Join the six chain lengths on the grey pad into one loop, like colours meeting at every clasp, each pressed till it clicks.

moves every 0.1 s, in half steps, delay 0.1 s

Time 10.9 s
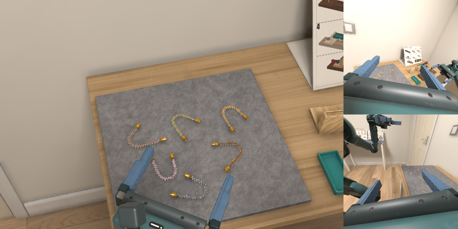C553 R600685351402518491487473595110e663726300 L509645333538506592592501462110e454703255

hold
B504501498
B513505495
B526510489
B539515484
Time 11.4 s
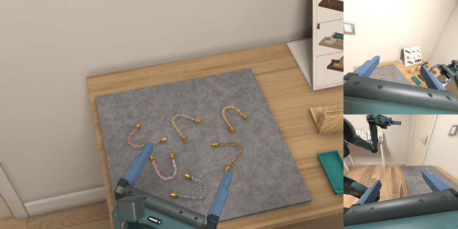C553 R599685355402518493488473595110e661726303 L508645338539506592592502460110e451703261

B549518480
B556520477
B560521475
B560521476
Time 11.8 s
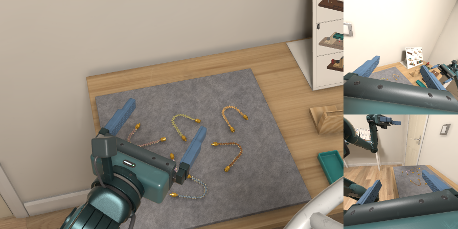C553 R591685372402518499494473596110e650726316 L499645362545507589589501455110e438703288

B555520477
B547517480
B538514484
B526510489
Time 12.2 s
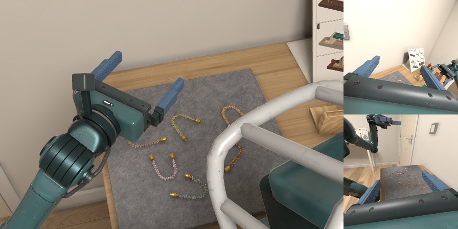C553 R584685390402518506501473596110e640726329 L492645386551507586586501449110e427703314

B513505495
hold
hold
hold
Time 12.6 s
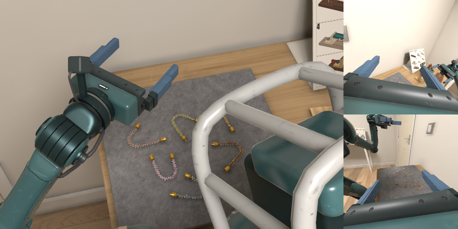C553 R584685391402518506501473596110e639726332 L492645387551506586586501448110e425703318

hold
hold
R487504501502498497460 L505512504492500497460
R472510502504494491460 L511528505481502492460
R450518501507488483460 L519552508463502483460
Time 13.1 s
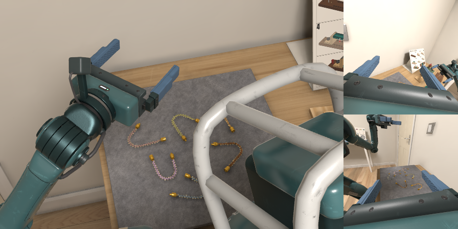C553 R581686392402521504498471596095e639725333 L493648388552510585585496448101e426703319

R432524498510482475460 L525574510446500479460
R421532497512480469460 L529590508435496478460
R420536494515480466460 L526598501430492477460
R425540491518480464460e481480558 L522602494429486479460
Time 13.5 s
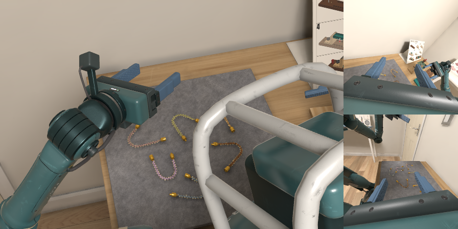C553 R567691392407537495482467592063e638721343 L497663390554534577583466457069e428703323

R431542490522478462463e475480559 L517604487427482482460
R439542488522480462500 L510600483428478487467
R448542490524482463500 L505598476430474491500
R455544490527482463500 L498596469432468495500
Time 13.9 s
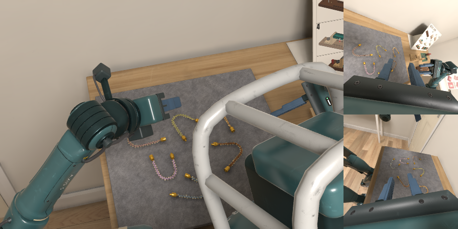C553 R553700389423563490459461582027e633717355 L501684387550564559581442494033e431705326

R464546492527482463500e485470546 L493592465434464499500e500496507
R469556495529484457500e488464548 L491592461434454502500e488482503
R468568499531488451500e481458553 L493596458434442502500e477466501
R465582504531490446500e460462555 L499598457440430498500e485482497
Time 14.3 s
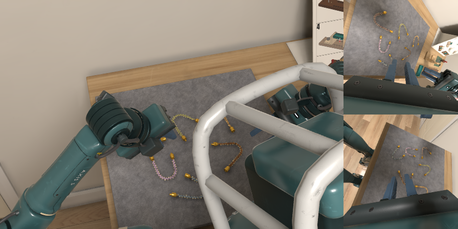C553 R545711388446584498437462568022e629710365 L499704380536586535575451545023e429702327

R463594510533492440500e434474551 L508596459445420495500e502506494
R466586510529496447500e428476545 L519586467455422490500e507518490
R470568508522498459500e441468541 L526572477471428486500e512526484
R482544504513498475500e466470530 L524550488484446488500
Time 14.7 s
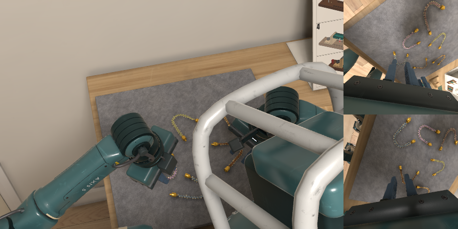C553 R538729391483597516422477558022e616704375 L502724372527595518534473590023e430705324

R492518501505500489500e486480517 L518526496494468491500
R498504499e497490508 L510510500499484494500
hold
L500500500
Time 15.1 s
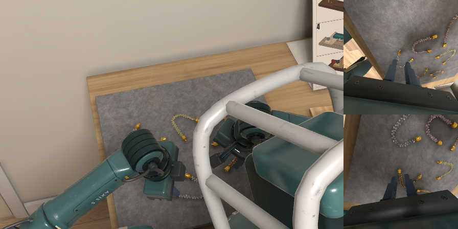C553 R536733391491597520421481557022e614701377 L505729371528594519512476596023e431708323

R500500500
hold
hold
R498512499498504499500
R496522499498510499500
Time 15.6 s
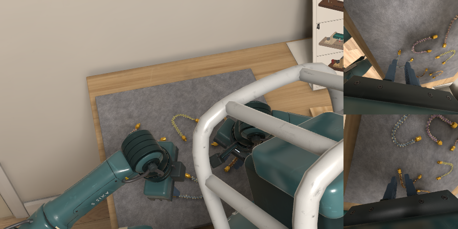C553 R536733391491598520421481558022e614701377 L505729371529594519512476596023e431708323

R496526499500510500500
R497522500500506500500
R497518500499504502500
R496512502
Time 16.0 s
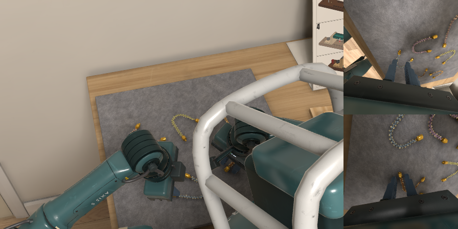C553 R535738391492598520424481563022e613703376 L505729371529594519512476596023e431708323

R499506502
hold
hold
R500502500500500500478
hold
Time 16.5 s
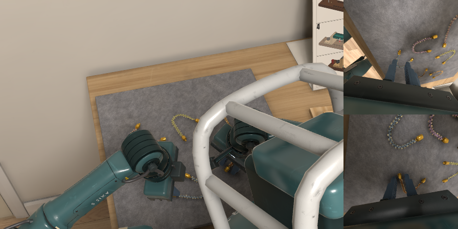C553 R535739391492598519425481563018e613704376 L505729371529594519512476596023e431708323

hold
hold
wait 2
R500496500
R500490500
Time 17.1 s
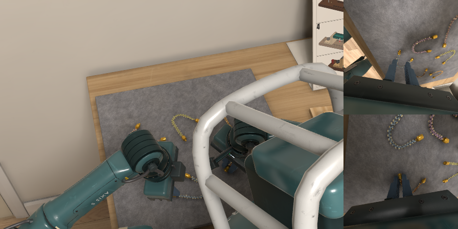C553 R535739391492598520425481563009e613704376 L505729371529594519512476596023e431708323

R499480502502498501500 L500502500499498504500
R499468502503494502500 L501504498500498510500
R496468505506486509500 L503508500500496520500
R493478507510474520500 L501514498501492533500
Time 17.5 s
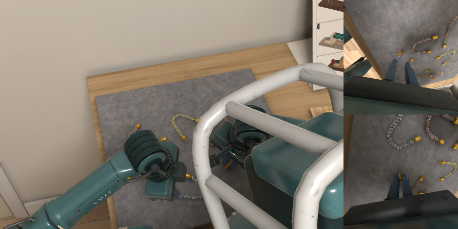C553 R535734391490597521423479560009e614701377 L505730371524595520512477596023e433708326

R487488511515460531500 L503512500501492533500
R483492513517448542500 L502508501500494524500e524492539
R481494513515440548500 L500504500501498513500e508488523
R480496510510436551500 L500502500501500506500
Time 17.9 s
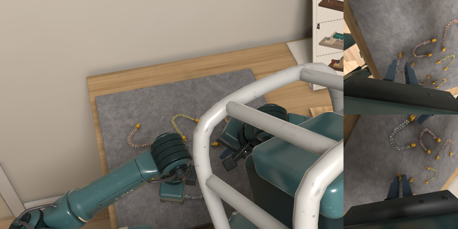C553 R531731394455587521417451525009e629702372 L505732371503598521512479597023e439707334

R480496510505440551500
R483496513501446547500e534508470
R486496512499458539500
R491498509499472526500
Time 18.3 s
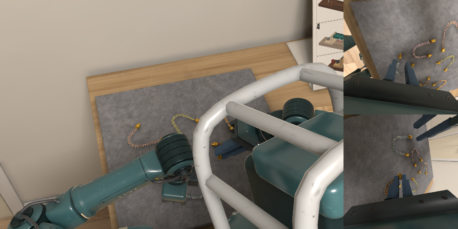C553 R528731396427569501432427496009e637703365 L505732371502598521513479597023e439707334

R495498504499484514500
hold
hold
hold
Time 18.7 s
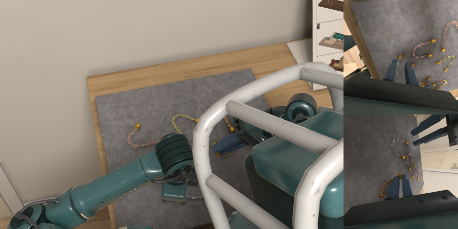C553 R527730397421561493440421490009e637704365 L505732371502598521513479597023e439707334

hold
R500500500500498500500
hold
hold
hold
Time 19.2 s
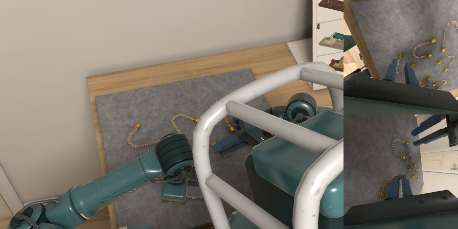C553 R527730397421561492440421489009e637704365 L505732371502598521513479597023e439707334

hold
hold
R501502498
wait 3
L502518501498498499500
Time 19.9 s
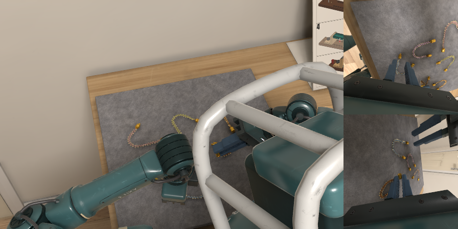C553 R527730397421561492440421489009e637704365 L505732371502598521513479597023e439707334

L503534502
L502538501500498500500
L500534503500498500500
L499526502
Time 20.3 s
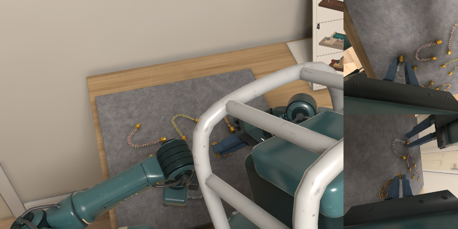C553 R527730397421561492440421489009e637704365 L506739371502598520511479597023e439709331

L499518504
hold
hold
L499512502
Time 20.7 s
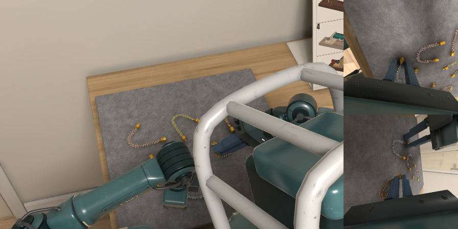C553 R527730396421561492440421489009e637704365 L506740371503598520511480597023e439709331

hold
L499512502502500501477
hold
hold
hold
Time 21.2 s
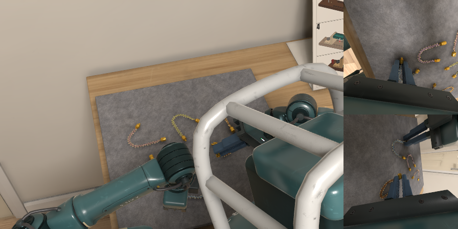C553 R527730396421561492440421489009e637704365 L506740371502598520511480597009e439710331

L499510504
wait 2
R500500500
L499508502
L499500502
L499490502
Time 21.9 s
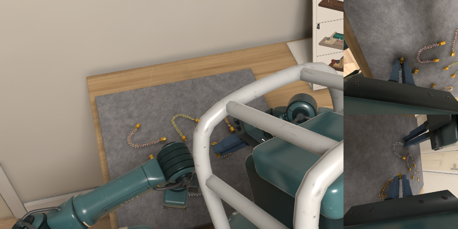C553 R527730396421561492440421489009e637704365 L506740371502598520511480597009e439710331

L502474504503504500500
L509462504506510499500
L519468508512526497500
L531482512522542494500
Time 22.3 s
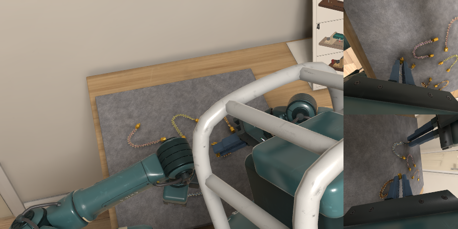C553 R527730396421561492440421489009e637704365 L508734372505597524519475595009e439708333

L540492516530556489500
L548496519533566485500
L548498519532570479500
L548496522531572473500
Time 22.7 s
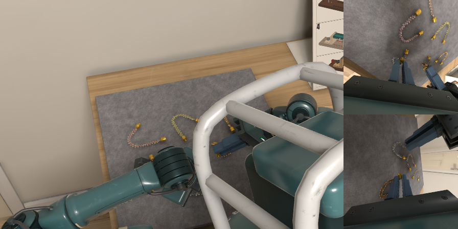C553 R527730396421561492440421489009e637704365 L517733376529588538553453570009e434706329

L548496522527572470500
L545496523522572466500
L541496522517566466500
L538494522513560468500
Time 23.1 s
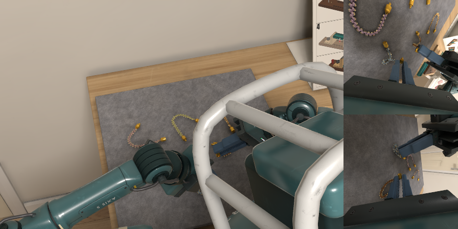C553 R527730396421561492440421489009e637704365 L527732380565572526566430529009e429703324

L528494520510542475500e507496517
L517496514504526484500
L506500509503514492500
L501500508
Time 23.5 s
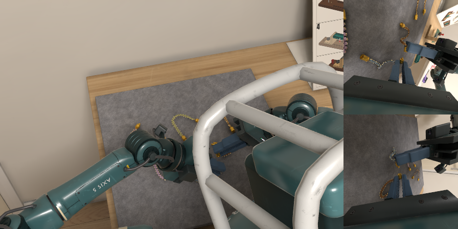C553 R527730396421561492440421489009e637704365 L531732384578561513561421510009e431703327

L500500507500500500500
L498500506
hold
hold
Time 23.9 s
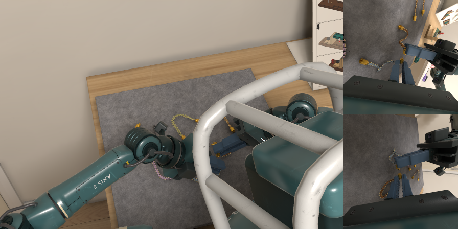C553 R527730396421561492440421489009e637704365 L530732385578562513561421511009e431703328

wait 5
R497500500501502498500 L500500503
L503500507498498499500
L503498507
L501498506
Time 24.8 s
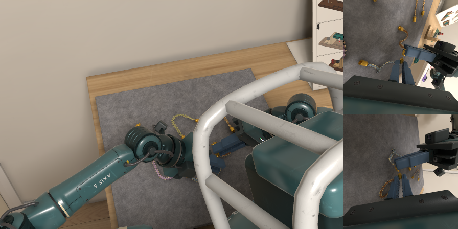C553 R527730397422562493439421490009e637704365 L531732386578561513560421512009e431704328

hold
hold
hold
hold
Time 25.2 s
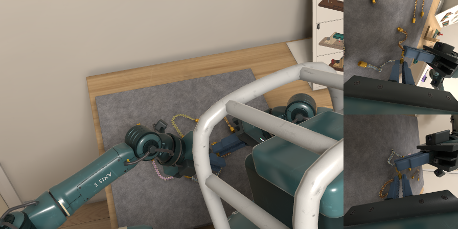C553 R527730397422562493439421490009e637704365 L531731386578561513560421512009e432703329

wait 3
L499500502
L498500506
L497500508
L499500509
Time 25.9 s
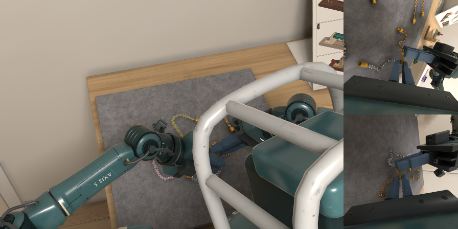C553 R527730397422562493439421490009e637704365 L531731387578561513560421512009e432703329

L499500509
L499500509
hold
hold
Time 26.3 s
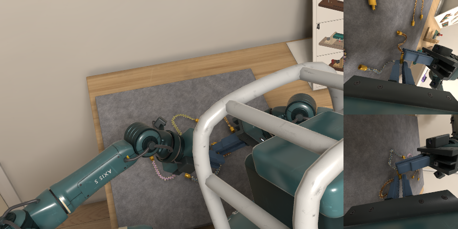C553 R527730397422562493439421490009e637704365 L530731388578561513560421512009e432703330

hold
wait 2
R500500493 L498500506
R501500488 L497500510
R502500487 L496500512
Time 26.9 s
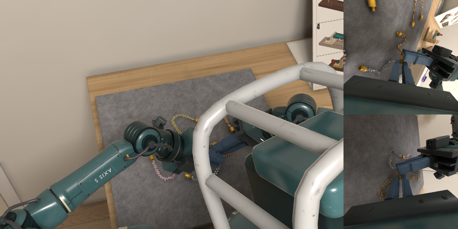C553 R527730397422562495439422489009e637704365 L530731388578561512560421512009e433703330

R502500484 L496500516
R502500484
R501500486 L495500514
hold
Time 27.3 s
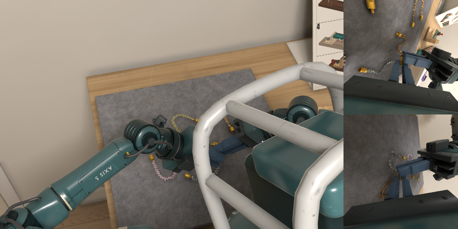C553 R527730396422562495439422489009e638704364 L530732389578561512560421512009e433703330

hold
R499500494 L495500506
R498500499 L497500500
hold
R500500500
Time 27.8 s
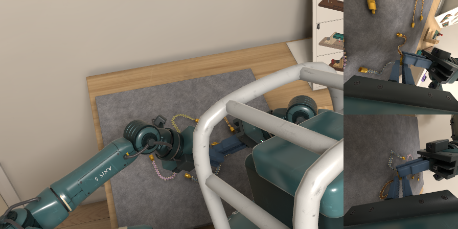C553 R527730396422562493439421489009e637704365 L530732389578561513560421512009e432703330

hold
hold
R502500501 L500500500
R500500503 L501500498
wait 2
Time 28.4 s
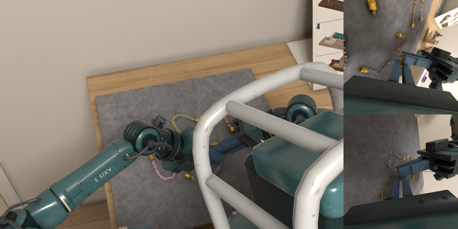C553 R527730396422562493439421490009e637704365 L530732389578561514560421512009e432703330

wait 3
L500500497
hold
L501500498
hold
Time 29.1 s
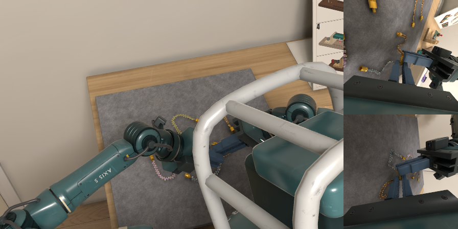C553 R527730396422562493439421490009e637704365 L530732389578561513560421512009e432703330

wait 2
L502500494
L502500487
hold
L502502497
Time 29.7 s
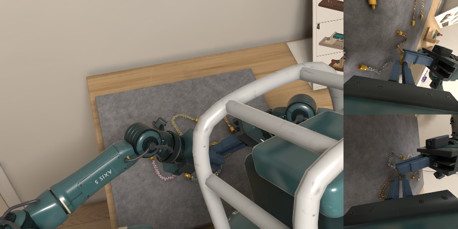C553 R527730396422562493439421490009e637704365 L530732387578561514560421512009e432703329

hold
hold
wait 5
L498498503
L497498508
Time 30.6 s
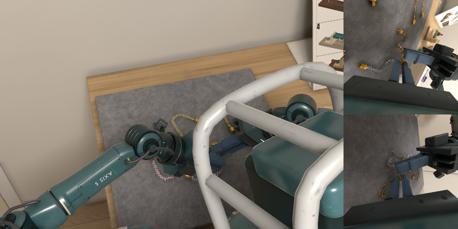C553 R527730396422562493439421490009e637704365 L531732387578561513560421512009e432704329

L496500509
L499500509
L499500509
L499500509
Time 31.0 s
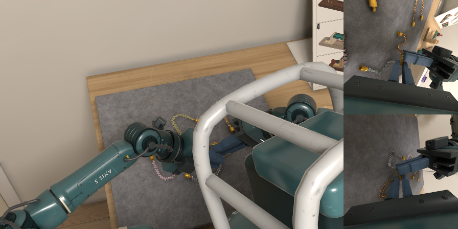C553 R527730396422562493439421490009e637704365 L530732389578561513560421512009e432704330

L498500506
R500500500
hold
hold
L499500502502500501513
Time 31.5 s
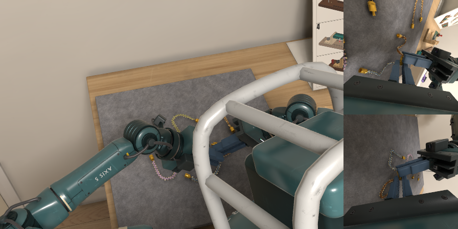C553 R527730396422562493439421490009e637704365 L530732390578561513560421512009e433703330

hold
L500500500500500500500
hold
L501500498500498500500
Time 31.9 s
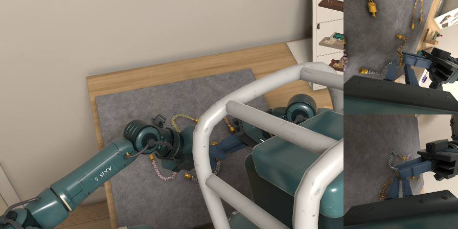C553 R527730396422562493439421490009e637704365 L530732390578561513560421512022e433703330

L502500497504496501500
L504502495506492502500
L504504495508488503500
L502502494509488501500
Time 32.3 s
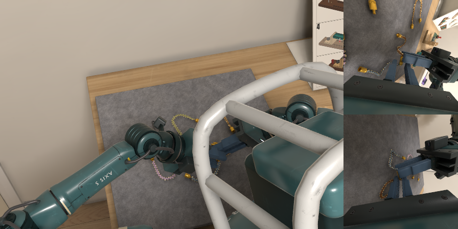C553 R527730396422562493439421490009e637704365 L531732389576562520561421512022e432704329

L501500496
hold
hold
L500500500500500500478
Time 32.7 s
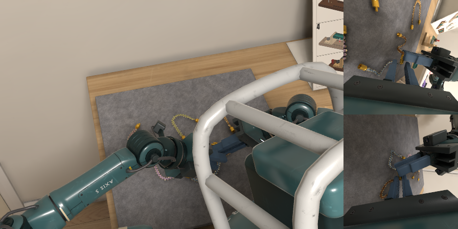C553 R527730396422562493439421490009e637704365 L531732388575561524560421512022e431704327

hold
hold
hold
hold
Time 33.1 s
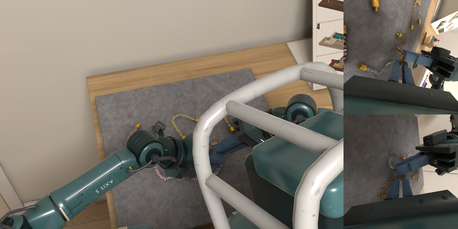C553 R527730396422562493439421490009e637704365 L531732388575561524560421512009e431704327

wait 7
R501500496 L500500507
R503500490 L499500512
R502500487 L498500513500500500500
R500500483 L494500515
R498500482 L493500517
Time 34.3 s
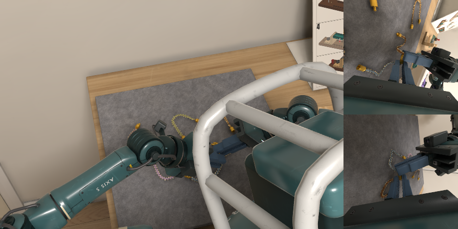C553 R527730396422562495439422489009e638704364 L531732389576561522560421512009e432704328

R500500483
hold
R499500487
R497500493 L495500506
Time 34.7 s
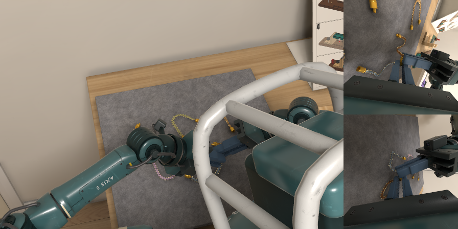C553 R527730395422562495439422489009e638704364 L531732389576561522560421512009e432704328

R497500500 L497500500
L498500499
hold
hold
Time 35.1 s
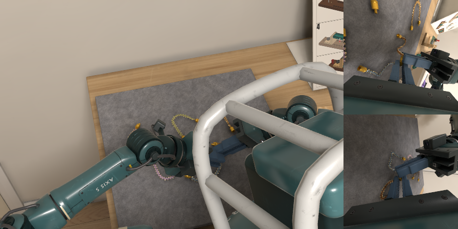C553 R527730395422562493439421490009e637704364 L531732389576561524560421512009e431704328

R499500502
R499500504 L500500497
hold
L501500498
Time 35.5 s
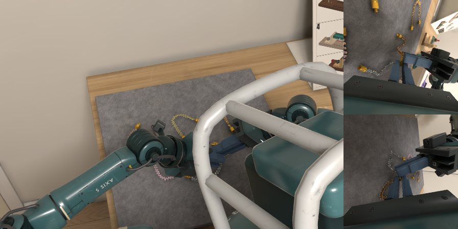C553 R527730396422562493439421490009e637704365 L531732389575561524560421512009e431704327

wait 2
L501500491
L503500485
L503500485
L503500490
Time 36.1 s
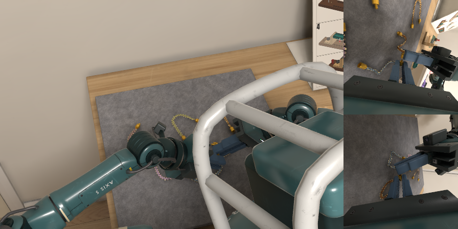C553 R527730396422562493439421490009e637704365 L531732387576561524560421512009e431704326

hold
L500502497
hold
hold
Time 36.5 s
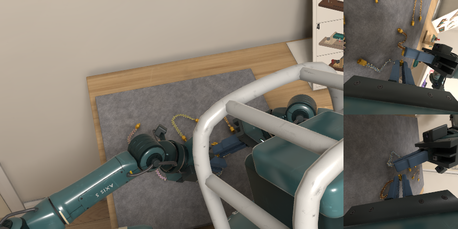C553 R527730396422562493439421490009e637704365 L531732386576561523560421512009e431704326

hold
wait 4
R498500499502498501500 L499498504497502500500
R498500499503496502500 L499498509496504499500
L500498510
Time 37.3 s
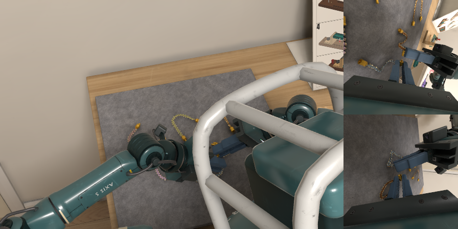C553 R527730396421561493440421488009e637704365 L531732387576561521560421512009e431704327

L500500507
hold
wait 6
L499502502
L496502505
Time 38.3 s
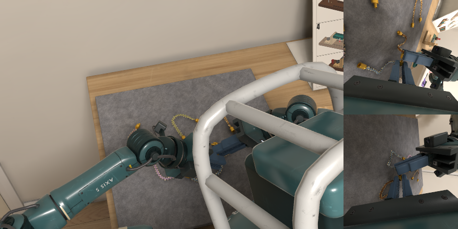C553 R527730396421561492440421487009e637704364 L531732388576561521560421512009e431704328

L497502508
L497500508
L499500509
L499500509
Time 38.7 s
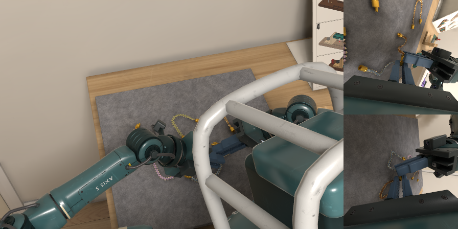C553 R527730396421561493440421487009e637704364 L530732389576561521560421512009e432704328

L498500506
hold
hold
L499500502500500500513
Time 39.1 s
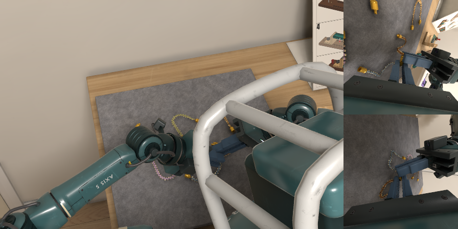C553 R527730396421561493440421487009e637704365 L530732390576561521560421512009e432704328

hold
hold
hold
hold
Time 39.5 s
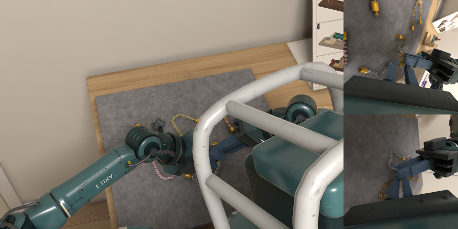C553 R527730396421561492440421487009e637704364 L530732390576561521560421512022e432704328

L502498497502496501500
L503498492504494501500
L503502490504492501500
L501502491
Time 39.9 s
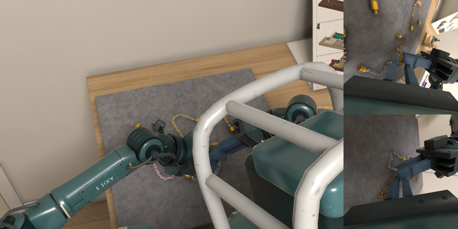C553 R527730396421561492440421487009e637704364 L530732389575561524560421513022e431704327

hold
L501500498500498500500
L500500500500498500478
L500500500500500500500
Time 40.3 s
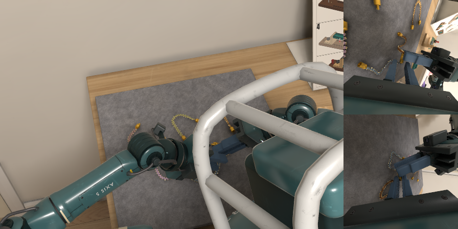C553 R527730396421561492440421487009e637704364 L531732388575561526560421514022e431705326

hold
hold
hold
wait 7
R500500500501500498513
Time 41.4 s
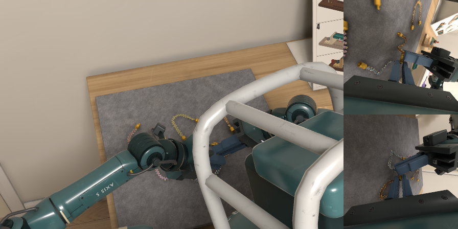C553 R527730396421561492440421487009e637704364 L531732388575561526560421514009e431705326

hold
R500500500500500500500
hold
R499500502497496500500
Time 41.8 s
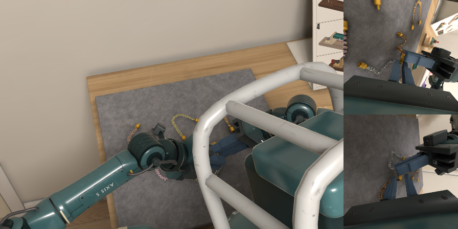C553 R527730396421561493440421487022e637704365 L531732388575561526560421514009e431705326

R497500500491492499500
R496502502487486498500
R495506504481480496500
R496504505482482497500
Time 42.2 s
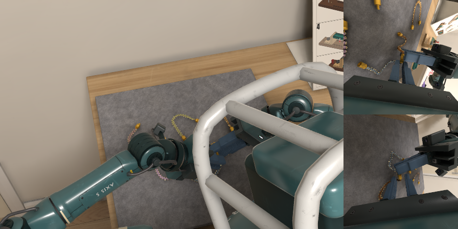C553 R526731396424561479440421488022e632704368 L531732388575561526560421514009e431705326

R497500500491490499500
hold
hold
R500502500500500500478
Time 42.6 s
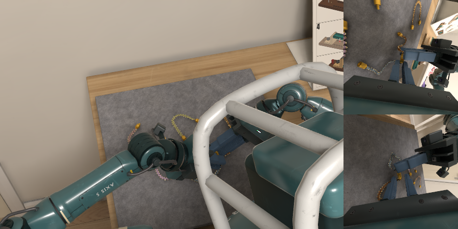C553 R526731396425561474440421489022e630704369 L531732388575561526560421514009e431705326

hold
R500500500
hold
hold
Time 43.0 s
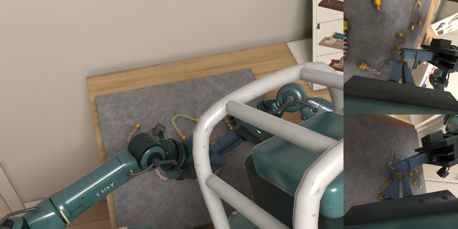C553 R526731396425561474440421489009e630704369 L531732388575561526560421514009e431705326

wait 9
R502500494 L498500506
R504500488 L497500510
R503500485 L497500515
R503500482 L494500518
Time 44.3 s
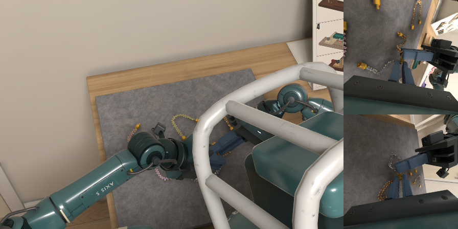C553 R526731396425561475440421489009e631704368 L531732388575561524560421513009e431704327

R500500483 L493500520
hold
hold
L495500511
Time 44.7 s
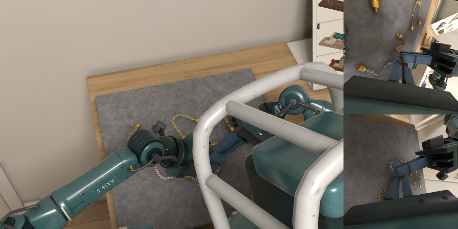C553 R526731395425561475440421489009e632704368 L531732389575561524560421513009e432704328

R499500494 L496500505
R497500500 L497500498e494494498
R498502503 L498500496
L500500497
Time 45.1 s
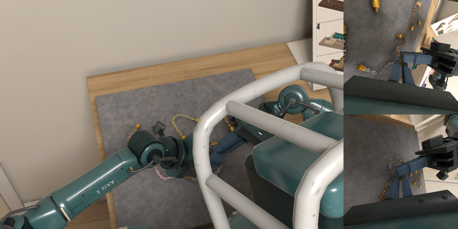C553 R526731395425561474440421489009e631704369 L531732389575561526560421513009e431704327

hold
R500500500
hold
R499500502 L501500498
hold
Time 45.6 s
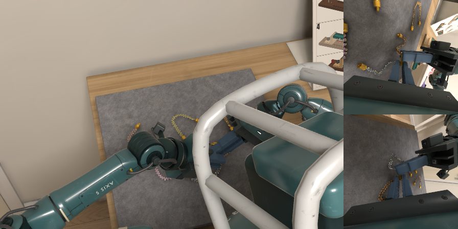C553 R526731396425561474440421489009e631704369 L531732389575561526560421514009e431704327

R500500503
R500500503 L500500497
hold
hold
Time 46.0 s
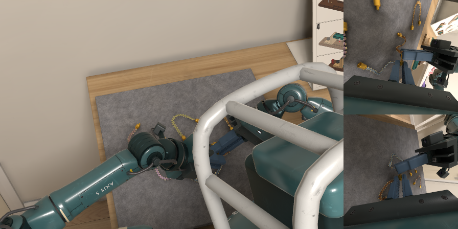C553 R526731396425561474440421489009e630704369 L531732388575561526560421514009e431704327

hold
L501500496
L503500492
L502500494
L500502497
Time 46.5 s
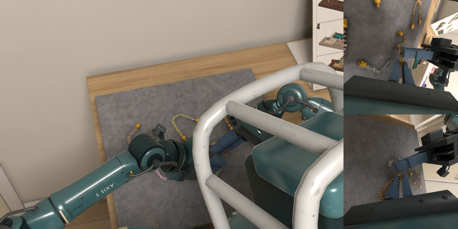C553 R526731396425561474440421489009e630704369 L531732387575561526560421513009e431704326

hold
hold
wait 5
L499500504
L500500507
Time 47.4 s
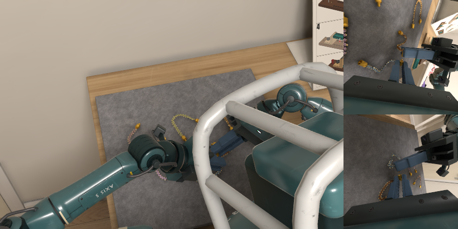C553 R526731396425561474440421489009e630704369 L531732387575561526560421514009e430704326

L500500510
L499500512
L498500513
L496500512
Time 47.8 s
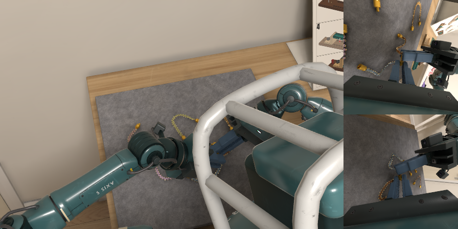C553 R526731396425561474440421489009e630704369 L531732390575561526560421514009e431704328

hold
hold
hold
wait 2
L499500502500500500513
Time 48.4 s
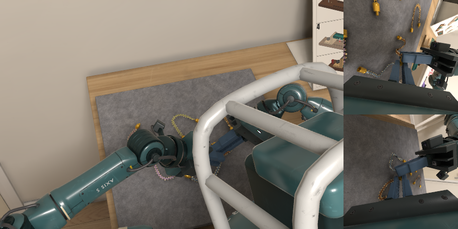C553 R526731396425561474440421489009e630704369 L530732390575561526560421514009e431704328

hold
hold
hold
L501500498
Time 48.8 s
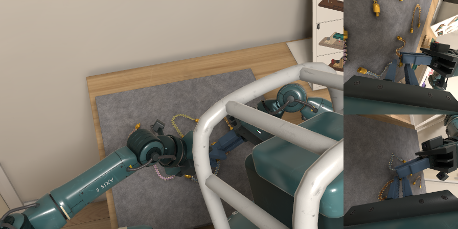C553 R526731396425561473440421489009e630704369 L530732391575561526560421514022e431704328

L501500496497498500500
L500500493496496499500
L501498491494496498500
L503498492
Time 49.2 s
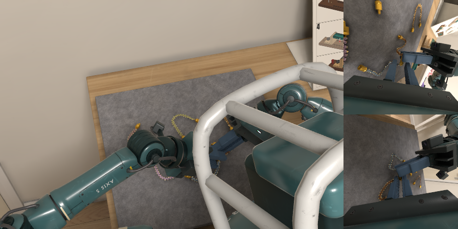C553 R526731396425561474440421489009e630704369 L531732389575561525559421517022e431704327

hold
hold
L500500500500500500478
hold
hold
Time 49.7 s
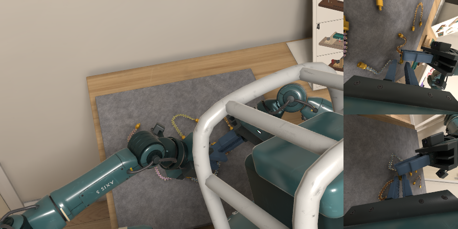C553 R526731396425561474440421489009e630704369 L531732389575561525559421518016e431704327

hold
hold
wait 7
R500500500500500500513
hold
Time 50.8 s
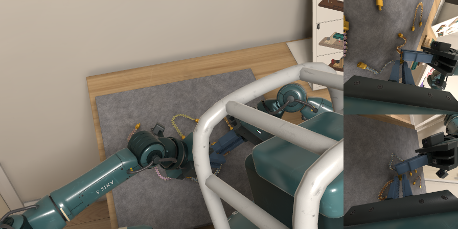C553 R526731396425561474440421489012e630704369 L531732389575561525559421517009e431704327

hold
hold
R500500500498500499500
R499500502498498499500
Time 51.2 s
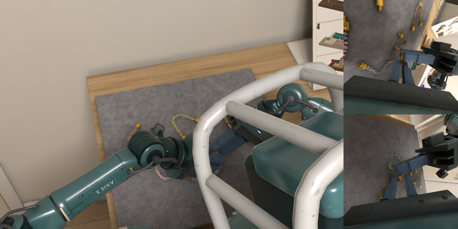C553 R526731396425561473439421489022e630704369 L531732389575561525559421518009e431704327

R498500503496496499500
R498500503494496498500
R498500503494496498500
hold
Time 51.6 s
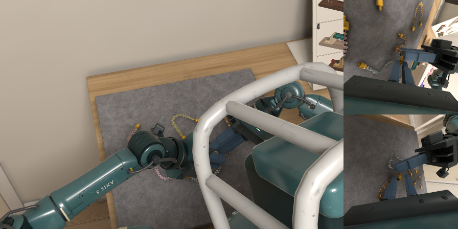C553 R525731397427561469439421490022e628704370 L531732389575561525559421518009e431704327

hold
hold
R500500500500500500478
hold
hold
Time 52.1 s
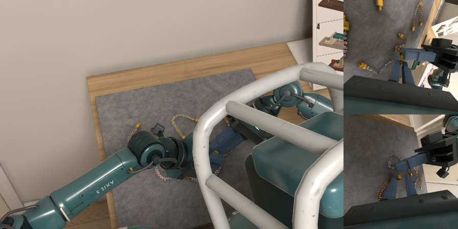C553 R525731397427561469439421490013e628704370 L531732389575561525559421518009e431704327

hold
hold
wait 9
R502500494 L498502506
R503500490 L497502510
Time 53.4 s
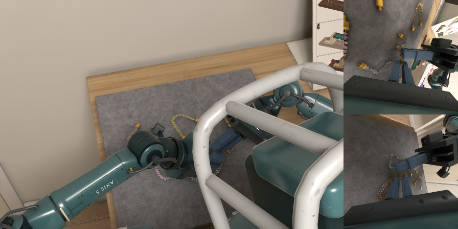C553 R525731397427561469439421490009e628704370 L531732389575561525559421517009e431704327

R503498485 L495502514
R502498484 L493500517
R502498484 L493500517
R501500486 L494502515
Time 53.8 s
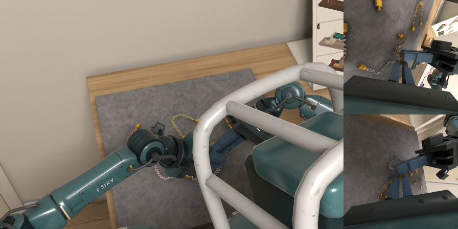C553 R526731396426561471439421490009e629704370 L531732389575561524559421517009e432704328

L494502515502496501500
L495500511
R498500496 L496500505
R496500502 L497500498
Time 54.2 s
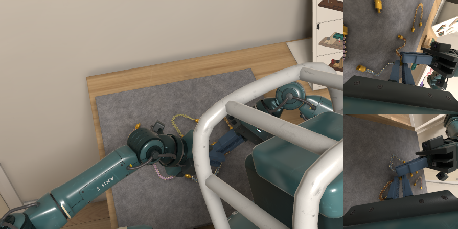C553 R526731396427561470439421490009e629704370 L531732390575561524559421518009e432704328

L500500497
R500500503
hold
L501500498
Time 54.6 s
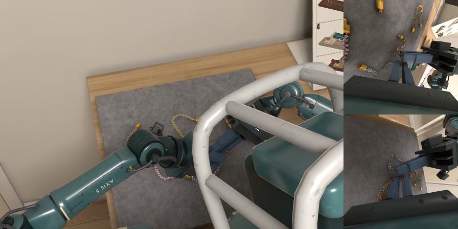C553 R525731396427561468439421490009e628704370 L530732390575561525559421518009e431704328

hold
hold
R499502502
R498502503 L500500497
hold
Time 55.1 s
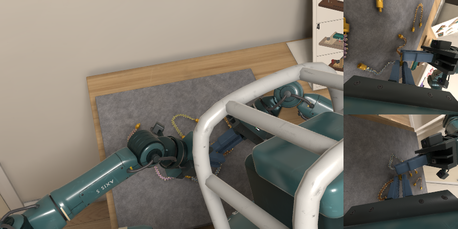C553 R525731396427561469439421490009e628704370 L530732389575561525559421518009e431704327

hold
R502500501 L501500498
hold
hold
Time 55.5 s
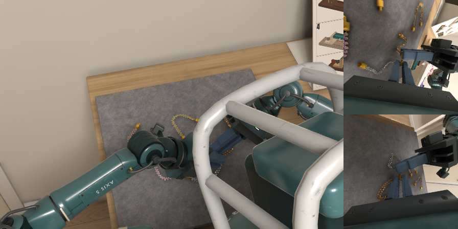C553 R525731397427561469439421490009e628704370 L531732389575561525559421518009e431704327

hold
L501500498
L501500496
hold
L498502499
hold
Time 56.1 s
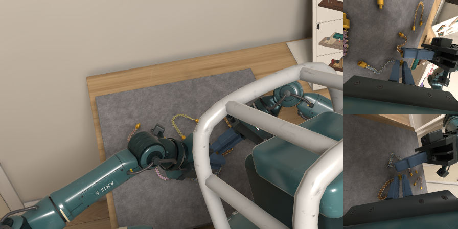C553 R525731397427561469439421490009e628704370 L531732388575561525559421518009e431704327

hold
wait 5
L500500503
L500500507
L499500509
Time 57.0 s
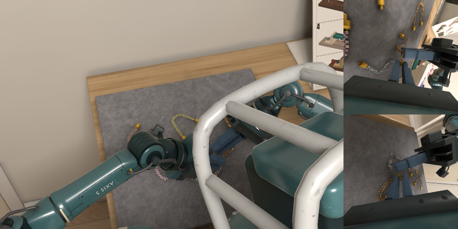C553 R525731397427561469439421490009e628704370 L530732389575562525559421518009e431704327

L499500509
L497500510
L497500510
hold
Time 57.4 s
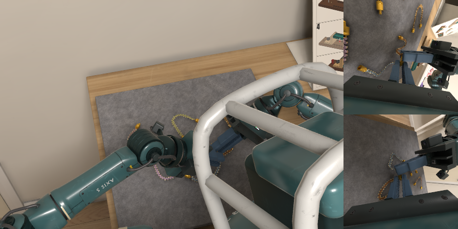C553 R525731397427561469439421490009e628704370 L530732391575561525559421518009e432704328

hold
hold
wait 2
L500500493
L503500485
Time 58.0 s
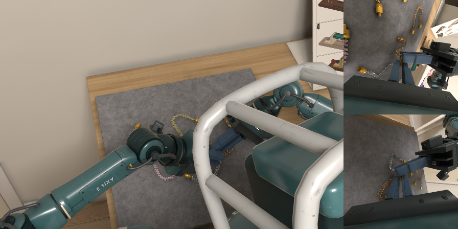C553 R525731397427561469439421490009e628704370 L530732391575561525559421518009e432704328

L504500484
L504500488
hold
L501500498
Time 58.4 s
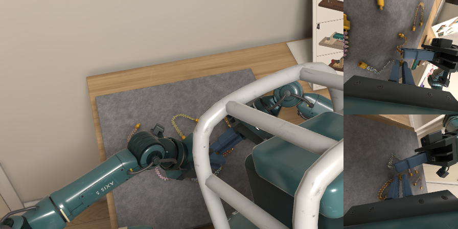C553 R525731397427561469439421490009e628704370 L531732388575561525559421518009e431704327

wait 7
L500500503
L500498507
L497498510
L497500510
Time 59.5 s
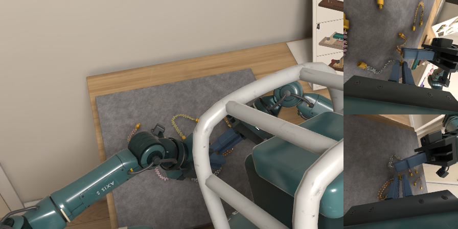C553 R525731397427561469439421490009e628704370 L531732389575561525559421518009e431704327

L497500510
L497500510
L497500508
hold
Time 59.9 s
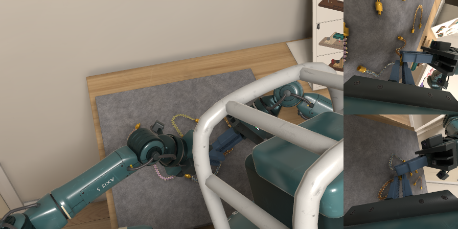C553 R525731397427561469439421490009e628704370 L530732391575561525559421518009e432704328

hold
L499500502500500500513
hold
hold
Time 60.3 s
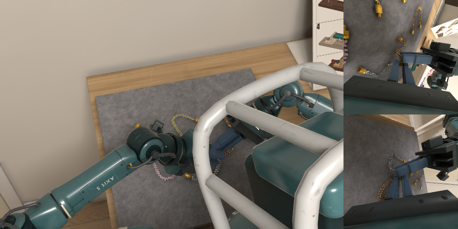C553 R525731397427561469439421490009e628704370 L530732391575561525559421518020e432704328

hold
hold
L501500498497498500500
L501498496
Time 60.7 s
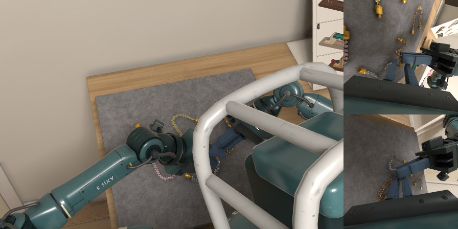C553 R525731397427561468439421490009e628704370 L530732391575562525559421519022e432704328

L502498494496498499500
L500498493496496499500
hold
hold
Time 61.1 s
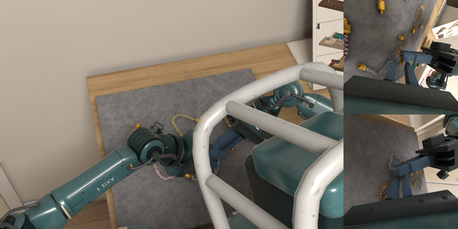C553 R525731397427561469439421490009e628704370 L530732390574562525558422522022e432704328

L500500500498500499500
L500500500498500499478
hold
hold
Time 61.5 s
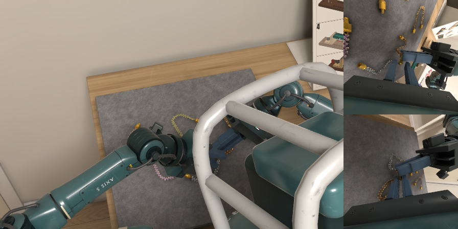C553 R525731397427561469439421490009e628704370 L530732390575562525558421522022e432704328

hold
hold
hold
hold
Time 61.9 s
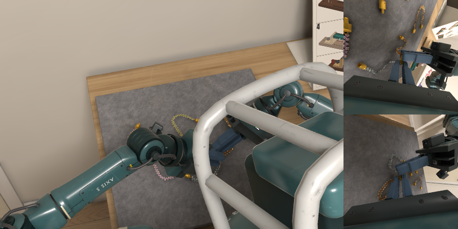C553 R525731397427561469439421490009e628704370 L530732390575562525558422522009e432704328

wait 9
R500500497 L499500502
L500500503
L499502504
hold
hold
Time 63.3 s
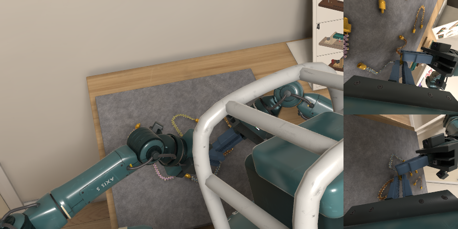C553 R526731397427561469439421490009e628704370 L530732390575562524558421522009e432704328

R499498494
hold
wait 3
R500500493 L498502506
hold
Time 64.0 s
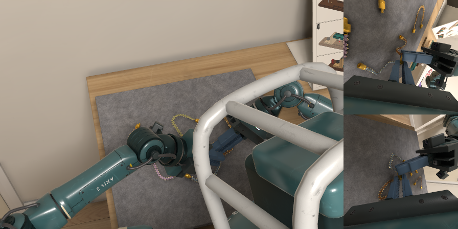C553 R526731397427561469439422490009e628704370 L530732390575562524558421522009e432704328

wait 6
R499498492 L497500508
R500498490 L496500509
hold
hold
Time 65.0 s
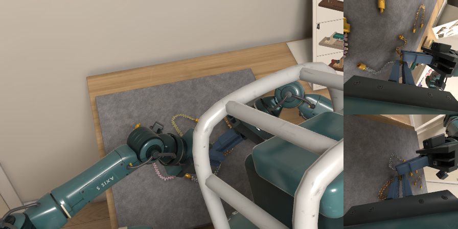C553 R526731397427561470439422490009e629704370 L530732390575562523558421522009e432704328

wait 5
L495502511
R499500487 L495502514
hold
L495502511
hold
hold
hold
hold
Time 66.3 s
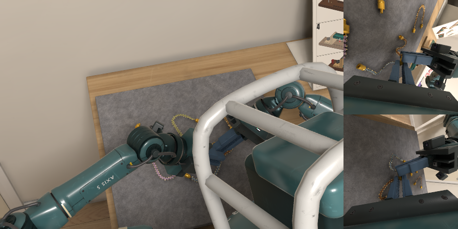C553 R526731396427561470439422490009e629704370 L531732390575562523558421522009e432704328

hold
R497500493 L495500506
R497500498 L496500502
hold
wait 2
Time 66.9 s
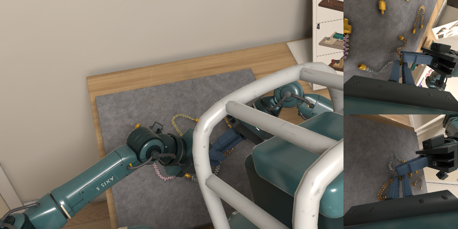C553 R525731396427561469439421490009e628704370 L530732390575562524558421522009e432704328

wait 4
R500500500 L500500500
hold
R499500502
L501500498
hold
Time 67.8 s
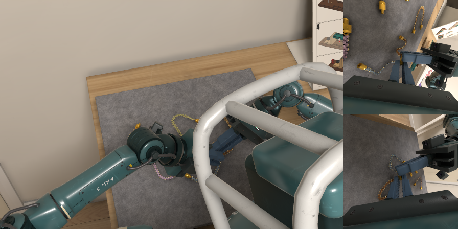C553 R525731397427561468439421490009e628704370 L530732390575562525558422522009e432704328

hold
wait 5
R499502504 L501500496
R497502510 L504500491
R495502514 L505500486
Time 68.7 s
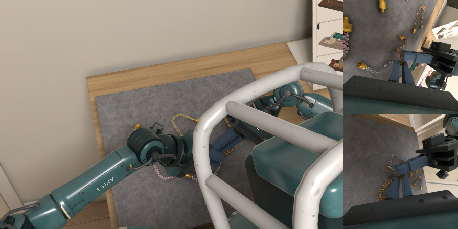C553 R525731397427561468439421490009e627704371 L530732389575562525558422522009e431704328

R495500514 L505500486
R497500508 L501500491
hold
R502500497 L499500504
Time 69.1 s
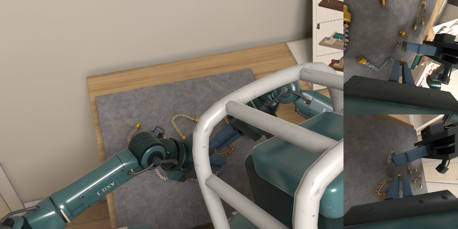C553 R524731399427561468439421490009e626704371 L531732387575562525558422522009e431704327

R503500492 L499500509
R504500491 L497500510
R501498491 L497500508
hold
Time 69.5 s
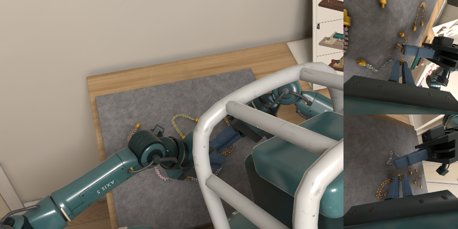C553 R525731398427561469439421490009e627704371 L531732389575562525558421522009e432704327

L499500502
hold
hold
R500500500
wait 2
L500500503
L498500506
L497500508
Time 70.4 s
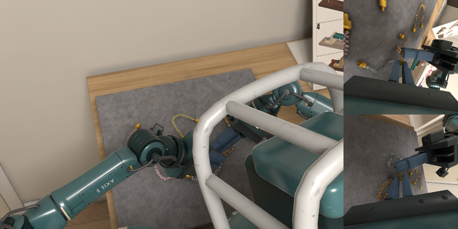C553 R525731397427561469439421490009e627704371 L531732390575562525558421522009e432704328

L497502508
L497502508
L496502509
L497500508
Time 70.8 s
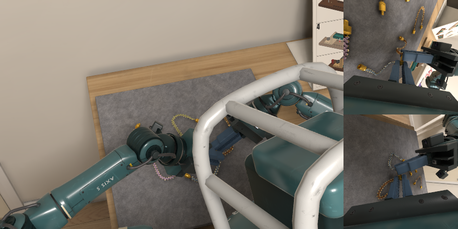C553 R525731398427561469439421490009e627704371 L530732391575562524558421522009e432704328

hold
hold
hold
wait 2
L499502502500500500510
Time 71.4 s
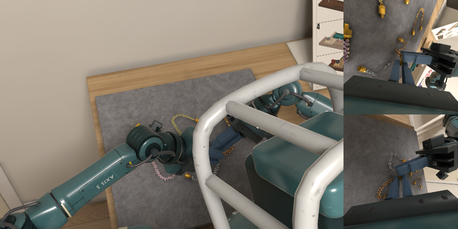C553 R525731398427561469439421490009e627704371 L530732392575562524558421522009e432704328

L499502502500500500508
L500500500
hold
L502500497
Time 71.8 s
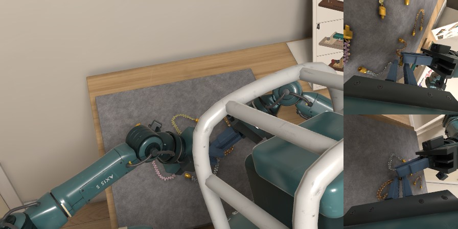C553 R525731397427561468439421490009e627704371 L530732392575562524558421522017e432704328

L504498491496504499500
L505498486492506497500
L504498488492506497500
L503500490492504497500
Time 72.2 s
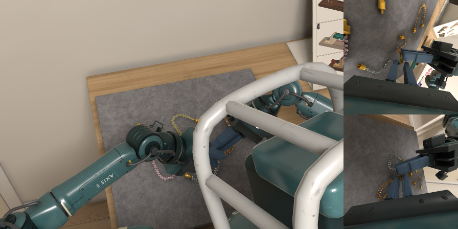C553 R525731397427561469439421490009e627704371 L530732389576562519557422524017e432704329

L503498492496504499500
L502500497498502499500
L501500498
Le496494502
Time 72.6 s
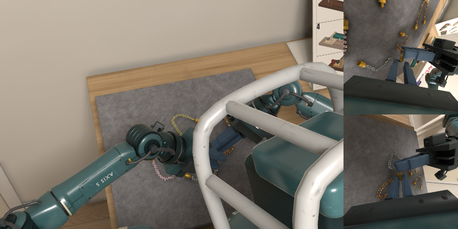C553 R525731397427561469439421490009e627704371 L531732389577561517557422524017e432704329

hold
L500500500500500500491
hold
hold
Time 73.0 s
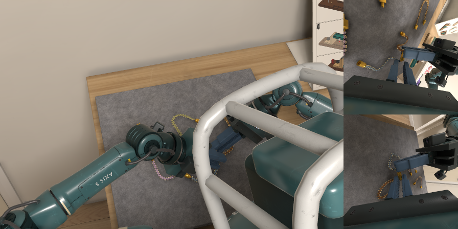C553 R525731397427561469439421490009e627704371 L531732388577561517557421524006e432703329

hold
hold
hold
hold
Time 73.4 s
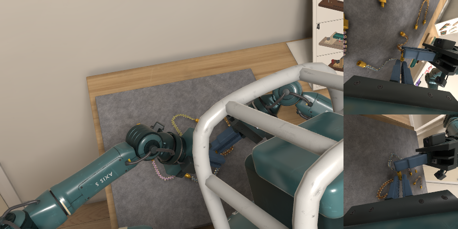C553 R525731398427561469439421490009e627704371 L531732388577561517557421524006e432703329

hold
hold
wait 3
L499500502
L499500504
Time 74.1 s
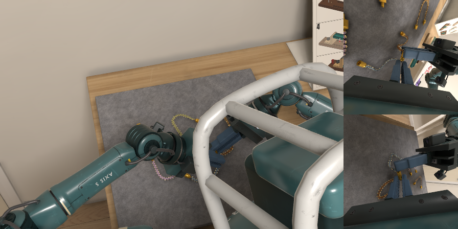C553 R525731398427561469439421490009e627704371 L531732388577561517557421524006e432703329

R501500498 L498500506
R502500494 L498500506
hold
hold
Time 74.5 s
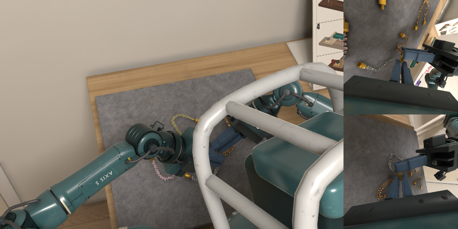C553 R525731397427561469439421490009e628704370 L531732389577561516557421524006e432703330

hold
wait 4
R500500493 L497500508
R501500491 L496502509
hold
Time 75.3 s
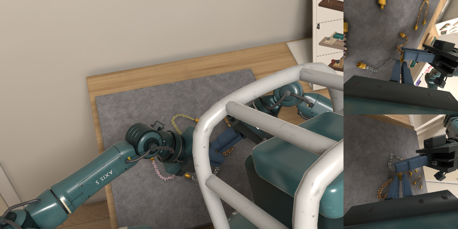C553 R525731397427561470439421490009e628704370 L531732389578561516557421524006e432703330

hold
L496500509
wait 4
R501498488 L495500511
R502498487
hold
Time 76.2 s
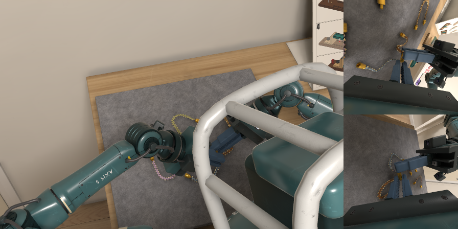C553 R525731397426561470439421490009e628704370 L531732389578561515557421524006e432703330

R501500488 L495502511
hold
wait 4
R500500493 L495500506
R498500496 L496500505
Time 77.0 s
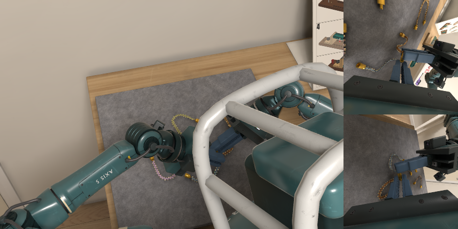C553 R525731397426561470439421490009e628704370 L531732389578561516557421524006e432704330

L498500503
R500500497
hold
hold
hold
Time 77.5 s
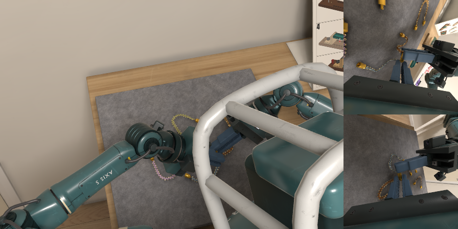C553 R525731397427561469439421490009e628704371 L531732389577561517557421524006e432703330

hold
hold
L498500503500500500495
hold
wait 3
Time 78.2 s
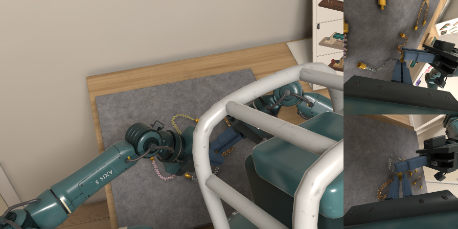C553 R525731397427561469439421490009e628704371 L531732389577561516557421524002e432703330

hold
R500502497500498500510 L499500502
R500502500500498500505 L500500500
hold
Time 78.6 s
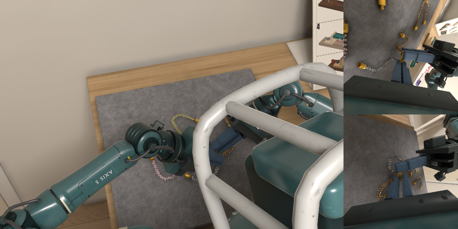C553 R525731397427561469439421490017e627704371 L530732389577561516557421524002e432703330

hold
hold
hold
hold
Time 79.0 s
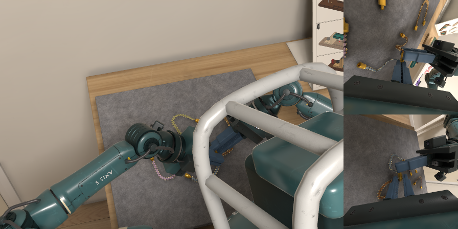C553 R525731397427561468439421490014e627704371 L531732389577561517557421524002e432703330

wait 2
R500500500500500500503
hold
R498500503500502500500
R496500509
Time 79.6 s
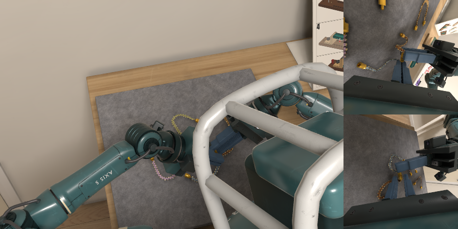C553 R525731398427561469439421490017e627704371 L531732389577561517557421524002e432703330

R495502514502502501500
R495502514502502501500
R495502511503502500500
R497500508
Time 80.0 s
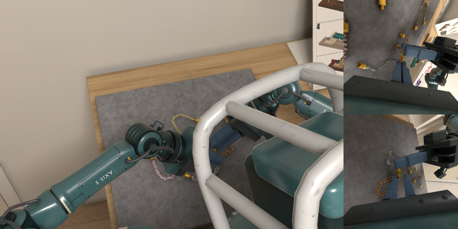C553 R524731400426561470439421490017e626704371 L531732389577561517557421524002e432703330

hold
hold
R500500500500500500490
hold
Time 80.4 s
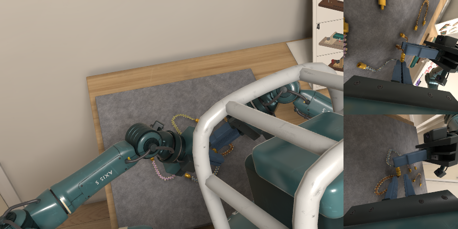C553 R524731401426561471439421490013e625704372 L531732389577561517557421524002e432703330

hold
hold
hold
hold
hold
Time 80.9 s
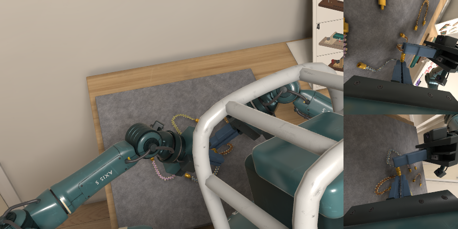C553 R524731401426561471439421490004e625704372 L531732389577561517557421524002e432703330

hold
hold
hold
hold
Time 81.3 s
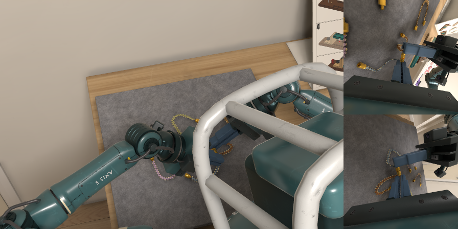C553 R524731401426561471439421490004e625704372 L531732389577561517557421524002e432703330

hold
R501500498
R501500496
R502500494 L499500502
R502500494 L499500504
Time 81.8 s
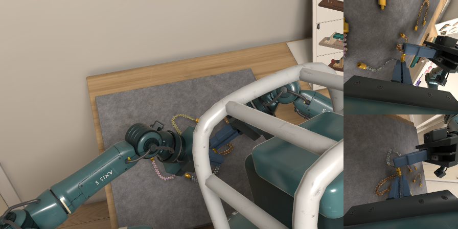C553 R524731400426561471439421490004e626704371 L531732389577561517557421524002e432703330

L499500504
hold
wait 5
R500498493 L497500508
R501498488 L496500512
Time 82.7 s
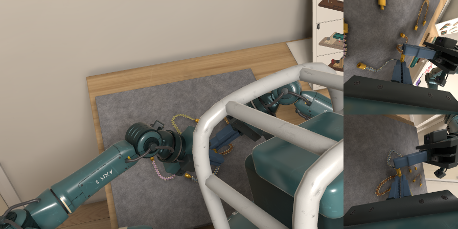C553 R524731400426561472439422490004e627704371 L531732389578561515557421524002e432704330

L496500512502498501500
R499500487497498500500
hold
L493500513
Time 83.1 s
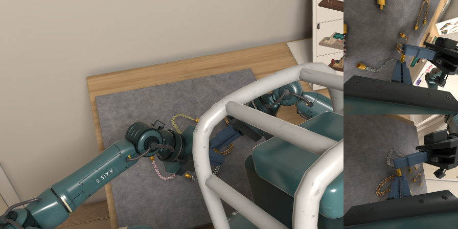C553 R525731400426561473439421490004e627704371 L531732389578561515557422524002e433704330

hold
hold
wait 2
R501498486 L494502515
hold
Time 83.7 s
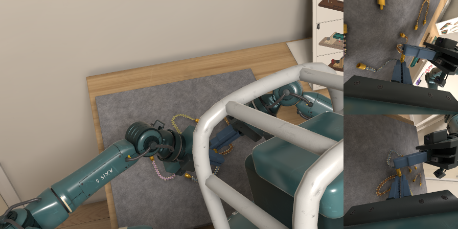C553 R525731400426561473439421490004e627704371 L531732389578561515557422524002e433704330

hold
hold
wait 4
R499500484 L493500517
R498500482
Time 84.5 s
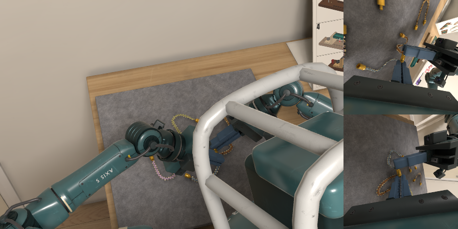C553 R525731400426561473439422490004e628704371 L531732389578561515557422524002e433704330

hold
hold
hold
L492502519
hold
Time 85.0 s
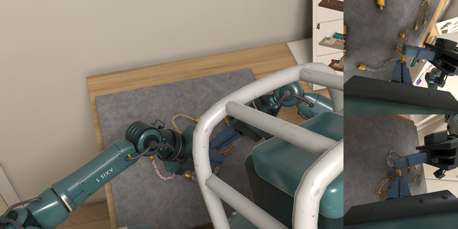C553 R525731400425561474439422490004e628704370 L531732389578561514557422524002e433704330

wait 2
R500498480 L492500519
R501498478
L490500520
hold
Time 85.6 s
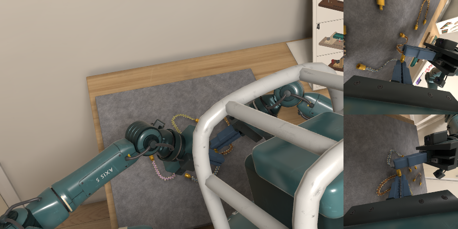C553 R525731400425561474439422490004e628704370 L531732389578561514557422524002e433704330

hold
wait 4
R497500488 L493502513
R494502495 L496500505
L498500503
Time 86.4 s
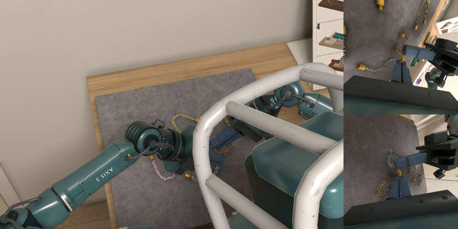C553 R525731400426561473439421490004e627704371 L531732390578561515557422524002e432703330

R498500496
hold
hold
hold
hold
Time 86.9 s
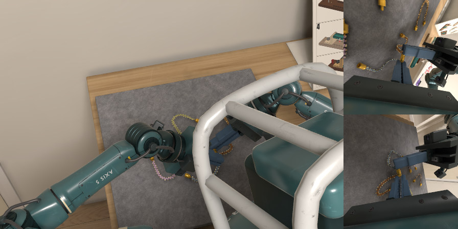C553 R524731400426561472439421490004e626704371 L531732389577561516557422524002e432703330

hold
R498498496500498500495
hold
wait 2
R500500497 L499500502
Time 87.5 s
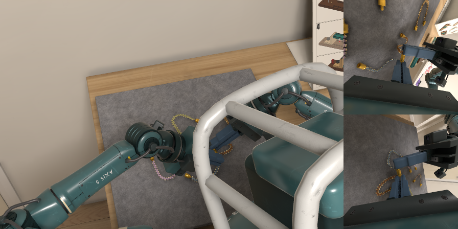C553 R524731400426561472439422490003e626704371 L531732389577561516557422524002e432703330

R498500499
R497500500 L500500500
hold
R499500502 L501500498
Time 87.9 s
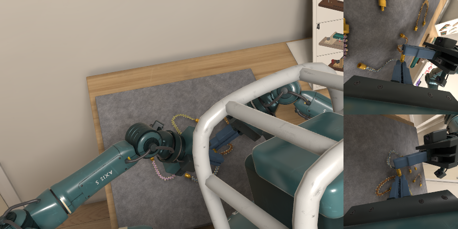C553 R524731400426561471439421490002e626704371 L530732390577561517557422524002e432703330

hold
hold
L501500498500500500520
hold
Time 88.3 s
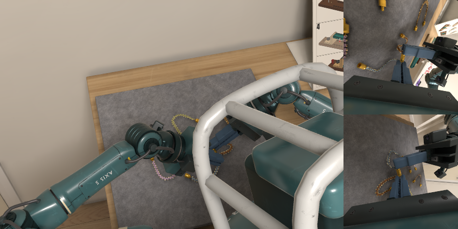C553 R524731400426561471439421490002e626704371 L531732389577561517557422524006e432703330

hold
hold
hold
hold
L497496498
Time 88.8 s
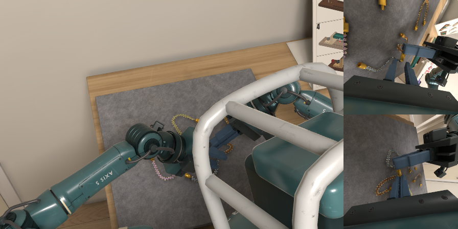C553 R524731400426561471439421490002e626704371 L531732389577561517557422524022e432704329

L489490495
L477484494499496502500
R500500500500502500500 L466478493494488505500
R500500500501506491500 L461480492487474511500
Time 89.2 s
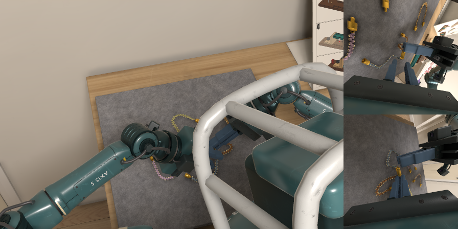C553 R524731400426561471439421490002e626704371 L526729388575563519557423528022e429701327

R502500501504514478500 L465490497481460516500
R502500501504522461500 L470500501473448517500
R504502501501532444500 L472506505467440515500
R503506500498538434500 L473508507465436512500
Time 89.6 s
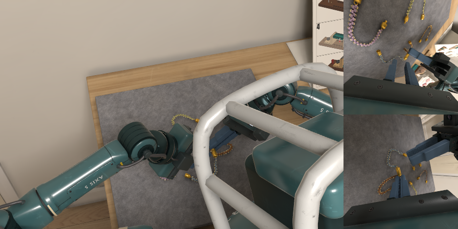C553 R524732400441579483420440500002e624697376 L519728388559575530550438560022e427698327

R503514500493542431500 L471508509461434506500
R498522499490538439500 L473508510462436502500
R497528498491530451500 L473508510464438496500
R495528496492518470500 L477506508470450493500
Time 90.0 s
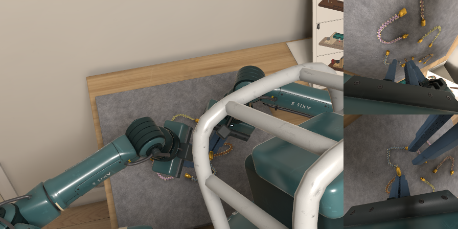C553 R524736400477597489405480526002e609690384 L514730390543585531516459590022e430699331

R494520498497508488500 L485504504479466495500
R496512499500502497520 L492502501490480497500
L497502500497492498500
hold
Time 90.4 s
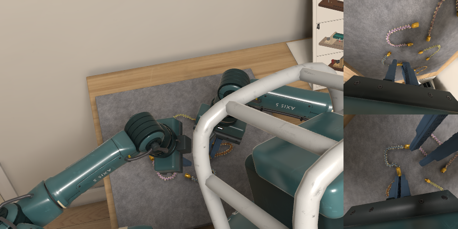C553 R523738400482598488406486530012e606690384 L511730390540587530499468595022e430700330

L500500500500500500500
L500500500
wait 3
R503500500
R503492500
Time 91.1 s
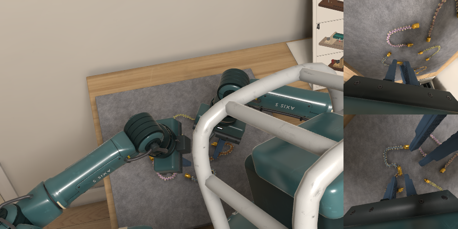C553 R523738400482598488406486530021e606690384 L511730391540587530499468595022e430700330

R506482502502498501500
R513474507506492502500 L502500501
R533476519515482503500 L510502507499498504500
R555484533524470505500 L521504515496494512500e528496540
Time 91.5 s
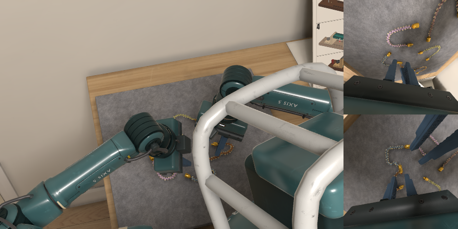C553 R525734401482598490405485526022e609687384 L511730391540587530499468595022e431700332

R577488543532458511500 L542508530491486523500
R587490547536450516500 L562512544488480533500
R589492547533452519500 L576516552486476539500
R580492543529458518500 L573514553485476541500
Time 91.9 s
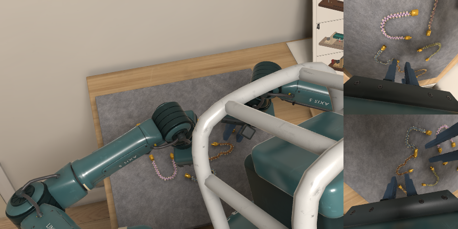C553 R544731411472596509405473486022e630685379 L524733400515595526492475596022e450698351

R558494529519470514500 L555510540489482532500
R534496517512482511500 L534506525493490520500
R516498509505492506500 L515502511496496509500
hold
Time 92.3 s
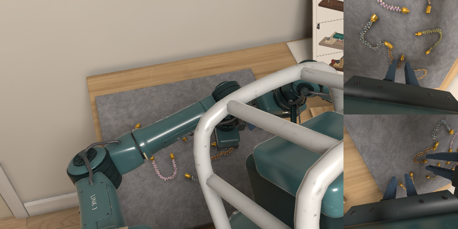C553 R553730416462592513411468469022e641684373 L532735405497598521487479597022e468695360

L500500500
hold
hold
L497512500501502498500
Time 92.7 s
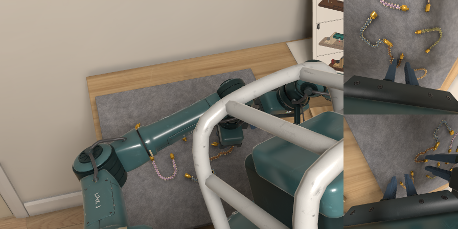C553 R553730416462592513411468469022e641684373 L532735405497598520487479597022e468695360

L495522504
L495526504500502500500
L496522505500502500500
L498518503500502500500
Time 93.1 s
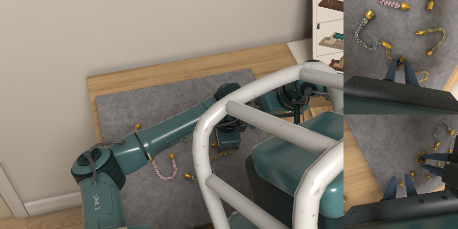C553 R553730416462592513411468469022e641684373 L531739406498598521489479597022e467697359

L498512503
hold
hold
L498508499500500500478
hold
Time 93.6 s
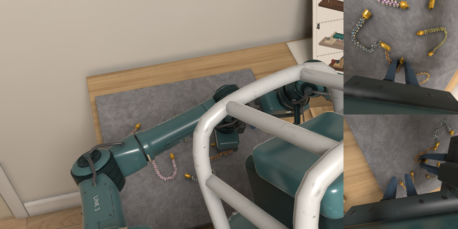C553 R553730416462592513411468469022e641684373 L531740406498598521489479597022e467697359

hold
L499506504
hold
hold
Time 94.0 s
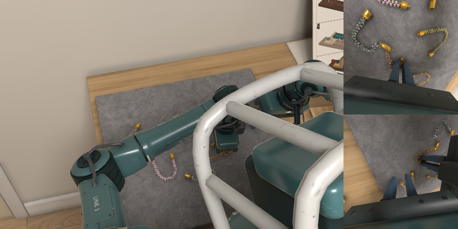C553 R553730416462592513411468469022e641684373 L531740406498598521489479597009e467697359

L500504500
L500496500
L500488500
L500472500503504500500
L501464498507510500500
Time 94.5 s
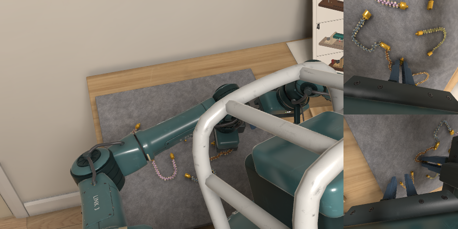C553 R553730416462592513411468469022e641684373 L531737406498597522491478597009e466696359

L504470495514526501500
L505484489523540499500
R497500500501500498500 L508494486532554496500
R492502501501498496500 L508496486537562492500
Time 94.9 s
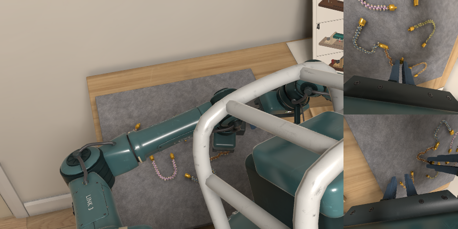C553 R553730416462592513411468469022e641684373 L532733405507593537515463592009e459695357

R473506507501498486500 L507498483538568488500e420502457
R452510515500498476500 L507496483536568484500
R439512520502498470500 L506496485534570477500
R442514520502498470500 L506498485531570473500
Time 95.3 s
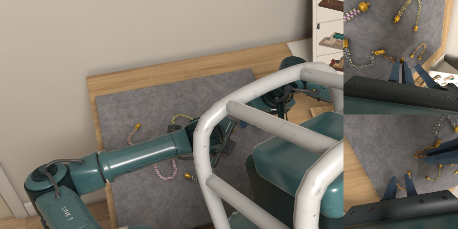C553 R544732418477596513407482467022e627683381 L534733401539578548549438561009e442696347

R461510514501498478500 L504498484525564471500e433484449
R480504508 L503496485520558472500
R495500504500500497500 L502494494514542478500
R497500500 L501496498509526484500
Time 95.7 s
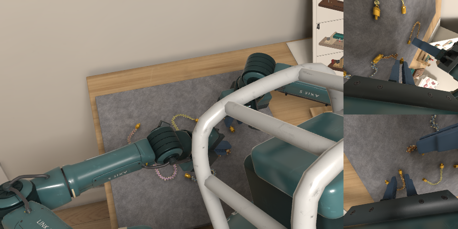C553 R539733420486598513406491466022e616682385 L535732398570561537554421529009e432692339

hold
L499500502501504498500
hold
L500500500
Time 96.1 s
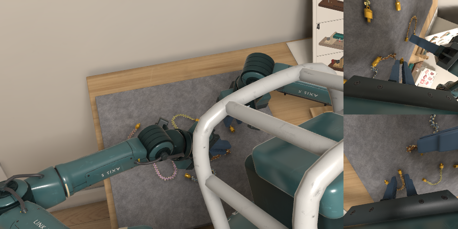C553 R538733420486598513406492466022e616682385 L534732398574558534553419525009e431691339

hold
hold
R500510500502498501500
R498520499502496501500
R498524499500496500500
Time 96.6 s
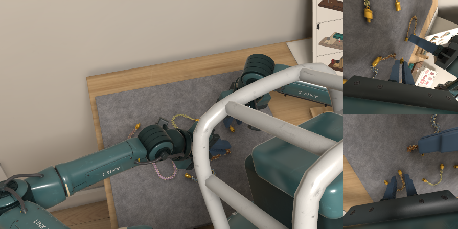C553 R538736420486598514407491465022e617683384 L534732398574558534553419525009e431691339

R498522499
R498518499500498500500
R498512499
hold
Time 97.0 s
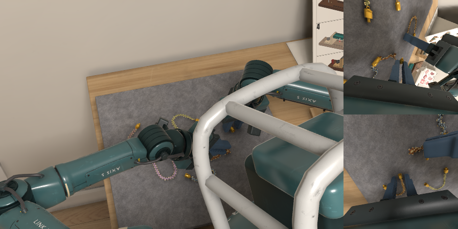C553 R538739420486598513407491464022e616685384 L535732398574558534553419525009e431691339

hold
R500506500500500500478
hold
hold
hold
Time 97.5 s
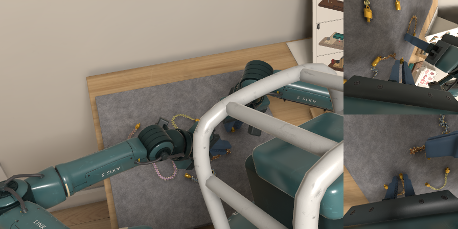C553 R539739420486598514407492464009e616685384 L535732398574558534553419525009e431691339

R497504498
R498498499
R498490499499500502500 L502500501
R498472499498500503500 L505500504
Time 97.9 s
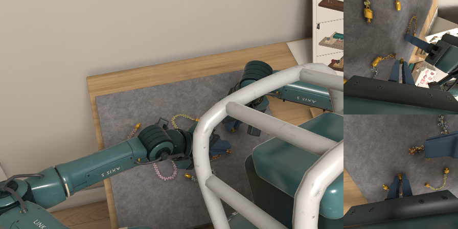C553 R538739420486598513407492464009e616684384 L534732398574558534553419525009e431691339

R498460499497500508500 L511500508
R496468495490498520500 L522498514
R493480490484496536500 L530498519
R490490483475496551500 L526500516
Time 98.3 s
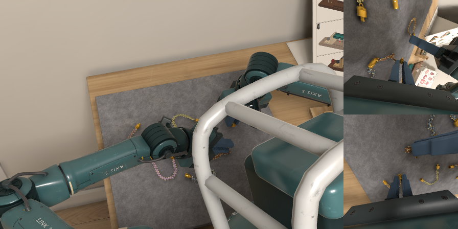C553 R537732419476597508409480463009e621684383 L538732400574558534553419525009e435692342

R487492481470494562500 L515500511
R488496482469494564500 L506500505
R489496485474494557500
R491498489481496540500 L499500502
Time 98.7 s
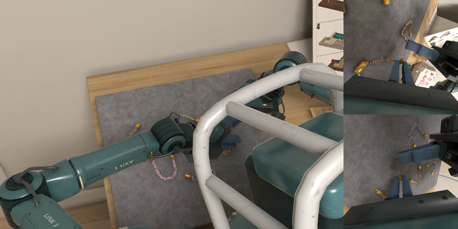C553 R534730415434574486432433469009e630694375 L541731402574558534553419525009e437693344

R493498493487498525500 L498500503
R496498495493500513500 L495500506
L497500508
L497500508
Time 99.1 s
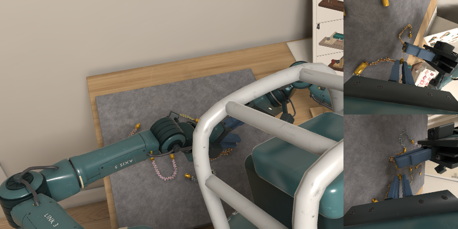C553 R534730414425564481441424473009e631698373 L540732403574558534553419525009e437692344

hold
L499500502
hold
hold
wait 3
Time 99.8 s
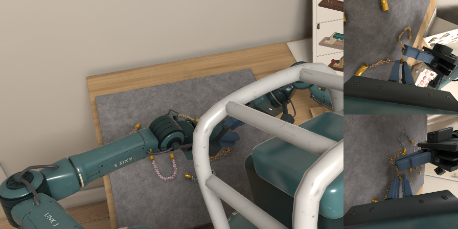C553 R534730414426564481441424473009e631698373 L540732404574558534553419525009e437692344

hold
L499500504e501490506
L499500509e503492507
L499500512
L497500510
R500500500 L496498512
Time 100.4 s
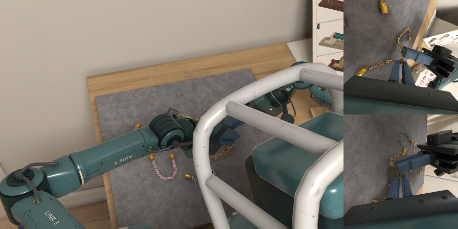C553 R534730414426564481441424473009e631698373 L540732406574559534553419525009e437691345

L493500513
hold
L496500505
hold
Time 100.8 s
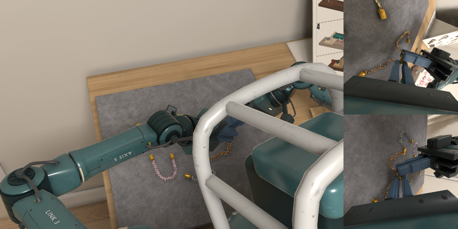C553 R534730414426564482441424473009e631698373 L539732407574558534553419525009e437691345

L498500503
L498500503502498501510
L498500503502498501505
hold
hold
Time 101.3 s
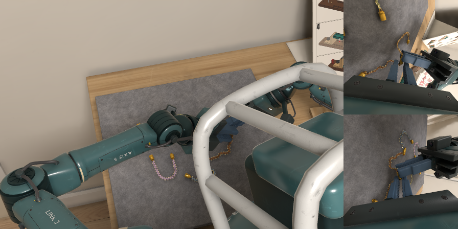C553 R534730414426564481441424473009e631698373 L539732408573559535553419525014e437691345

L501500498
L505502494
L507502490
L508502489
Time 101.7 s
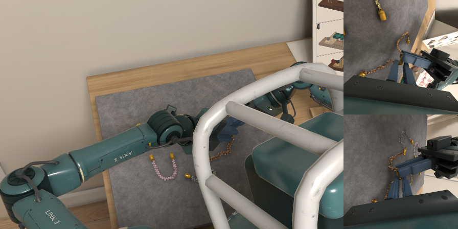C553 R534730414426564481441424473009e631698373 L539732407573559535553419525014e437691345

L507502490500498500500
hold
hold
hold
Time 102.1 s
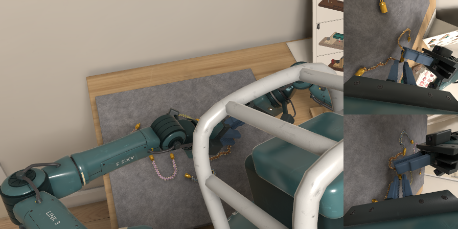C553 R534730414426564481441424473009e631698373 L541732405573558535553419525014e437692345

L500500500500500500494
hold
hold
hold
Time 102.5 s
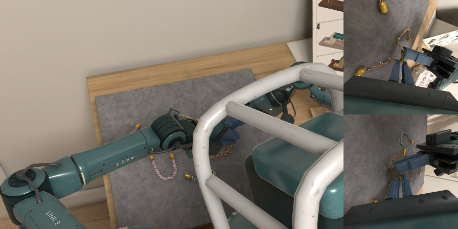C553 R534730414426564481441424473009e631698373 L541732405573558535553419525006e437692345

L499500502
L498500506
L497500508500500500495
hold
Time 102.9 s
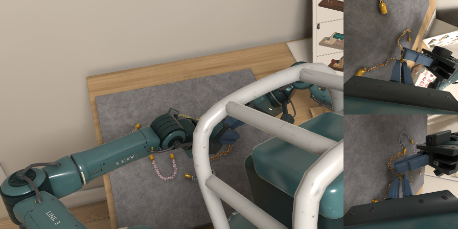C553 R534730414426564482441424473009e631698373 L540732406573558535553419525004e438692345

hold
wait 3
R500500497499498502510
R500500497499498502505
hold
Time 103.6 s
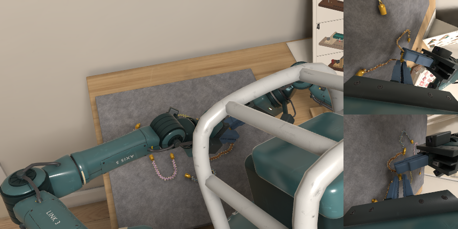C553 R534730414425564481442423473017e631698373 L540732406573559535553419525004e438692345

hold
R499502504497496498500
R496502509492490494500
R493502513487484493500
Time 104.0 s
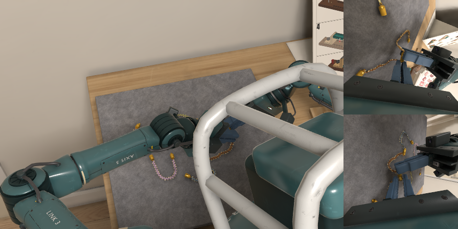C553 R533730415428565475441424473014e628697375 L540732406573559535553419525004e438692345

R493502513487484493500 L500500497
R496500509491488496500
L501500498
R500500500
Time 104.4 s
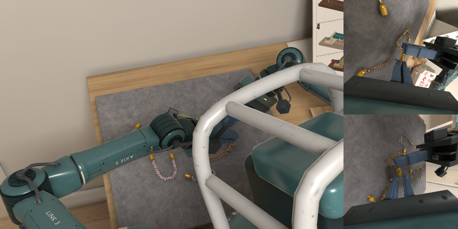C553 R532730416432564466442424473014e621696378 L540732406573558535553419525004e437692345

hold
R500502500500500500493
hold
hold
hold
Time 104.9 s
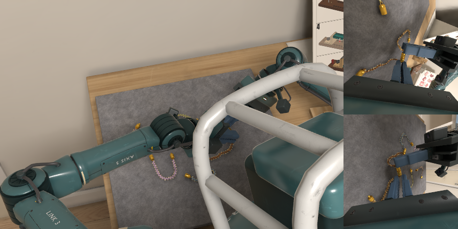C553 R532730416432564466442424473004e621696378 L540732406573559535553419525004e438692345

hold
hold
hold
hold
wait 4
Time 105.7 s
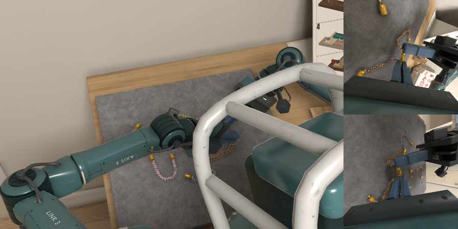C553 R532730416432564466442424473004e621696378 L540732406573559535553419525004e438692345

hold
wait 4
R502500497 L496500505
R504500491 L496500509
R505500489 L495500511
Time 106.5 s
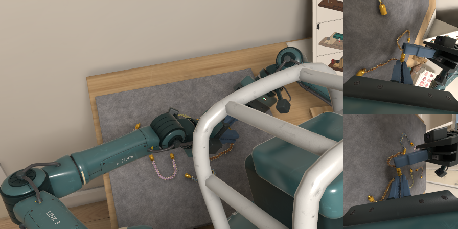C553 R532730416431564466442424473004e621696378 L540732406573558535553419525004e438692345

R505502486 L492500514
L490500517
R503502485
L488498516
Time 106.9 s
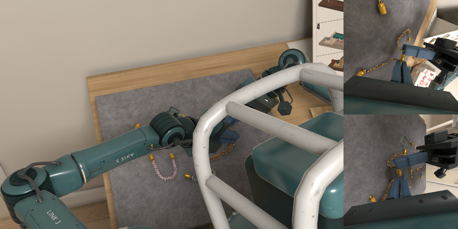C553 R533730416431565468441424473004e623696377 L541732406574558533553419525004e438692345

R502502487
R500502493 L491498513
R497502498 L494498508
R498502499 L495498504
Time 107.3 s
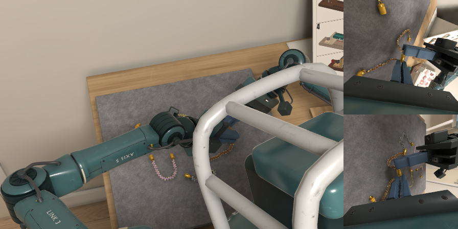C553 R533730416431564468442424473004e622696378 L540732406574559534553419525004e438692345

hold
L498500503
hold
R500500497498500499495
hold
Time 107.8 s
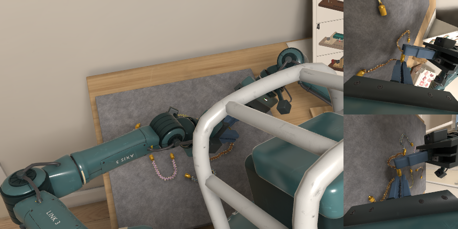C553 R533730416431564467442423473004e621696378 L540732406573558535553419525004e438692345

hold
R501502498
R501502498500498500500
L499500502
R500502500
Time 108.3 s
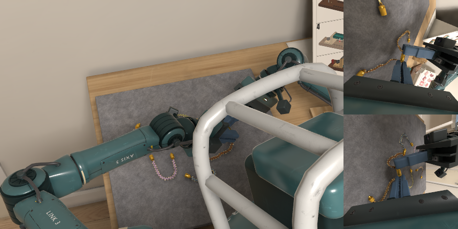C553 R532730416431564466442423473002e621696378 L540732406573559535553419525004e438692345

R499502502 L500500500
hold
hold
hold
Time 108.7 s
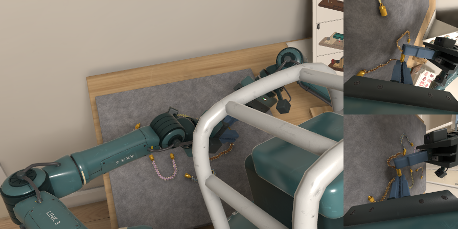C553 R532730416432564466442423473002e621696378 L540732406573559535553419525004e438692345

hold
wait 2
L500498497500500500519
hold
hold
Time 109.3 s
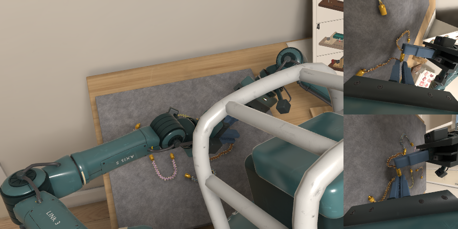C553 R532730416432564466442424473002e621696378 L540732406573558535553419525017e437692345

hold
hold
R500498500501500498500 L497498498
R500498500501500496500 L489492495
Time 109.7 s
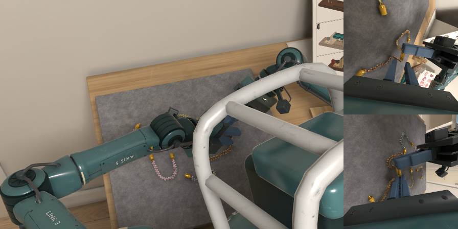C553 R532730416432565466441424473002e621696378 L540732406573559535553419525023e437692345

R500500500506500485500 L472484487499504504500e477474491
R500502500513500472500 L453482483499508512500
R497502500520498458500 L429486489497516528500
R497506500525498444500 L411496493497528542500
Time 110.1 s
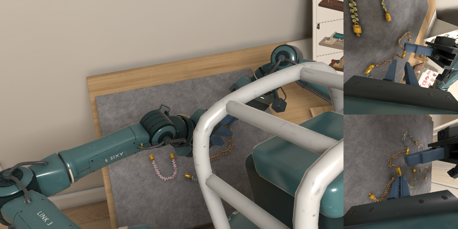C553 R532731416445579472428439467002e619691381 L530729403569566531562425522023e432685342

R494512501529500439500 L396506501501538557500
R493520500526500443500 L388514505508544565500
R490526500520500455500 L393516509514544562500
R490526500515500469500 L404516510517542554500
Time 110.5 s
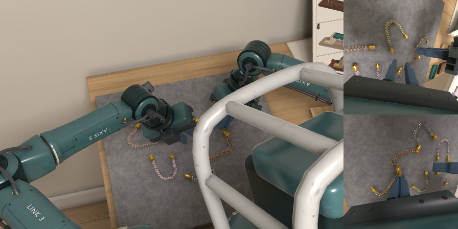C553 R531735416481598489411478459002e608682386 L508731404543588519590457496023e429675343

R493522500509500484500 L427512509517532542500
R496514499502498494520 L454506506513520527500
R497508500 L479504502506510512500
R498504499500500500500 L492502501
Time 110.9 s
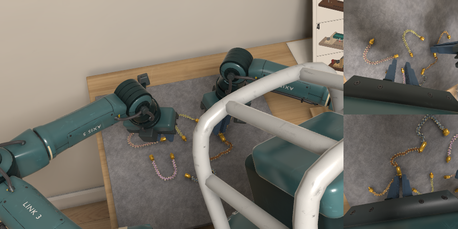C553 R529738416489599492410487458021e603682387 L497733406527594522595478477023e428672342

hold
hold
hold
R502494501 L495500496502510504500
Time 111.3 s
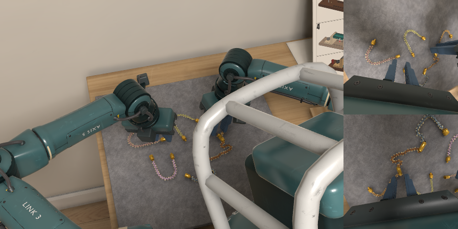C553 R529738416489599493410487459022e603682387 L497733406527594522595478477023e428672342

R500486500 L487500493506522509500
R488476499502500501500 L477500488511542513500e490484490
R474472496506500502500 L470500483516560516500e481486479
R443480494515498503500 L464500479522570518500e477490471
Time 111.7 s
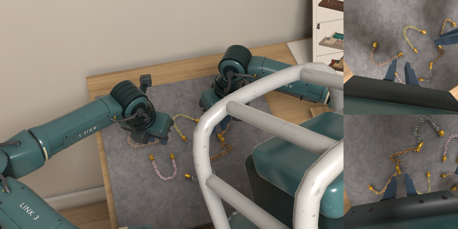C553 R527734416489599494410487458022e602680387 L493733403525595521586489450023e425669340

R417492489521496505500 L461502479524576518500
R411500487523496506500 L462502480527576514500
R424502490521498505500 L467500484525570510500
R453500493512500504500 L477500488520552507500
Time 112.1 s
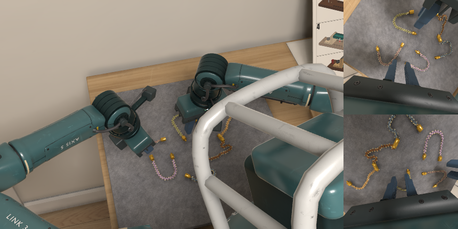C553 R509733413485598510411491455022e591680387 L484733399528593526544511411023e419669331

R480500498506500502500 L486500492513534502500
R496500502 L495500496504516501500
hold
L500500500500500500500
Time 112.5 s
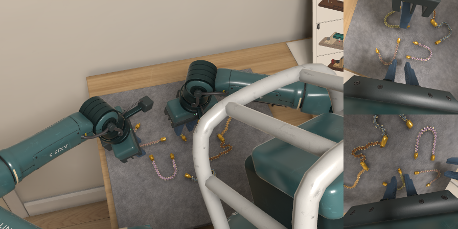C553 R508733413485598512411491454022e589679387 L483733398530592526535515407023e418669328

R500500500
hold
hold
R498512499500496500500
R498522499500494500500
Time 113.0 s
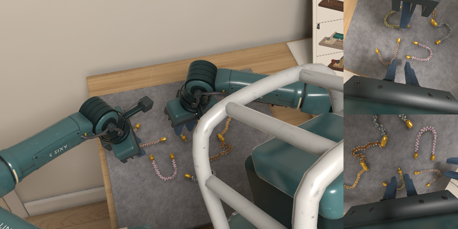C553 R508733413484598512411491454022e589680387 L483733398530592526535515408023e417669328

R498526499500494500500
R498522499500496500500
R497518498
R498514499
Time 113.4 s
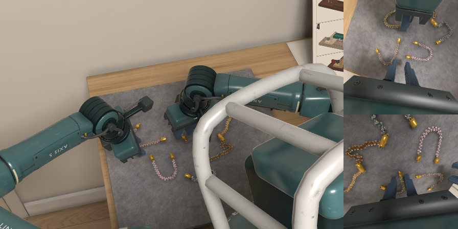C553 R507738413484598511413491451022e589682386 L483733398530592526535515408023e417669328

hold
hold
hold
R500506500499500502478
hold
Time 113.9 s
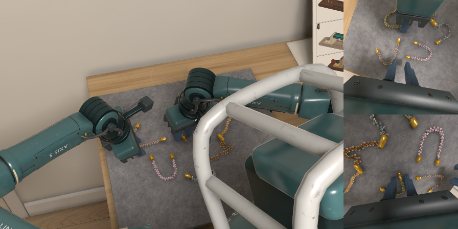C553 R507738413484598511413491451022e589682386 L483733398530592526535515408023e418669328

hold
hold
hold
R495506496
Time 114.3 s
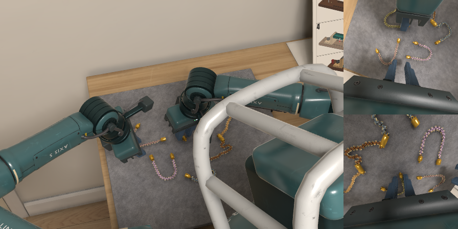C553 R507739414484598511413491451009e589682386 L483733398530592526535515408023e418669328

hold
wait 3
R498500499
R498488499
R500474500499502502500
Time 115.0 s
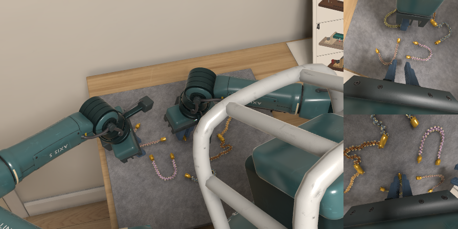C553 R507739413484598511413491451009e589682386 L483733398530592526535515408023e417669328

R503462502496508505500
R506466502491518516500
R511480505486532529500
R515492506484544543500 L503500502500500503500
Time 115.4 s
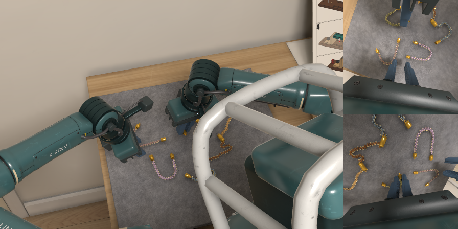C553 R508732413477597509410482460009e595681387 L483733398530592526535515408023e417669328

R517496507487552552500 L505502506498500506500
R519496508491556557500 L518504516496498516500
R520496507494556560500 L536508528493494534500
R518496506501554557500e586570446 L548508537490492545500
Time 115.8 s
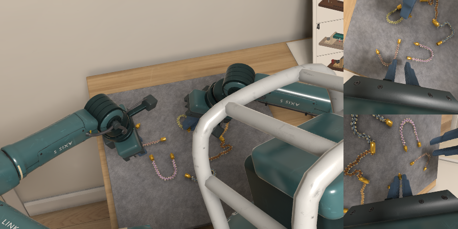C553 R511731415446583516416446496009e616692381 L486733400522594525535516408023e423668337

R518496503507552555500 L548506539492492546500
R513496502508542543500 L533504529494494533500
R510498500508528530500 L517502514497496518500
R504498501504516518500 L504500505
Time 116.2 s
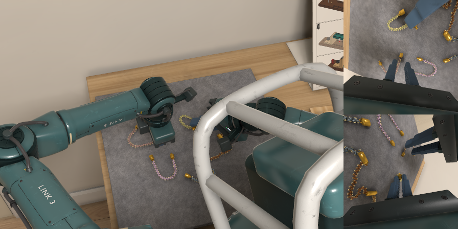C553 R515730416430559540443420518009e626706370 L494735407494598520534520408023e438666353

L502500501
L502500501500500500500
hold
hold
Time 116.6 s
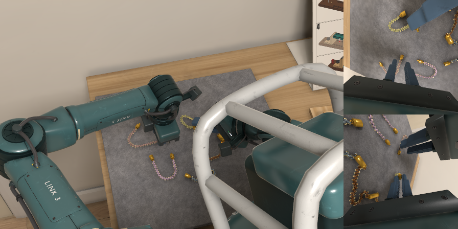C553 R515730417429554544448416519009e627708368 L495735408492598520534521408023e439666354

hold
L500512503500504500500
L501522506500506500500
L501526506
L502522504500504500500
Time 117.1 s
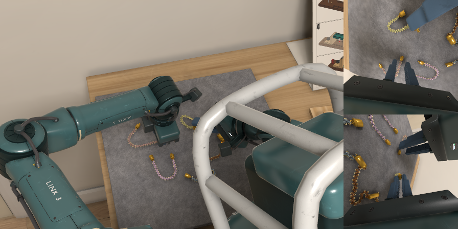C553 R515730417429554544448417519009e627708368 L495738408493598520532521408023e439668354

L502518504
L502512504
hold
hold
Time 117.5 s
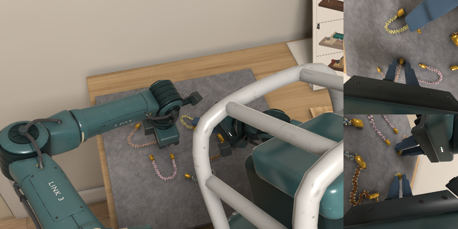C553 R515730416429554544448417519009e626708368 L495740409493598520531521407023e440669354

L502506501500500500478
hold
hold
hold
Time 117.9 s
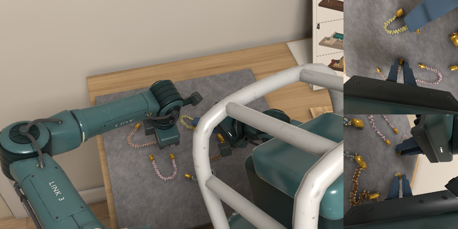C553 R515730416429554544448417519009e627708368 L495740409493598519530521407010e440669354

hold
L499498502
L499490502
L500474500498498499500
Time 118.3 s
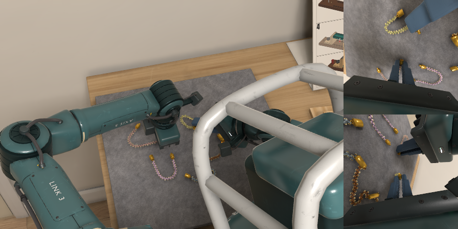C553 R515730417429554544448417519009e627708368 L495740409493598520531521407009e440669354

L501464498495494496500
L501470498483484493500
L501482498471472486500
L505492496462462478500
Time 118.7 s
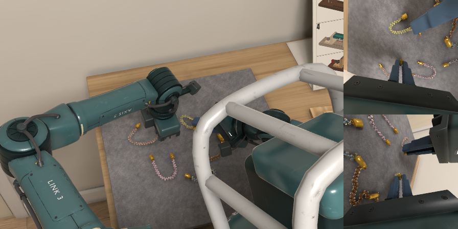C553 R515730417429554544448417519009e627708368 L495734409499600504545504411009e441667355

R496502502 L506496495455454470500
R479500505 L506496495454450465500
R459500510 L508496496458450460500
R443500514501502498500 L508496496461450455500
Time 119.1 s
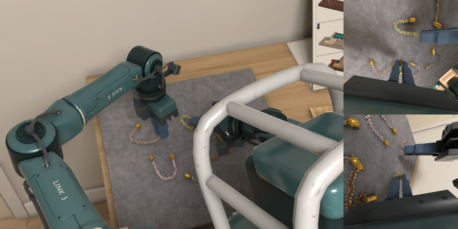C553 R511730418429554544448417519009e622708370 L497733408524595479567468433009e443672356

R437500516 L510496497465448453500
R450498511 L508496499471452455500
R474500506 L506496499479458458500
R490502500 L506496499486468468500
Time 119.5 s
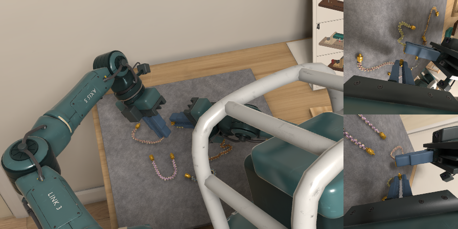C553 R501730420429555545448417519009e612709372 L499732408561575475568434467009e439681351

R495500496 L504498498491480479500
R497500493 L503500500495490489500
R497500493
R497500493
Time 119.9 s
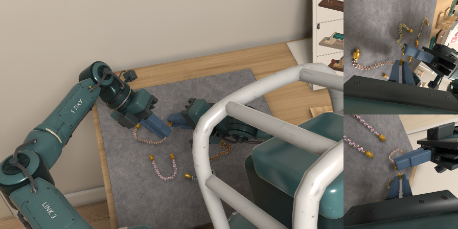C553 R500730419429555545448417519009e611710372 L499732407571567478563426477009e437684348

hold
R500500497
hold
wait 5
R500500497497496500500 L500500500503504500500
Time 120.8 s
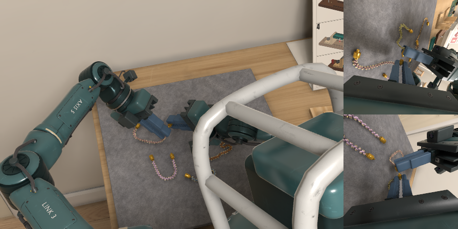C553 R500730418429555545448417519009e611710372 L499732407570568478564426477009e437684348

R498500496496492502500 L497500500507508497500
R498500496496494502500
R498500496 L500502500
R498500496 L500502500500502500500
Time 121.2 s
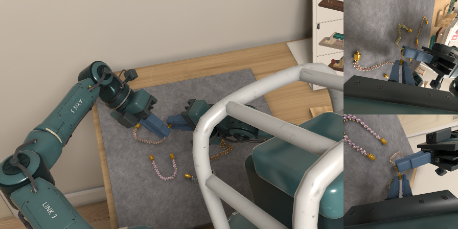C553 R500730417427555541448417519009e612709372 L499732408570567478562426472009e437684349

hold
L500500500
hold
hold
hold
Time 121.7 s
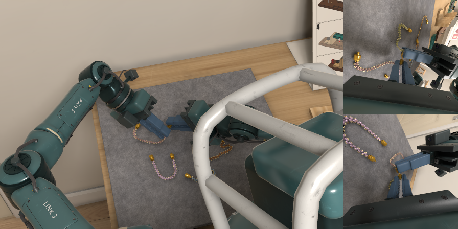C553 R500730417427555541448417519009e612709372 L499732408570567477562426472009e438684349

hold
R500500497
R499500494
R497500493
R496500492
R495500489
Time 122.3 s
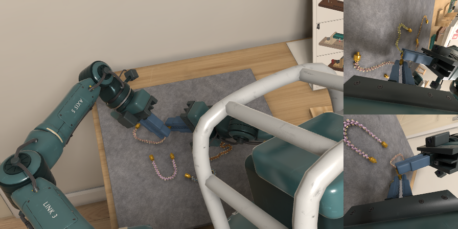C553 R499730416427555541448417519009e612709372 L499732407570567477562426472009e438684349

R495500489
hold
R498500496500498500500
hold
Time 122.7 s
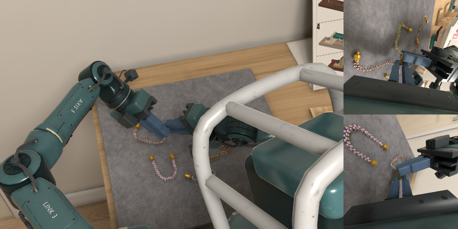C553 R499730415427555541448417519009e611710372 L499732407570567477562426472009e438684349

hold
R500500497500500500510
R500500497500500500505
hold
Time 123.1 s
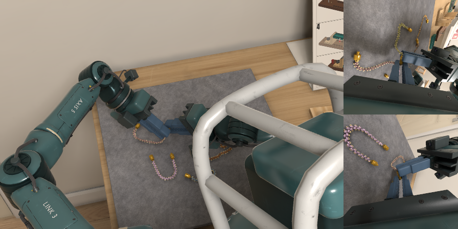C553 R499730414427555541448417519014e611710372 L499732407570567477562426472009e438684349

R500500500
hold
R501502506496494502500
R502502514493490503500
R506502519492488501500
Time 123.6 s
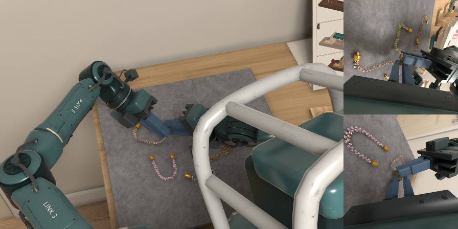C553 R499730415426555538448417519014e612708373 L499732407570567477562426472009e438684349

R504500515493490503500
R501500508496494502500
R500500503
hold
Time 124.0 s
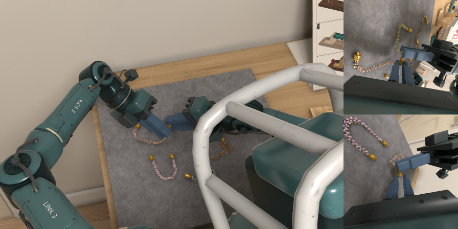C553 R499731418423555531448417519014e613705375 L499732407570567477562426472009e438684349

R500500500500500500494
hold
hold
hold
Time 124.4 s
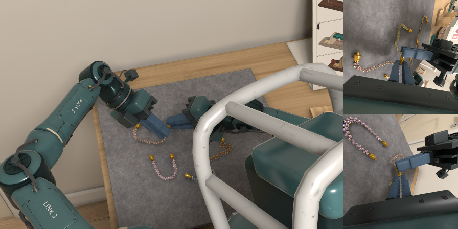C553 R499730418423555531448417519005e613705375 L499732407570567477562426472009e438684349

hold
R498500496
R499500492500500500495
R497500493
hold
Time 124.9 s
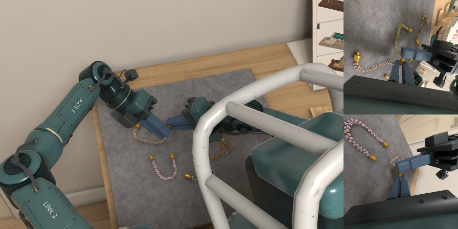C553 R499730417423555531448417519002e613705375 L499732407570567477562426472009e438684349

hold
hold
hold
hold
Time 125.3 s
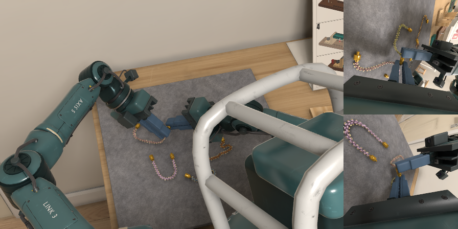C553 R499730417423555531448417519002e613705375 L499732407570568477562426472009e438684349

R500500497
L502500501500498500510
L502500501500498500505
L500500500
hold
L498500499
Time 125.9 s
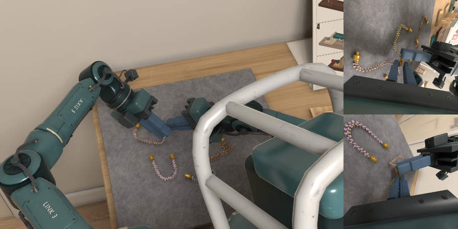C553 R499730416423555531448417519002e613705375 L499732407570567477562426472014e437684349

L497502493500502500500
L497504488
R500500503 L496504485e489492495
L497502488e489492492
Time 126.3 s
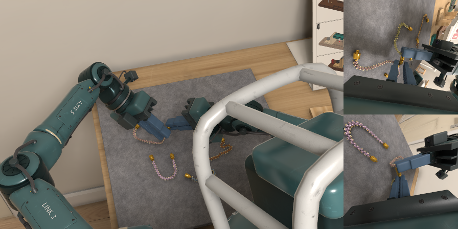C553 R499731417423556531448417519002e613705375 L498733405570568477562426472014e436684347

L499500494
hold
hold
L500500500499502502493
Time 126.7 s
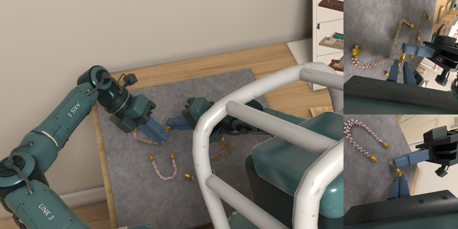C553 R499731417423556531448417519002e613705375 L498733405570568477562426472014e435683347

hold
L500500500500500500500
hold
hold
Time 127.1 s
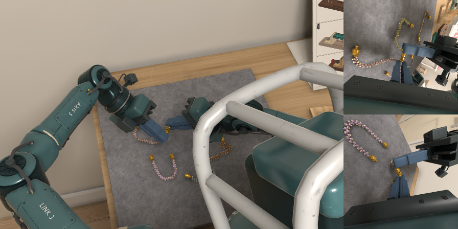C553 R499730417423555531448417519002e613705375 L498733404570568476562427472005e435683347

hold
hold
R498500496 L502500504
R497500490 L504500508
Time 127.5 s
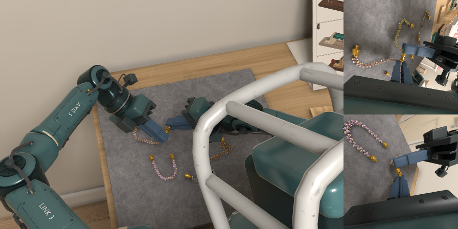C553 R499731417423556531448417519002e613705375 L498733405570568476562427472005e436683347

R495500489 L505498511
R493500485 L503498512
R491498481 L505498514
hold
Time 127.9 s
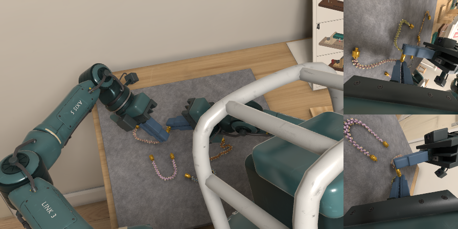C553 R499731417424556533447417519002e613706374 L499733405569568475562426472005e437683349

hold
hold
R491498489 L501498506
R495498494 L499498502
L500498500
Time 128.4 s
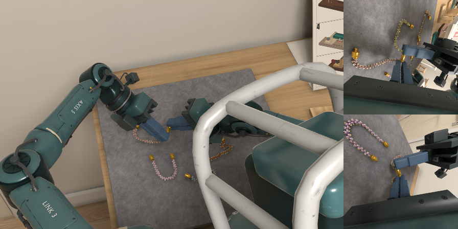C553 R499731417423556532448417519002e613706374 L498732405569568475562426472005e436683348

hold
L500500503
hold
L500500503500500500495
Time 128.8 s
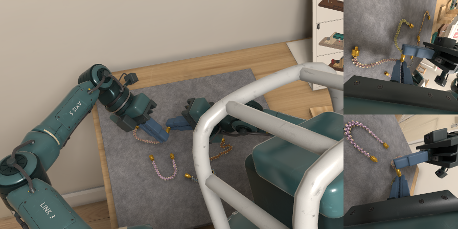C553 R499731416423556532448417519002e613705374 L498732405569568476562427472005e436683348

hold
hold
hold
R497500498
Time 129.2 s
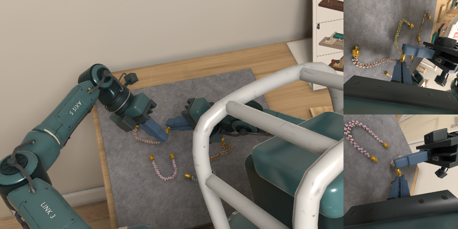C553 R499731416423556532448417519002e613705375 L498732405569568475562426472002e436683348

R498500499 L502500501
R500500500 L500500500
hold
R500500503 L498500499
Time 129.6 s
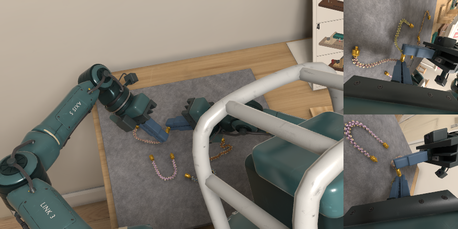C553 R499731416423555531448417519002e613705375 L498732405569568476562427472002e436683348

hold
hold
L501502498500500500500
hold
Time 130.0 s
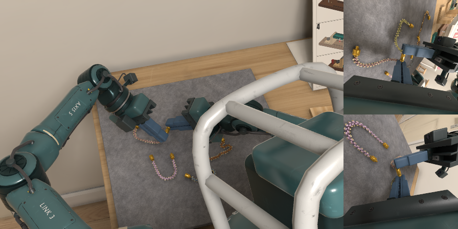C553 R499731416423556531448417519002e613705375 L498732405570568476562427472002e436683347

hold
R500498500500500500520
hold
hold
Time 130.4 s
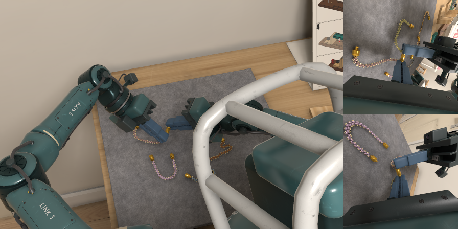C553 R499730417423556531448417519008e613705375 L498733405570568476562427472002e436683347

R500500500
L500498500
hold
hold
R506496499
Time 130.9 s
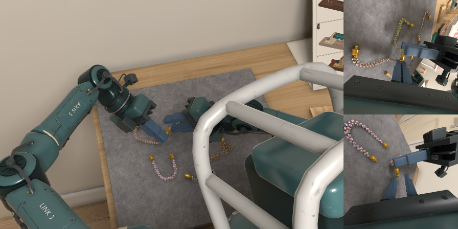C553 R499730417423556531448417519022e613705375 L498733404570568476562427472002e436683347

R514492495500502500500 L500500500502500504500
R527486487498504496500 L500500500507500515500
R533484475491508489500 L500500500512500528500
R535486459482516477500 L499502502520500544500
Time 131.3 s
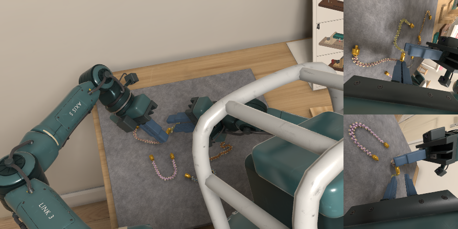C553 R503728415425557532447418521022e617704374 L498733404565573478567432470002e435680347

R532494439470524466500 L497508500525500555500
R526504423456534461500 L497514500527500559500
R520512414448540460500 L497520500525500555500
R518516417444540465500 L498524499518500543500
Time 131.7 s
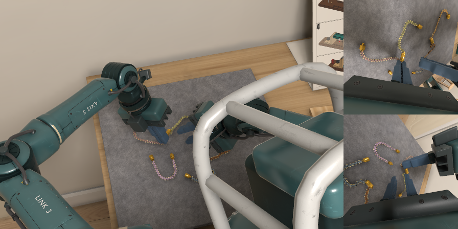C553 R509728401447580527437441551022e610702377 L498735405532595494586469461001e435671350

R515514424445538473500 L498526499512500528500
R511510444458530482500 L500520500507500515500
R507506466474518491500 L500512500502500504521
R504502484488508496500 L498506499500500500500
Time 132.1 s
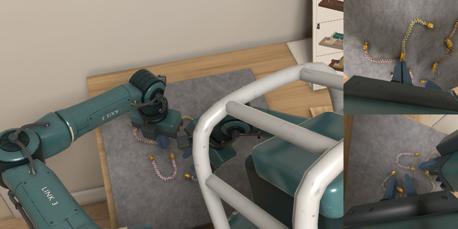C553 R512731387466594507447474581022e603703377 L497740405514599502590488459006e437671352

hold
R498500499
hold
hold
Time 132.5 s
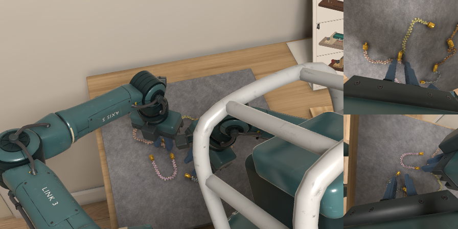C553 R512731386466594506447476582022e603703377 L497740404514599501590488459022e437671352

hold
R503500500496510499500 L500494500
R507500497492520497500 L500486500
R512502494487538498500 L500476500
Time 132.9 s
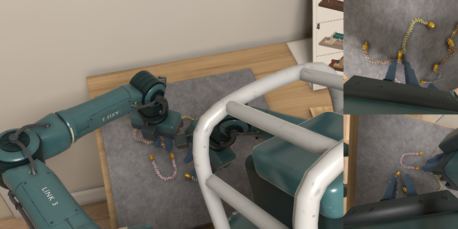C553 R513731386468594506453479586022e603704377 L497738404514599501590488459022e437670351

R514500491481554499500 L501472498500498500500
R517500490476566500500 L504478495500490500500
R518502488474572501500 L505490489500480500500
R518502488474576506500 L512498477502460501500
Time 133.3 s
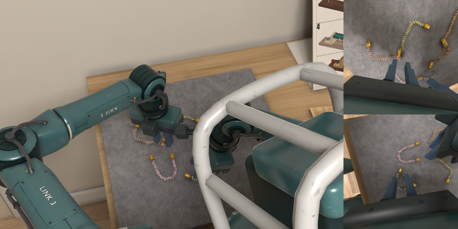C553 R516731384469595505489492599022e603708374 L498734404514599502592488464022e436668351

R517502490476574510500 L517500466502444501500
R514500491479566509500e511536468 L520502462502434501500
R510500493483554510500 L518502464502434501500
R506500495490538507500 L514502471500450503500
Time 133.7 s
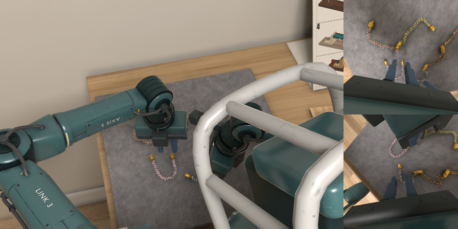C553 R519731382466594505538509592022e606715368 L501734397511599509599489503022e434668349

R504500498495520504500 L508502481500468503500
R501500498499508502500 L505502494500484500500
hold
L500500500
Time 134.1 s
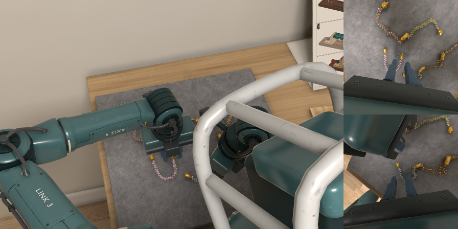C553 R520731381463593507550514585022e607716367 L503735394508599511597489523022e434668349

hold
hold
L500510503
L501522506
L501526506
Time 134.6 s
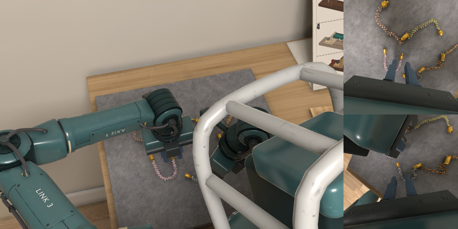C553 R520731381463593507550513585022e607716367 L503738394508599511597489523022e434669350

L501524506e506506505
L499518504500498500500e506502505
L499512504
L502506501500500500500
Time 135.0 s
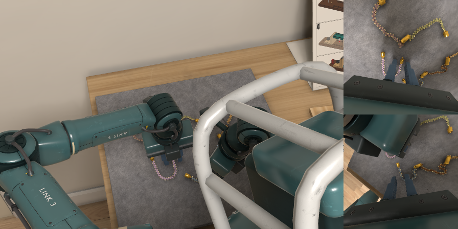C553 R520731381463593507550513586022e607716367 L503740395508599511597490524023e435670350

hold
hold
L500504500500500500478
hold
L502504501
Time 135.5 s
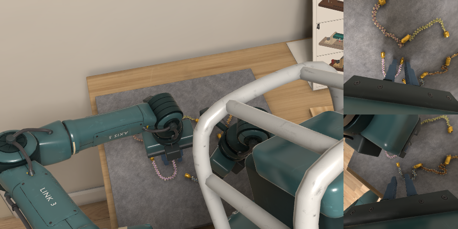C553 R520731381463593507550513585022e607716367 L502741395507599511597490524014e436670350

hold
hold
hold
L500500500
L500496500
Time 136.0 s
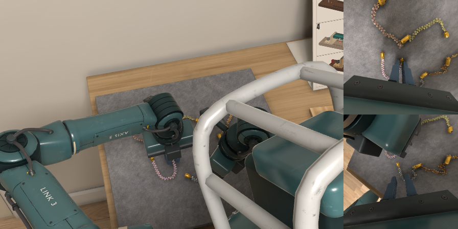C553 R520731381463593507550513585022e607716367 L503741395508599511597490524009e436670351

L501484498501502498500
L500468497
L497466490503508490500
L494474481504518478500
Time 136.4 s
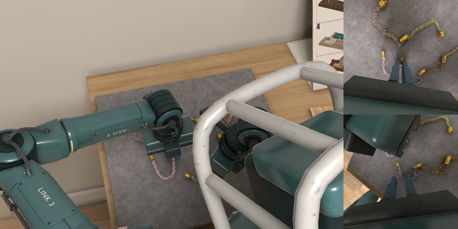C553 R520731381463593507550514585022e607716367 L503736394511599512597487521009e433668349

L491486469504528464500
L487492456504538454500
R496502502500500493500 L486494448503544445500
R489504502502498484500 L486494448498546442500
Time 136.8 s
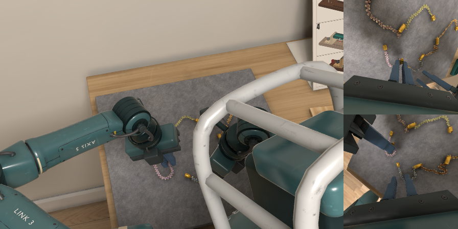C553 R520731381465593507550513585022e606716367 L500733386544590507590457496009e421672332

R478508504505498472500e448460541 L487494453495542445500
R469510505509498460500e425434557 L488494462492536453500
R471508506509500457500e421426552 L491494471495528467500
R479504505506500467500e438438534 L496496482497516480500
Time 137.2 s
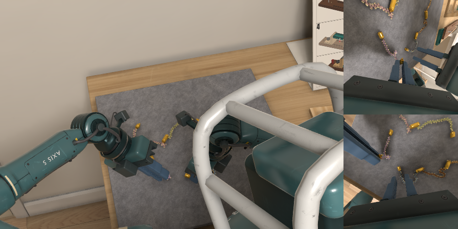C553 R514733382493599512550493586022e592704376 L497732377571569487565428477009e417678323

R489502505504500481500e464460519 L500498490499508492500
Re487484508 L501500498
hold
hold
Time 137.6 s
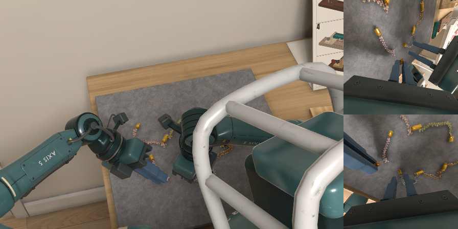C553 R513733383498599513550490586022e587699379 L498732376572567485564426476009e417679323

hold
hold
R499512502500498500500e503496502 L500500500
R498524503500494500500e506494505
R496526505500494500500e506492505
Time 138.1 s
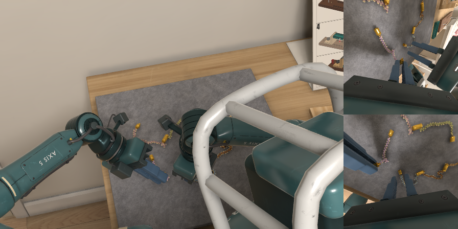C553 R513735383498599513548490587022e588698380 L498732376572567485564427476009e417679323

R496524505500496500500e506494505
R499518504
R500512503
R499506502
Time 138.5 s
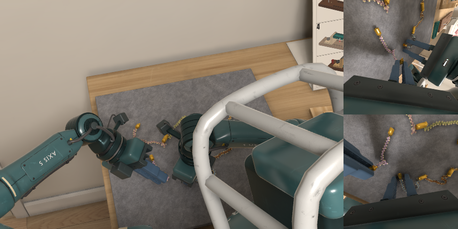C553 R512739384498599513547490588022e588698380 L498732376572567485564427476009e417679323

hold
hold
R499504502502500501478
hold
hold
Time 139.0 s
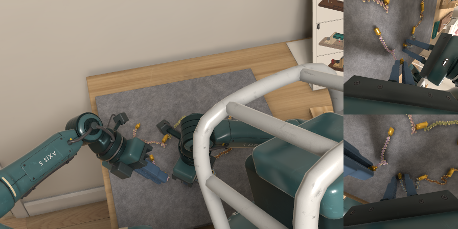C553 R512739384497599513546490588011e588698380 L498732376572567485564427476009e417679323

R500504503500500500500
hold
hold
R502500501
R502494501
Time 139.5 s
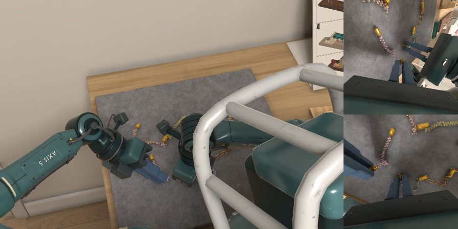C553 R512739384497599513546490588009e588698380 L498732376572567485564427476009e417679323

R500484503
R499470502503496500500
R499468502507486497500
R499476504514472495500
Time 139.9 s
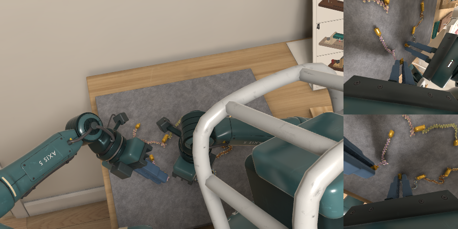C553 R512734384497599515543487590009e588695381 L498732376572567485564426476009e417679323

R497486508521456495500
R496494512530442497500
R494496515533434499500
R492496514535432503500
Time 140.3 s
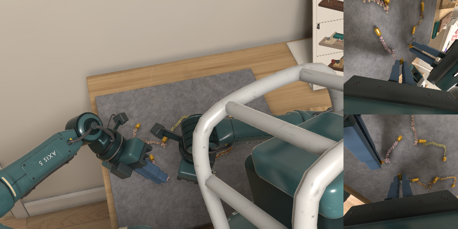C553 R511732386493595530512471595009e590690384 L498732376572567485564426476009e417679323

R492496514534430507500
R492498514533430512500
R491498513533430516500
R489496512530430519500
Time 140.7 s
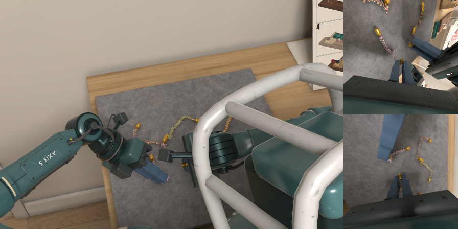C553 R510732390469584544468447579009e602686386 L498732376572567485564426476009e417679323

R487496511528430523500 L502500501
R487496511525428528500 L503500502
R489498509521432530500 L511500508
R489498509516438529500 L524500518497500500500
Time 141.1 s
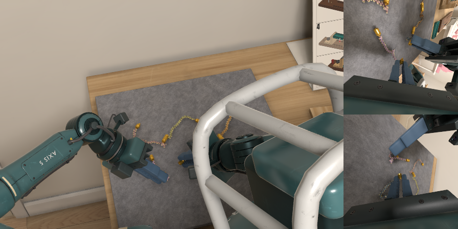C553 R507731392435568534446427543009e619684384 L498732377572567485564426476009e417680324

R490496507510450524500 L528500523
R493496507506466516500 L525502520500500500500
R495496504503482510500 L517500514
L509500511
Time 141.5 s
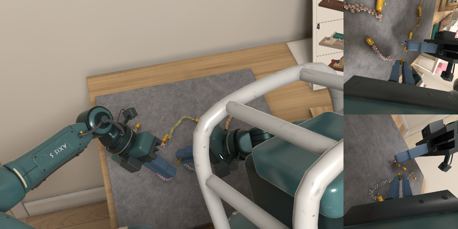C553 R505730393418555514448417519009e622678384 L504732381572567484564426477009e421681329

R500500500 L503500510
L503500507
L502500504
hold
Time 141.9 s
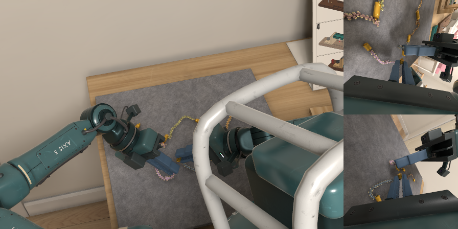C553 R505730394417555514448417519009e622678384 L505732383572567485564426477009e421681331

hold
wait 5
L500500503
L503500507
L504500508
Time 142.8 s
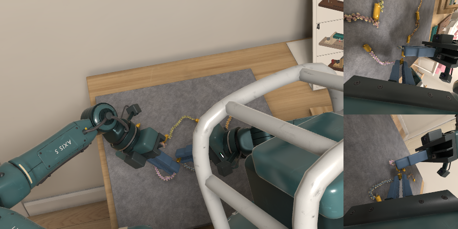C553 R505730393418555514448417519009e622678384 L505732383572567485564426477009e422681331

L503500510
L503500510
L505500511
L501500508
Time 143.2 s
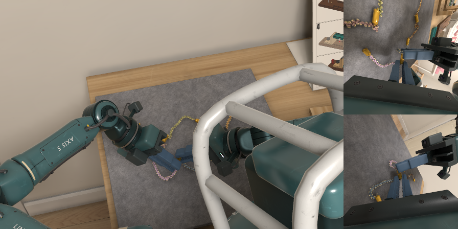C553 R505731394418555514448417519009e622678384 L505732385572567484564426477009e423682333

hold
L500500503
hold
hold
hold
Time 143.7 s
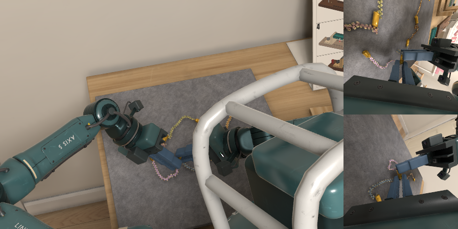C553 R505731394418555515448417519009e622678384 L506732386572567484564426477009e423682333

L500500500500500500510
L500500500500500500505
L500500500
L500500497497500500500
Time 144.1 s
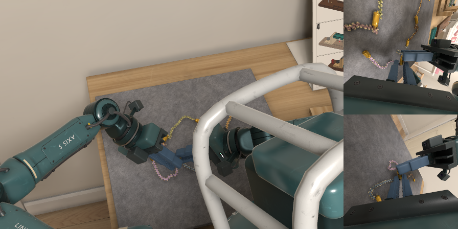C553 R505730393418555514448417519009e622678384 L505732386572567484564426477014e423682333

L500500490492502501500
L499500484488504503500
L498500486488504503500
L497500490490502503500
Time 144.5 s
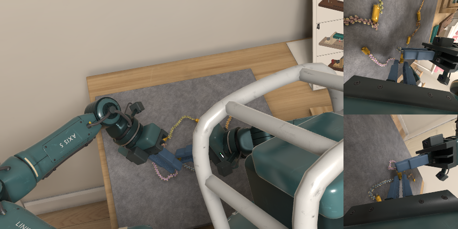C553 R505730393418555514448417519009e622678384 L505732383571567478565426481014e424681334

hold
hold
L500500500500500500494
hold
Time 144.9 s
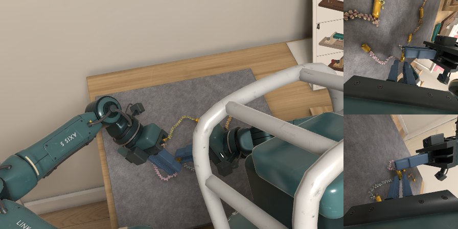C553 R505730393418555514448417519009e622678384 L505732383570567476565426482011e424681335

hold
hold
hold
L500500503
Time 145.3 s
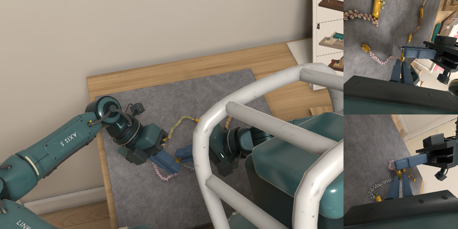C553 R505730393418555514448417519009e622678384 L505732383570567476565426482006e424681335

L503500507500500500495
L503500507
L502500504
hold
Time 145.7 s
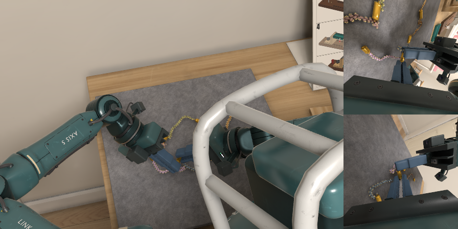C553 R505731394418555514448417519009e622678384 L505732384570567476565426482002e425681335

hold
hold
hold
R498500496499498502510
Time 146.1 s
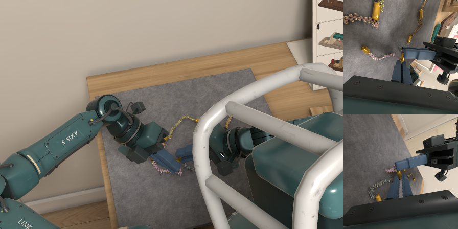C553 R505731394418555514448417519009e622678384 L505732384570567476565426482002e425681335

R498500496499498502505
R500500500500500500500
R501500506503504500500
R500502510504508498500
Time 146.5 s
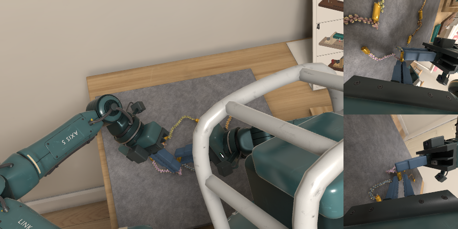C553 R505730394417554515448417519014e623679384 L505732384570567476565426482002e425681336

R501504513505510496500
R501502513507510497500 L500500497
R501500508
R502502504
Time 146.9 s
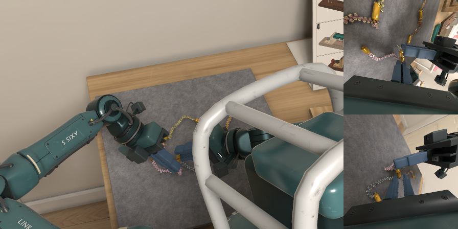C553 R505731396420555522448417520014e623683383 L505732383570567476565426482002e424681335

R502500501500502500500
R500500500500502500493
R500500500500500500500
hold
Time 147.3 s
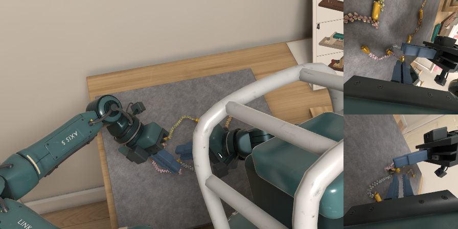C553 R505731396420555523448417520004e623684382 L505732383570567476565426482002e424681335

hold
hold
hold
hold
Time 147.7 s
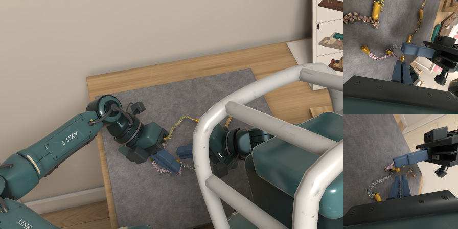C553 R505731396420555522448417520004e623684382 L505732383570567476565426482002e424681335

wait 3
R499500494 L501500506
R497500490 L503500510
R495500489 L502500511e506496509
R496498492 L501500508e504492508
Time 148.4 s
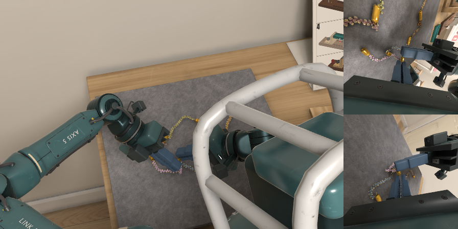C553 R505731395420555523448417520004e623685382 L506732385570567476565426482002e425681337

R497498490 L501498508
R497498488 L503498510503498500500
hold
R495500489 L501500508
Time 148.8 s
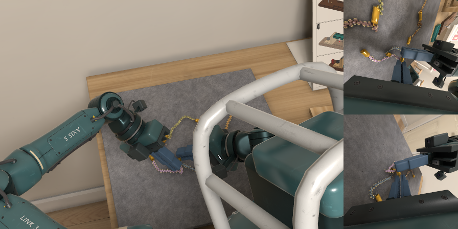C553 R505731395420555524448417520004e623685382 L506732385570567475565426482002e426681337

R496500495 L499498502
R498500499 L498498496
R499498502 L498498496
hold
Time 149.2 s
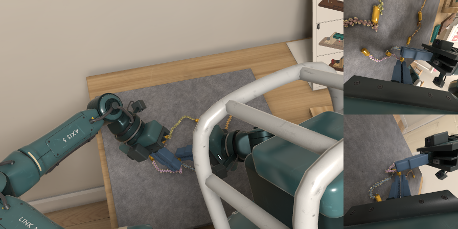C553 R505731395420555523448417520004e623684382 L506732384570567477565426482002e425680336

R502500501
hold
hold
hold
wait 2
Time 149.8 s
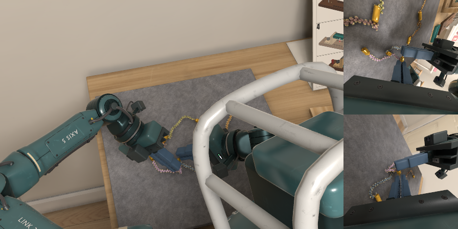C553 R505731396420555522448417520004e623684382 L506732384570567477565426482002e425680336

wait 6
R500500497 L500500503
R496500495 L501500506
R496500492 L504500508
R497500490 L503500510
R497498490e496498502 L501500508
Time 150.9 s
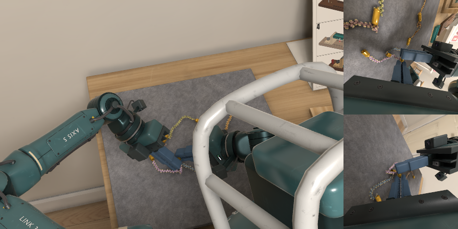C553 R505731395420555523448417520004e623685382 L506732385570567476565426482002e426681337

R497498490 L501500508
R495498489
R497498490
R498498496 L498500499
R499498504 L497498490
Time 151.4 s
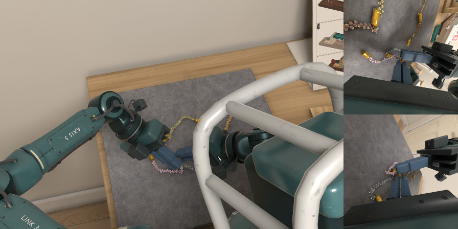C553 R505731395420555524448417520004e623684382 L506732385570567476565426482002e426681337

R503500507
hold
hold
hold
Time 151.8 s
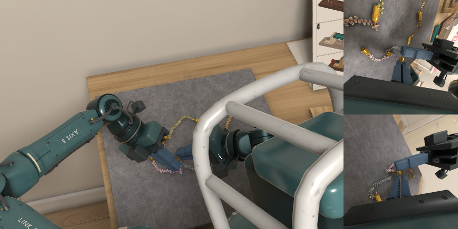C553 R505731395420555522448417520004e623683382 L506732384570567477565426482002e425681336

hold
hold
hold
hold
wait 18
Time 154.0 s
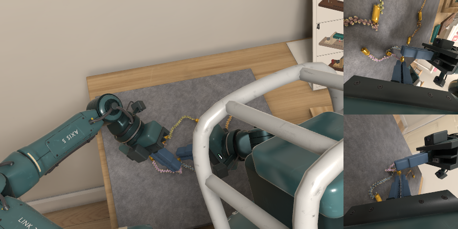C553 R505731396420555522448417520004e623683382 L506732384570567477565426482002e425681336

hold
hold
hold
hold
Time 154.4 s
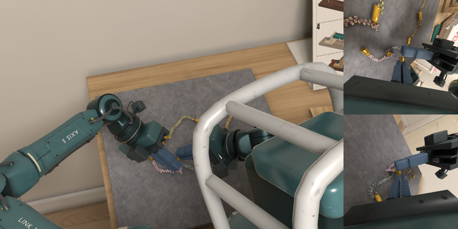C553 R505731396420555522448417520004e623683382 L506732384570567477565426482002e425681336

hold
hold
hold
hold
hold
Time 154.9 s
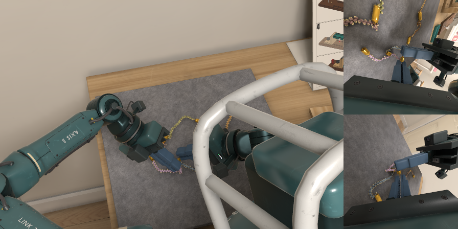C553 R505731396420555522448417520004e623683382 L506732384570567477565426482002e425681336

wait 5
R497500498499494494518 L487500498500496500500
R496502499497488488500 L472502497501492498500
R494500498497482480500 L455502497500488497500
R494502495497476473500 L442500495501484496500
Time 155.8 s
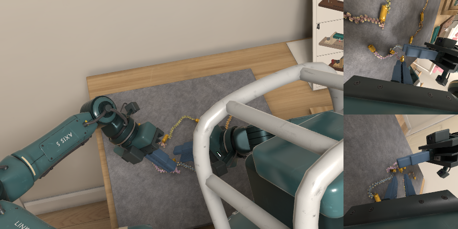C553 R504731395424564513438423516022e618673386 L499732384572566481565425487002e422680332

R495502496498474469500e407350519 L439500496502482497500
R498500503501476471500e413378504 L451500497501486498500
R498500506504478474500e442440498 L464500499501490498500
R496500502504478474500e470494501 L467500498501490498500
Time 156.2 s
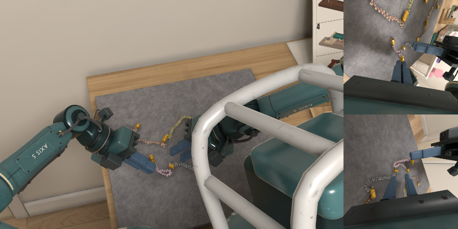C553 R503732395436577503423436504022e602650388 L490732383575565489565424491002e417679323

R495504494505472469500 L471502496501492498500
R493504493509462460500 L478500499500494500500
R489502492517454453500 L488500499500496500500
R487502493524450453500
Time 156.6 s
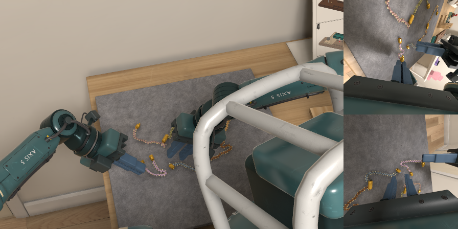C553 R502732394460592496411460479022e592651388 L485732383576565493565424494002e415678319

R489502495529448457500
R492502494532448459500
R492504494536450464500
R490502493537452470500
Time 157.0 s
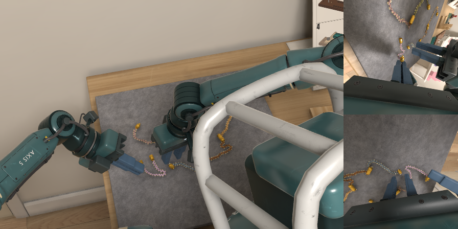C553 R500733392489599508419496441022e574647384 L485732383576565493565424494002e415678319

R494502495531460478500
R496500495521474485500e472498487
R497502498513486492500
R498502499505494496500e497508500
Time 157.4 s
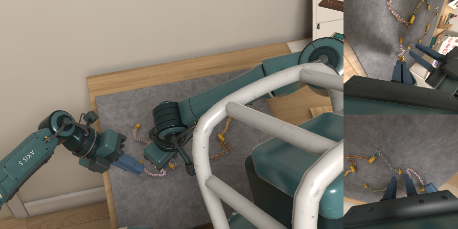C553 R499733391498597524434517427022e566645380 L485732383576565493565424494002e415678319

hold
hold
hold
hold
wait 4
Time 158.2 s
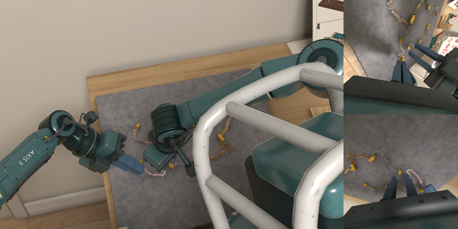C553 R499733391498597524435517426022e566646380 L485732383576565493565424494002e415678319

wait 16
R502510501500504500500
R502522504500508500500
R502526504
R502522504500504500500e501524506
R503518502e507524507
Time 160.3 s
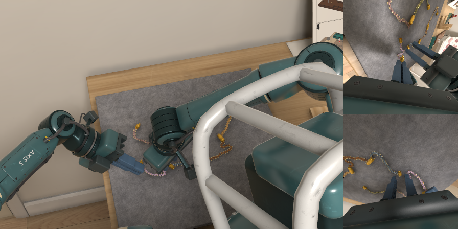C553 R499737392499597524432517429022e566649381 L485732383576565493565424494002e415678319

R502514501e505522506
Re506516505
hold
hold
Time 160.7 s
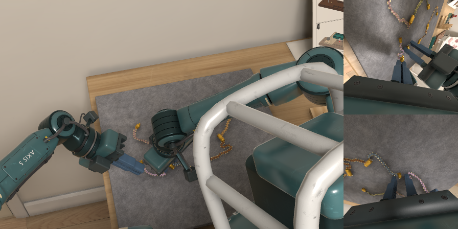C553 R499738392499597524431516429022e567652382 L485732383576565493565424494002e415678319

L499500502
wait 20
R503504502
R503498502501500498493
hold
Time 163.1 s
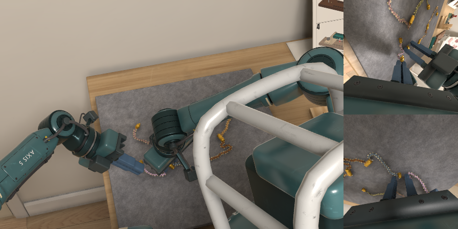C553 R499738392499597524431516429022e567652382 L485732383576565493565424494002e415678319

R500498503
hold
R500500500
R500504500
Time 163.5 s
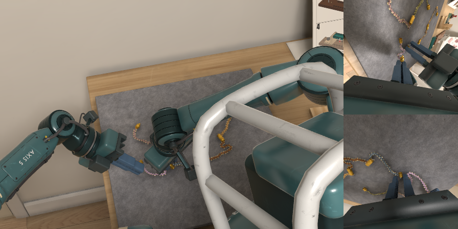C553 R499737392500597524431517429015e567651382 L485732383576565493565424494002e415678319

R500508500
R500508500
R500508500
hold
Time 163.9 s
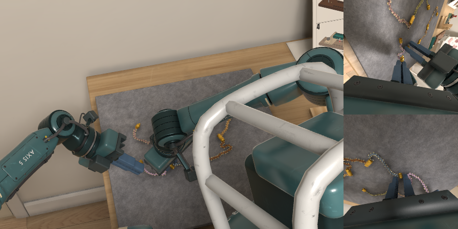C553 R499739392500597524431517429015e567652382 L485732383576565493565424494002e415678319

hold
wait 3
R500504500500500500485
hold
hold
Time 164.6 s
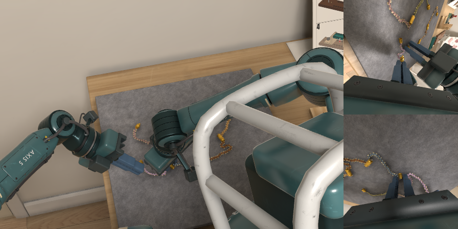C553 R499739392500597524431517429009e567652382 L485732383576565493565424494002e415678319

hold
R500500500
R500492500
R500480500499502502500
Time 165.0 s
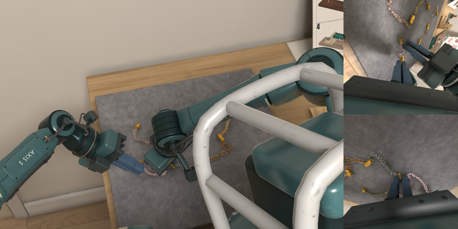C553 R499738392500597524431517429009e567652382 L485732383576565493565424494002e415678319

R502466501496504505500
R503464502489512512500
R508476506480524520500
R513490507472534532500
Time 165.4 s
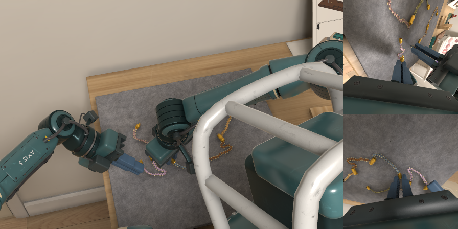C553 R500732393493598517424506435009e574650384 L485732383576565493565424494002e415678319

R516496509467542543500 L503500500
R517496510467548550500 L517500500
R517498510469548554500 L542500500
R517498510476548557500e614532506 L566500501
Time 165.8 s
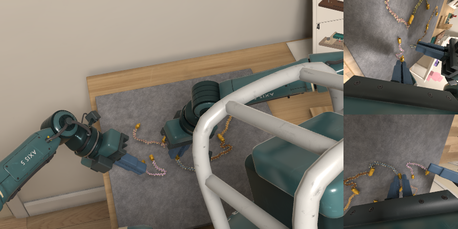C553 R504731395457590502413460470009e596656389 L491732383576565493565424494002e416679320

R519498511481548560500 L590500501
R517496507485544558500 L593500501
R515498503490538552500e596580480 L576500500
R512496501496534544500e584610469 L550500502500500497500e516502526
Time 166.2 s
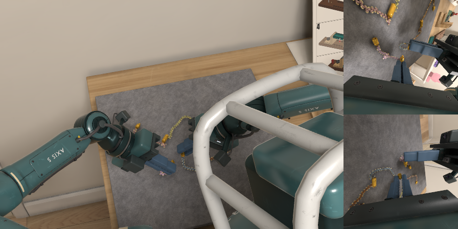C553 R507730397429570511429429497009e617667387 L507732383576565493565424494002e420681328

R510498503499526532500e563604464 L526500504
R506498505500516520500e535572471 L510500507
R502500504 L501500508
L500500510
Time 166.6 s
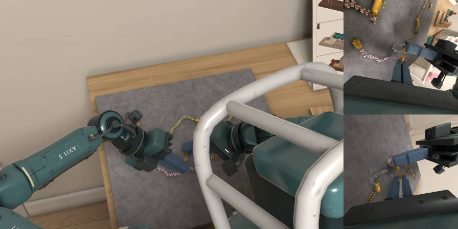C553 R509730398421558520442419506009e626683382 L510732384576564493564423495002e421681331

L500500510
L501500506
L500500503
hold
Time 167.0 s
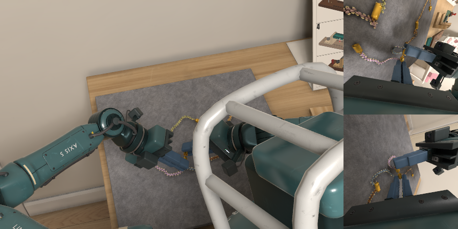C553 R509730398421558520442419505009e626682382 L510732386576564493564423495002e422681332

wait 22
R500500500500502500500 L500498500
L500496500502498501500
L500496503
R500502500497502500500 L502500504503498500500
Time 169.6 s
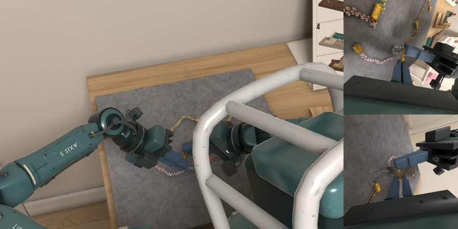C553 R509730398421558521442419506009e626683382 L510732386576565494564424495002e422681331

L503502507
L500500507
L501500508500498500500
L501500508
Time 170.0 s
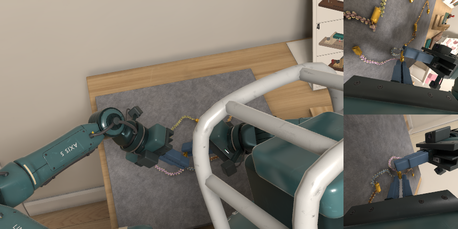C553 R509730398421558521442419507009e626683381 L511732387576564495564423494002e422681332

hold
hold
hold
hold
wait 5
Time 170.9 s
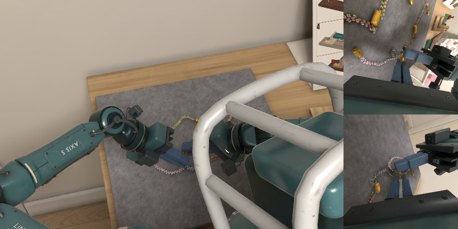C553 R509730398421558521442419507009e626683381 L511732388576564495564424495002e423681332

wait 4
R501500498500500500510
hold
R500500500500500500511
L498500499
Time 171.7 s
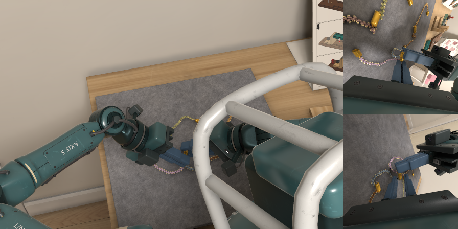C553 R509730398421558521442419507022e626684381 L511732388576564496564424495002e423681332

R499500502
R498502503494494501500
R498504506487486501500
R496504505486482502500
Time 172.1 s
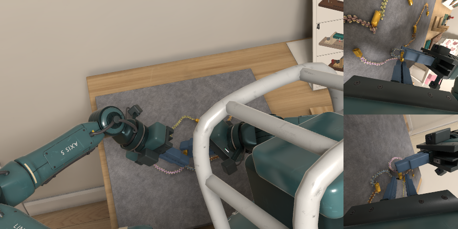C553 R508731398420559514442419508022e625678383 L511732388576564496564424495002e422681332

R499500509489486502500e459398527
R502502518e472440515
R502500518494494501500e501510498
Re515536493
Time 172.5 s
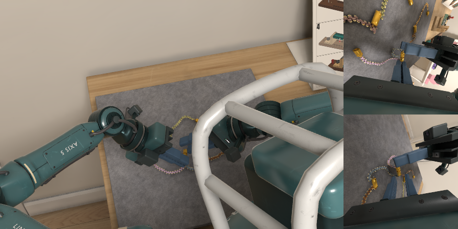C553 R508731401419558505442419508022e620668386 L511732388576564496564423495002e422681332

R501500498497496500500e508520496
R500500497e500502500
R500498500500498500485
hold
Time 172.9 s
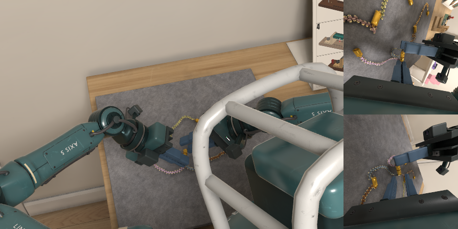C553 R508731401419558502442419508020e621670386 L511732388576564496564424495002e422681332

hold
hold
hold
hold
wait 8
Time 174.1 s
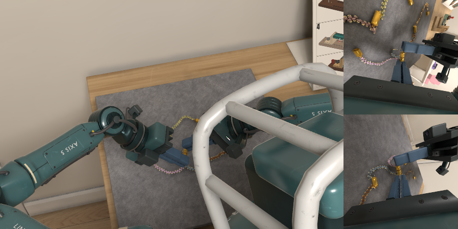C553 R508731401419558502442419508004e621671386 L511732388576564496564424495002e422681332

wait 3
R499500494 L501500506
R500500490 L500500510
R499500487 L500500510
R498500486497500500500 L502500511
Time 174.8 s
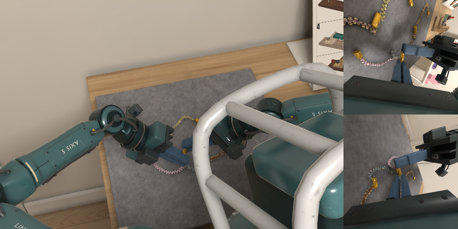C553 R508731400419558503442419508005e621669386 L511732388576564494564424495002e423682333

R496500485 L501498513
R497500483e493490503 L499498514
Re493490503
R496502482
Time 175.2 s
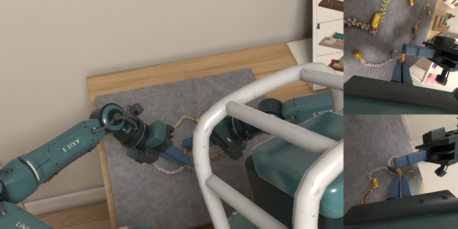C553 R509731400419558504443419508005e620666386 L511732389576564493564424495002e424682334

R495502489 L501498506
R496502495 L500498500
R498502496 L501498498
hold
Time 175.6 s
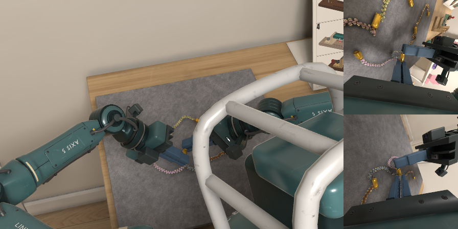C553 R508731400419558502442419509005e621669386 L511732389576564495564424495002e423682333

hold
hold
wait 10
R498502499500500500495
hold
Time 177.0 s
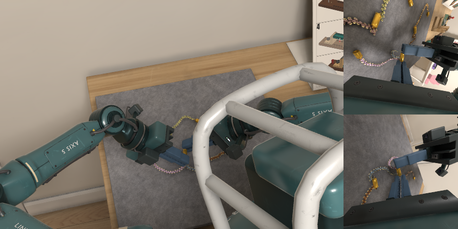C553 R508731400418558502443419509004e621669386 L511732388576564495564424495002e423682333

hold
hold
hold
L500498500
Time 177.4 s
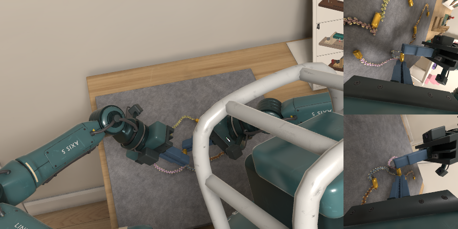C553 R508731400418558502443419509001e621669386 L511732388576564495564424495003e423682333

R500500500
hold
L500500500
hold
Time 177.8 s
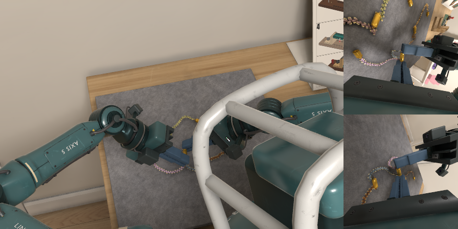C553 R508731400418558502443419509001e621670386 L511732388576564496564424495003e423681333

hold
hold
hold
hold
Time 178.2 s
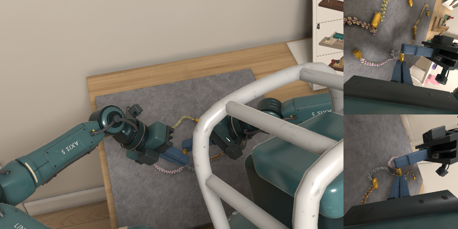C553 R508731400418558502443419509001e621670386 L511732388576564496564424495003e423682333

hold
hold
R500500500500500500521
hold
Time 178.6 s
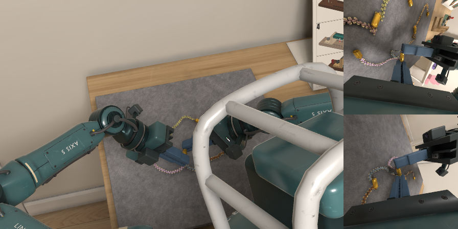C553 R508731400418558502443419509005e621670386 L511732388576564496564424495002e423682333

hold
hold
hold
R504498501
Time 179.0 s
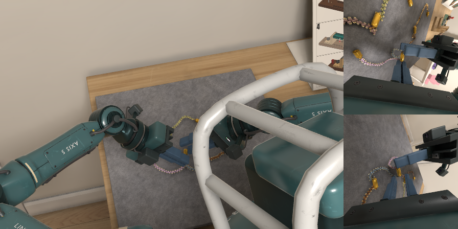C553 R508731400418558502443419509022e621670386 L511732388576564496564424495002e423682333

R512492501
R523486502500504497500
R535478503496508495500
R534482500493512490500 L498500499502504504500
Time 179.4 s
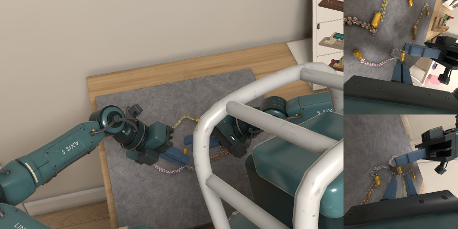C553 R513728401420559504441420511022e624665385 L511732388576564496564423495002e423682333

R529492494489518487500e489422502 L498500499501508508500
R523498492486522485500e493448500 L500500500501510513500
R523502489480530483500e511496495 L499500502504518522500
R525508489474540479500e515518496 L497500500508530537500
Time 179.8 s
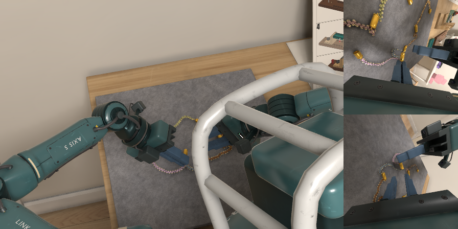C553 R518727399427568510437428529022e625656385 L510732388569572491571430488002e425679336

R525508486466548478500e511514498 L496500502512540548500
R523510485461552482500e503512500 L493504503517546552500
R524512483458554490500e504514498 L493512507523546551500
R524512480457554494500 L493520510525544548500
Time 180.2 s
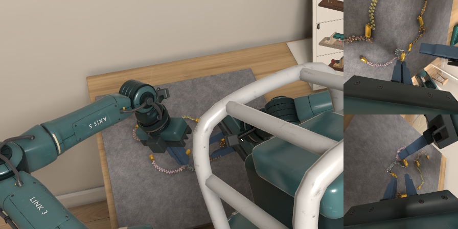C553 R524730396442580514451451572022e626659384 L509734389530594486581467452002e433671348

R523508482458552500500 L495524514524536539500
R520510482463548503500 L495528514517526527500
R515508486472540505500 L497524510511514515500
R507504490482526504500 L498518506505506506520
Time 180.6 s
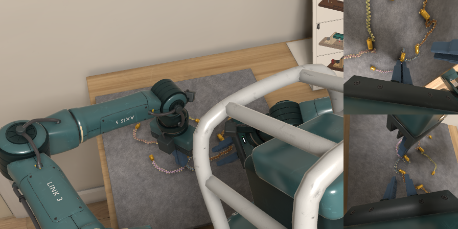C553 R528731393444582513476469592022e630663383 L508738392512599493576487437002e440668355

R505502496490514503500 L499510502
L499504502
hold
hold
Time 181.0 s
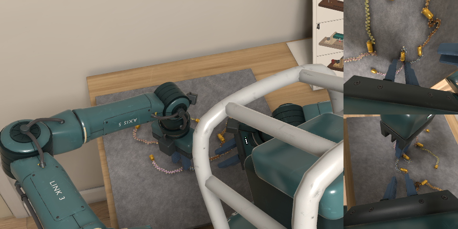C553 R529732392444582513482473595022e631664382 L508740392511599494576487436022e441669355

hold
L500494500
L500486500
L494476501501498498500
R498500499500502500500 L483472503502496497500
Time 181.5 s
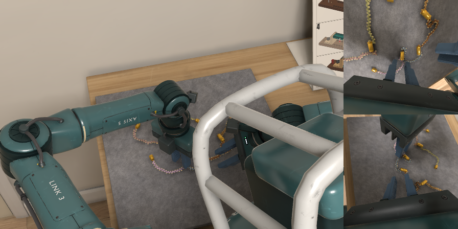C553 R529732392444582513482473595022e631664382 L507736392512599494577487437022e440667354

R493500500497508498500 L457478506507494493500e461482469
R484502501495518494500 L431486510513490489500
R469502502492536487500e445500522 L406494514518484486500
R454502502487552481500e407498529 L392498516520480482500
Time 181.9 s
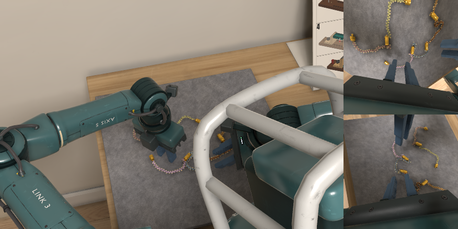C553 R525732392450585517495477597022e625665385 L494734394519598504580487441022e428665344

R440504504481566479500e387498530 L385498516523480482500
R435506505477574481500 L385498516523480485500
R433502504474574481500 L395498516522482486500
R430500501472574485500 L406498514518484488500
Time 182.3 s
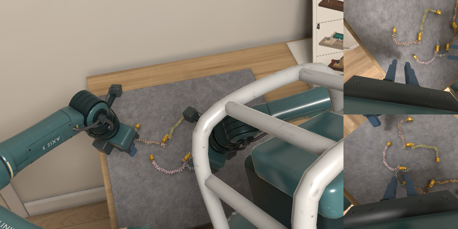C553 R512733393473594522541490591022e601666389 L471733398529593523586485451022e415666323

R426502503470574491500 L433498511513488492500
R429502506470572493500 L463498508508492496500
R432502505471568496500 L483500503504496498500
R439502506474558501500
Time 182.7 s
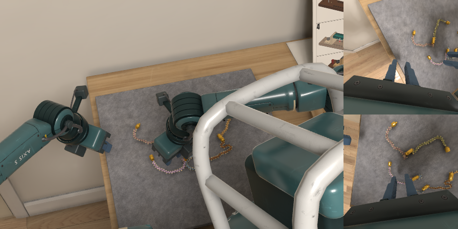C553 R497733393487599511581504558022e579670387 L461733399531590531588485456022e412667316

R455502504482542504500
R472500505490526503500 L502500501
R486500502496514502500
hold
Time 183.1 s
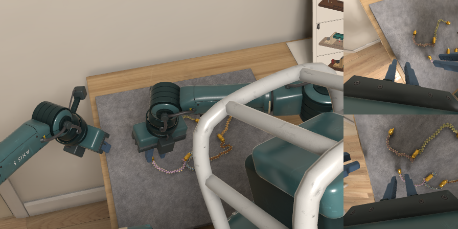C553 R490733394487599504592511538022e572672384 L461733399531590531588485456022e412667316

R500500503500500500500
R502500501
hold
R500500500
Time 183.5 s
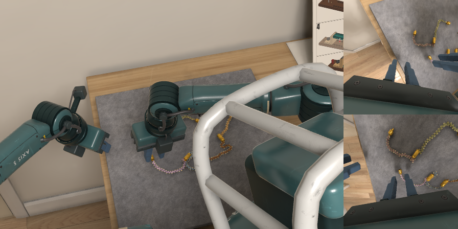C553 R490733394487599504592511538022e572672384 L461733399531590531588485456022e412667316

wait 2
R499512502
R498522503
R496526505
R496522505500502500500
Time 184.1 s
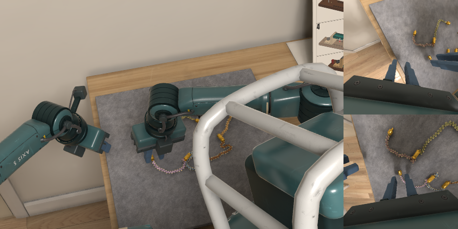C553 R490736394487599504592511538022e572674384 L461733399531590531588485456022e412667316

R498518503
R499512502
R499506502
hold
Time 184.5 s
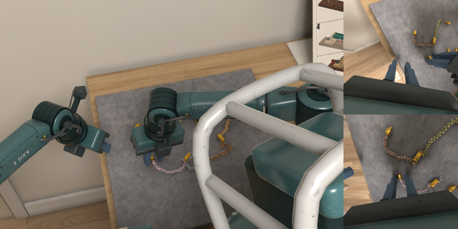C553 R490739395487599504592511537022e571675383 L461733399531590531588485456022e412667316

hold
R499504502500500500478
hold
hold
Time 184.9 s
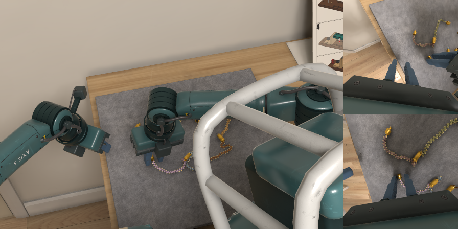C553 R490739395488599504592510537012e571675383 L461733399531590531588485456022e412667316

hold
hold
hold
R500498500
R500492500
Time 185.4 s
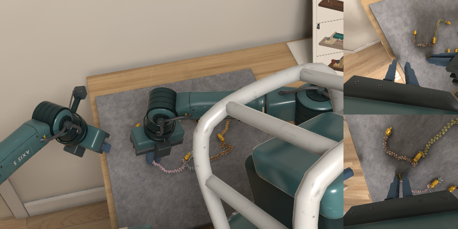C553 R489739395487599504592510537009e571675383 L461733399531590531588485456022e412667316

R500480500500500503500 L505500504500500503500
R500468500498502506500 L512500511497502508500
R504468498496504516500 L530504527490502517500
R508478496491510533500 L549506548483502530500
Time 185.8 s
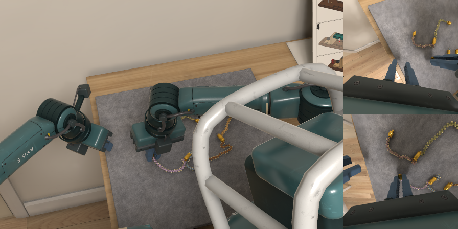C553 R489734395482598503592516536009e575673385 L464733402526593528589489455022e415667322

R512488494487516549500 L563506560482502539500
R515492493483520564500 L566506562481502540500
R513492492484520570500 L557504551484500533500
R513492492485520568500 L539502535489498522500
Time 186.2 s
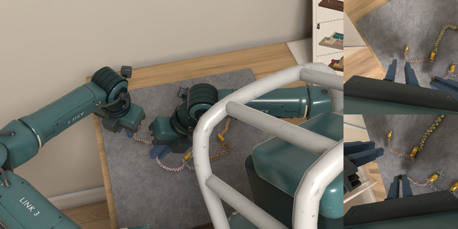C553 R492731394443582499580556521009e599684386 L477735414500599515589506454022e431665347

R510492493490518555500 L518502516496498512500
R506496495495514538500e556540476
R502498497498506520500
R501500498499502509500 L499500502500500500500
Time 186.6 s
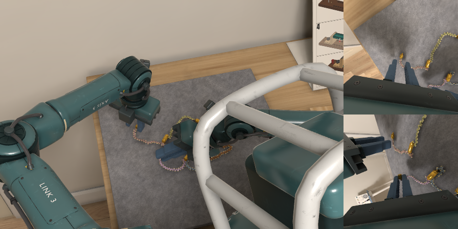C553 R494730393421561502561579511009e612693382 L479735416495599513589511455022e436665351

hold
L500500500
hold
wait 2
L500512503500508500500
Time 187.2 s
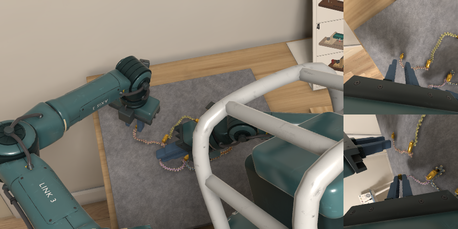C553 R494730393420560502560579510009e613694381 L479735416495599513589511455022e436665351

L498522506500516500500
L498526506500516500500
L500522507500512500500
L501518506
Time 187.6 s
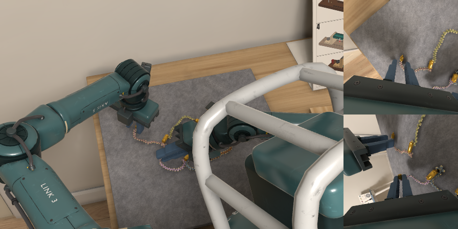C553 R494730393420560502560579511009e613694381 L479739417496599513584510446022e437667352

L500512503
L500506500
hold
hold
L500506500500500500478
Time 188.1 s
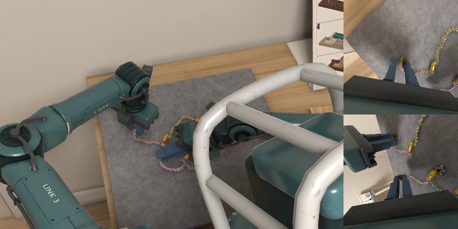C553 R494730393420560502560579511009e613694381 L479740418496599513583510446022e437668352

hold
R499500502
hold
hold
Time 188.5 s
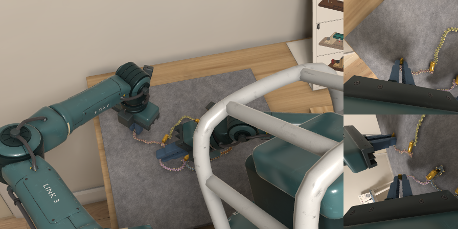C553 R494730393420560502560579511009e613694381 L480741418497599513583510445009e437668352

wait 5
L497500500
L497494500
L499482502
L500468500502504501500
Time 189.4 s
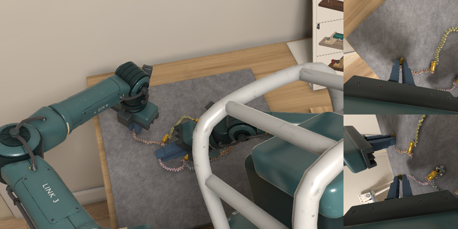C553 R494730393420560502560579511009e613694381 L479739418496599513583510446009e437667352

L502466497502516504500
L505478494506532509500e492476494
L505488489512548511500
L508494486515560513500
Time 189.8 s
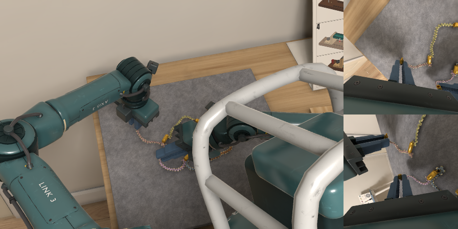C553 R494730393420560502560579510009e613694381 L480734416494598519569518430009e435663350

R500500500 L511498485518570513500
L512498487522574511500
L512498487524574508500
L512498487524572505500
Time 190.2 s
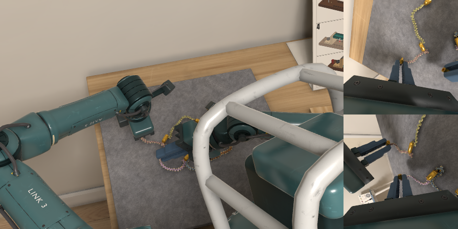C553 R494730393420560502560579511009e613694381 L482733414501593536523535409009e428662344

L513500485524574500500
L515498486524574498500e463504452
L517498487523574495500e470498459
L519498487523572492500
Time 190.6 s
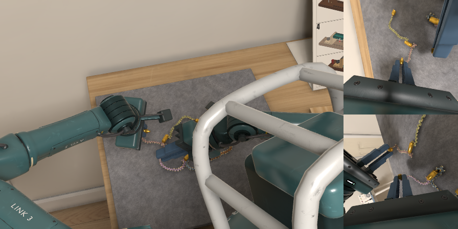C553 R494730393420560502560579511009e613694381 L486733410524586545475551417009e421663335

L518498486520568490500
L517496487518564488500
L515498489517560487500
L518498488515560486500e497560483
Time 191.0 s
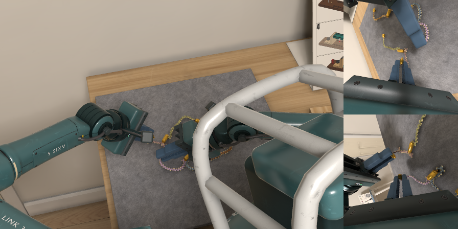C553 R494730393420560502560579511009e613694381 L490732408554576537445565447009e418667329

L518498486514564483500e504572488
L517500483513566482500e513564502
L522498484510564480500e522546521
L519496484507554483500
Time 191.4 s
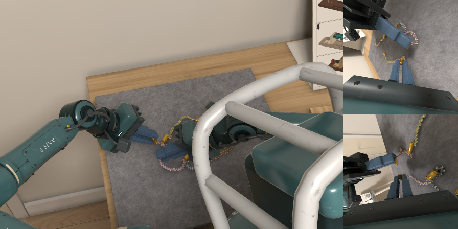C553 R494731393420560502560579511009e613694381 L493732405574566515438575476009e420679330

L512498487504538488500
L509500487502520494500
L505500489501508498500
L503500490
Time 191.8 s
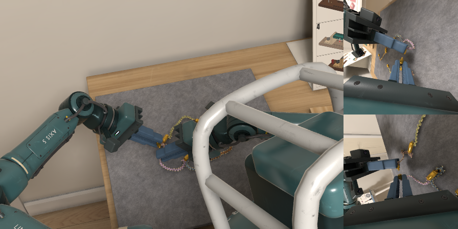C553 R494730393420560502560579511009e613694381 L495732402579561503440579489009e423682332

L501500491
L502500494500500500500
hold
hold
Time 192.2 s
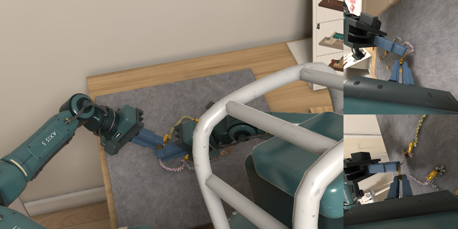C553 R494730393420560502560579511009e613694381 L495732401579561503439579489009e422682331

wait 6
L500500497
L499500494
L499500492
L501500491
L501500491
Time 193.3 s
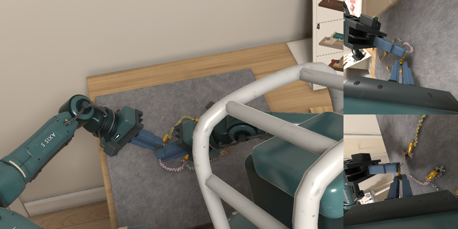C553 R494730393420560502560579511009e613694381 L495732399579561503439579489009e421682330

L501500491
hold
L501500496
hold
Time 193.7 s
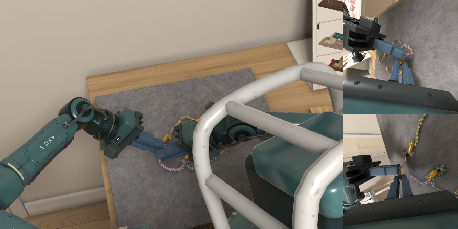C553 R494730393420560501560579511009e613694381 L495732398579561503439579489009e421682330

hold
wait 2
L501500498500500500511
hold
hold
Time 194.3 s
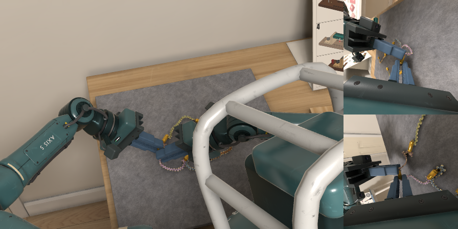C553 R494730393420560502560579511009e613694381 L495732398579561503439579489013e421682329

hold
hold
L499500504503498500500
L500500510504492501500
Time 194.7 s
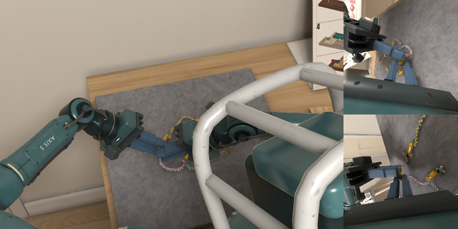C553 R494730393420560502560579510009e613694381 L495732398579561504439579490020e421682329

L499502514506488502500
L499502514506488502500
L500502507504492501500
L500500503
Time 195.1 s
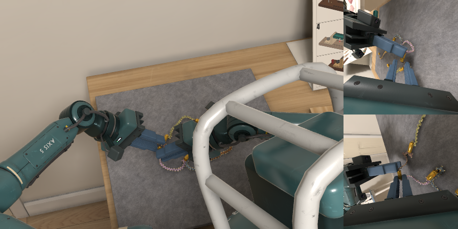C553 R494730393420560502560579511009e613694381 L495732401578562513440579488020e420682328

hold
L500500500500500500488
L500500500
hold
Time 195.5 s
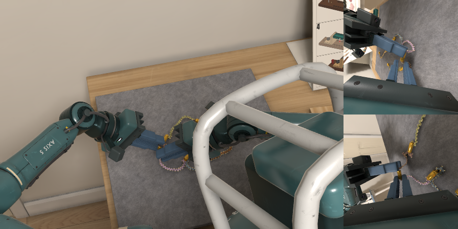C553 R494730393420560502560579511009e613694381 L495732401578561513440579488006e420682328

hold
hold
L500500497
L500500493500500500495
L500500493
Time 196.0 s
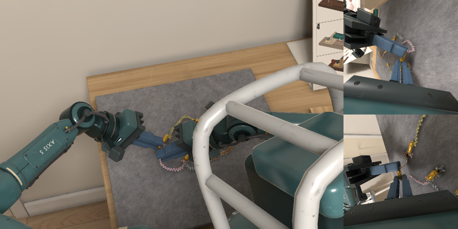C553 R494730393420560502560579511009e613694381 L495732401578561513440579488006e420682327

hold
hold
hold
hold
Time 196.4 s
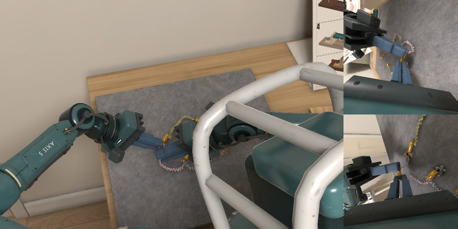C553 R494730393420560501560579511009e613694381 L495732400578561513440579488002e420682327

hold
hold
R500500503501500498510
R500500503501500498513 L502500501
R500500500
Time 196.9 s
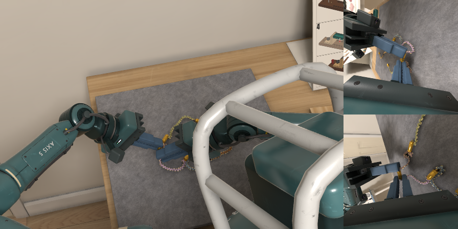C553 R494730393421561502561579511019e612694381 L496732400578562513440579488002e420682327

R500500497
R500502493494494498500
R501502488488486499500
R501500488487484498500
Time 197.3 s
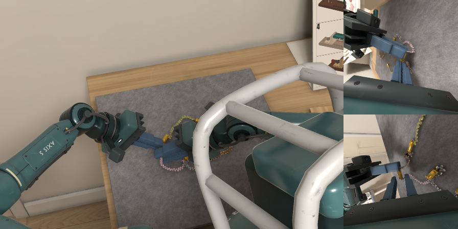C553 R494731392421561497561579511022e612693382 L496732400578562513440579488002e420682327

R501500488488484499500
R500500493493490500500
R501502496
hold
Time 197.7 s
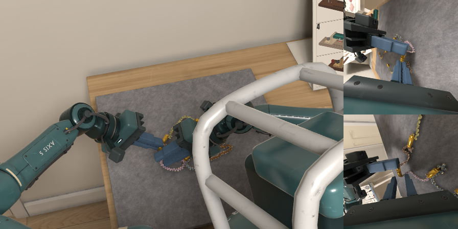C553 R494731390422561486560579511022e611693382 L496732400578562513440579488002e420682327

R501500498500500500485
R500500500
hold
hold
hold
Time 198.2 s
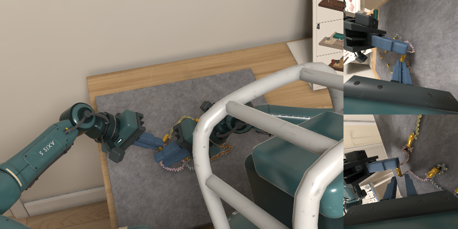C553 R494731390422561486560579511013e611693382 L496732400578562513440579488002e420682327

hold
hold
hold
hold
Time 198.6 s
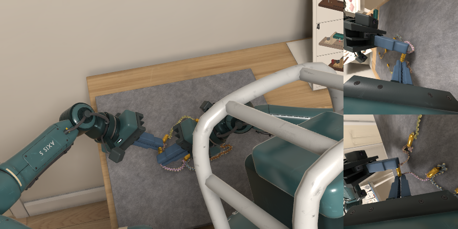C553 R494731390422561486560579511004e611693382 L496732400578562513440579488002e420682327

hold
hold
hold
hold
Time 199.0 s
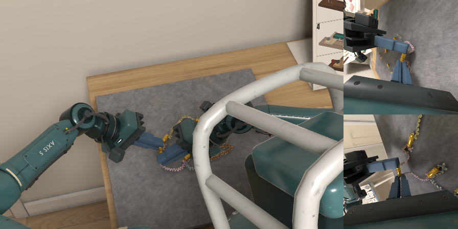C553 R494731390422561486560579511004e611693382 L496732400578562513440579488002e420682327

hold
hold
hold
hold
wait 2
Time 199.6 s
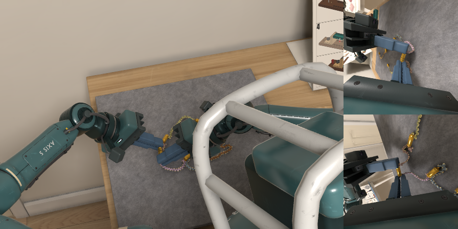C553 R494731390422561486560579511004e611693382 L496732400578562513440579488002e420682327

R499500504 L499500494
R497500510 L501500488
R498500513 L502500487
R500500517 L506500485
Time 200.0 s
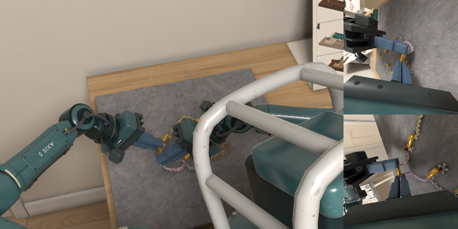C553 R494731390422561485560579511004e610694382 L495732400577562514439579488002e419681326

R500500520 L507502483
hold
R500500520503504500500
hold
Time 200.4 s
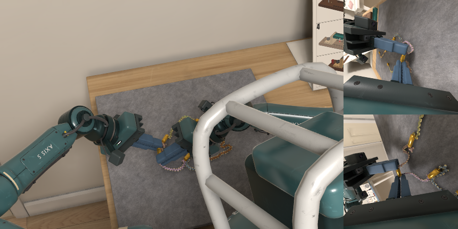C553 R494731390423561483560579511004e610694382 L495732400577562516439579488002e419681325

R501500513 L507502490
R501500508 L508502496
R503500507 L507500497
hold
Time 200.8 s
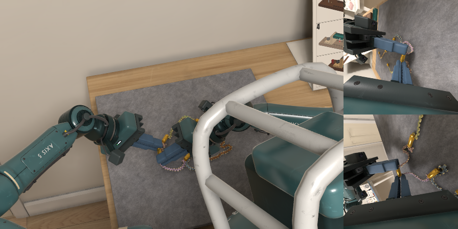C553 R494731390423562485561579511004e611694382 L495732400578562513440579488002e419682327

L502500497
hold
hold
R499500504
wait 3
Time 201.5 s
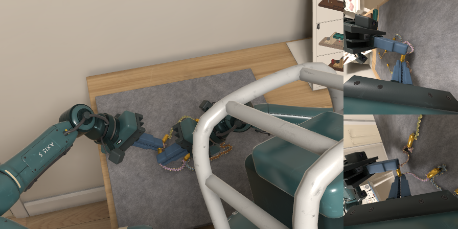C553 R494731390423562485561579511004e611693382 L495732400578562513440579488002e419682327

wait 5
R499500504500502500495
hold
hold
R501500506
hold
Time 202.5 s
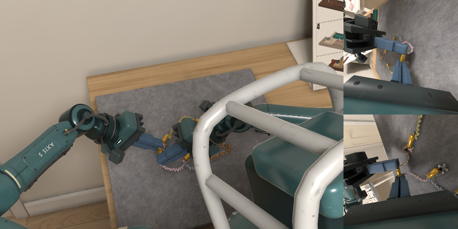C553 R494731390423561485561579511002e611693382 L495732400578562513440579488002e419682327

R500500503 L502500497
L503500500
R502500501 L502500501
R500500500
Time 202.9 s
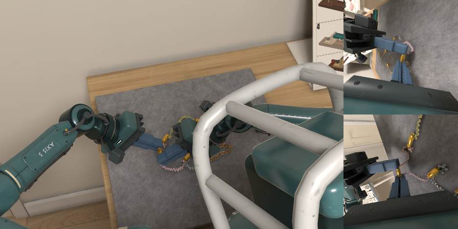C553 R494731390422562486561579510002e611693382 L496732400578562513440579488002e420682327

hold
hold
hold
hold
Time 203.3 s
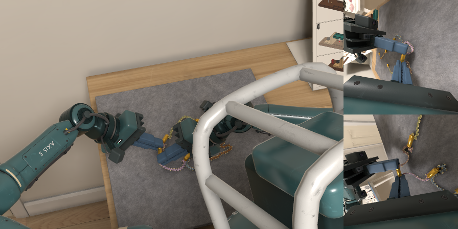C553 R494731390422562486561579510002e611693382 L496732400578562513440579488002e420682327

hold
hold
hold
hold
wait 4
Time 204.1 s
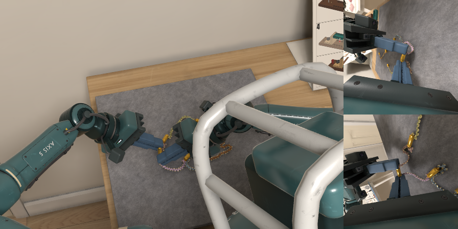C553 R494731390422562486561579510002e611693382 L496732400578562513440579488002e420682327

hold
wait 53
R501500498500500500520
hold
hold
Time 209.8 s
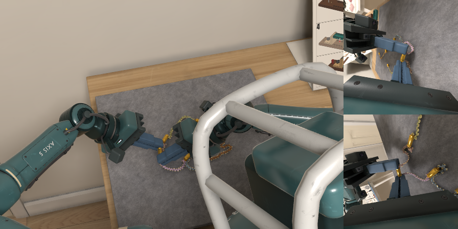C553 R494731390422562486561579510011e611693382 L496732400578561513440579488002e420682327

hold
hold
R506496502
R513490502 L499500502499500504500
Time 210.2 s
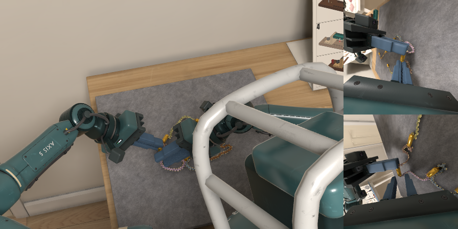C553 R494730390422562486561579510022e611693382 L496732400578561513440579488002e420682327

R531482508504496495500 L499500502497500518500
R551480515507490487500 L502500501494500533500
R568484529517478473500 L503504500489500549500e517446549
R581494546528466461500 L503506500486502561500
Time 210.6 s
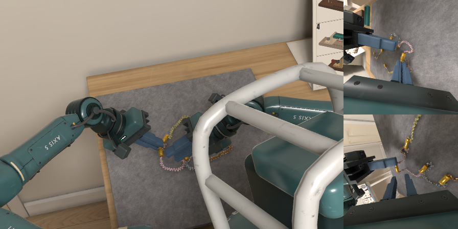C553 R506727394433573484569568524022e616687383 L496733400558581508420558484002e421675332

R593504559543454454500 L503512502487500567500
R598512566554448455500 L505520504488500565500
R593512567560446462500 L508526506490500552500
R582512561558450470500 L508526506493500537500
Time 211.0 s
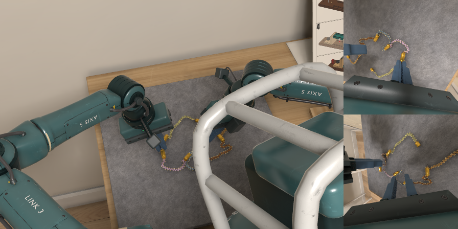C553 R526728407462592498566529569022e618675386 L497737401520598501404520481002e432666348

R559510545543462482500 L508522503496500519500
R538506530527474490500 L506514502500500507520
R518502516515486496500 L503508500
hold
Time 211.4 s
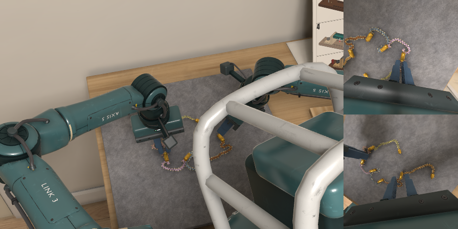C553 R533729413467594510555511583022e623672385 L498740401514599501403514481021e436666352

hold
hold
hold
hold
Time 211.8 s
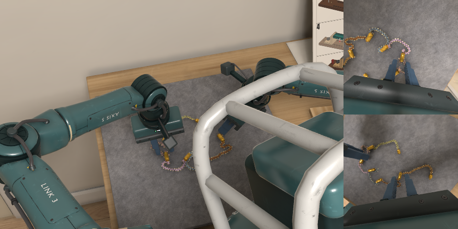C553 R533729413467594510555510583022e623672385 L498740401514599501403514481022e436666352

hold
hold
hold
hold
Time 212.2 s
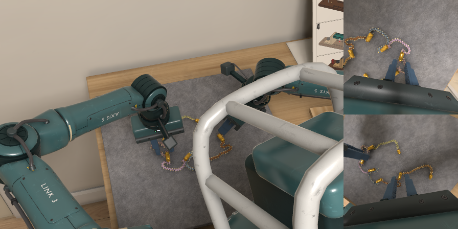C553 R533729413467594510555511583022e623672385 L498740401514599501403514481022e436666352

hold
R503500502500490497500 L500494500
R506500505499478494500 L500486500
R512500511500458490500 L502476501
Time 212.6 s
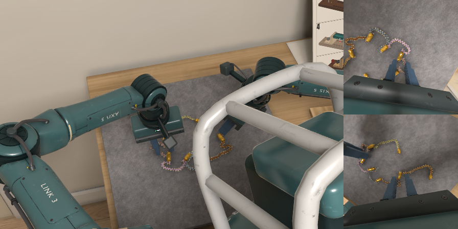C553 R534729413469595507549510587022e622672385 L498738401514599501403514481022e436666351

R516500516503440485500 L502472501
R518500520504428484500 L499478502
R518500520507422483500
R518500520510418483500 L500498500
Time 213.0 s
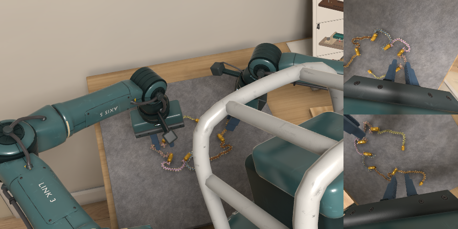C553 R538729418481598496496503600022e617670387 L498734401514599501403514481022e436664351

R518500520512418484500
R516500522515420486500
R514500522515420489500
R515500521519420491500
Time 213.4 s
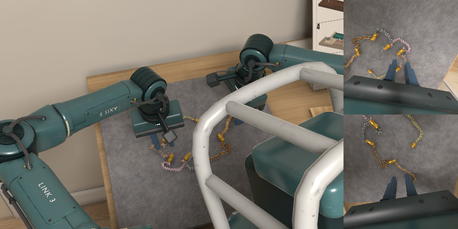C553 R540729421492600498447497585022e612668388 L498734401514599501403514481022e436664351

R512500518519420494500 L502500501500498500500
R512500518520420497500 L504500505500496500500
R509500519520422500500e520486497 L509500511500490500500
R510500517520422502500e529494494 L521500530501472498500
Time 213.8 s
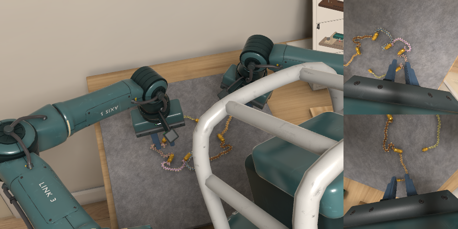C553 R543729426492599510407489535022e614667388 L499734403514599501404514476022e437664352

R509500514521422505500e536502491 L537502548502452497500
R509500511519422508500e540504489 L550502568504436495500
R509502511516422512500 L558504576506426495500
R509500511515426513500 L556502572508428496500
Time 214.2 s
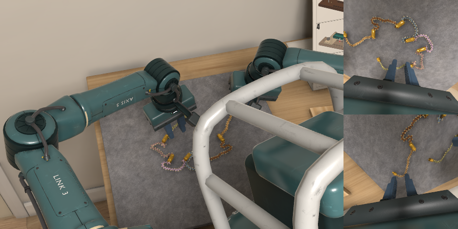C553 R545729428481597515403483484022e622667386 L508734415515598510422518440022e447665359

R509500509512436514500 L548502559507440497500
R506500505507452510500 L531500539504460498500
R505500504505470506500 L516500522503478500500
R502500501503484502500
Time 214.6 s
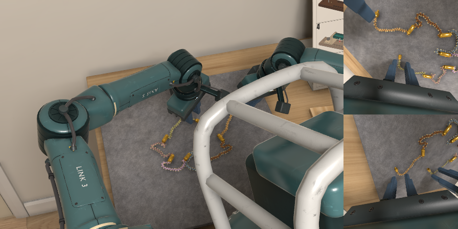C553 R546729430469594512416479450022e628670384 L516735424512598517445520419022e456666364

R500500500 L502500501
L500500500500500500500
hold
hold
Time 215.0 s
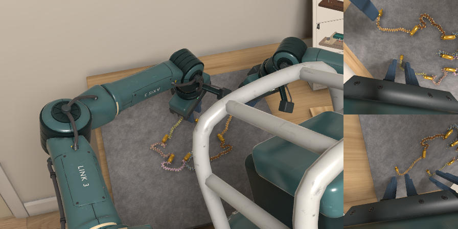C553 R546729430468594512418479447022e628670383 L516735424512598517446520419022e456666364

hold
hold
hold
hold
hold
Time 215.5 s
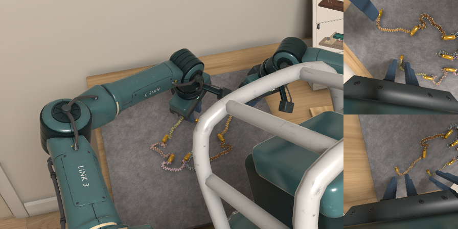C553 R546729430468594512418479447022e628670383 L516735424512598517446521419022e456666364

L502510501500494500500
L503522502500490500500e509502504
L504526501500490500500
L503522502500492500500
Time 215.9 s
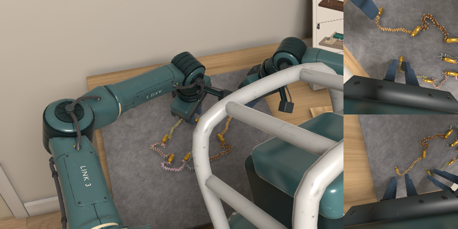C553 R546730429468594512418479447022e628670383 L516738425511598518450520416022e458666364

L504516501
L503512502
L502506501
hold
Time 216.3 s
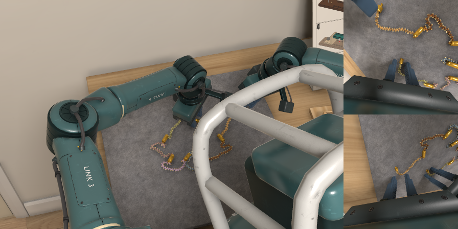C553 R546729429468594512418479447022e628670383 L517740425510598517452520415023e459667365

hold
L502506501501500498478
hold
hold
hold
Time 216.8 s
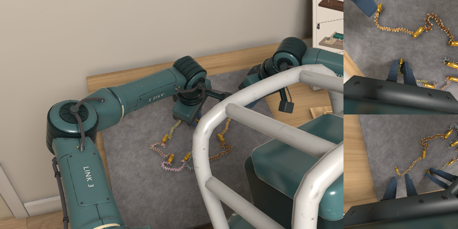C553 R546729429468594512418479447022e628670383 L517740425510598518452520415010e459667365

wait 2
L500500500
L500492500
L500480500499498502500
L498466499496494502500
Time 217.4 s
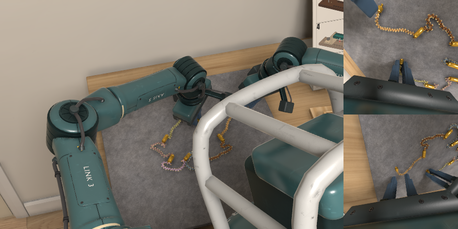C553 R546729430468594512418479447022e628670383 L517739425511598518452521415009e458666365

L494468491490484503500
L489480485483470507500
L482488480474454509500
R500502500500500497500 L477494474465442507500
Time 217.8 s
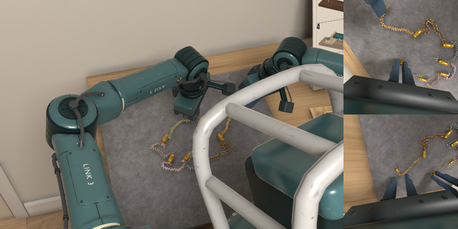C553 R546729429468594512418479447022e628670383 L515734423505599510466511407009e461663366

R500504500503500490500 L476498468459434505500
R499508502508498476500 L476498468458432500500
R500512500508498464500 L477498466459432495500
R498514499508500461500 L476498468458432490500
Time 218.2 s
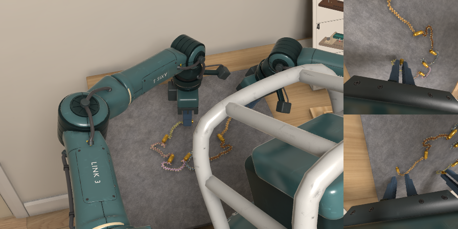C553 R546731430479597515416490446022e622668386 L510733417504598483513483402009e463666366

R500512500508500469500 L479498468460430484500
R500508500506500482500 L481496469465432480500
L482498470468432477500
L484498471471432472500
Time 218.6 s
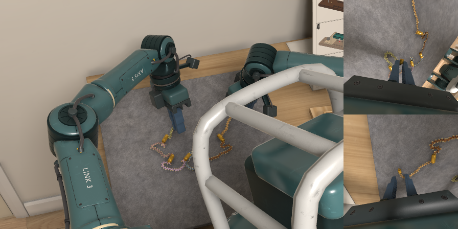C553 R546733429498598519416509447022e615666388 L506732410530589465552454428009e454671362

L483498473475432470500
L484496474481438469500
L488498479484450474500e434520445
L492498487490466480500
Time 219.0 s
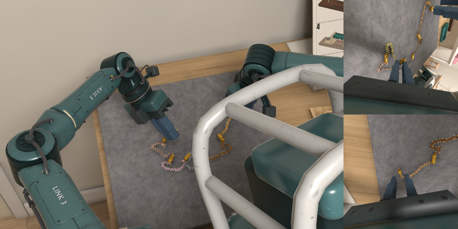C553 R546733429498598519416508447022e615666388 L503732404563573473565432467009e437677350

L497500493495480489500
L500500497
hold
hold
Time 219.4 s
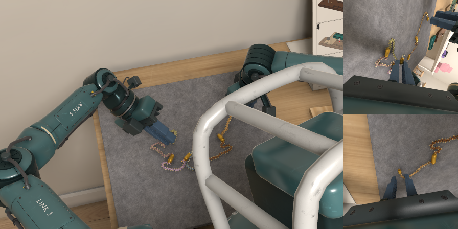C553 R546733429498598519416508447022e615666388 L502732403571567479564426477009e434678347

hold
hold
R500510503500498500500
R500522503500496500500
R502528501498496499500
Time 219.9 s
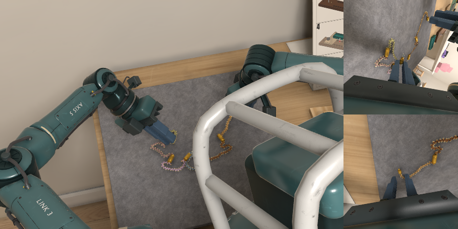C553 R546735430498598519416508446022e615667388 L502732403570568479564426477009e434678347

R500524500500496500500
R500518500
R502512501
R502506501
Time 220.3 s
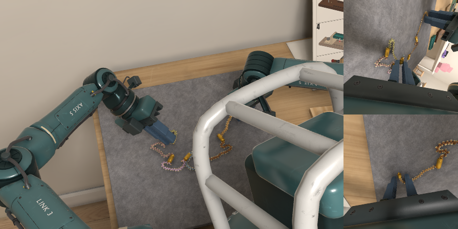C553 R546738430497598519418508444022e614669388 L502732403570568479564426477009e434678347

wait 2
R502506501501500498478 L511500508
L523500519
L543500533
L553502543
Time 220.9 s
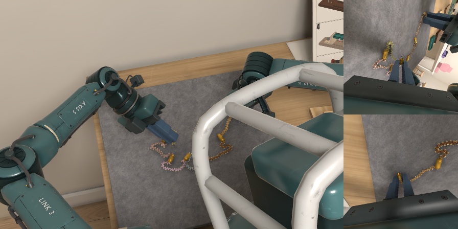C553 R546738430497598519418509444009e614669388 L505732405570568478564426477009e438679351

L548500537
R503502500 L530500524
R503496500 L515500511
R502486501 L505500504501500498500
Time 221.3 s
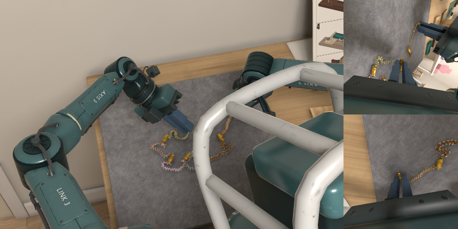C553 R546738430497598519418509444009e614669388 L514732412570568478564426477009e445679356

R497470500498504503500
R491460499495508506500
R480468498490518517500
R466484495483530530500 L500502500
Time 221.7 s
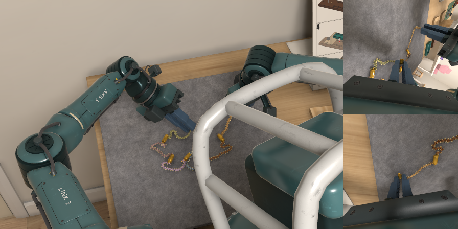C553 R545732430495598517415505447009e615667388 L514731412571567479563426477009e445680356

R453494493480542542500
R444496492480550552500
R441496490484552557500
R442498488490552559500e543536482
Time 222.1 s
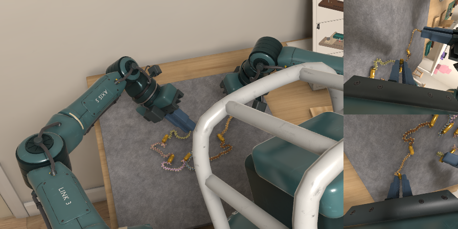C553 R535731428467594509407470477009e620674386 L514732412571567479563426477009e445680356

R442498488497552559500
R442498488501552560500
R445498487506548556500
R451496487509542549500
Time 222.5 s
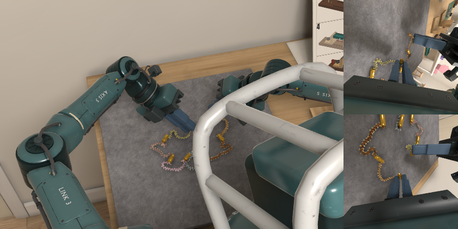C553 R523731426437573526426433510009e627683381 L514732412571567479563426477009e445680356

R461496486509530536500
R474498489507520525500
R487498491503510512500
R493500490
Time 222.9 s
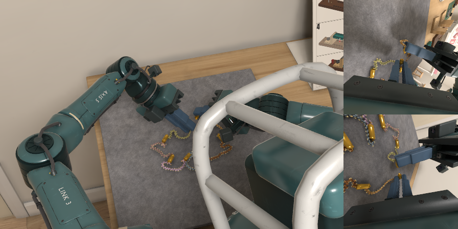C553 R516730424429555544447417519009e627695376 L514732412571567479563426477009e445680356

R496500492
R499502492500500500500
hold
hold
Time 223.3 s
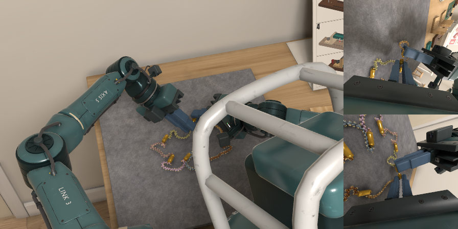C553 R515730422429555544448417519009e627696376 L514732412571567479563426477009e445680356

hold
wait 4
R497500498
R496500495
R496500492
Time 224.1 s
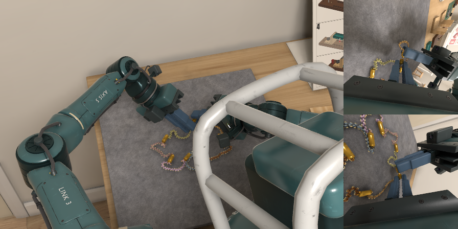C553 R515730422429555544448417519009e626696376 L514732412571567479563426477009e445680356

R496500492
R495498489
R497498490
R497500493
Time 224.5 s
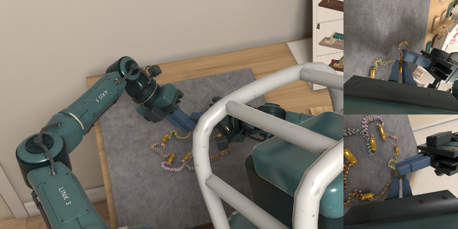C553 R514730420429555544448417519009e626697376 L514732412571567478563426477009e445680356

R498500496
hold
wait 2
R498500496500500500511
hold
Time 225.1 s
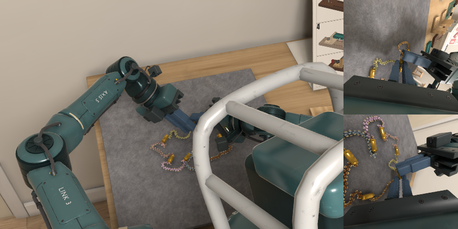C553 R514730420429555545448417519009e626697375 L514732412571567478563426477009e445680356

R500500500
hold
R502502504496494502500
R501504508490486503500
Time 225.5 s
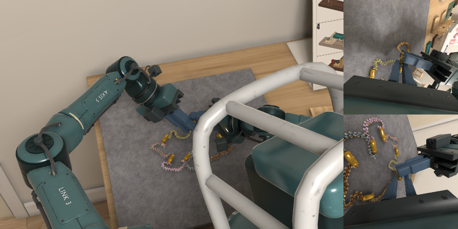C553 R514730420429555544448417519020e626696376 L514732412571567479563426477009e445680356

R502502514488482503500
R504500515488480503500
R503500512492486504500
R501498508
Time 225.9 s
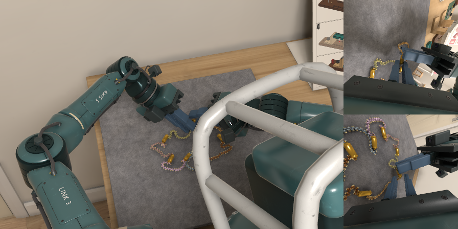C553 R514730423422556529448417519020e627686380 L514732412571567479563426477009e445680356

hold
hold
R500500500500500500488
hold
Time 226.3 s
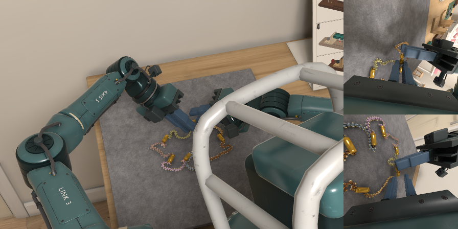C553 R514730423422555529448417519020e627686380 L514732412571567479563426477009e445680356

hold
hold
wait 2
R500502497
R497502493
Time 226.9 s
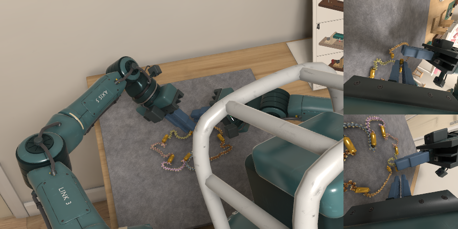C553 R514730423422555529448417519005e627686380 L514732412571567479563426477009e445680356

R499500492500500500495
hold
hold
hold
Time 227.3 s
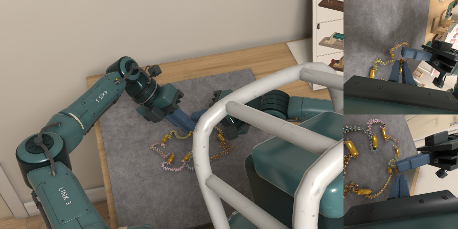C553 R514730422422555529448417519000e627687380 L514732412571567479563426477009e445680356

hold
hold
R498500499497498493522 L490500493
R498502499496498482500 L479500485
R498504496493498465500 L461500472
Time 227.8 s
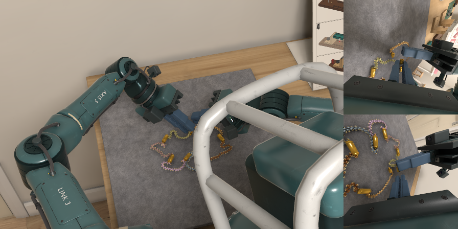C553 R514731421425560527443420520011e625685381 L512732410571567479563426477009e443679354

R499506494491498451500 L449500461
R499506492492496440500 L452498463
R499506492495496432500 L465498473
R499506492498494434500 L482500487
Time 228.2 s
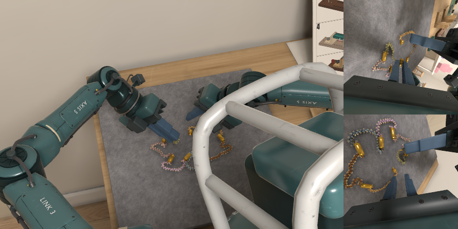C553 R514732420455587522416451522022e611674388 L503732403571567479563426477009e434679347

R499504492499492440500 L494500495499500502500
R499502494500494456500 L500500500
R500500497500496473500
R501502498499498487500
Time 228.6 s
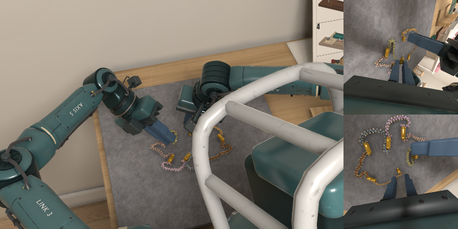C553 R513732418485597520404481518022e594668389 L502732403570568479564426477009e434679347

R500502500501500496500
hold
hold
hold
R500510500
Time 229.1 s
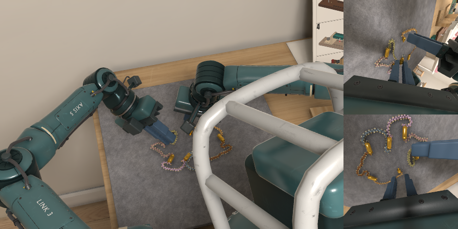C553 R513733418487597520403483518022e593667389 L502732403570568479564426477009e434679347

R500522500
R497526500500498500500
R497522500
R497518500
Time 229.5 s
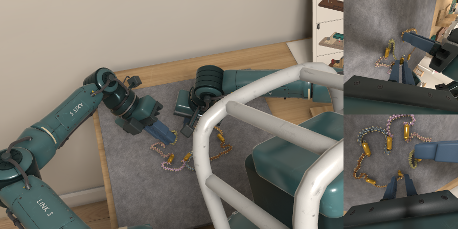C553 R513737418486597520403483518022e592670389 L502732403570568479564426477009e434679347

R498512499
R498506499
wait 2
R498506499500500500478
hold
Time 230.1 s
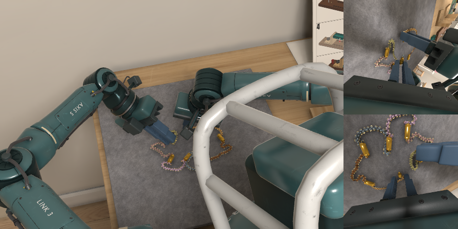C553 R513738418487597520403483518022e592670389 L502732403570568479564426477009e434679347

hold
hold
R499504502
hold
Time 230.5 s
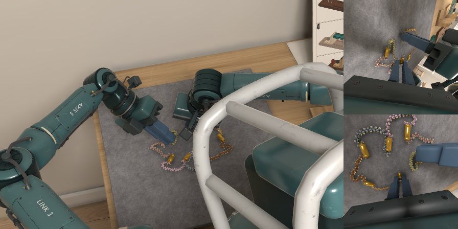C553 R513738418487597520403483517009e592670389 L502732403570568479564426477009e434679347

R502500501
R502496501
R500484503500500503500
R499468502
R500464503502504511500
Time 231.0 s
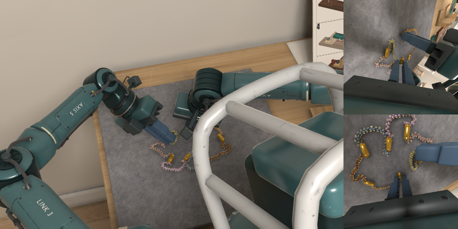C553 R513736419486597521403482517009e593669389 L502732403570568479564426477009e434679347

R504472505504506525500
R508484513508510543500
R510492517514512557500
R510494517517514566500 L506500505
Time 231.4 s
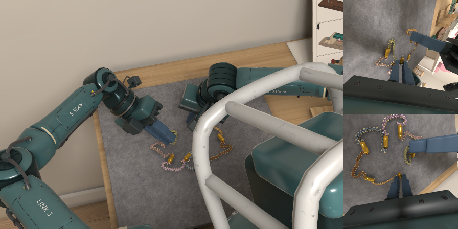C553 R514731421461588528413455521009e608672388 L502732403570568479564426477009e434679347

R510494517519514570500 L518500513
R507496515517512562500 L534502525
R507500510514510545500 L548504537
R504506508511506530500 L549508538
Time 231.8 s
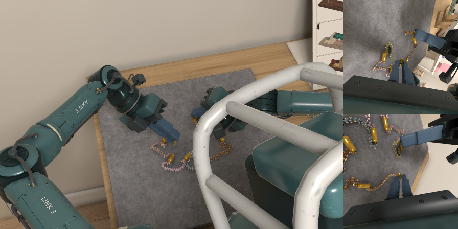C553 R516730424434563541440423520009e625686381 L507732407570568478564426477009e440680352

R502512504 L538512530
R500514503502502504500 L523512516
R500508500 L508510506
R500506500 L502506501
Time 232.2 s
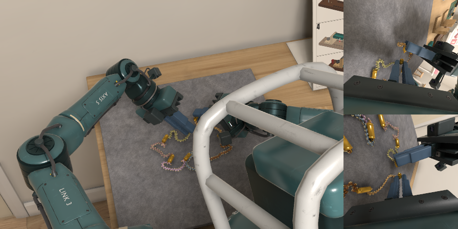C553 R516732425429554545448417519009e627691378 L514734412570568478564426477009e446681356

R500504500
hold
hold
hold
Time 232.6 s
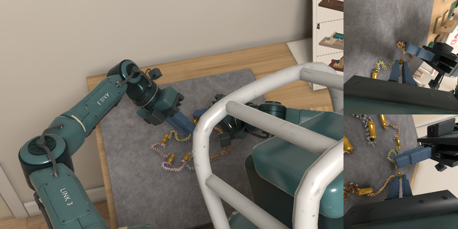C553 R516733425429555545448417519009e627691378 L514735412570568479564426477009e446681356

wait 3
R498498496
R496498492
R497498490
R499498492
R497500493
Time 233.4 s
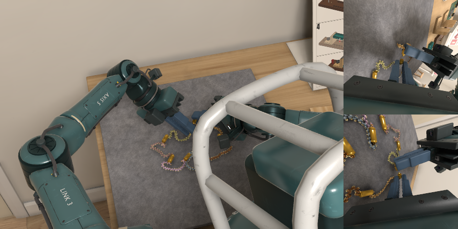C553 R515732423429555545448417519009e627692378 L514735412570568479564426477009e446681356

R497500493
R498500496
hold
hold
hold
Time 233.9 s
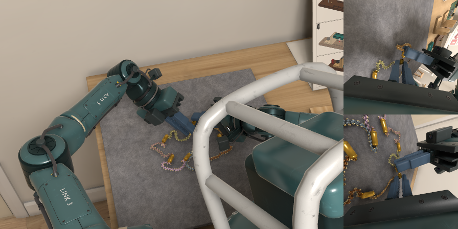C553 R515732422429555545448417519009e626692378 L514735412570568479564426477009e446681356

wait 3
R500500497
R499500494
R497500493
R497500493
R497500490
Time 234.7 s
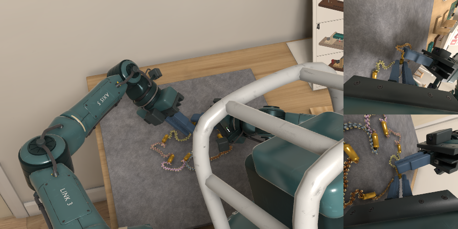C553 R515732421429555545448417519009e626693378 L514735412570568479564426477009e446681356

R497500490
R497500490
R498500496e500494503
hold
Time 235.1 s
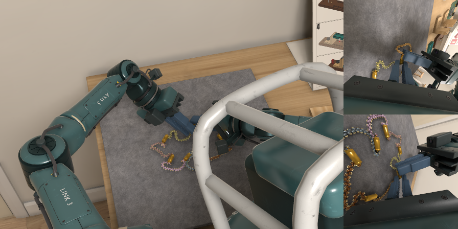C553 R514733420429554545448417519009e626693377 L514735411570568478564426477009e446681356

hold
hold
R500498500 L500500503
R499498502499498502513
hold
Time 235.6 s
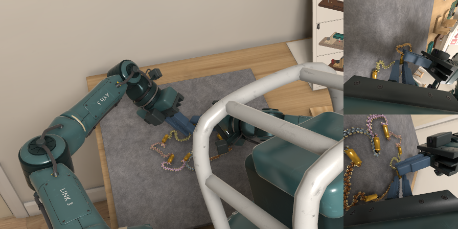C553 R514732420429554545448417519014e626692378 L514735412570568478564426477009e446681356

R502502501500500500500
hold
R502502501500498500500
R499502504493490503500
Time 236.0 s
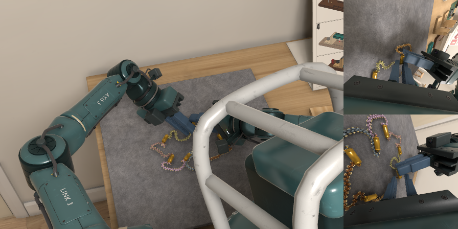C553 R514733420429554544448417519022e626692378 L514735412570568479564426477009e446681356

R500504507488482503500
R500502510486478505500
R502500511488480506500
R502498511
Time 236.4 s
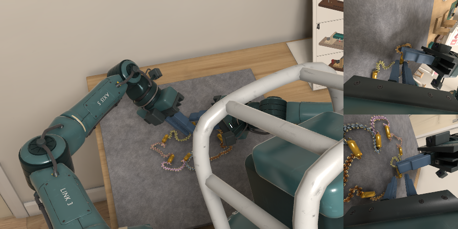C553 R514733422422555529448416518022e625678383 L514735412570568479564426477009e446681356

R501498506497496500500
hold
R500500500500500500486
hold
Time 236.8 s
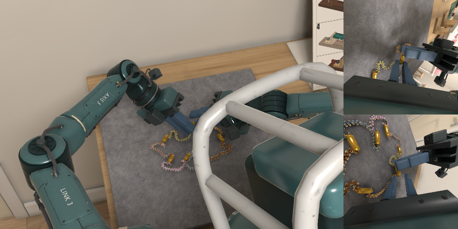C553 R514733423421555527448416518019e624674384 L514735412570568479564426477009e446681356

hold
hold
hold
R498500496
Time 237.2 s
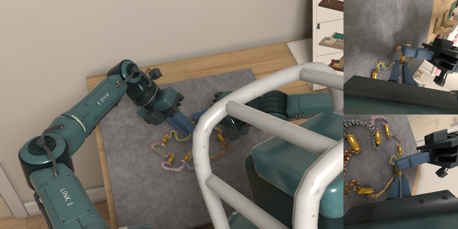C553 R514733423421555527448416518005e624675384 L514735412570568479564426477009e446681356

R497498493500500500495
R497500493
hold
hold
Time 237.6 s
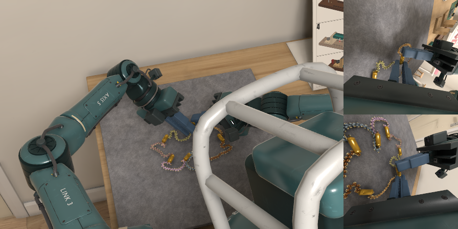C553 R514733422421555527448416518002e624676384 L514735412570568478564426477009e446681356

hold
hold
hold
hold
L500500500501500498510
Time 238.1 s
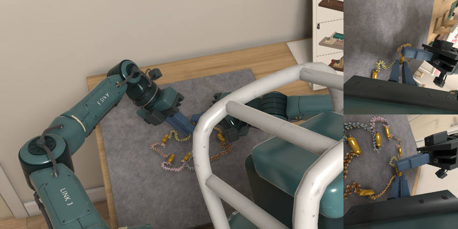C553 R514733422421555527448416518002e624676384 L514735412570568478564426477009e446681356

hold
L500502500500500500508
L500500500
L500500497
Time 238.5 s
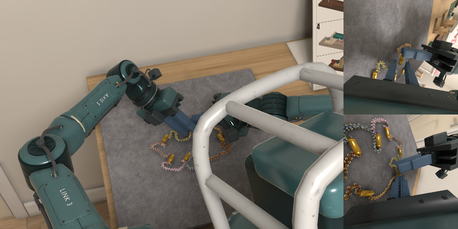C553 R514733422421555527448416518002e624676384 L514735412571568479563426477022e446681356

L497500493
L498502489
L499504487
L498504489
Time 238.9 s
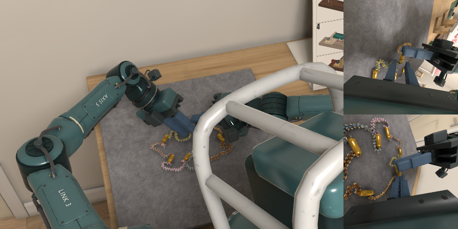C553 R514733422421555527448416518002e624676384 L514735410571568479563426477022e444681355

L497502493
L500500497500502500500
hold
L500500500500500500485
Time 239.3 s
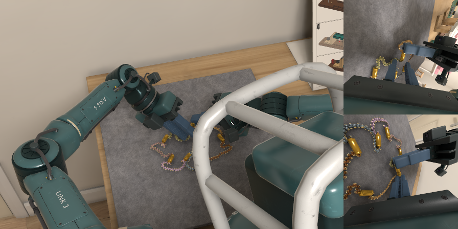C553 R514733422421555527448416518002e624676384 L514735409570568478563426476022e444681354

L500500500
hold
hold
hold
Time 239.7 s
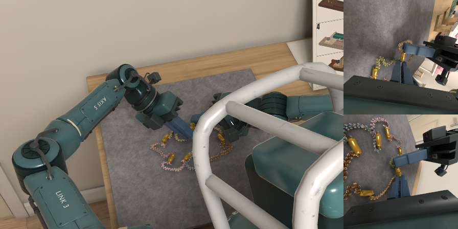C553 R514733422421555527448416518002e624676384 L514735409570568478563426476005e444681354

hold
hold
hold
hold
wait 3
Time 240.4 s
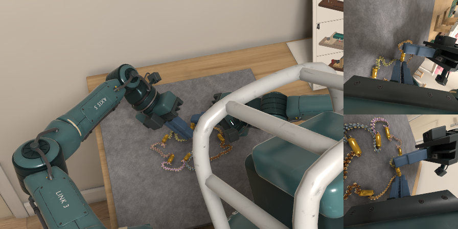C553 R514733422421555527448416518002e624676384 L514735409570568478563426476005e444681354

hold
hold
hold
hold
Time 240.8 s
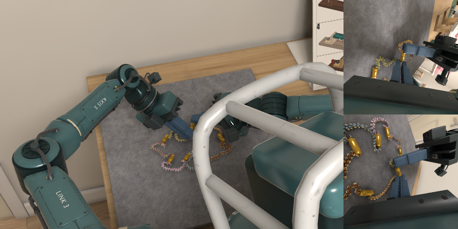C553 R514733422421555527448416518002e624676384 L514735409570568478563426476005e444681354

hold
hold
R499500494 L502500504
R497500490 L503500510
R497500490 L505498511
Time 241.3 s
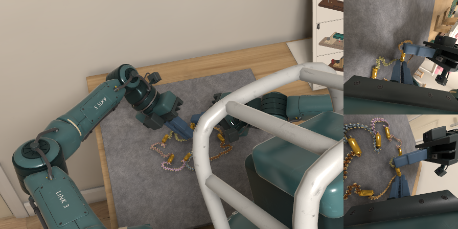C553 R514733421421555528448417518002e625678383 L514735409570568478563426476005e444682355

R493498485 L503498512
L503498512
R491500481 L502498514
R490500480 L503498512
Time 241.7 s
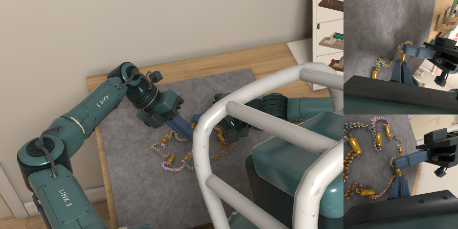C553 R514733422422555529448417518002e625679383 L514735410570567476563426477005e446682356

R490500480
R492498487 L501498506
R493498493 L500498500
R495498494 L500498500
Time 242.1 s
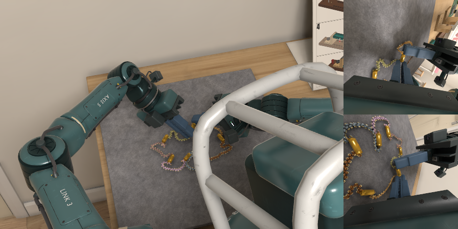C553 R514733422422555528448417518002e625678383 L514735410570568477563426476005e445682355

hold
R498500496
hold
L500500500500500500495
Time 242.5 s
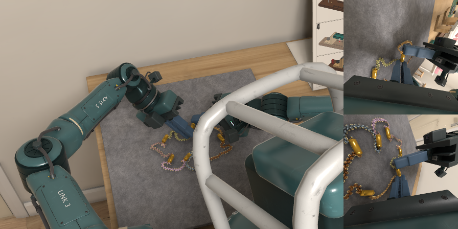C553 R514733421421555528448416518002e625677383 L514735410570568478563426476005e445682355

hold
L500500503
hold
hold
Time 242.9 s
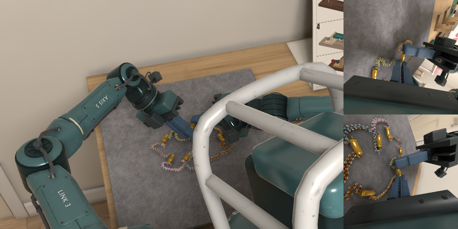C553 R514733421421555527448417518002e625677383 L514735409570568477563426476004e445682355

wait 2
R498500499 L500500500
hold
R499498502 L498500499
hold
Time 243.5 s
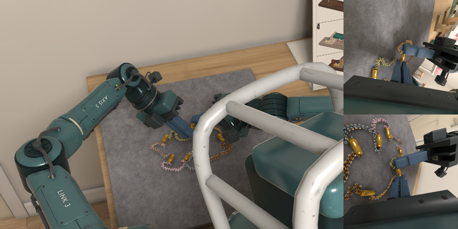C553 R514733421421555527448416518002e624677384 L514735409570568478563426476004e444682355

L500500497
hold
hold
hold
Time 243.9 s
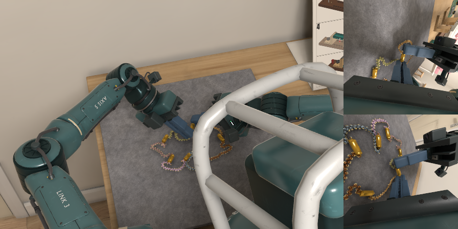C553 R514733421421555527448416518002e624676384 L514735409570568478563426476004e444681354

hold
L500500500500500500519
hold
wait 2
L500500500
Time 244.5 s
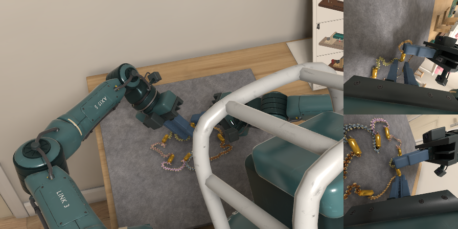C553 R514733422421555527448416518002e624676384 L514735409570568478563426476023e444682354

hold
R500502500498500499500
R500502500500500497500 L494494501
R500500500497500493500 L484486501
R498500499494500481500 L468472497504498505500e472472487
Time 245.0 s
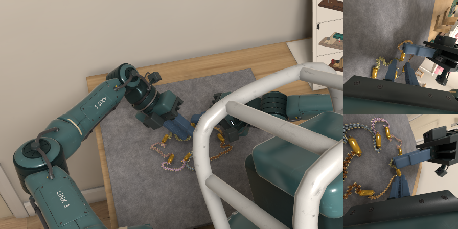C553 R514733422422556527447417519002e624675384 L513734409570568478563426476023e443681354

R499498502487502466500 L452462488509496511500
R499502502481502447500 L437456467518494523500
R500504503476502434500 L430454447525492533500
R499508502474502430500 L425452433534490542500
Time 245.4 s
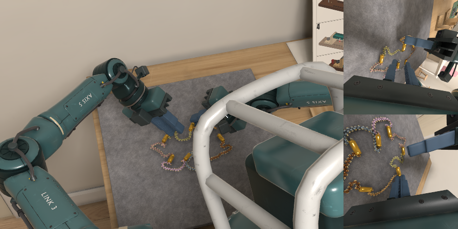C553 R514734422442579520426438527002e610662389 L502727405562577487573437472023e429670344

R499510504476502434500 L424454428537492544500
R497516508481502447500 L430458430537494541500
R494516508487500463500 L438462438533496536500
R496514505492500480500 L455472453525498528500
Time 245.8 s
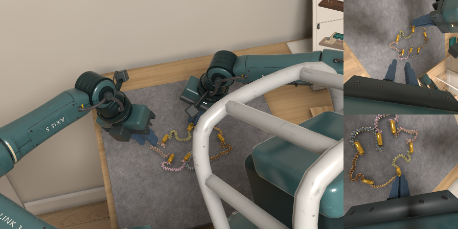C553 R513736422480598506409479535002e588661389 L486717390536592514589470465023e415659324

R499510504497500493520 L472484470516500519500
L486494485
L495498496
R499500502 L500500500499502502500
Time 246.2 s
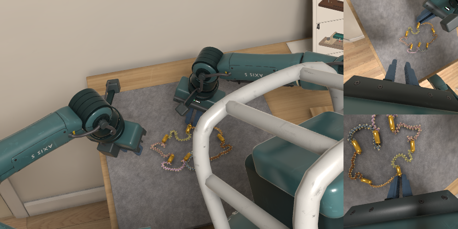C553 R513738423485599504408485535018e585662388 L481714385526594524592484463023e413658319

hold
hold
hold
R500494500 L490496490
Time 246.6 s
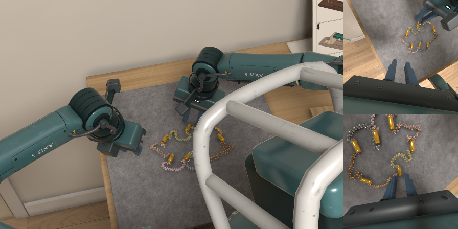C553 R513738423485599504408485535022e585662388 L481714385525594524591485462023e413657319

R502484501 L476492478501500498500
R507472497 L459486461504498498500
R520466492502500501500 L450482449504498498500
R546464484502500504500 L457484457503500500500
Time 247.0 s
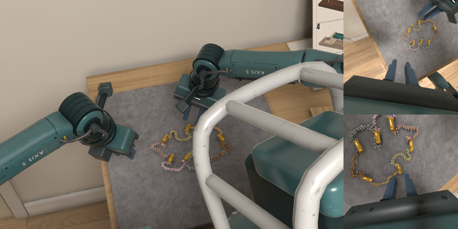C553 R514734423485599504408485535022e588658389 L475712379526593525592485463023e410659306

R574466479504502505500 L473490473503500500500
R598466474504502508500 L489496487
R608462467503500510500
R615460464503500510500 L500500500
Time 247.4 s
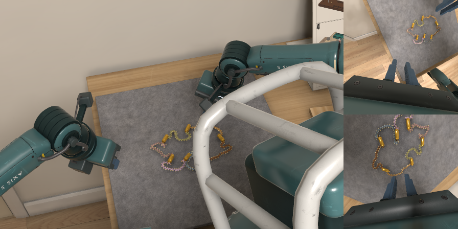C553 R533725417480598508409478535022e612650387 L470710374527593527591485463023e409659299

R615462464504500508500
R615462464504500508500e630478443
R615462464504500508500
R615460464504500508500
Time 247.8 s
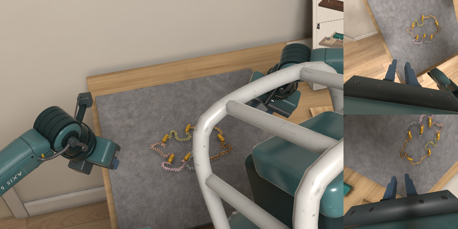C553 R554718411474596512410472534022e640646376 L470710374527593527591485463023e409659300

R616462465504500508500
R611464466504500508500
R598468470504502508500
R572476478
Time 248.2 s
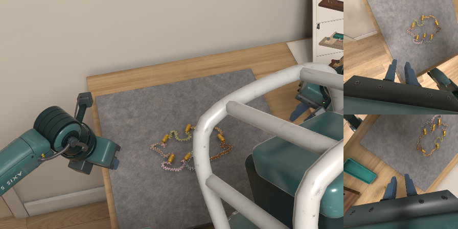C553 R578710403468593515413465533022e662651355 L470710374526593527591485463023e409659300

R547486487500500503500
R521494495
hold
R502500501
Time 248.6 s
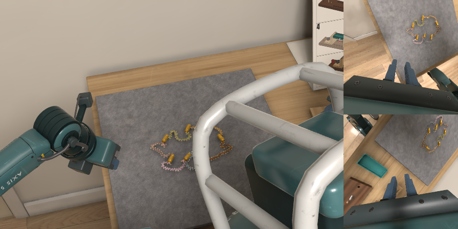C553 R586707401466593516414462533022e667653348 L470710374526593527592485463023e409659300

hold
hold
hold
hold
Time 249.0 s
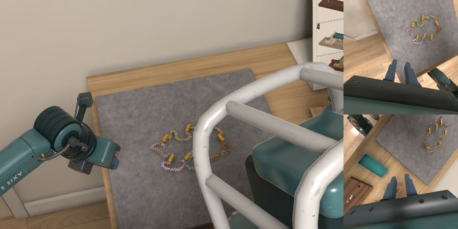C553 R586707401466593516414462533022e667653348 L470710374526593527592485463023e409659300

hold
hold
hold
hold
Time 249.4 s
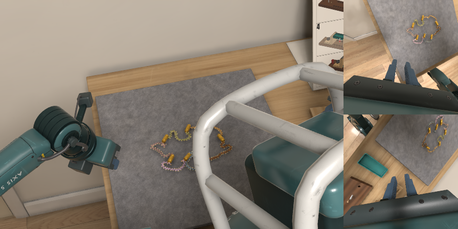C553 R586707401466593516414462533022e667653348 L470710374526593527592485463023e409659300

done
